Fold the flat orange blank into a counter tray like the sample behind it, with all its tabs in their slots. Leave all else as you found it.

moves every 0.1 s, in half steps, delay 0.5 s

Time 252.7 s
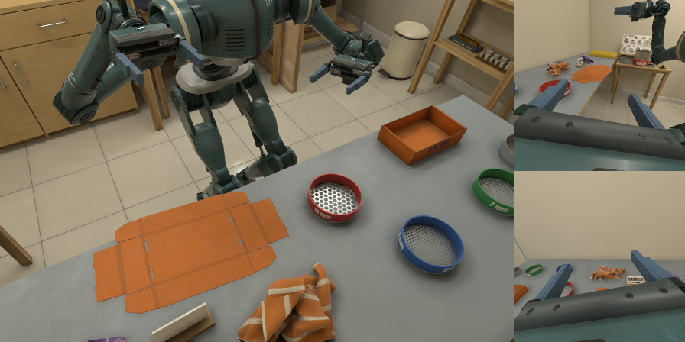C548 R467578377564506424425487436110e387635425 L555630447432508427429517568110e592658555

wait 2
Re512510491
Re519516487
R502500500500500500460e521516485 L502500498500500498466
R504508496504498500460 L513498487493492490500
R505516490508498500460 L527498474485484479500
R509526483512496497460 L544492461474476465500
R515532481514496497460 L555486455467470456500
R519538481516494497466 L561478454463468450500
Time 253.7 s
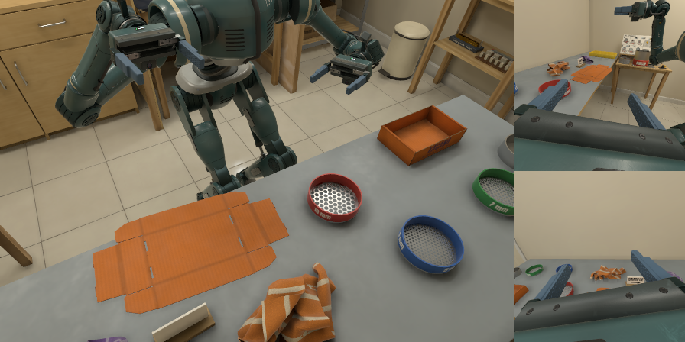C548 R467578377564506423424487436110e389636423 L555631447432508427429517568110e592658555

R521538483518494497500 L562470458463468448500
R525538485518492499500 L560462462463468448500
R529536486516490499500 L558456469463468446500
R531536488516490499500 L553452475463470446500
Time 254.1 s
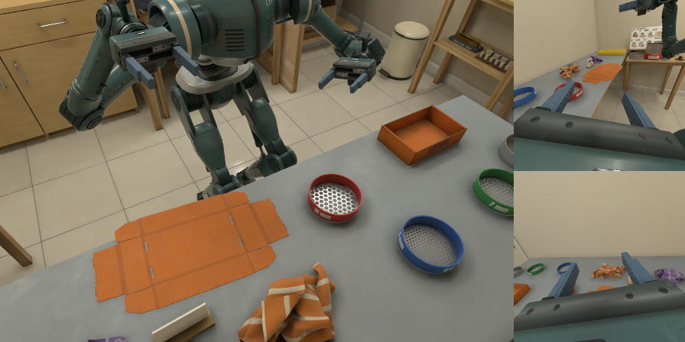C548 R468580375565509425425491434074e391638422 L560630442441509420426534558082e592657553

R533536490516490499500 L547446481463472444500
R538534494514490499500 L541442488463472444500
R542534498514488501500 L536438492463474444500
R544532501514488501500 L528436498463474444500
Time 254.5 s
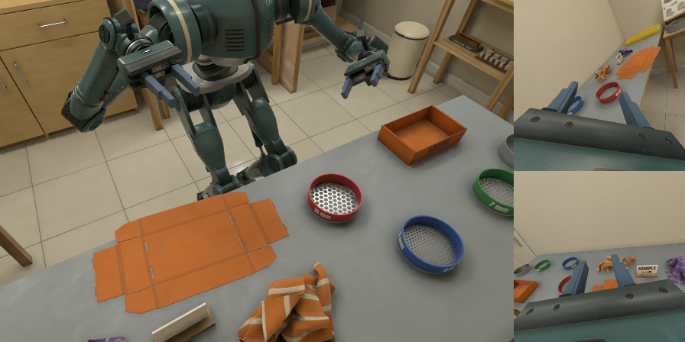C548 R473588372569517430428501430040e391639423 L573624433463503407436572528076e593657550

R546530503512486501500 L520434503465474444500
R546528505512486501500e493460488 L512434507465476442500
R549528507510486503500e491452486 L505434510465478442500
R549526509510486503500 L499438512465478442500
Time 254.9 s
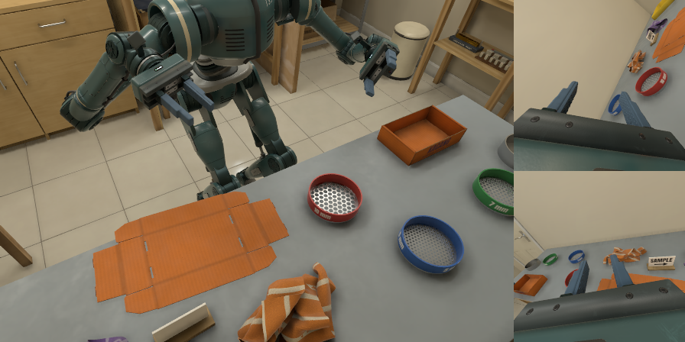C548 R480596369574524437434509425040e391638422 L583613428482488402469595495076e593657547

R549524511510486503500 L491440515465478442500
R547522513508486504500 L483442519464478440500
R547520517508486506500 L475446521464480440500
R549520519508486506500 L469452522466482440500
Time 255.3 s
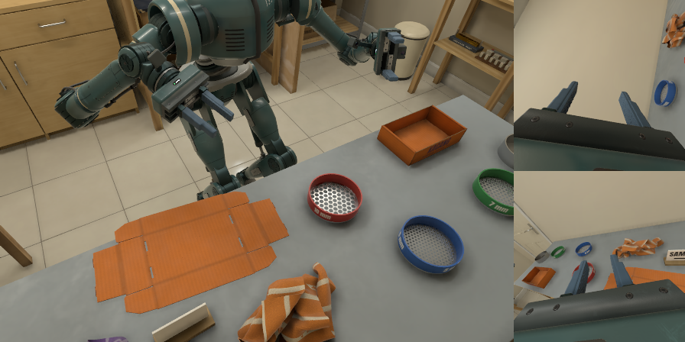C548 R490602370579531447441516421040e390632419 L587599429490469406513594467076e595656544

R551520519506486506500 L463458522466482440500
R549520521504486506500 L457466525466482440500
R549518523504486506500 L453472525464482440500
R548516525504486508500 L449480523464484440500
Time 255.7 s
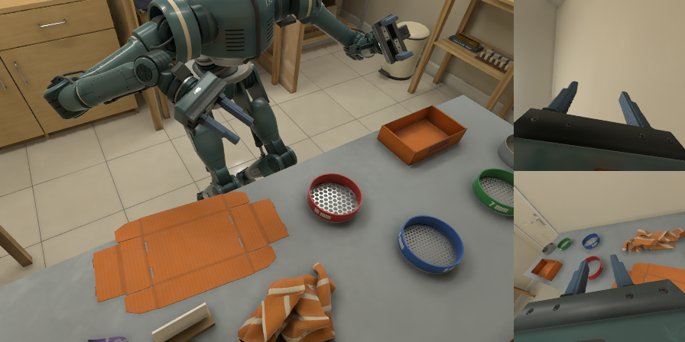C548 R500607372583536458449520416040e391623416 L586586432486450414556568452076e599650544

R548514527504484508500 L447486521466484438500
R546514527502484508500 L445494521466486438500
R546514529502486508500 L445504521468486438500
R544514529502486508500 L447514517468488438500
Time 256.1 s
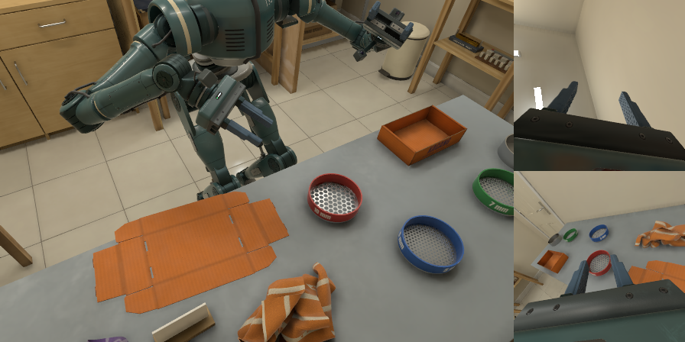C548 R510612376585542468456522413040e402629409 L578577436472439426583524450076e603643544

R542514532500486508500 L447520515468488436500
R542514532500486508500 L449530511468490436500
R542514532501486510500 L453536511468492436500
R540514534499486510500 L458544506470492436500
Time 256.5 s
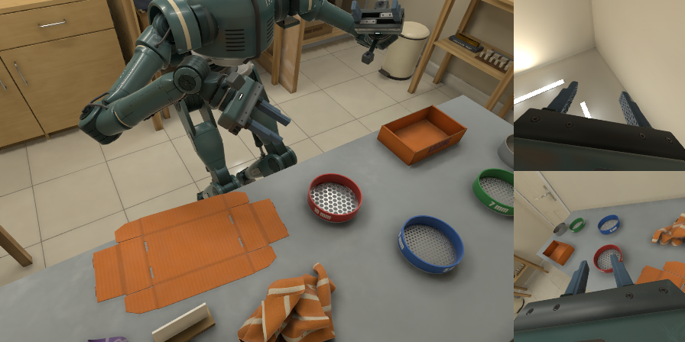C548 R520615381586547479465522409040e413632404 L567574441452439437588472460076e606637543

R540514534499486510500 L464552504470492436500
R538514536499486510500 L470558500472494434500
R536514536497484512500 L478562497474496433500
R534514536497486512500 L488568495476496431500
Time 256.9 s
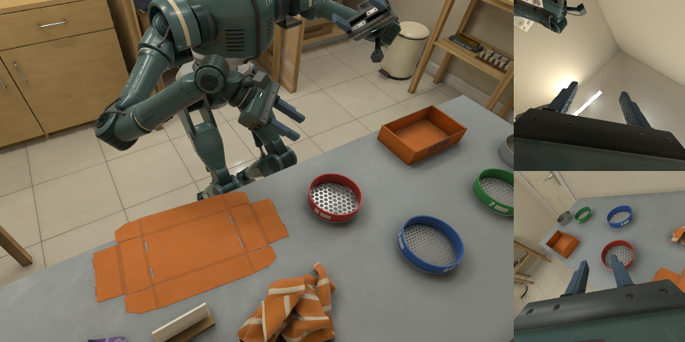C548 R529618387584552487473521406040e423634401 L556578444432452445567429479076e608632543

R534514536497486512500 L496572494476496431500
R532514536495486512500 L508572492478498431500
R530514534495486510500 L517574489480498431500
R526514533495488510500 L529574486482500429500
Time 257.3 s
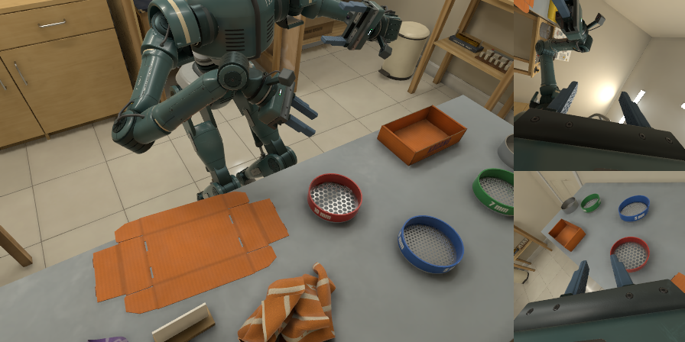C548 R538621394581559496481519404040e433634398 L548588445417477449526404500076e610626542

R526514531493490512500 L539572486486500429500
R524514531493488512500 L551568487488500429500
R522516531493488512500 L563566488490500428500
R520516529493490512500 L574558490494500428500
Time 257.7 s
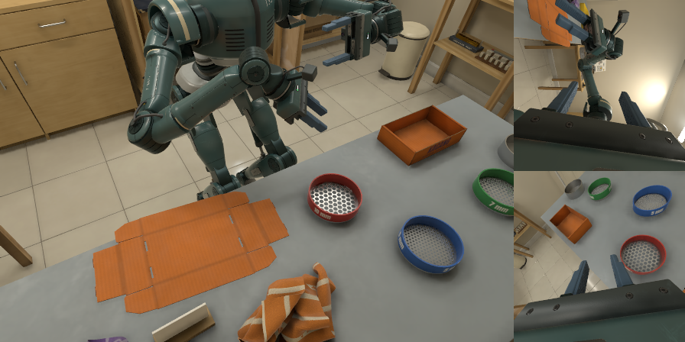C548 R545624402575566502490515402040e443632397 L547603444415511448477404518076e611620542

R518516527491490513500 L584552491498498428500
R515516525491490513500 L588542495500498430500
R513514521491492513500 L588532499502498436500e502472500
R511510517492494508500 L576520502503496448500e500474502
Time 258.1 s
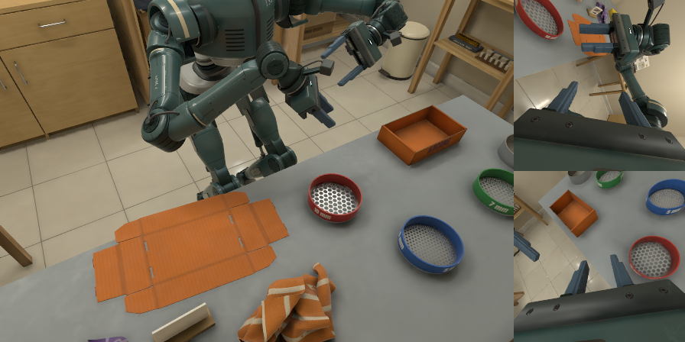C548 R550627408569572505497510400040e452630397 L555618441430545445434430527076e612615541

R507508512494496506500 L558510503504496462500
R504506506 L532504502503498478500
R502502502500498502500
R500500500
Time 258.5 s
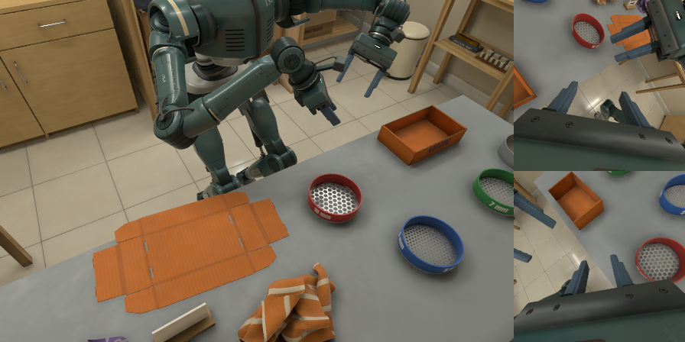C548 R554630414562579505504504400040e459628397 L572629440461572443408473529076e612609540

hold
L500500500
hold
Re494486494
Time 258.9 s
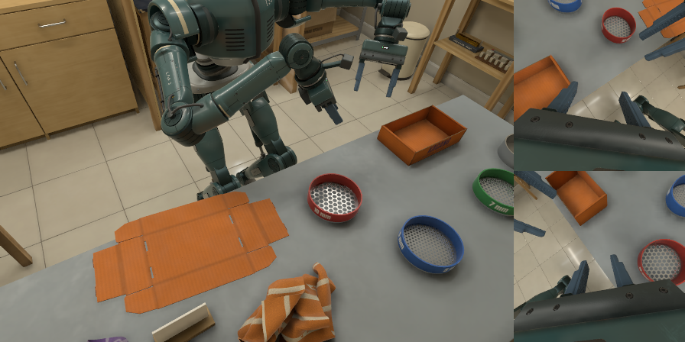C548 R556632417557582504507500400040e463626398 L584632440484582445404500527076e612605540

Re483464487
Re477442483
Re471438484
Re475434487
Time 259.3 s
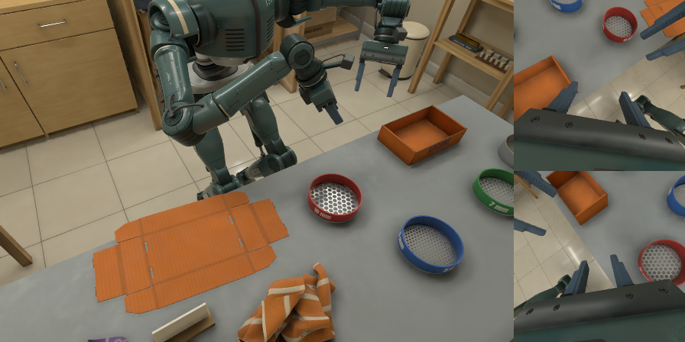C548 R556632417557582504508500400040e463626398 L584632440485582445404500527076e612605540

Re477436491
R500500498
Re482432499 Le500496500
Re480418501
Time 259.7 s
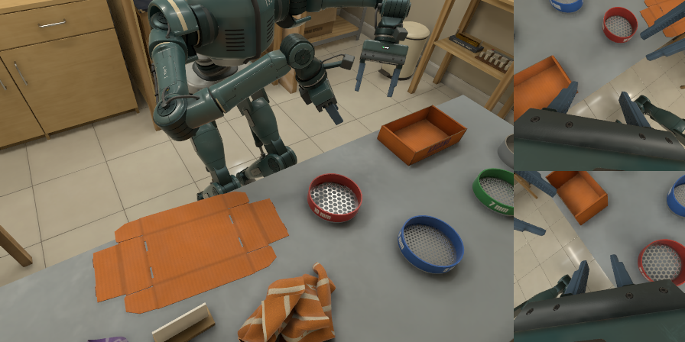C548 R556632417557582504508500400040e460620396 L584632440485582445404500527076e612605540

R498496496e484428505
R498500500500500500500e496468504
hold
hold
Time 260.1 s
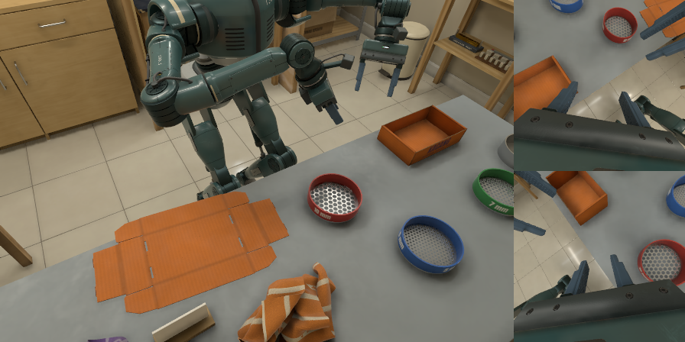C548 R556632417557582505508500400040e456608394 L584632440485582445404500527076e612605541

hold
E506500
E528498
E561497
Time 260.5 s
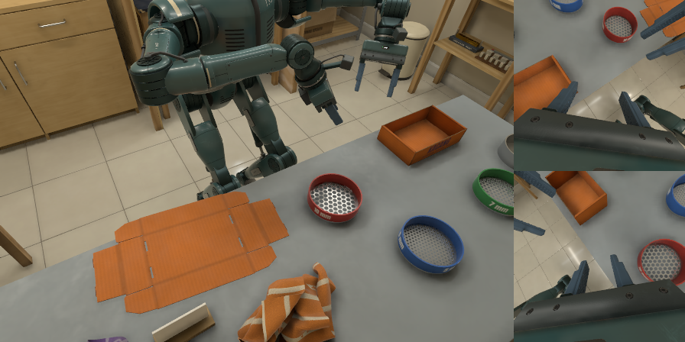C548 R556632417557582505508500400040e453595394 L584632440485582445404500527076e612605541

E596495
E621494
E632493
E626493
E604494
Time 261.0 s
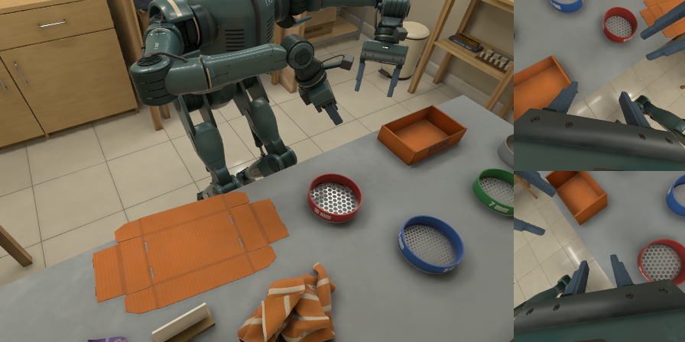C548 R556632417557582504508500400040e453595394 L584632440485582445404500527076e612605541

E568496
hold
hold
hold
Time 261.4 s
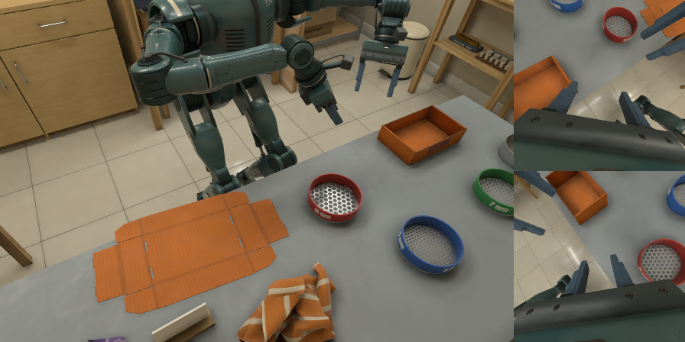C548 R556632417557582504508500400040e453595394 L584632440485582445404500527076e612605541

hold
hold
hold
hold
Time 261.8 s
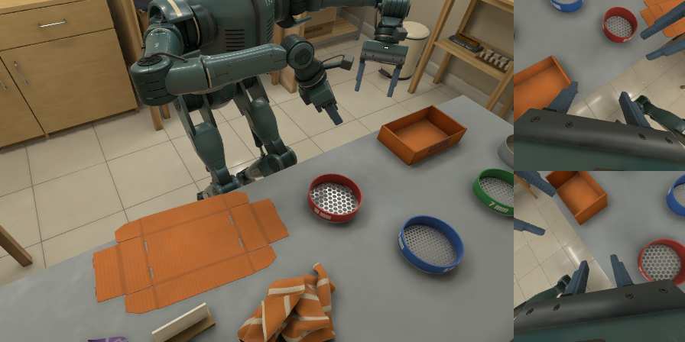C548 R556632417557582504508500400040e453595394 L584632440485582445404500527076e612605541

B500499499
B500496498
B501492496
R499500499 B502487494
B502484492
B502481491
B502478489
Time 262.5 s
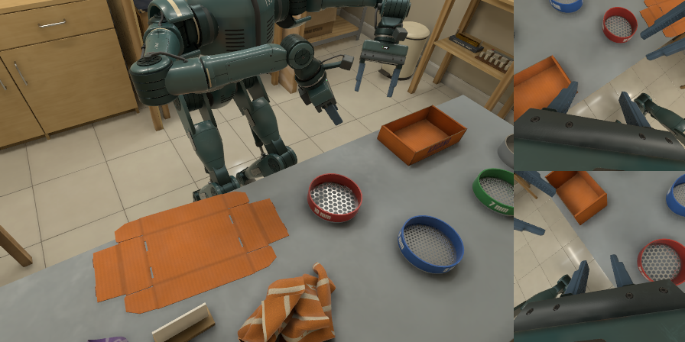C548 R556632417557582504508500400040e453595394 L584632440484582445404500527076e612605540

B502474488
B503471486
B503469485
B503467484
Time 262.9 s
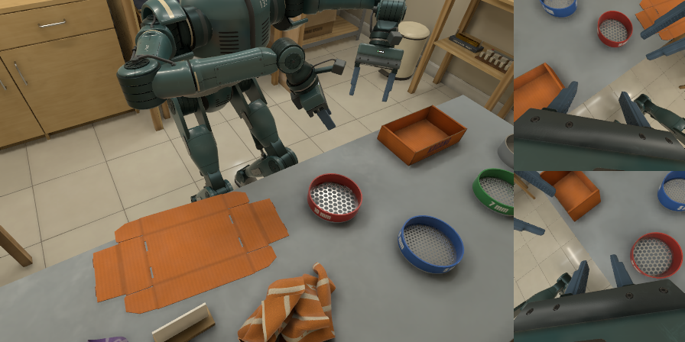C548 R550632411557582503506500400040e448595392 L579632434483582445404500529076e609605535

B503464483
B503463482
B504461481
B504461480
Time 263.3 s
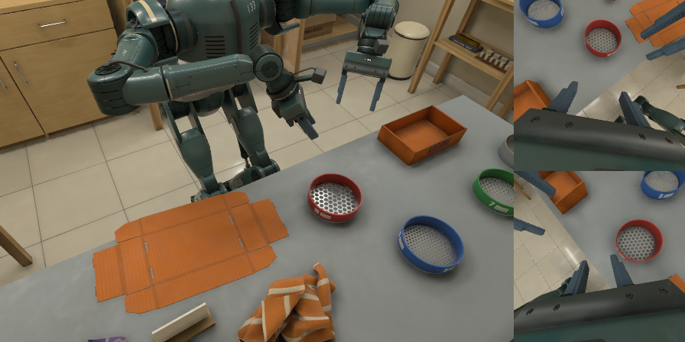C548 R538632401557582501502500400040e436595386 L567632423481582446405500532076e602605524

B504460480
B503460480
B503459481
B504460481
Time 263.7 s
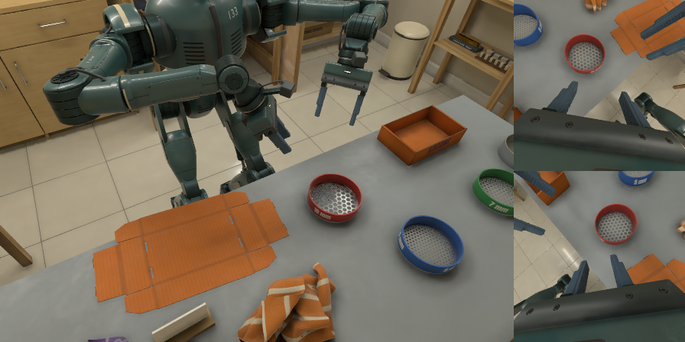C548 R521632389557582498497500400040e418595378 L551632408479582447407500537076e591605508

B504461481
B504462481
B503464482
B503466483
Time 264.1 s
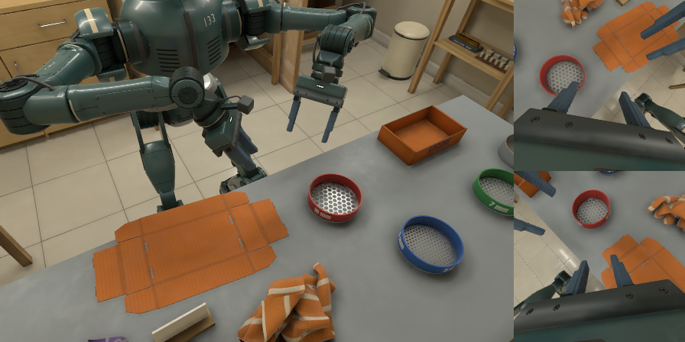C548 R501632375557582495491500400040e398595371 L532632393476582448409500543076e578605490

B503468485
B503470486
B503473487
B502476488
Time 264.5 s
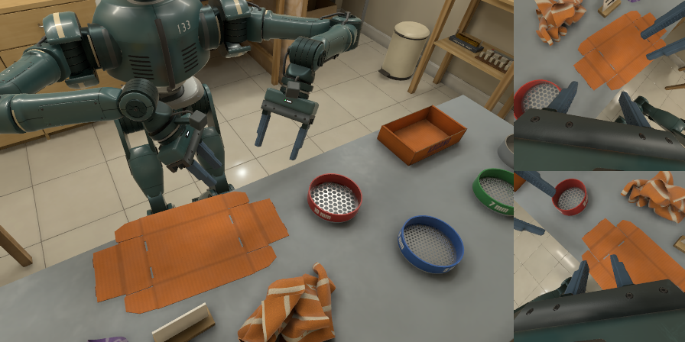C548 R481632363557582492486500401040e378595365 L513632380473582449412500547076e564605474

B502479490
B502482491
B502486493
B501490495
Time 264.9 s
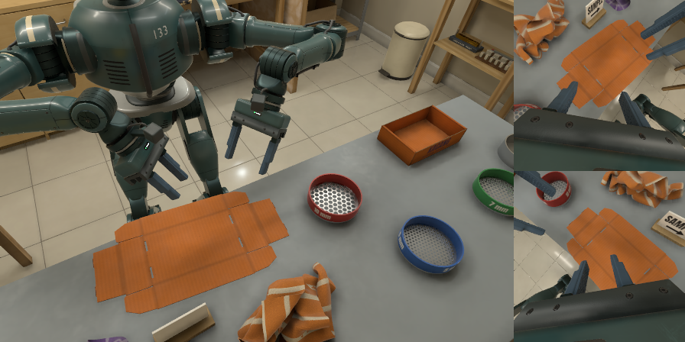C548 R464632355556582489481500402040e361595360 L497632369471582451414500551076e552605461

B500494497
hold
hold
hold
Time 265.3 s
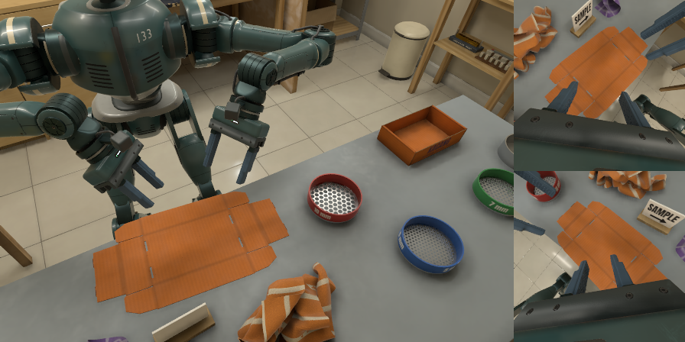C548 R454632350556582488479500402040e349595358 L488632364469582452416500554076e544605452

R508514497500498500460 L495512479502510501500
R515530492500496500500 L492526455502520501500
R524548488500492500500 L487542434504528502500
R530556486500490500500 L486548425503534504500
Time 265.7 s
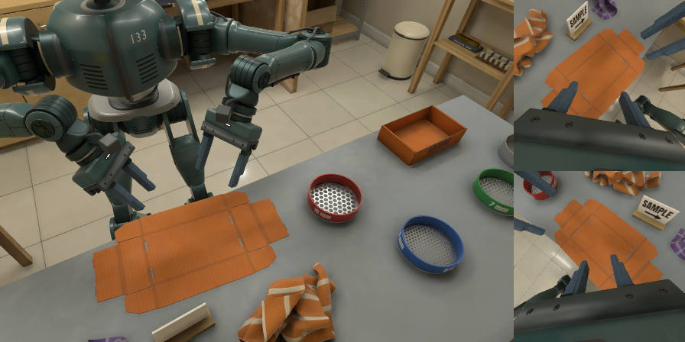C548 R450632348556582487478500402040e345595358 L484632362469582452416500554076e541605450

R532562487500490500500 L485550417503536504500
R534564486500490500500 L486550416503536504500
R534564486500490500500 L486550416503538504500
R533562485501490498500 L487550418503536504500
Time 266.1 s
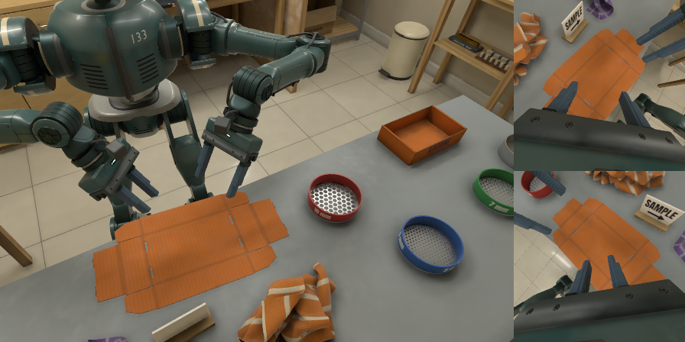C548 R453636347556582488480500402026e347597357 L483635356464582456422499562076e539606446

R529556488501490498500 L490554429502532501500
R524550488498492499500 L491556439502526501500
R523540492498494499500 L496558457502518501500
R518532491500494500500 L499558477500508500500
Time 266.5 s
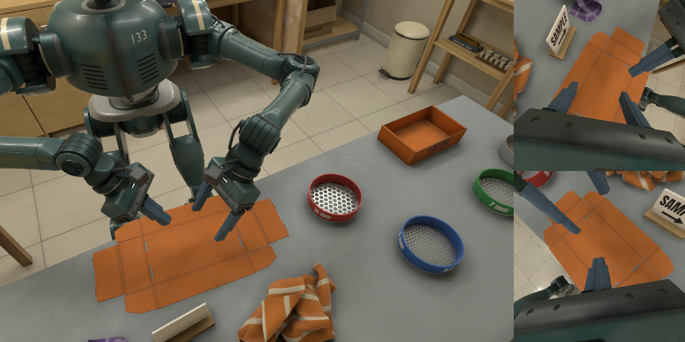C548 R460649344557582493487500401000e353604356 L480646339452582469440495580076e531612429

R512526495 L502548492498502499500
R505520498 L501532498
R500520500 L500520500
R498518499 L499516502
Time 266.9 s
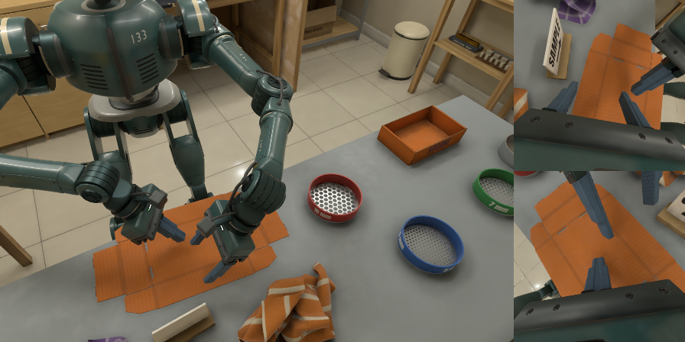C548 R465659342557582496493500400000e360611356 L478656326445582482458492590076e514616411

R498516499 L502512501
hold
hold
L501506498
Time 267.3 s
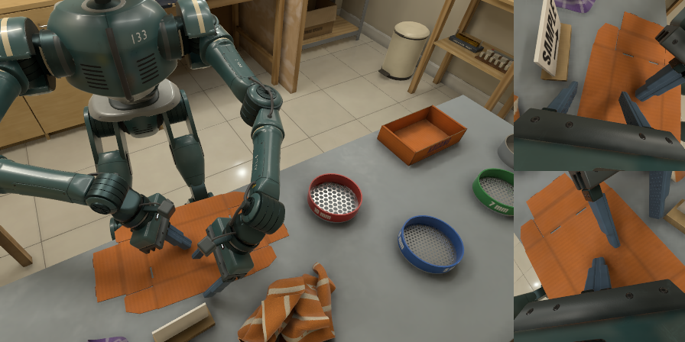C548 R468666341557582498496501400000e363615356 L478666323444582484462492592076e507619407

L503510499
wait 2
R496532500 L502510501
R494544499 L503510504
R494546499 L501508507
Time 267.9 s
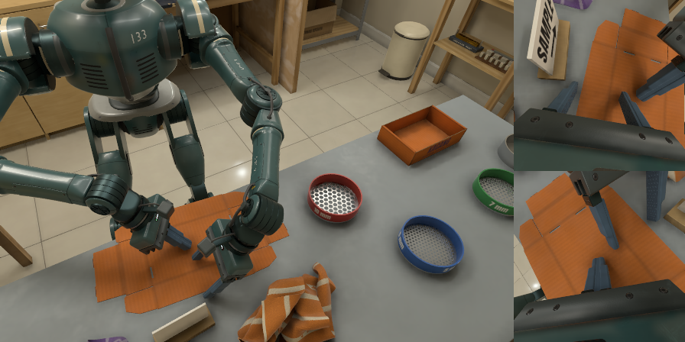C548 R468666341558581498496500400000e363616356 L478668324445582483462493592076e507620408

R495548497 L499508511
R496548495 L495508513
R497548494 L494508515
L496504512
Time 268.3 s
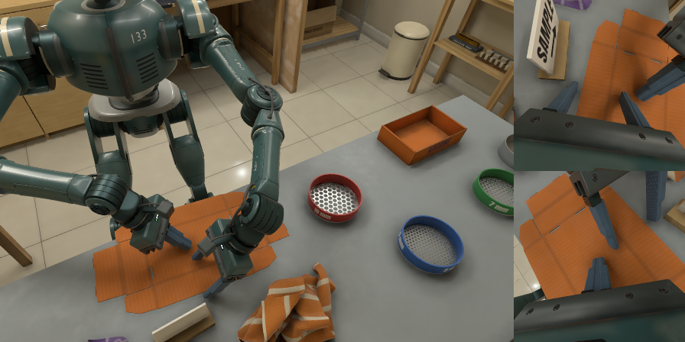C548 R468666341559581497496500400000e362616356 L478668324445581483462494592076e508621408

L496498512
L496494512
L496492512
L495494513
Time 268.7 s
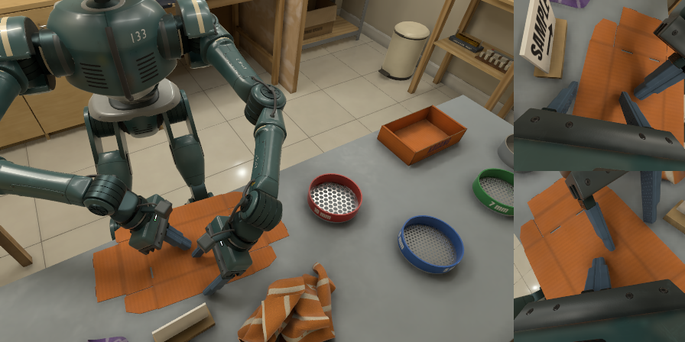C548 R468666341560580497496500400000e362616356 L477668326445582482461494592077e510621410

L495494513
L494494515
L494494515
L493494517
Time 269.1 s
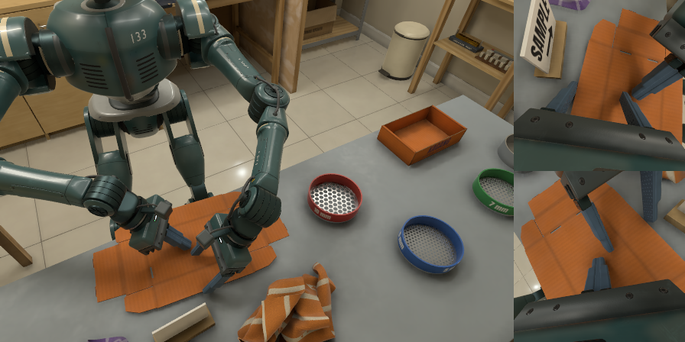C548 R468666341560580498497500400000e362617356 L477667326445581481461495592078e512621411

L495498518
L494504515
hold
L500506500
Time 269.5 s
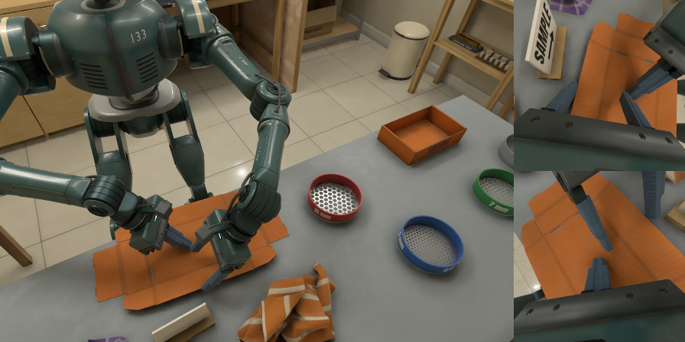C548 R468666341560580498497500400000e362617356 L477664326445581480461496592078e513620412

hold
hold
hold
hold
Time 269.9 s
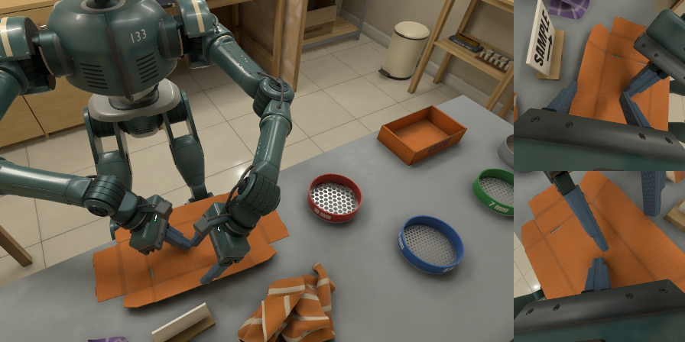C548 R468666341560580498497500400000e362617356 L476662329445582482461495592076e515619413

L502508492
hold
hold
hold
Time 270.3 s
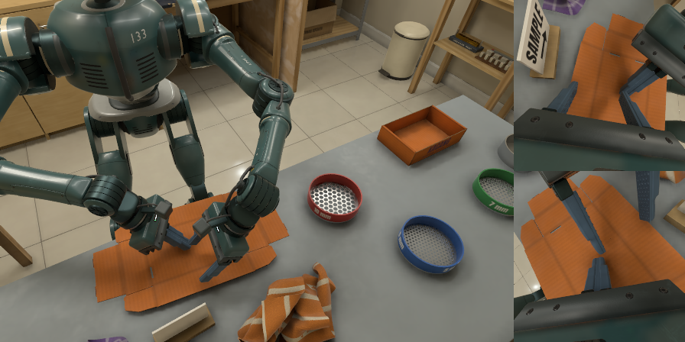C548 R468666341560580498497500400000e362617356 L476662329445582483461493592076e515619413

R495548497 L508502481
R494548499 L515502467
L515514467502500501500
L512528477504500502500
L507534488507500504500
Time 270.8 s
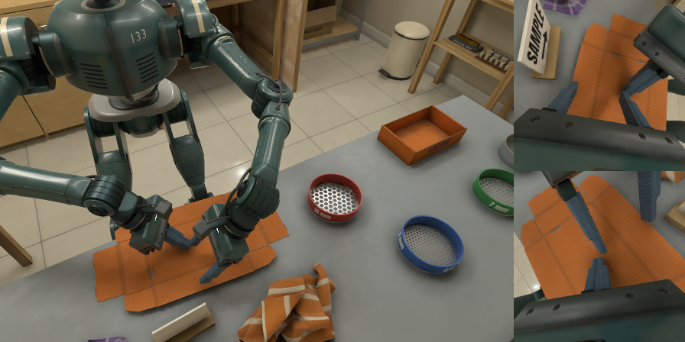C548 R468666341560580498497500400000e362617356 L476662329445582483461493592076e514619412

L503528495510500503500
L502516505510500503500
L499504511510500503500
L500496509510500503500
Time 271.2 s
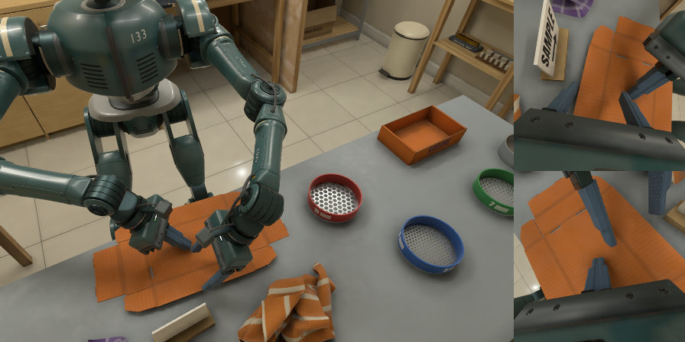C548 R468666341560580498496500400000e362617356 L478663325445582484462492592076e509618408

L500488504510500503500
L499480502507500504500
L500476504505500503500
L500472513504500502500
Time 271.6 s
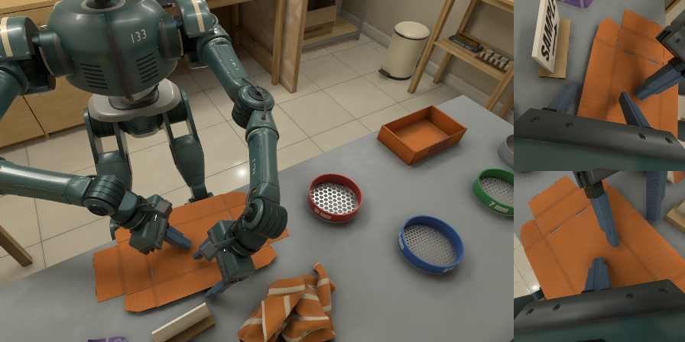C548 R468666341561580497496499400000e362617356 L478667324443581488462486591076e503619405

L497472523
L495478536496500498500
L492486545491500495500
L488500553489500494500
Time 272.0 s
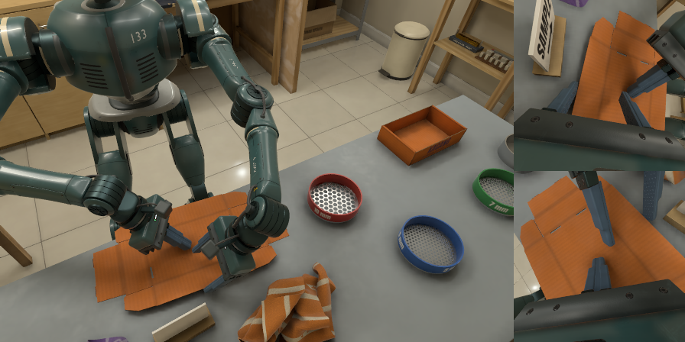C548 R468666341561580497496499400000e362617356 L478665326441581492462481591076e502617404

L485510551488500496500
L486520544490500497500
L488526536494500499500
L491526525498500499500
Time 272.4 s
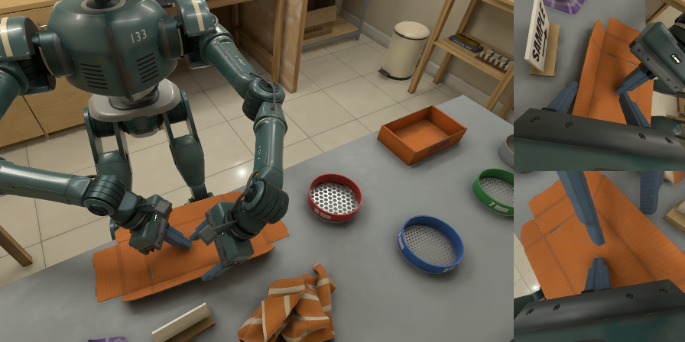C548 R468666341561580497496500400000e362617356 L477658330441581492462481591077e511617409

L493520517
L497498519498500499500
L494478528493500496500e525482529
L483482545486500493500
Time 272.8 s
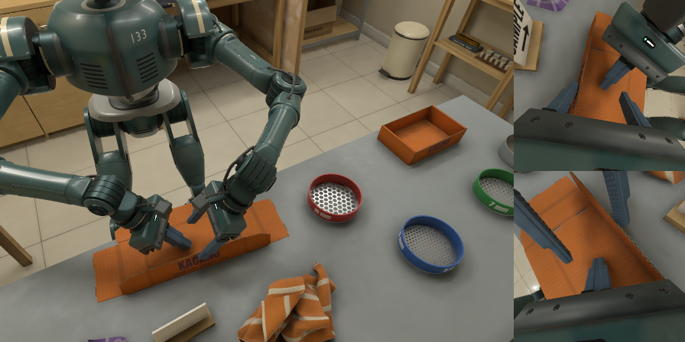C548 R468666341561580497496499400000e362617356 L474658341444582484461491592076e524620421

L467500557481500492500
L462526559480500492500
L462540550478500491500
L475550530481502492500
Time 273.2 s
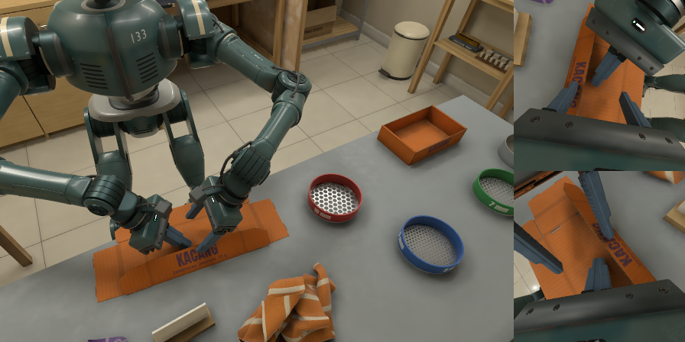C548 R468666341561580497496500400000e362617356 L472660346445582482461494592076e527621426

L487552511487502495500
L499542497492500498500
L504526488494500499500
L508514484
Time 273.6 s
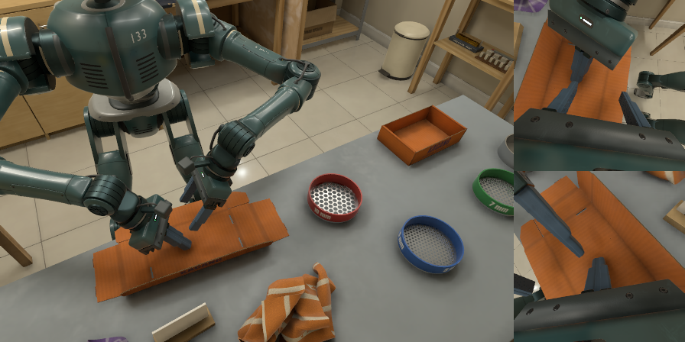C548 R468666341561580497496499400000e362617356 L466659357450582471461509592076e534620436

L508504481
L508494480
L508484480
R494548503 L510474481
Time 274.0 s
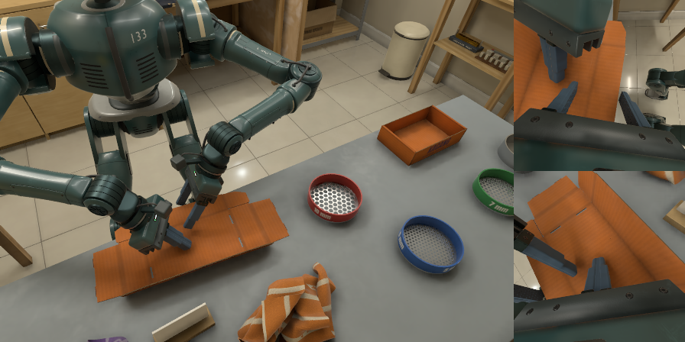C548 R468666341561580497496499400000e362617356 L462668362454580462462521590076e535624440

L511470479
L515468476
L519468472
L524472467502498501500
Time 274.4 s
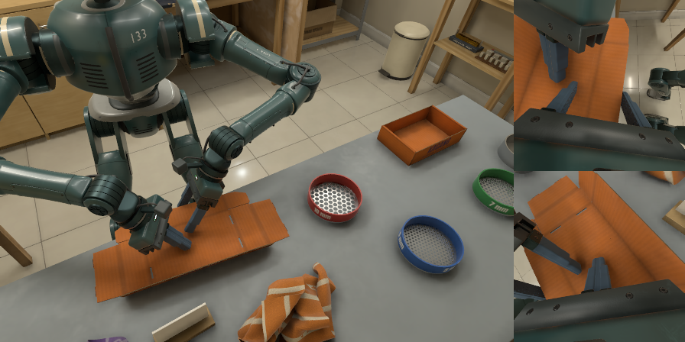C548 R468666340561580497496499400000e362617356 L463669360453580462463521590078e535624440

L525476466506498501500
L524482467508498502500
L522488466507500504500
L523498460509500505500
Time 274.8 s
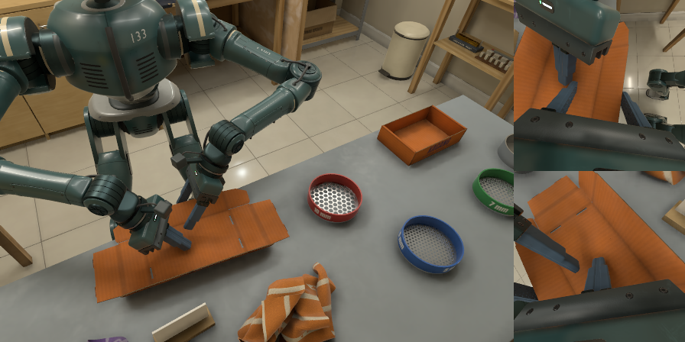C548 R468666340561579497496499400000e362617356 L464663359453580462463521591077e535622439

L525506452512500504500
L522514455512500504500
L519520460509500505500
L513522471505500503500
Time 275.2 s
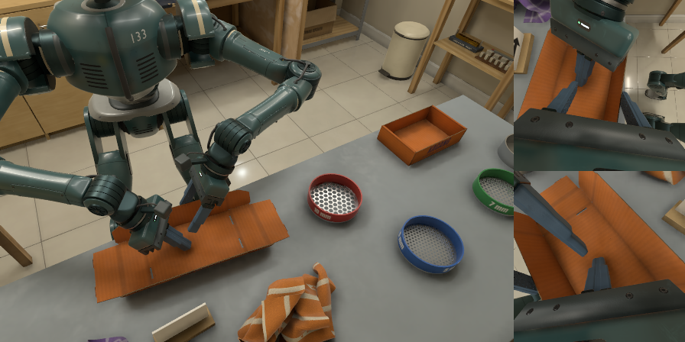C548 R468666340561579497496499400000e361616356 L468658353453581465462517591076e534620435

L508520480
L504514488
L505512491
hold
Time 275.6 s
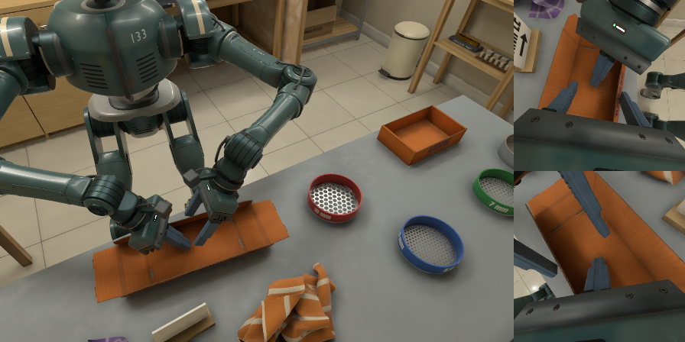C548 R468666340561579497496499400000e361616356 L472658345450582471462509592076e530620429

hold
hold
hold
hold
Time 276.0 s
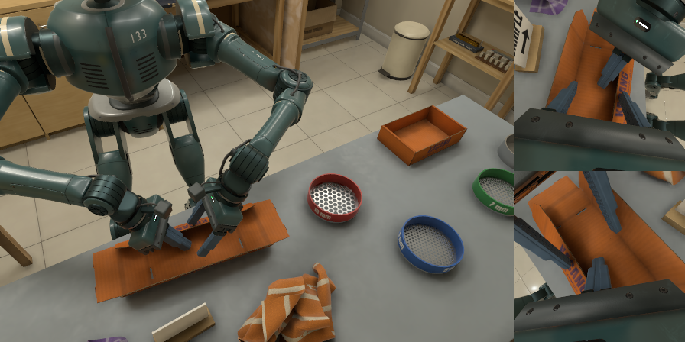C548 R468666340561579497496499400000e362616356 L473661342448582474462506592077e527621426

hold
hold
hold
L523514517504492500533
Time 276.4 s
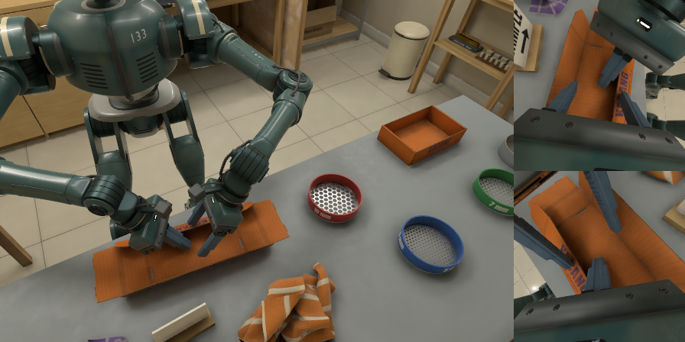C548 R468666340561579497496499400000e362617356 L473661342448582474462505592077e527621426

L547518540510484503500
L568520556509476505500e547498574
L576516558505468503500e550492590
Re509506500 L584516555502464501500e544492593
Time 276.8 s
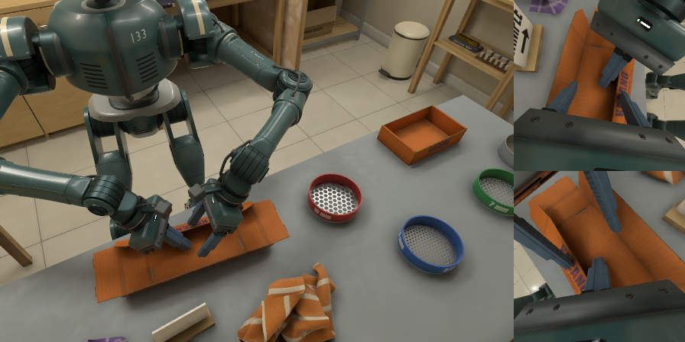C548 R468666340561579497496499400000e362617356 L473661342448582474462505592077e527621426

L583514548502464501500e536490591
L584514538502466501500
L579514521502472501500
L560512484500482500500
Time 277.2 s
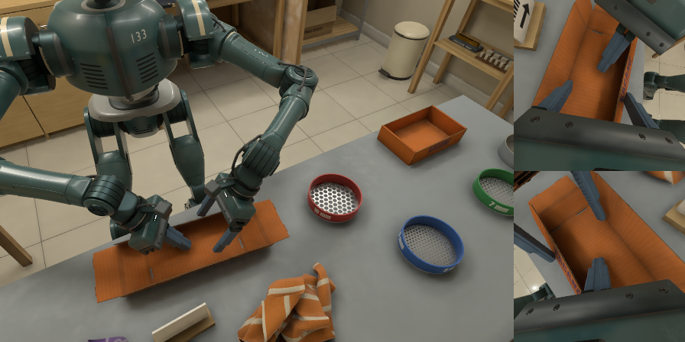C548 R468666340560580497496499400000e361616356 L479663347449582473455501589093e533621435

L541508452
L524506442
L514506451500504500500
L503506465500516500500
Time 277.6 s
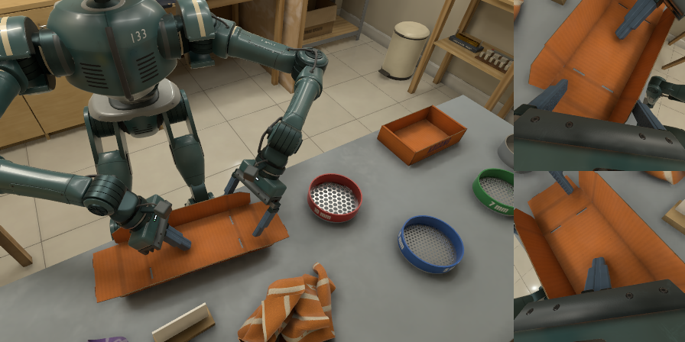C548 R467666340561580497496499400000e361615356 L498665360458582461432499573110e541619453

L492504476500530500500
L487502486500536500500
L482502495500538500500
L479504505500536500500
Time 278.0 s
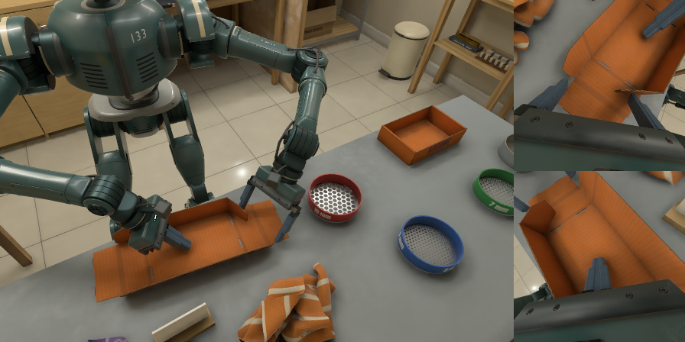C548 R467666340561580497496499400000e361615356 L508666354461582458426499567110e540620451

L476504515500532500500
L478504520500524500500
L479504518502514501500
L487506511503506499500
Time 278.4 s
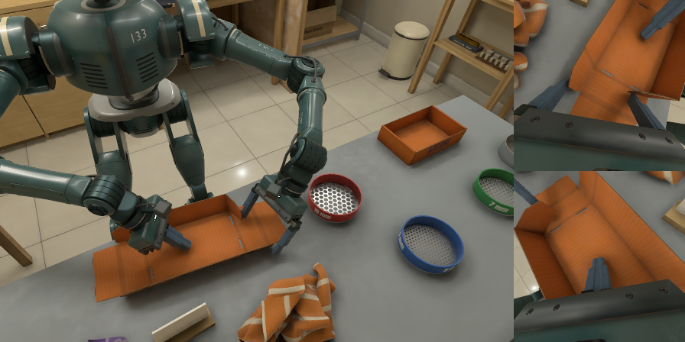C548 R467666340560580497496499400000e361615356 L507667349454582465439499579110e537621443

hold
hold
hold
L492504494500500500466
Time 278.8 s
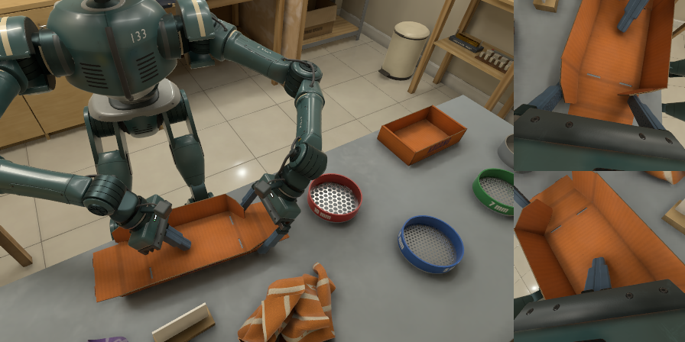C548 R467666340560580497496499400000e361615356 L502666352447582476459500591110e535622440

L481504488
L468506483501498503500
L460506481501494503500
L457506479501488503500
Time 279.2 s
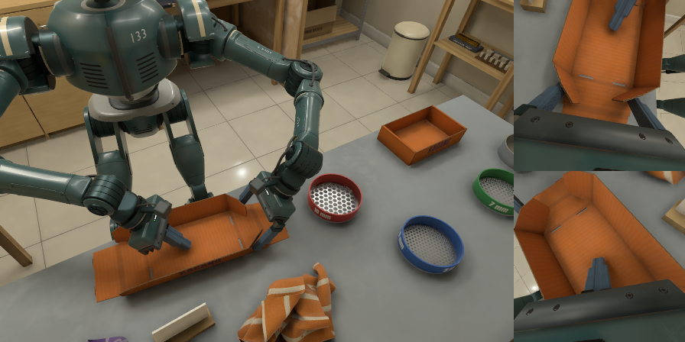C548 R467666340560580497496499400000e361615356 L500667354447582478461500592110e536622440

L456504477498486504500
L461504479498488504500
L468504483499490502500
L481504488502492501500
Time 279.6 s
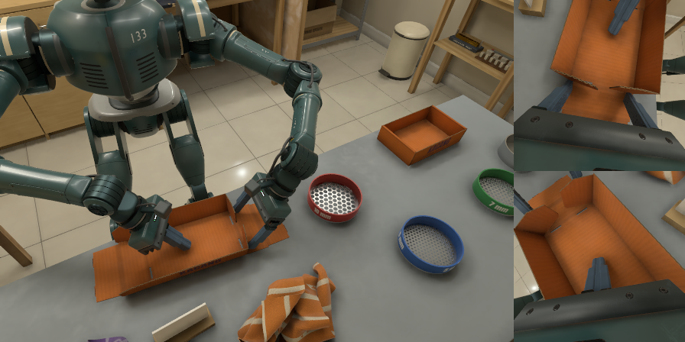C548 R467666340560580497496499400000e361615356 L497667352447582478461500592088e535622439

L493504492502494501500
hold
hold
hold
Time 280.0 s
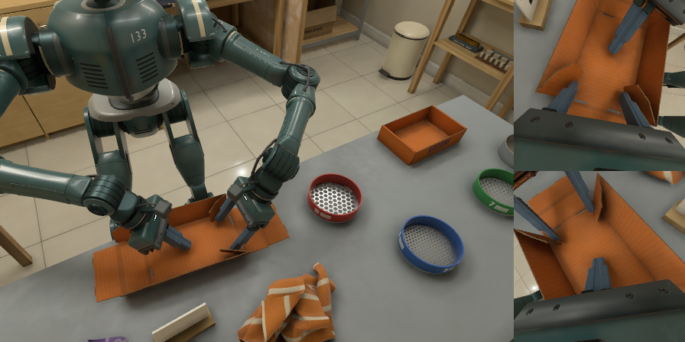C548 R467666340560580497496499400000e361615356 L489667349448581473454500589076e533623436

hold
hold
L501504498
hold
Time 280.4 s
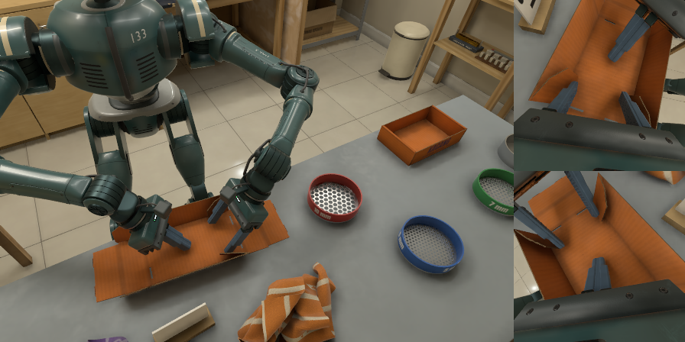C548 R467666340561580497496499400000e361615356 L485667347449581471449499586076e533623435

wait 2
L503502499501508498524
L506500501502516496500e496490486
L519498503502514496500
L532498508501508498500
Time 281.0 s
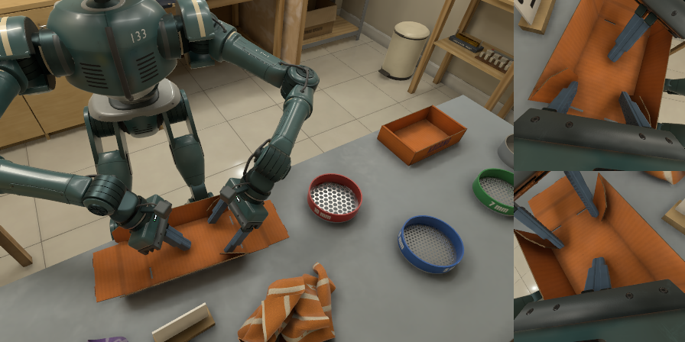C548 R467666340560580497496499400000e361615356 L485667347449581470449499586076e533624436

L551500515503506495500
L560502520506506489500
L556502518508504484500
L540498514510504481500
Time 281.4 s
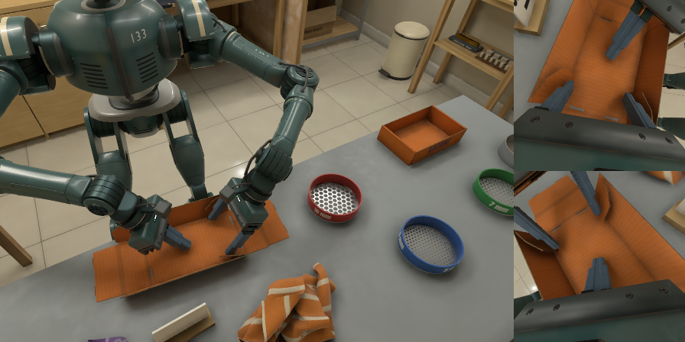C548 R467666340561580497496499400000e361615356 L486666348448582474455500589094e533623435

L523484508512504477500
L512468502511502474500
L507456499513502471500
L504452497514502469500
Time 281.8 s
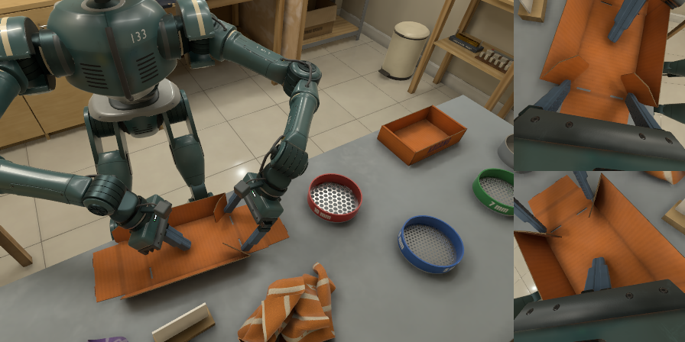C548 R467666340560580497496499400000e361615356 L496666352452585479459500591100e534621437

L495458493515502467500
L485474490512500468500
L479500489510500476500
L481524490507500486500
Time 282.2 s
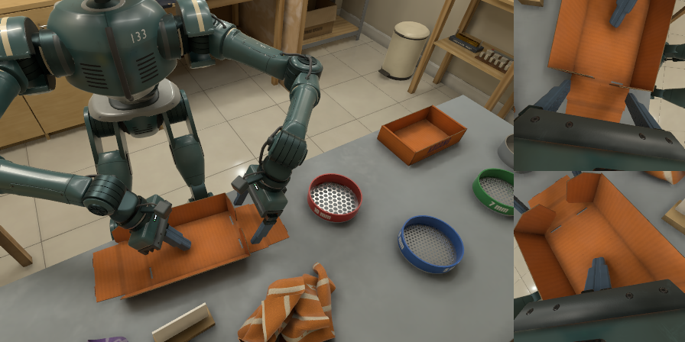C548 R467666340560580497496499400000e361615356 L500660354467593486461500592100e534615435

L490532493504500493500
L498528495
hold
hold
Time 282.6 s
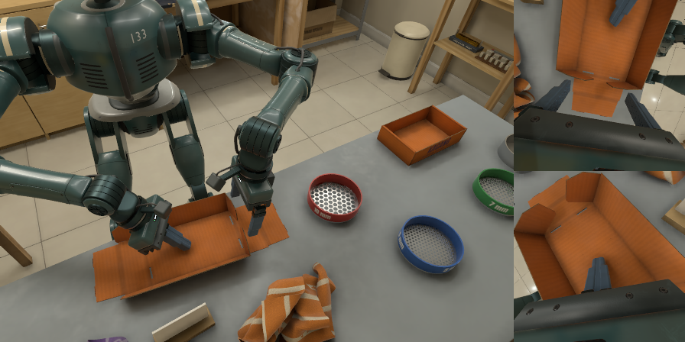C548 R467666340561580497496499400000e361615356 L499652353486599494462500592100e529607427

L503530499504500500460
L503538499504500500460
L502544501505500503460
L501548503507502504465
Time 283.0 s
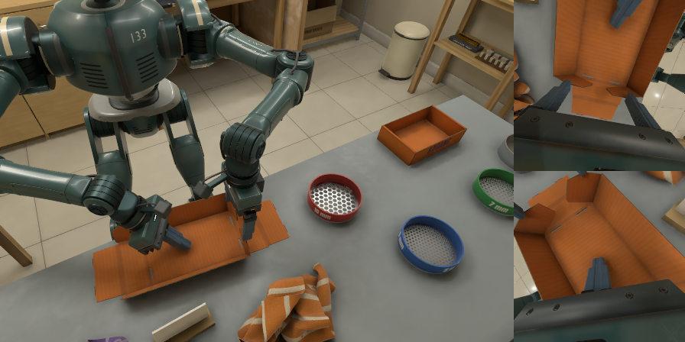C548 R467666340561580497496499400000e362615356 L496655352494600496462501592100e527607423

L502548501
L504546500
hold
L505538498
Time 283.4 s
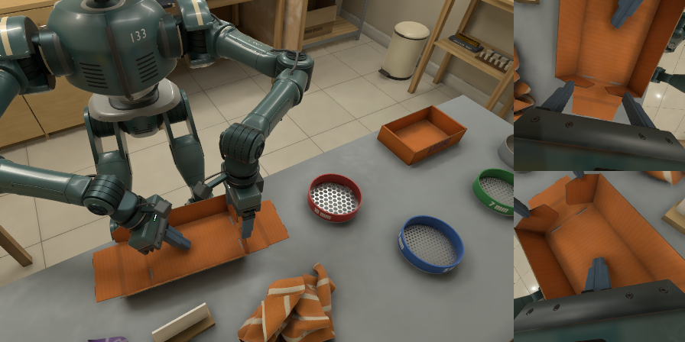C548 R467666340561579496496499400000e362616356 L496656352495600494461503592083e527607423

hold
hold
R492524503504500509540
R487498502504500509540
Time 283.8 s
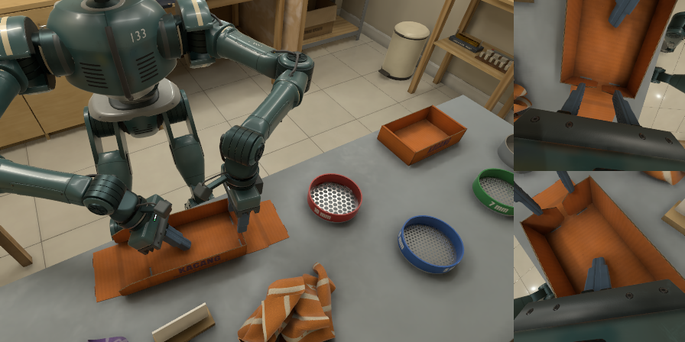C548 R467666340561579496496498400000e362616356 L495657353494600495462503593051e527608424

R481464501504502509540
R480430499503502504540
R463426494502502501540 L506538497504498500500
R442444494502500501540
R423468491502502501540
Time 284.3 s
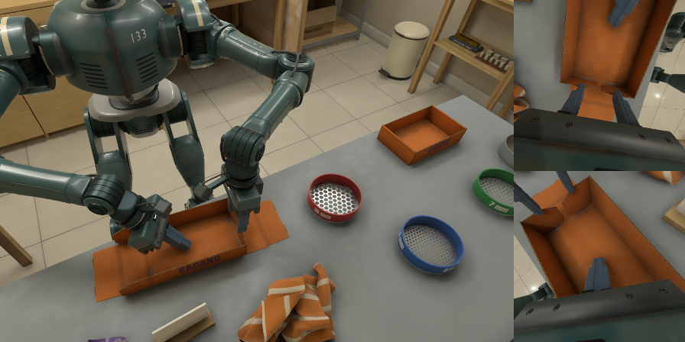C548 R467666341560580496496499400001e362615356 L495658353493600496462501593050e527608424

R414488491502502501540 L505538498
R410504491502502501540
R413516490502500501540
R427542489502500501540
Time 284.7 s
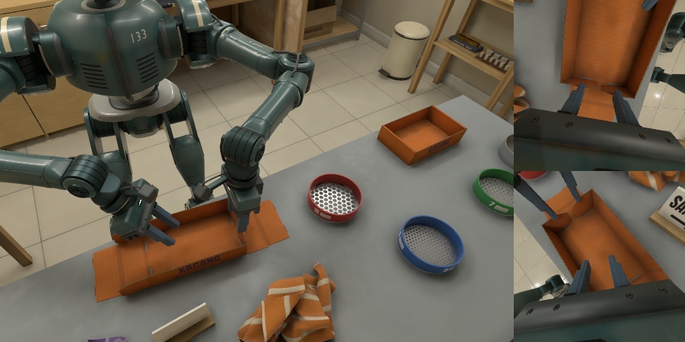C548 R460653341558581497494500400038e357609355 L495658353493600495462502593050e527608424

R447564485
R476570476e485524508
R499556463e511516497
R516534452
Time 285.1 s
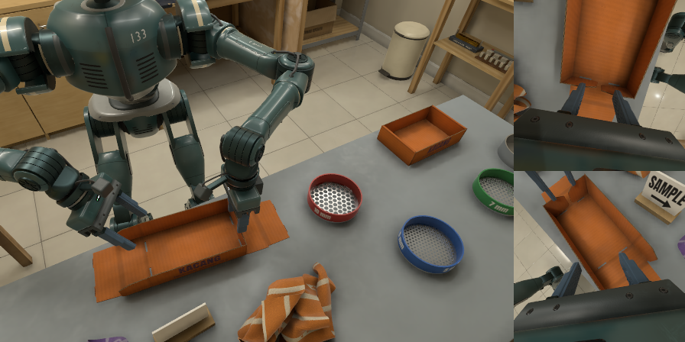C548 R441650340558582496493500400074e339607358 L495658353493600495462502593050e527608424

R521518448
R522506450
R520506458499498502500
R521506473499486502500
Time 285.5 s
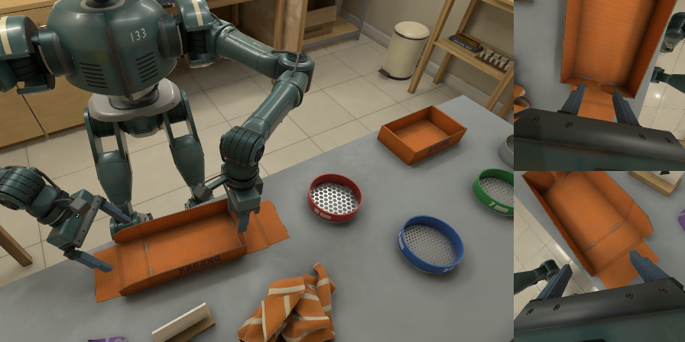C548 R432661336558582496493500400109e329612361 L495658353493600496462502593051e527608424

R524506485500472500500
R521504500501464498500
R521502511501460498500
R523504526500460500500
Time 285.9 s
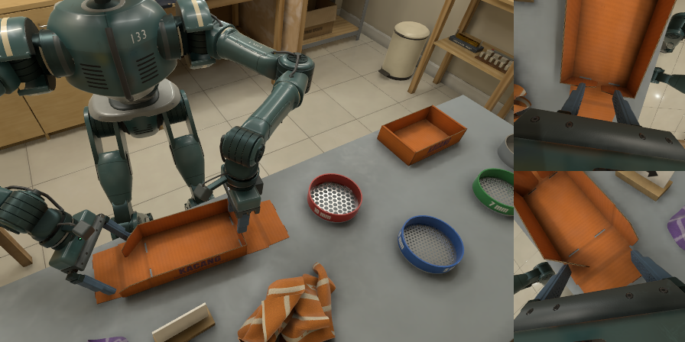C548 R435664328558582497494501400109e335614359 L495658352493600495462502592050e527608424

R518506530500464500500
R509504530502474501500
R506504523502484501500
R505504516
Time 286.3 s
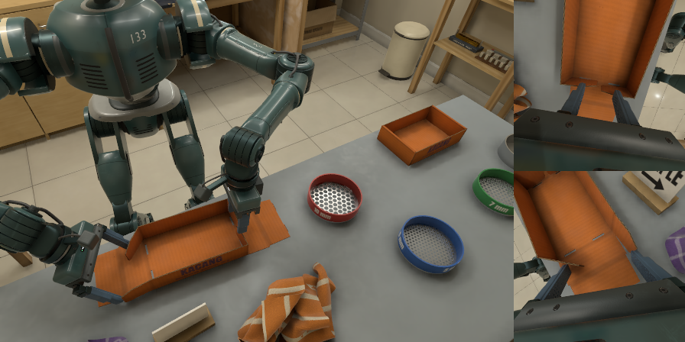C548 R438664324557582507512500401110e342616358 L496657352494600495462502592051e527608424

R505504507500496500500
hold
hold
R512502502500500500472
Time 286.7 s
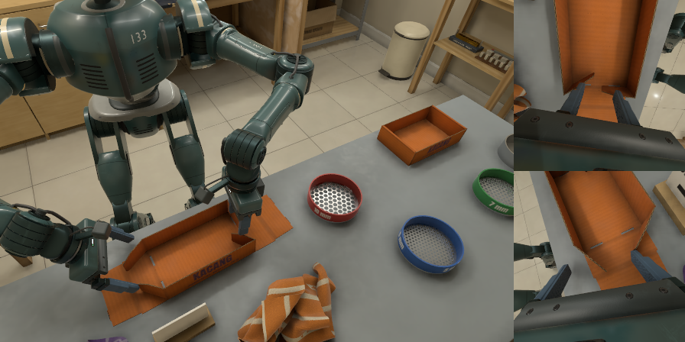C548 R441664330554582519533500406109e347617357 L496658352493600497461500592052e527608423

R523504508
R535504511
R538504513
R544504514501500498500
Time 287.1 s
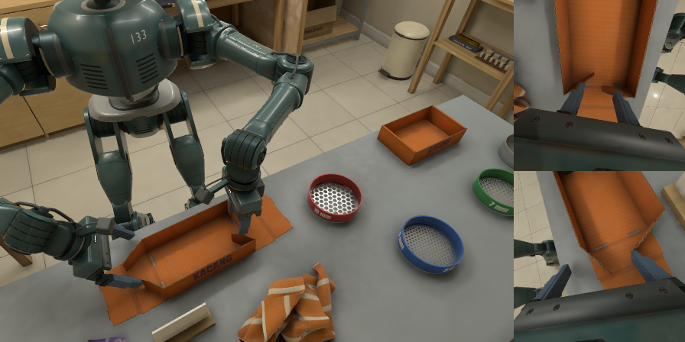C548 R441664331554582520536500407109e347618357 L496658352493600497461500592052e527608423

R546504515502502496500
R542504515
R534502513
R521502507
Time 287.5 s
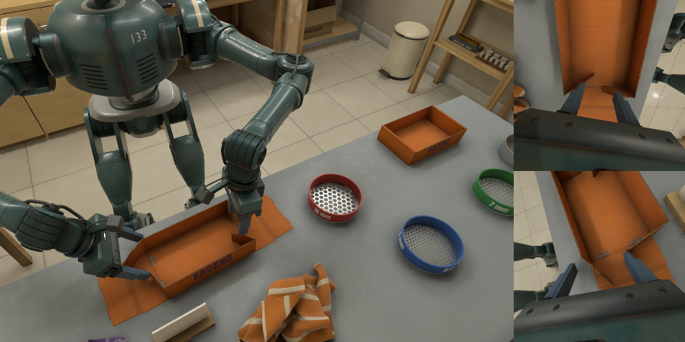C548 R445664333554582520536500407085e350618357 L496658352493600497461500592052e527608423

R512502502
hold
hold
hold
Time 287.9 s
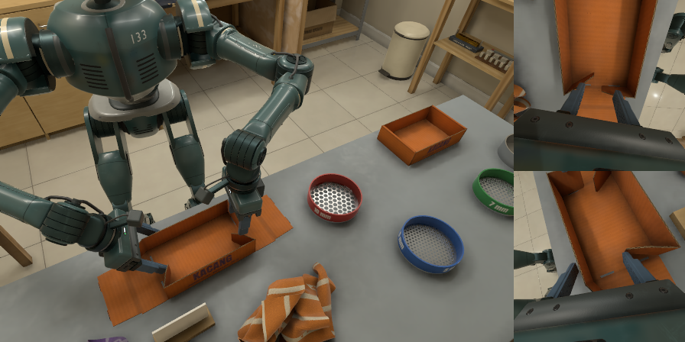C548 R454664336555581520535500406081e356618356 L496658352493600497461500592052e527608423

hold
hold
R500504496
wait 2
R482504483502498501500 L503534504503496499500
R463504471501494503500 L504534505503492499500
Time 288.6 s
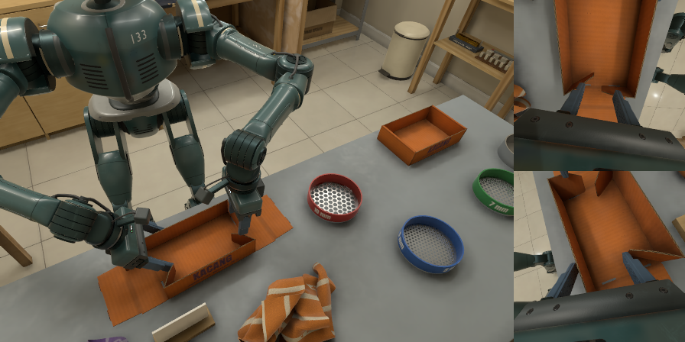C548 R456664338555581520535500406081e358618356 L496658352493600497462500592052e527608423

R445504458499490502500 L506534506503488499500
R441502453499488502500 L508534506504486500500
R443500450499486502500 L511534506504484500500
R456500450499484502500 L511536506504484500500
R477502454501484503500 L513536505504484500500
R497504462502486501500 L513536505504486500500
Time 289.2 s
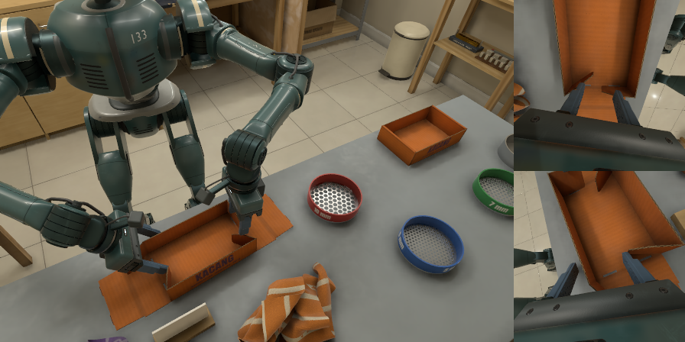C548 R453665335554581522537500407081e356619356 L496658352493600497459500591052e527608423

R505504478500492500500
hold
hold
hold
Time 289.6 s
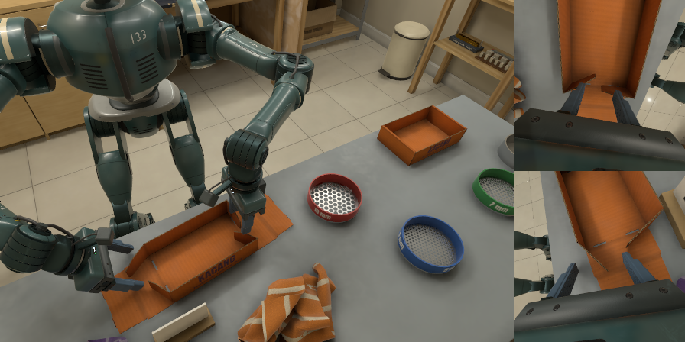C548 R441664326551582526546500411081e354619356 L497658352493600497451499587051e527609424

hold
hold
R504504497
hold
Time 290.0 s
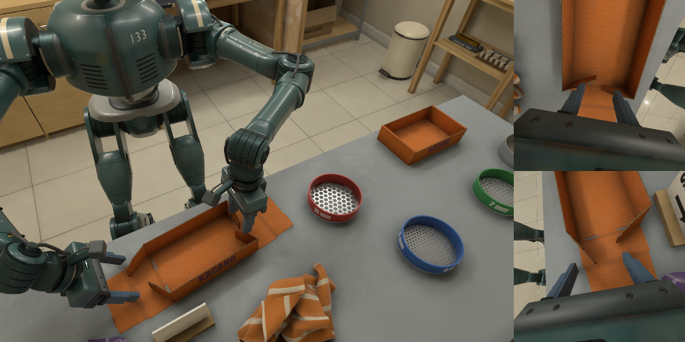C548 R440664321549582530552500415081e360618356 L497658352492600497448499585051e527609424

hold
R504504497
hold
R505504496
R507504486502504501500 L512536504505496498500
R514502473502508501500 L510536503505498498500
R522502471 L509536500505500498500
R528502476 L507536499505502498500
R533504485
R536504492
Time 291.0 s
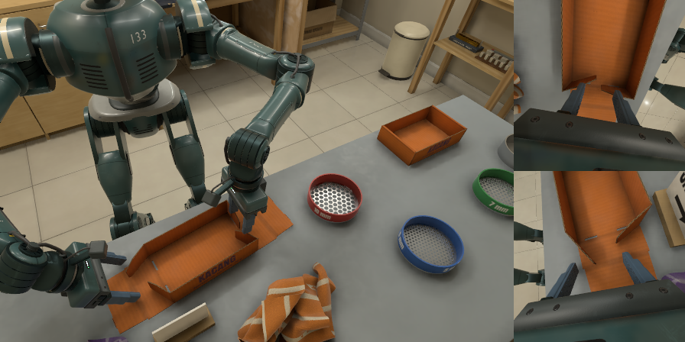C548 R441665321549582530552500415081e360618356 L497658352492600496448499585051e527609424

R535504503499498502500
R533504511
R526504518500496500500
R524504526500496500500
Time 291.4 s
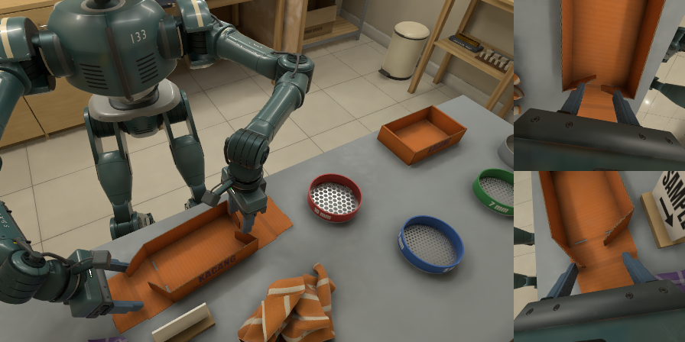C548 R444664316550582529549501413081e368618357 L497658352492600497449499586051e527609424

R532504530
R541506533501500498500
R548504534502500496500 L506536501
R551504536505500496500
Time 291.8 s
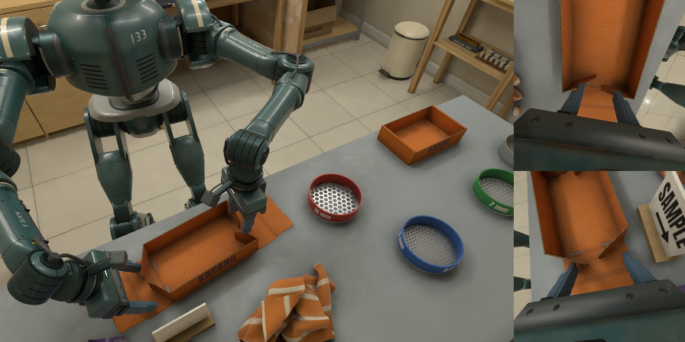C548 R451664317550582529550500413081e376617358 L497658352492600497449498586051e527609424

R555502538
R556502541
R542502531
R511504506
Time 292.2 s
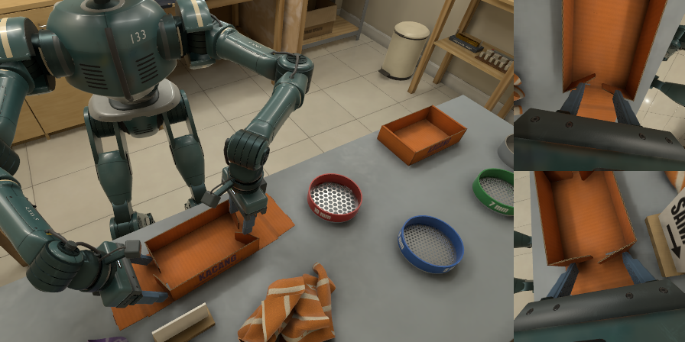C548 R455665322548583529552500414081e375618358 L497658352493600498450498586052e527609423

R499498502
hold
hold
hold
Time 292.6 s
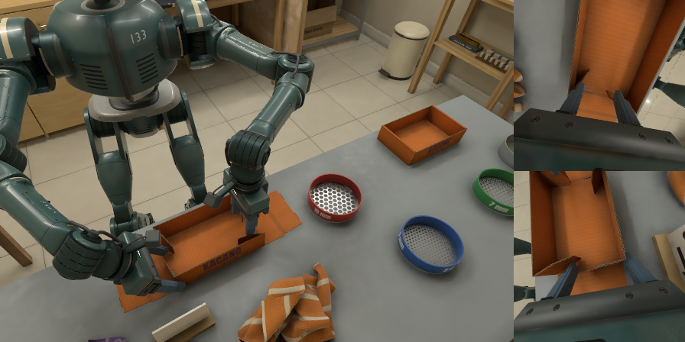C548 R464665328550581530552500414081e379618359 L498660352494600498448499586053e527609424

hold
hold
L499500502
R496500503 L498498504
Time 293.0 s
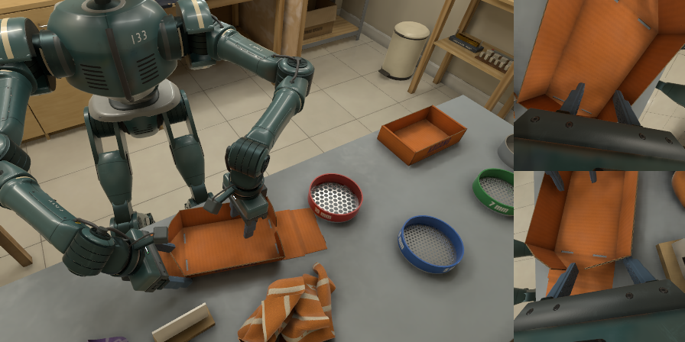C548 R465665329550581531552500414081e379619359 L498662352493600499449497586053e527610424

hold
hold
hold
R492500498500500500495 L505502487494498506500e503498504
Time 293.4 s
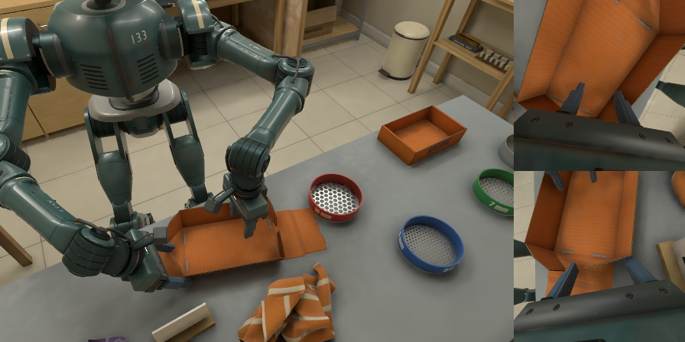C548 R465665329550581531552501414081e379619359 L498662352493600499449497586053e527610424

R481500497500502500500 L511506474488494514500
R469500495500504500500 L517512468485492519500
R461500493500506500500e451496490 L516520470484494521500
R456500493500506500500 L515524476485498519500
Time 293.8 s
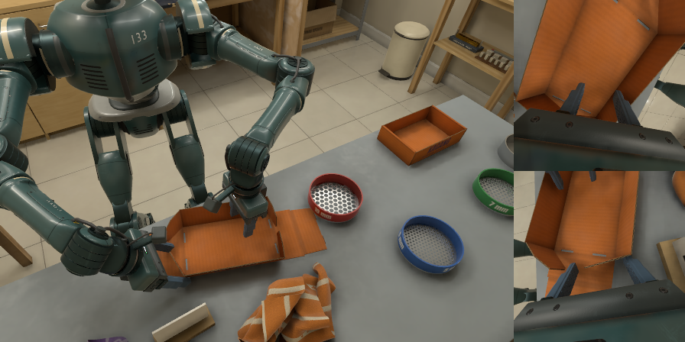C548 R464665329550581531552501414081e378619359 L498662353493600499449497586053e527610424

R456498493500504500500 L512526486487502516500
R458500494500504500500 L507526495493502510500
R458500494500504500500 L504524497
R456500493500506500500 L500520500
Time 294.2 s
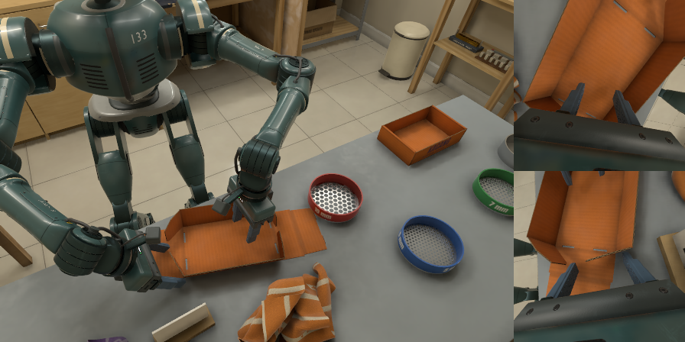C548 R461665328550581530550500414081e374619358 L500663349485599492446498584053e528611425

R456500493 L497524501
R457500491501504503500 L489524499503498499500
R457500491501506503500 L476524499503494499500
R457500491 L456524497502490501500
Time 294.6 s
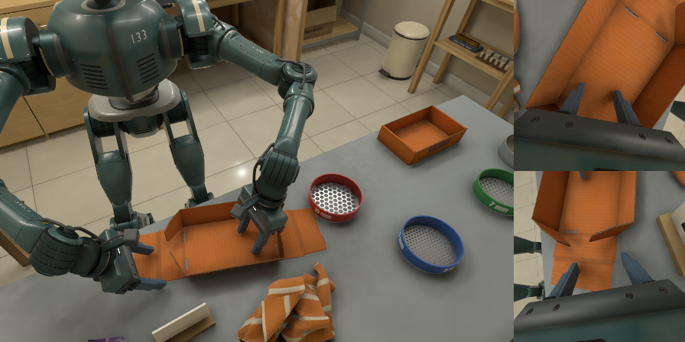C548 R452664327552581527547500412076e364618356 L502668345474595484446499584053e530616428

R457502491500504500500 L438526497502486501500
R459502492500504500500 L428526496502484501500
R463502492500506500500 L423526496502484501500
R472500494 L426526495502484501500
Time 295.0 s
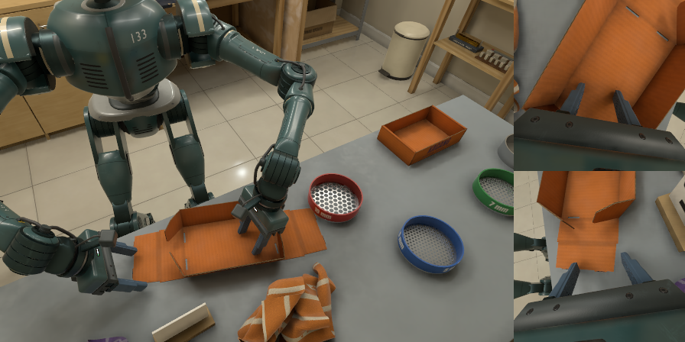C548 R443664326552581525544500410076e355618356 L502669345474595483446500584053e530616428

R480500494502502501500 L431526498502484501500
R488502496 L443526497502488501500
L454526498503492499500
L470526500503494499500
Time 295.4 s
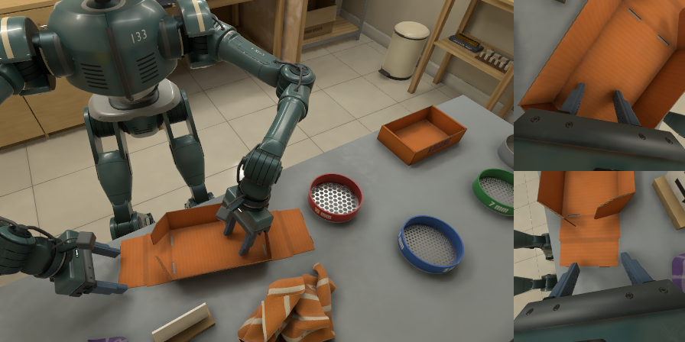C548 R434664324553582523541500409076e346618357 L493669344475595481438500579053e528617426

hold
hold
hold
hold
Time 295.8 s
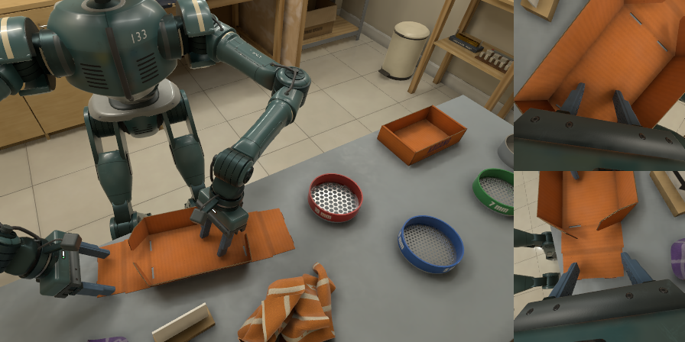C548 R429664324553582522539500408076e342618358 L481669343477595478431500572052e525617422

hold
R502502496
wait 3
R512500515500514500500 L495534504
R525500534500524500500 L499542506
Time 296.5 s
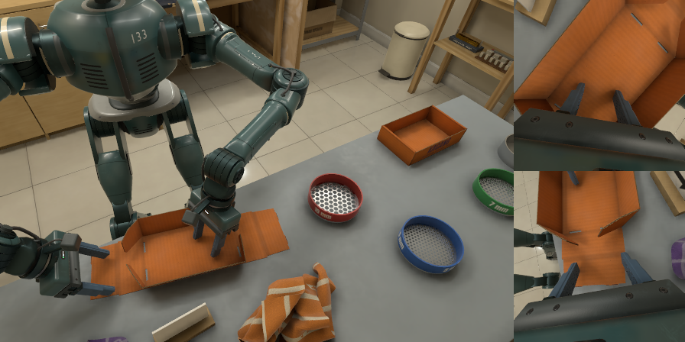C548 R429664324553582522539500408076e342618358 L478669342478595478429500570053e524617421

R536500535500518500500 L501544507
R542502522
R547504514
R548506512e533494493
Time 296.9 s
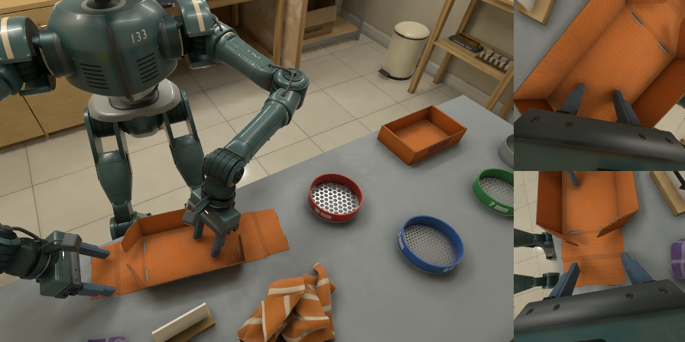C548 R430664324553582522538500407076e342618358 L478669342478595478429500570053e524617421

R546508511500504500500
R546508511500508500500
R546506511501512498500
R548504512502514496500
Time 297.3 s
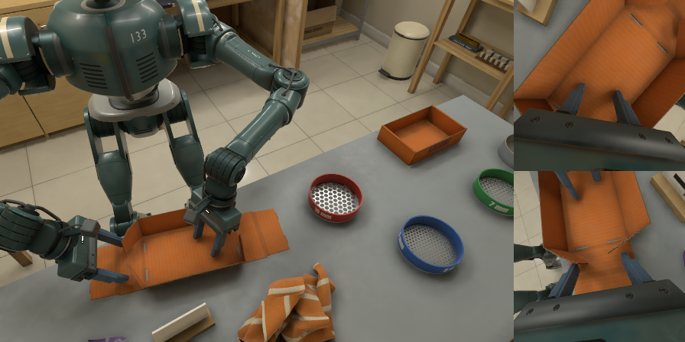C548 R437663330555582516528500404076e341617358 L478669342477594476429500570053e525617422

R545504510502512496500
R537504508501510498500
R523502503500508500500
R512502499500506500500
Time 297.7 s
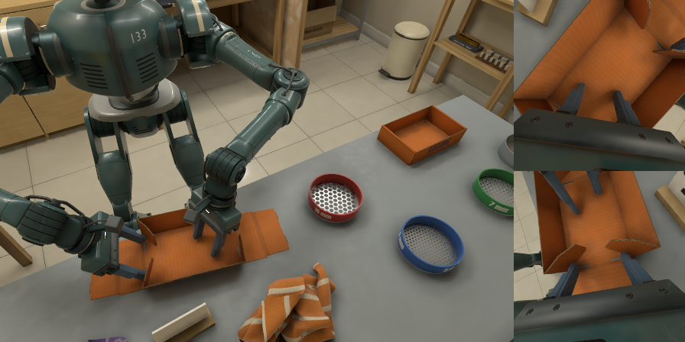C548 R446665333556582514524500403076e348617357 L478669342477594476429500570053e525617422

hold
hold
hold
hold
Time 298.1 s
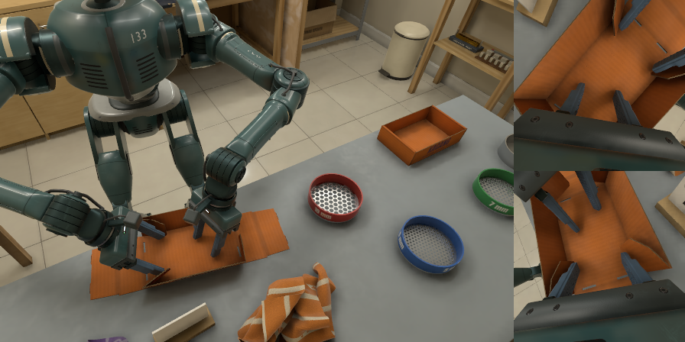C548 R455665335558581510516500401076e353617356 L478669342477594476429500570053e525617422

hold
R502506496
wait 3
R499500497501492503524
R495498497500486504500
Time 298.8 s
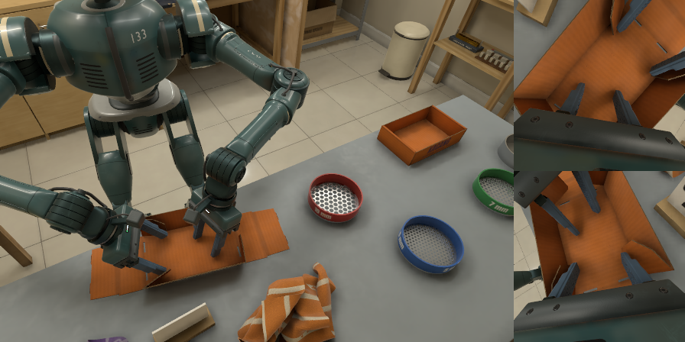C548 R455664335559581508514500401076e353616356 L478669342477594476429500570053e525617422

R484496492500486504500
R471498487499492502500
R453500482499494506500
R442502481498496512500
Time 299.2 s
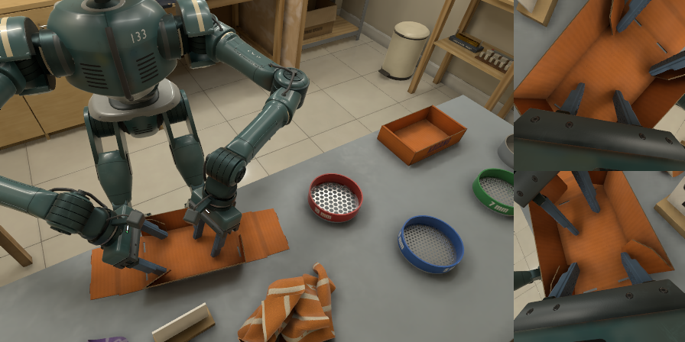C548 R455665335559581508514500401076e353617356 L478669342477594476429500570053e525617422

R447500481497496519500
R460496486495496522500
R479482489494496524500
R490468493493496526500
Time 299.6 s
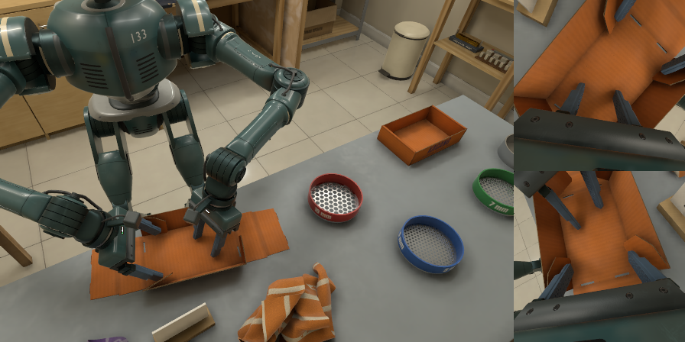C548 R452664334556582512522500402100e353616356 L478669342477594476429500570053e525617422

R497456494491498529500
R497450496491498534500
R509456500490498536500
R520472501489498533500
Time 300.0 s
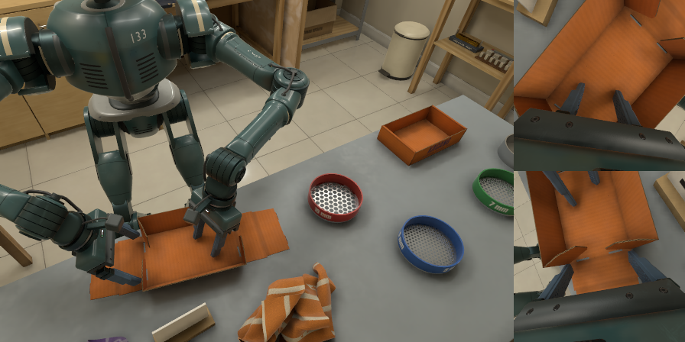C548 R441663331546588512525500403100e349613356 L478669342477594476429500570053e525617422

R525500504491500525500
R523524503496500516500
R513532500500500509500
R505526498
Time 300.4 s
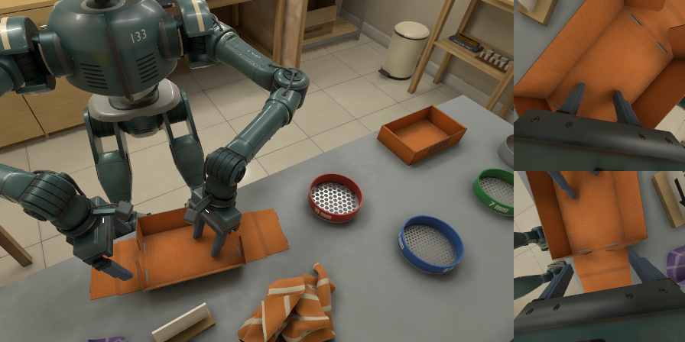C548 R439654331527596507527499404100e356603356 L478669342477594476429500570053e525617422

R501520498
hold
hold
R499526497502500501460
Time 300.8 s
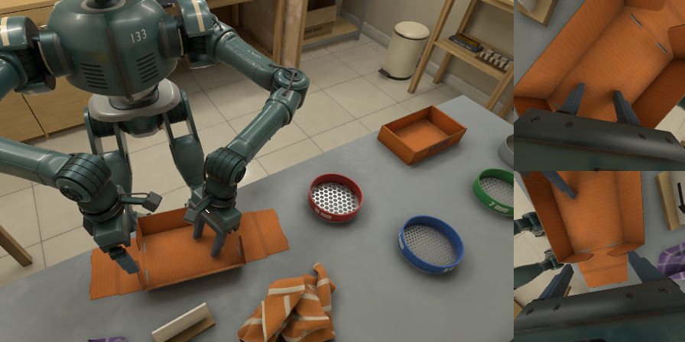C548 R443652332508600501528499404100e369598357 L478669342477594476429500570053e525617422

R500536500502500501460
R499540502504500502460
R497542501
R498540499
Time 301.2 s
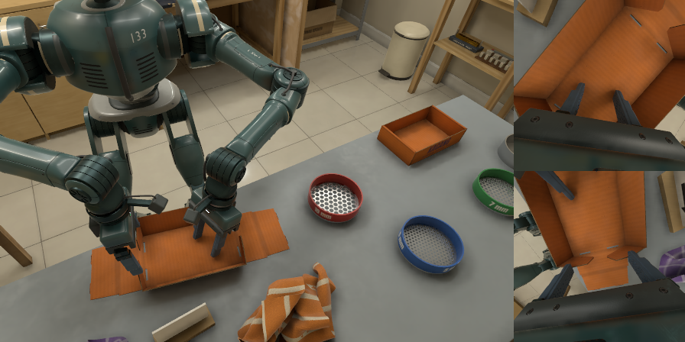C548 R444653332507600500528498404100e370599357 L478669342477594476429500570053e525617422

R498536499
hold
hold
L504510505506504497487
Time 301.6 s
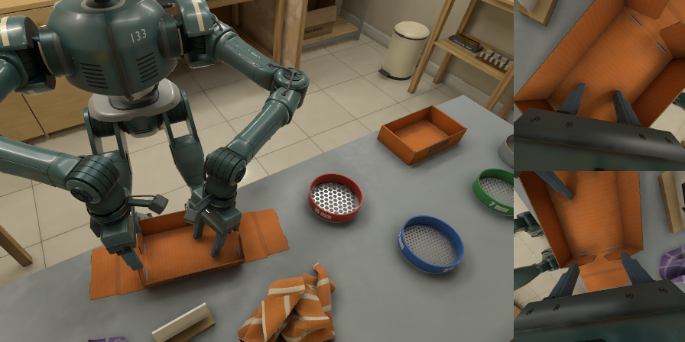C548 R444654332508600499527497404070e370599357 L478669342477594476429500570053e525617422

L507474504506506497500
R497534496 L516434499503506499500
L526408498496500503500
L558428501493484505500
L588458505490466511500
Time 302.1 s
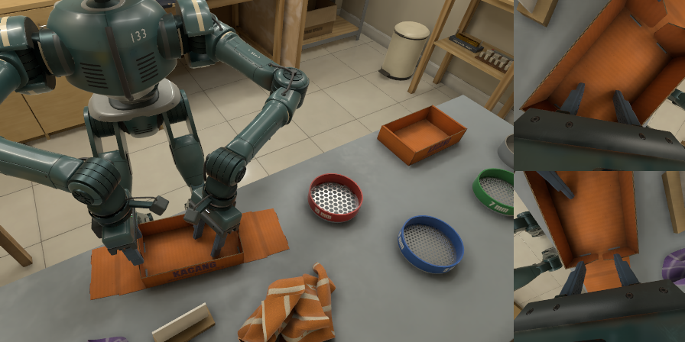C548 R444656333508600500527497404051e369600356 L478669342477594476429500570053e525617422

L599486505486454513500e550496576
L595504505483448511500
L586516500482446509500
L578524498483446507500
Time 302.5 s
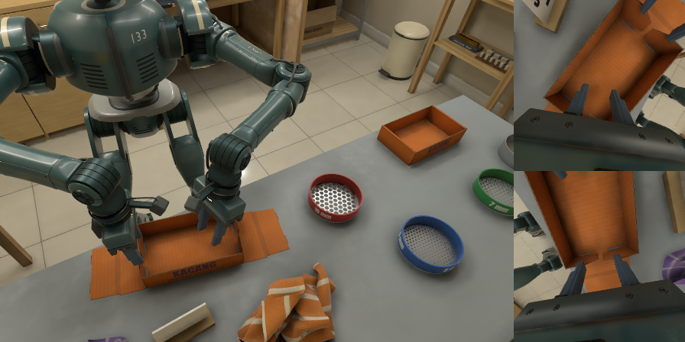C548 R444656333508600500527498404051e369600356 L481657343477595478431500572040e526612423

L577530500483446507500
L579534501482444504500
L582538503481444501500
L581540504481446501500
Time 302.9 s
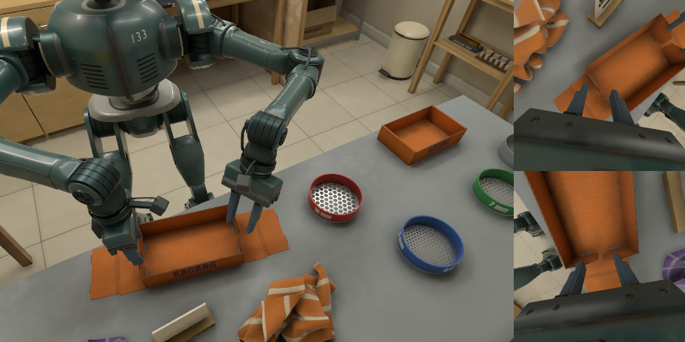C548 R444656333508600500527498404051e369600356 L500651345479590461412500548040e535611436

L580540506482450500500
L571540506485456499500
R495534497 L544536503491472500500
R491534495 L517534498
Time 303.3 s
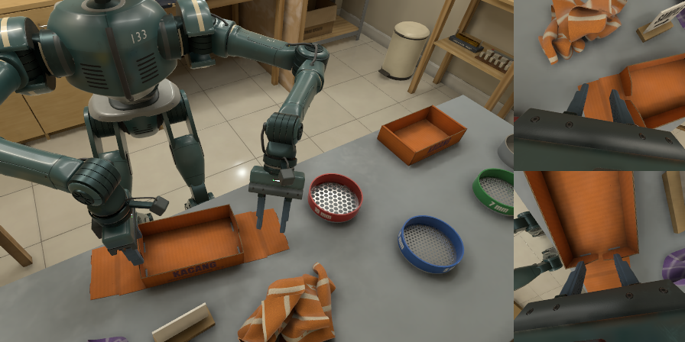C548 R444656333508600500527498404051e369600356 L516656346494583444401500511040e540614448

L502530496
L497524496
L499516497
L499514497502500501500
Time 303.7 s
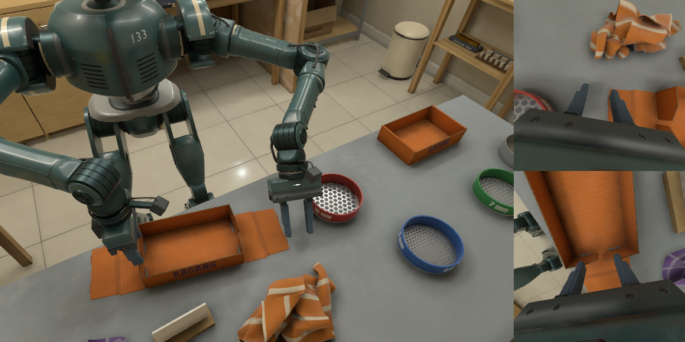C548 R444656333508600500527498404051e369600356 L532664347516575435403500475040e542618455

hold
hold
L493504496499500511500
L487492495496500520500
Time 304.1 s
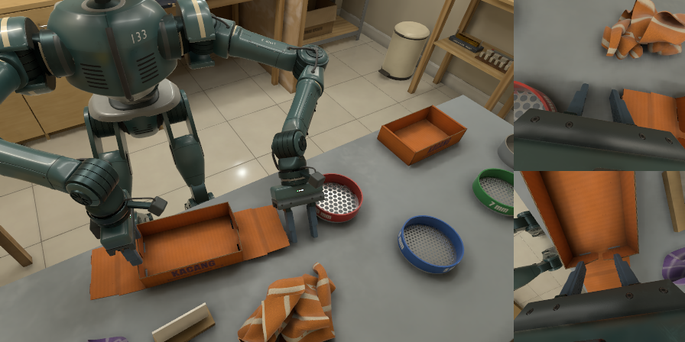C548 R443656332508600500527498404051e369600356 L534668348519573435404499470040e541620455

R501534498 L485486494494502528500
R503534499 L489480494493502530500
R503534499 L488474493491500534500
R501534498 L479466489490500536500
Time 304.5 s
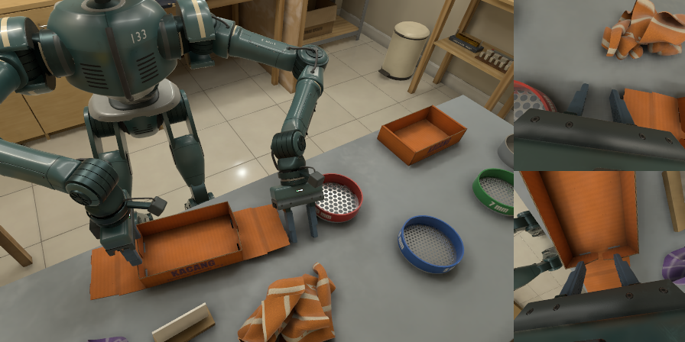C548 R443656332508600500527498404051e369600356 L534668348520573434405499470040e541620455

L469458486489500537500e503490508
L461458484488500539500e502492505
L449462480488500539500e500498500
L441470478489500537500
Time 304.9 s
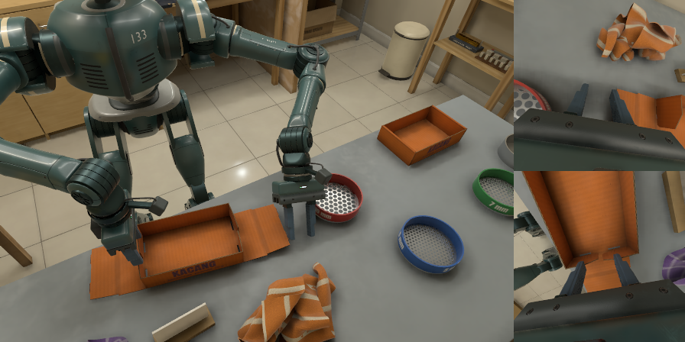C548 R444656333508600500527498404051e369600356 L532665347507572431406482471039e542619458

L432476475489502533500
L427486475492502528500
L429496476496500516500
L433502476
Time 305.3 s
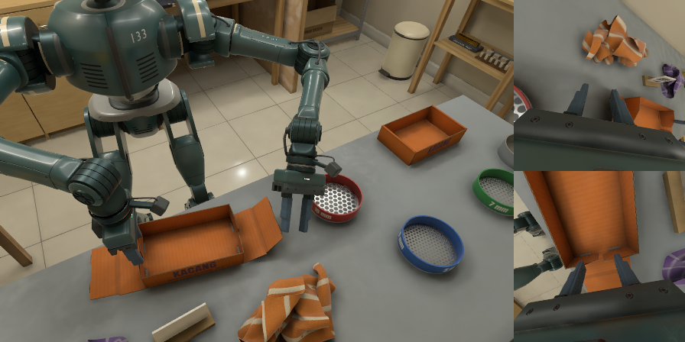C548 R444656333507600500527498404052e370600357 L526656345489566426415455473039e542618460

L444510477
L456516481
L469526486
L480532492
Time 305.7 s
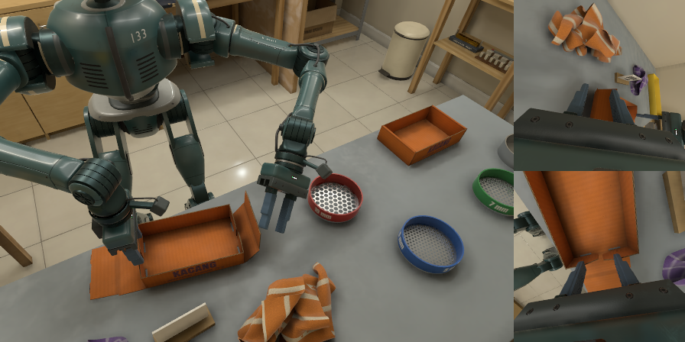C548 R444656333507600500527498404051e370600357 L512650341474556421428434478040e542620458

L489526494
hold
hold
hold
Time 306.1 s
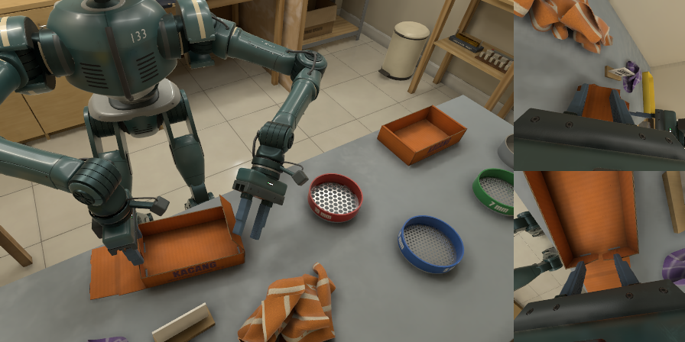C548 R444656333508600500527498404051e370600356 L500651337473554421429433478040e540622451

L505510496506500485486
L506516497511500470500
L504520497513500462500e494484472
L502520496512500461500e492484469
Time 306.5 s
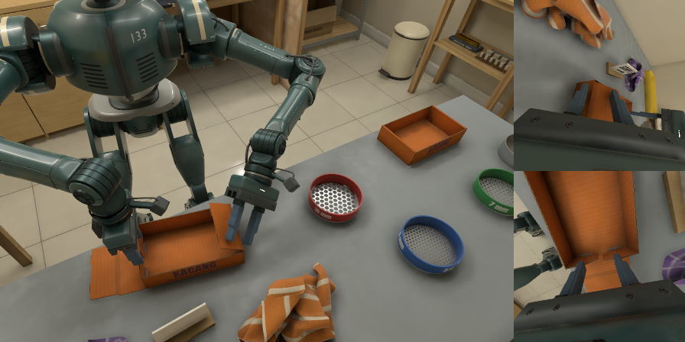C548 R444656333508600500527498404051e370600356 L497654337473554421429433478040e539624450

L502520496512500461500
L500518496513500462500
L498520495513500462500
L498524495513500462500
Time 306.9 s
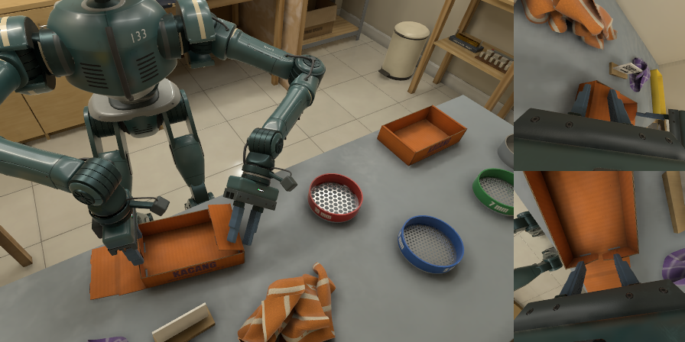C548 R444656333508600500527498404051e370600356 L497655337479559423423441476028e538623448

L502528496512498464500
L505526498512498468500
L505518498508500481500
L504510497504500493500
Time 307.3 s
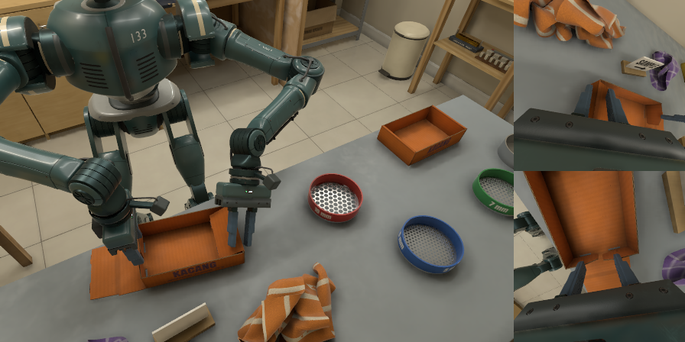C548 R444656333508600500527498404051e370600356 L497658337497569428410467472026e536620441

L502506496
hold
hold
R502504496500500500500
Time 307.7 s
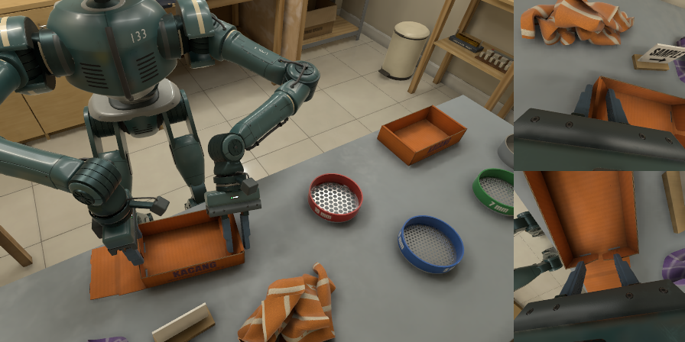C548 R444656333508600500527498404051e370600356 L497662336516573434405493470026e532620433

hold
hold
hold
hold
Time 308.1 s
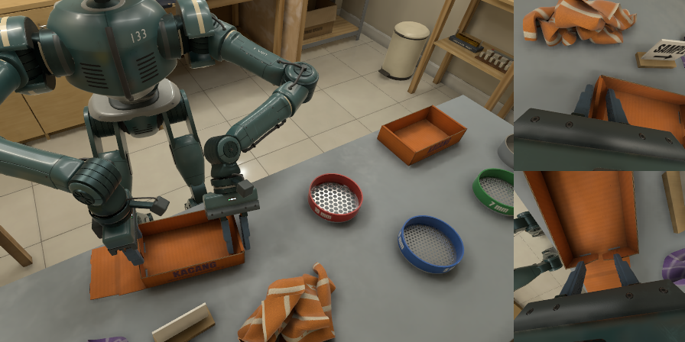C548 R444656333508600500527498404051e370600356 L497663337518574435405497470026e532620432

R500500500500500500500
hold
hold
hold
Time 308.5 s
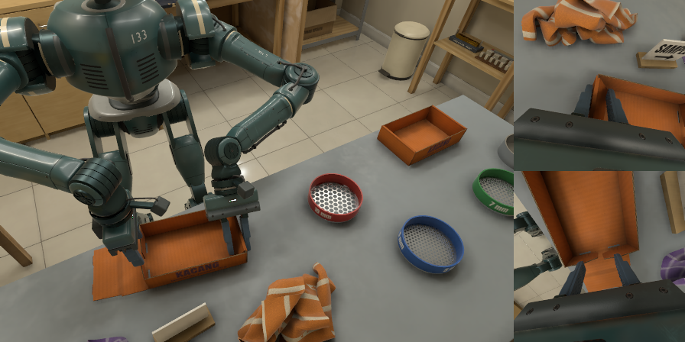C548 R444655332508600499527497404053e370599356 L497663336518574435405497470026e532620432

R497520501502500501503 L506502501501500498490
R496534503504500500500 L512504504501500494490
R496536503 L510504503500500496490
R497534501 L504506500501500498492
R496522500 L503506499503500499492
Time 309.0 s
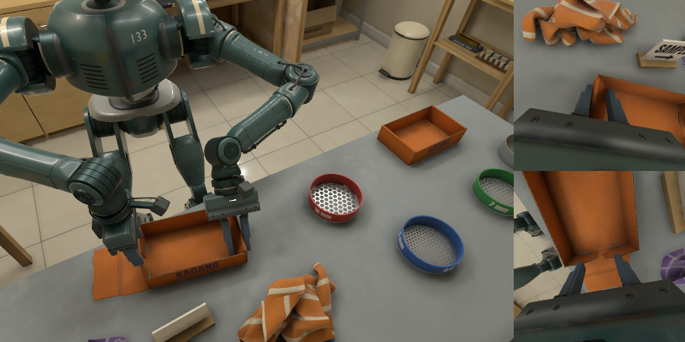C548 R444655332507600499527497404053e370599357 L497663336518574435405497470026e532619432

R496508500 L503508499503500499493
R497492501 L500508500501500498495
R499480502501498503500 L498508499
R500480500
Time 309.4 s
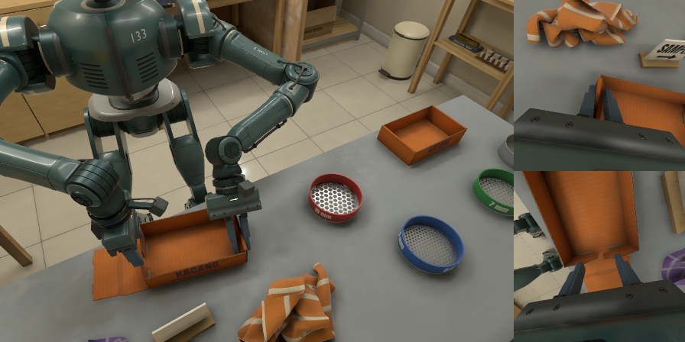C548 R444656332509600500527498404054e369600356 L499663337519573435405499470015e532619433

hold
hold
L496508498502500501490
hold
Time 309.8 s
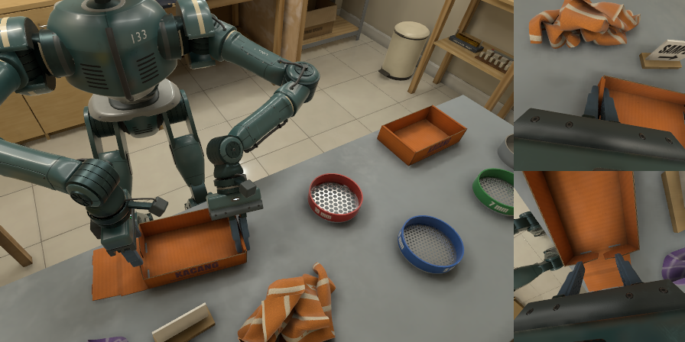C548 R444654332507600501527499404056e369600356 L499663337520573435405499470006e532619433

hold
hold
hold
R502500501
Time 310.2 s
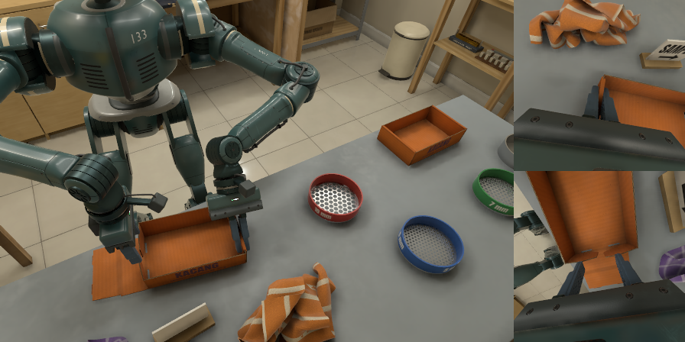C548 R444652332507600501528499404056e370598357 L499663337520573435405500470006e532619433

hold
hold
R500500500
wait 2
R489502490499518493497 L498514499501502503507
R479504480499536484500 L498522499
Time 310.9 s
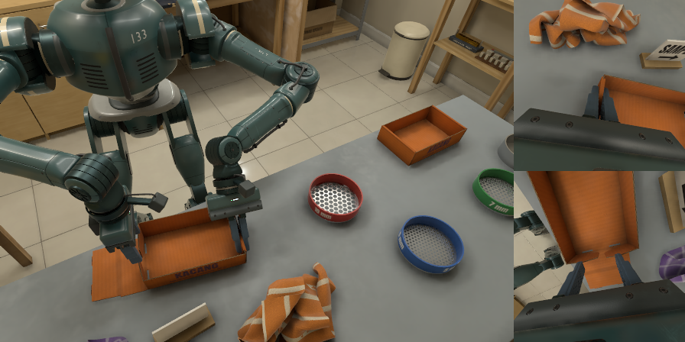C548 R444652333507600501528499404056e370598357 L499663337520573435405500470006e532619433

R470504471500550478497 L498528499502500501500
R469504468500554478500 L498534499502500501507
R468506467499556477497 L497538501
R467508469497554476500 L499536502
R465512468492554476497 L500540500
R465516468491556479500 L500544500
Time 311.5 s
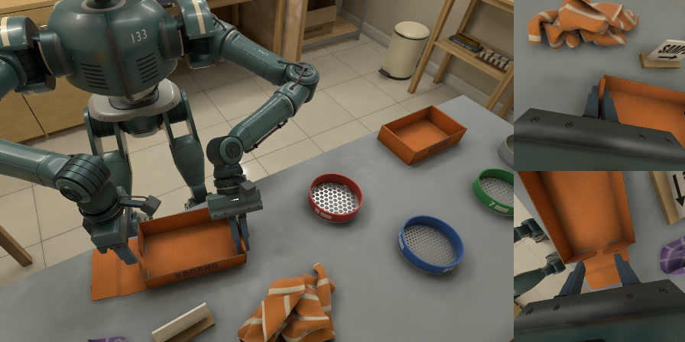C548 R443652332510599500520498402053e365599356 L499663337520573435405499470006e532620433

R463518467488556480497 L500546500
R463520467485556481500 L498548499
R462524469484556483500 L499548497
R462524469484554483500
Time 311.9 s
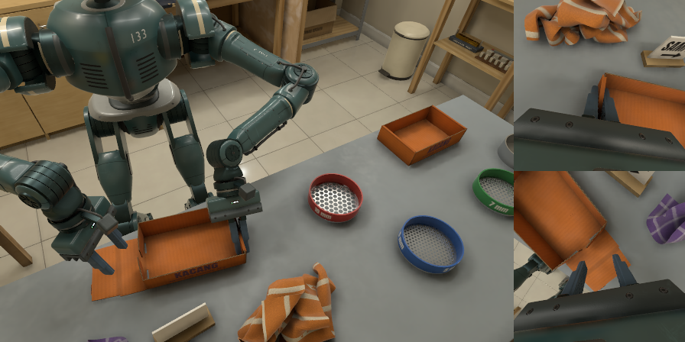C548 R435653325528596490476497403047e350601356 L499665337520574435405499470007e532621433

R460524470484554483500
R460524470484554483500e478518507
R463522471483552484500e489516503 L501544498
R467522473484546487500 L501542498
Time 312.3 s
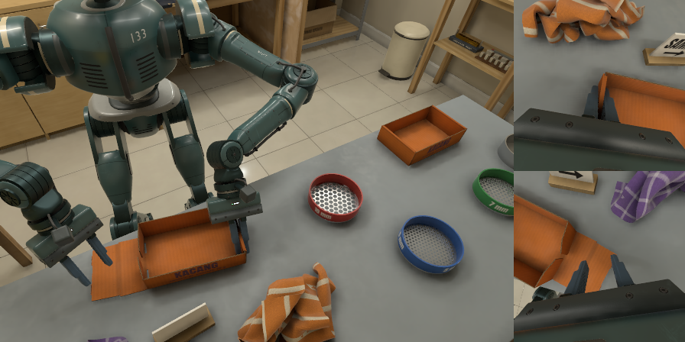C548 R427656318534589469439495421041e338603358 L499666337519575437405499470007e532621432

R482524483491530491500 L501530498
R493528492 L501518498
R501526498 L501514498492500503500
R502522501 L501514498489500508500e506506514
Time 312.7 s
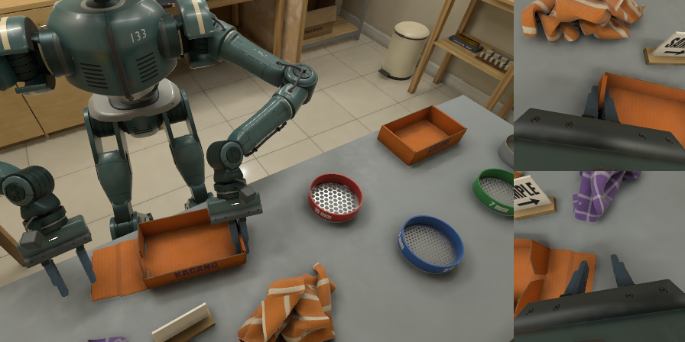C548 R418660313528579446413497450041e331607360 L499666337519576437405499470006e532621432

hold
R502514501
hold
hold
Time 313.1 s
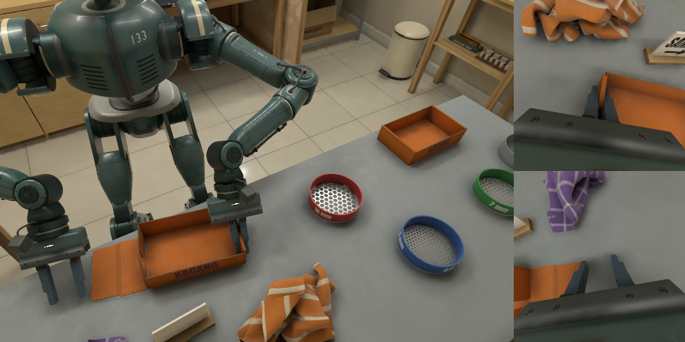C548 R413665309520573435404501471041e331611361 L499666337519576438405499470006e532621432

R511504506505500494500 L499516497494500499505
R519496508507500486500
R520488508510498476497 L501516498495498493500
R514480503511498470500 L502514496495498488500
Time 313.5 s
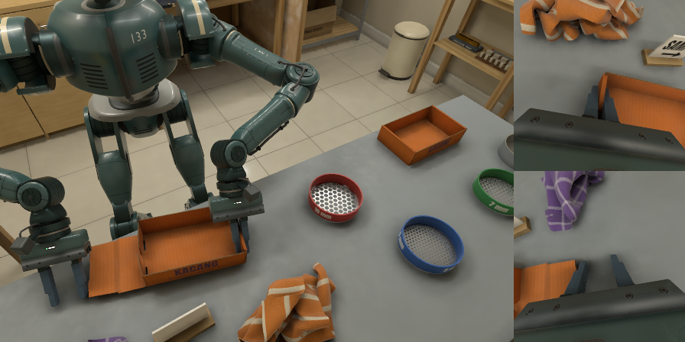C548 R413666309520573434404501471041e331611361 L499666337515575436405494470006e533620434

R517472507514498465500
R523462508513500462500 L502514496494498494500
R533456511512500461500
R541456513513500462500e491496504
R551460515512500464500
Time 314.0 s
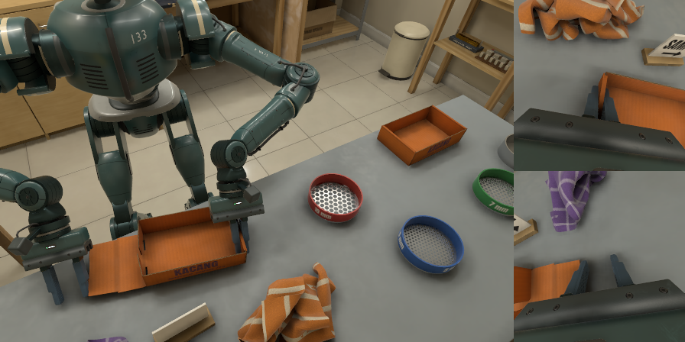C548 R415665310527573437405510472040e329612361 L499666337516576437405495470006e533620433

R560464518512500464500
R570474521511500467500
R574482523508500472500
R572492522505500482500
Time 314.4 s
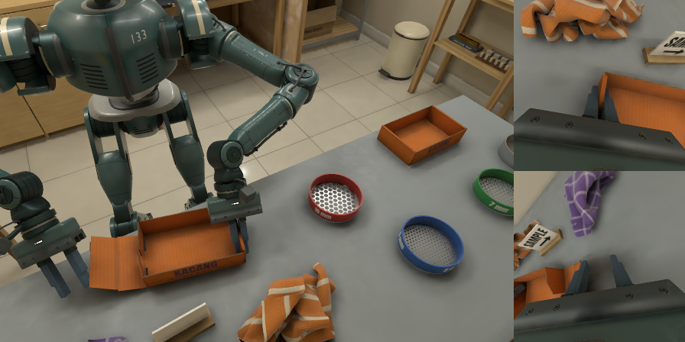C548 R419658311544570443410534473038e323613364 L499666337518576437404499471006e532620433

R568500520e551508481
R559506517
R547512514
R531524510
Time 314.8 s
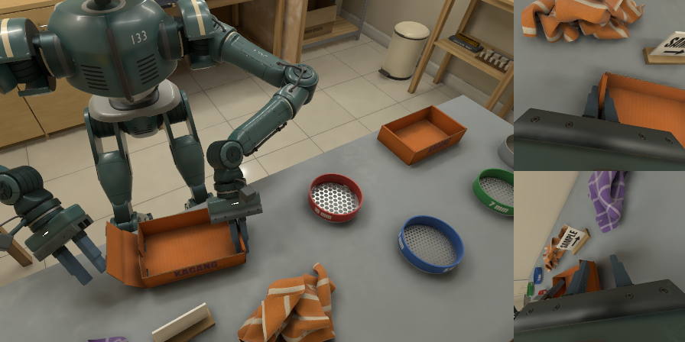C548 R432650316563559449424561477039e325614363 L499666337519576437404499470006e532621432

R521528507
R513522505
hold
hold
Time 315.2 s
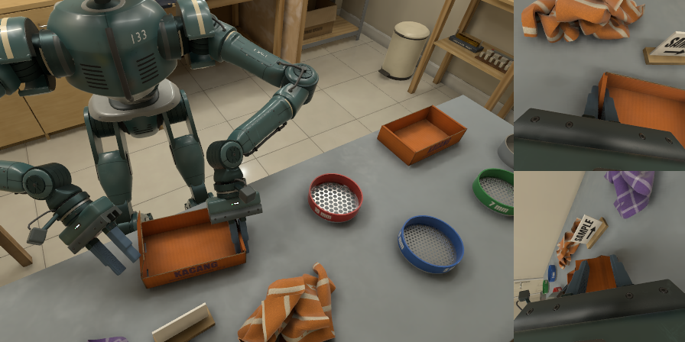C548 R446648320567555450429568479039e335617360 L499666337519576437405499470006e532620432

R504506502502498501500
hold
hold
hold
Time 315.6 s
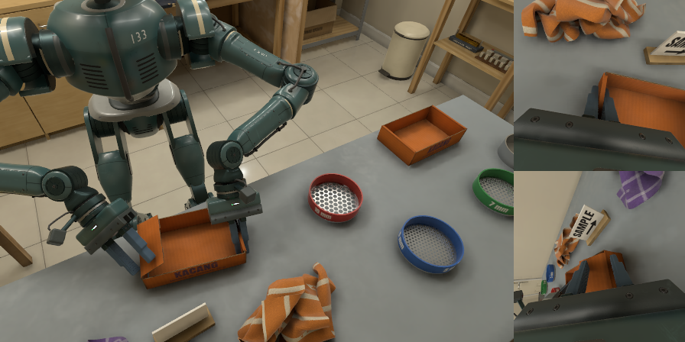C548 R450652321567555450429567479039e340620359 L499666337519576438405499470006e532620432

R502512501496498516487
R500518500490498531500
R500518500488500539500
R504518502488500539500e549468488
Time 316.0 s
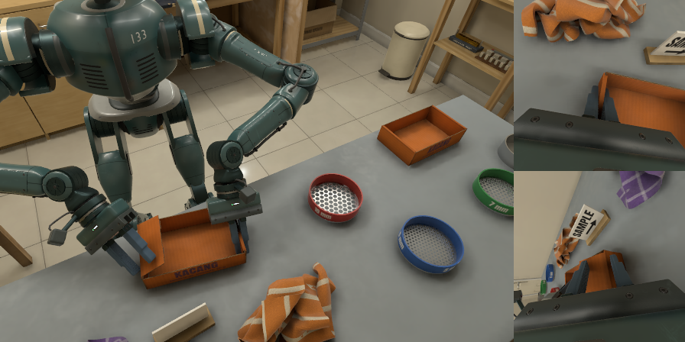C548 R450652321567555450429567479039e340620359 L499666337519576438405499470006e532620432

R504520502490498540500e553468490
R504520500490498540500e554474492
R503524499488500539497e557476494
R503528499488500539509e558480497
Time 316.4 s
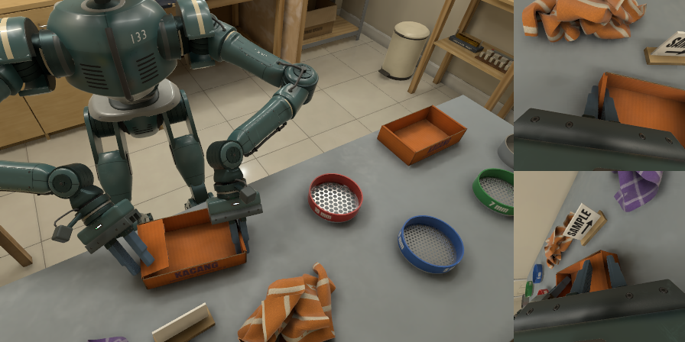C548 R450654321559561447421556476026e342618358 L499666337519576438405499470006e532620432

R503526499489498537500
R501526498491498534500
R497518496494500520500
R497508496498502508500
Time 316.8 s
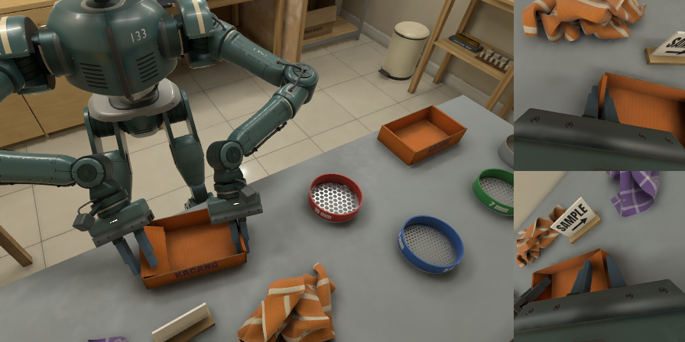C548 R451656322541570442409530472026e353612356 L499666337519576438405499470006e532620432

hold
hold
hold
hold
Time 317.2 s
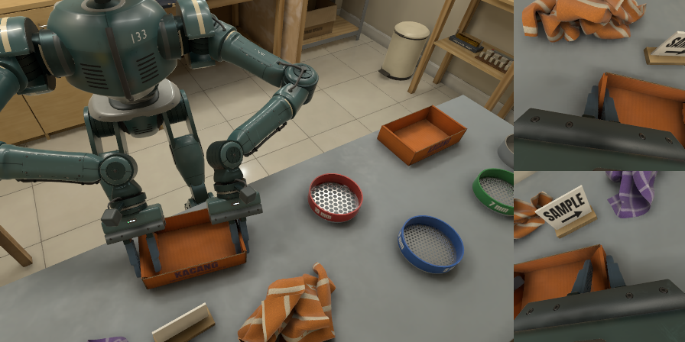C548 R451661322523573436405505470026e364609356 L499666337519576438405499470006e532620432

R493502496500500504474
R488504493499500506500
R489504494
hold
R496508498
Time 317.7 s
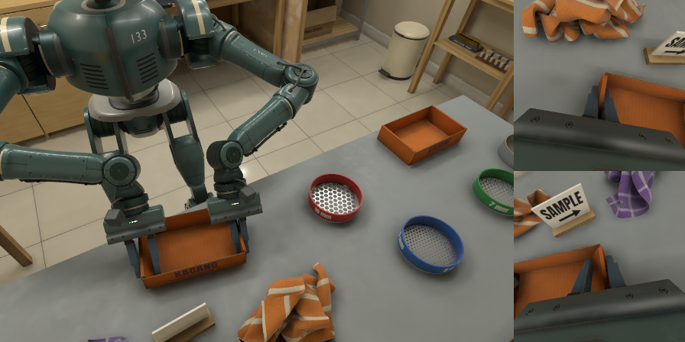C548 R451661322522573436404503471026e365609356 L499666337519576438405499470006e532620432

hold
hold
R502516501499498502497
R502522501499498502507
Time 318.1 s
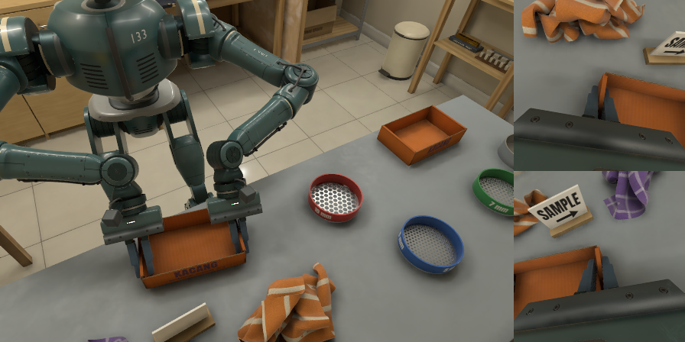C548 R449661321521574436404501471012e364608356 L499666337519576437405499470006e532620432

R502528501
R500534500502498501507
R499538502
R502538501
R502540501
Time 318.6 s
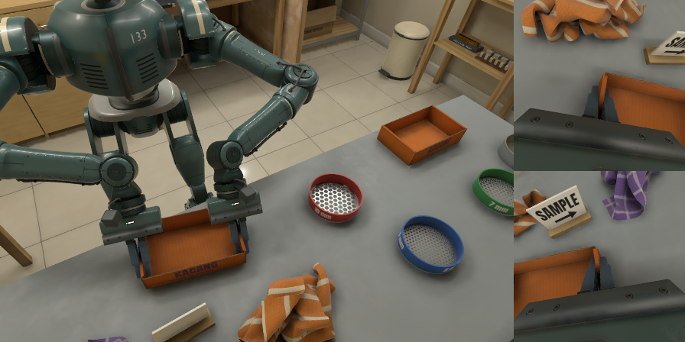C548 R449661321520574435404501471005e364608356 L499666337519576438405499470006e532620432

R500542500
R500546500
R501548498
R501548498
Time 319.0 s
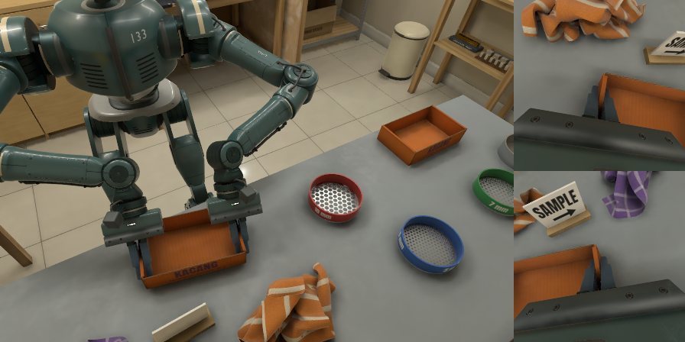C548 R449663321520573435404500471007e365610356 L499666337519576438405499470006e532620432

R501546498
L500514496
hold
R501540498494498499525 L500512496492500498526
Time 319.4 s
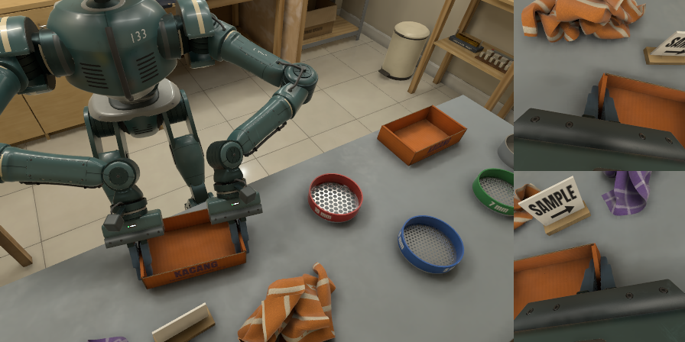C548 R449664321519575437404501471006e365610356 L499666337519576438405499470006e532620432

R501524498496500498500 L501508498496500500500
R498500499498500499500 L501500503500500500500
R497476505 L498480512500500500500
R495452518494500499500 L494456524500500500500
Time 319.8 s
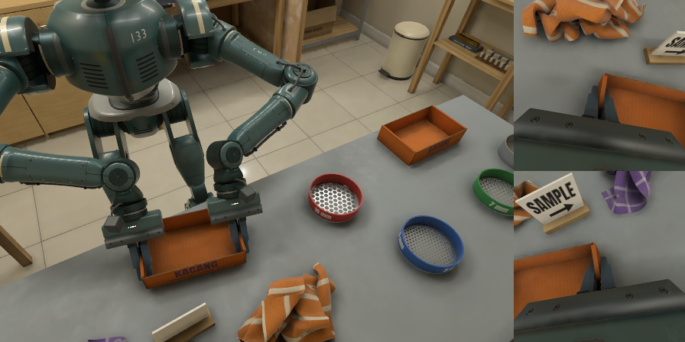C548 R449665321519576438404501471006e365610356 L499666337519576438405499470006e532620432

R491430534498500499500e487456500 L492430537500500500500e508486511
R485416542502500501500 L491418547502498501500e515462519
R472414549504500502500 L495416561505498503500e521448529
R460418554505500503500 L502418569506500501500
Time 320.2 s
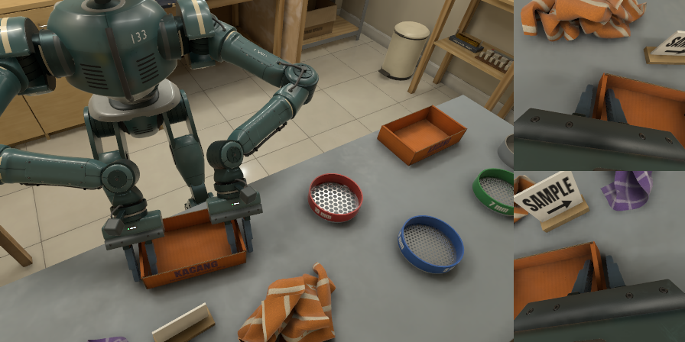C548 R449665322518579441404501471029e365610356 L499666337519577439405499470028e532620432

R450428555507500504500 L508430574508500502500
R447436553508500502500 L513438575508500502500
R452452545506500501500 L513452566
R464466533504500502500 L511466549504500500500
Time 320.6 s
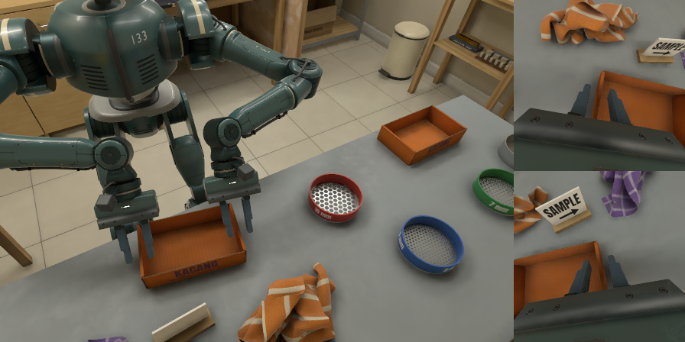C548 R447652328519578440404501471031e362602356 L497654344519578440405499469032e534616435

R482482517504500502500 L507484526
L503494508502500501500
R498502499
hold
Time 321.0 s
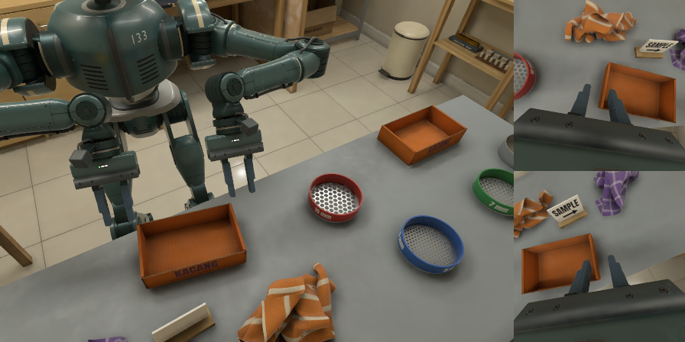C548 R437636339518581443404500471031e354594357 L499638359518581444405499469032e539607445

hold
hold
hold
hold
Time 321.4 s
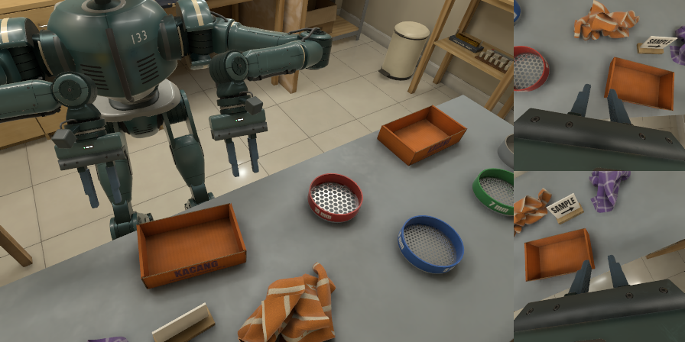C548 R432631344517582445404501471031e350591358 L500633366517582445405499469032e541605449

hold
hold
hold
hold
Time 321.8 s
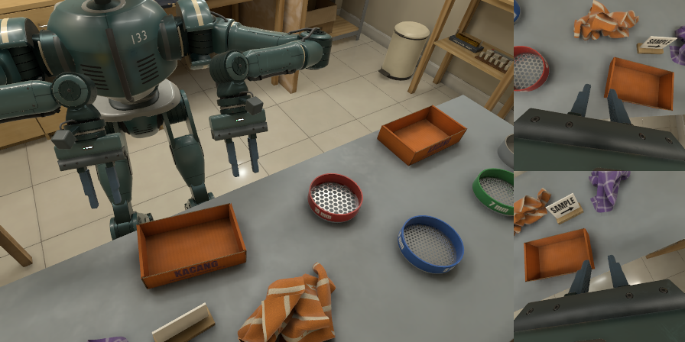C548 R432631344517582445404500471031e350591358 L500633366517582445405499469032e541605449

hold
hold
hold
hold
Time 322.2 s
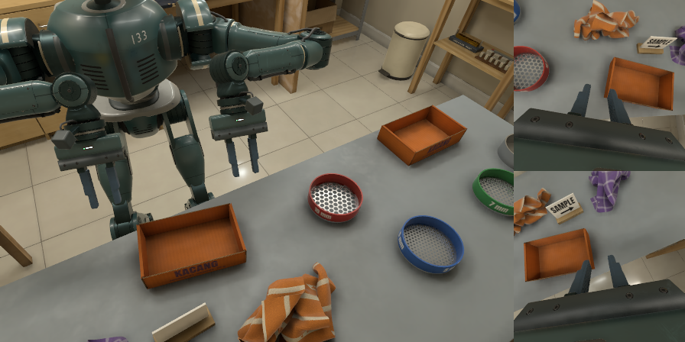C548 R432632344517582445404500471031e350591358 L500633366517582445405499469032e541605449

done
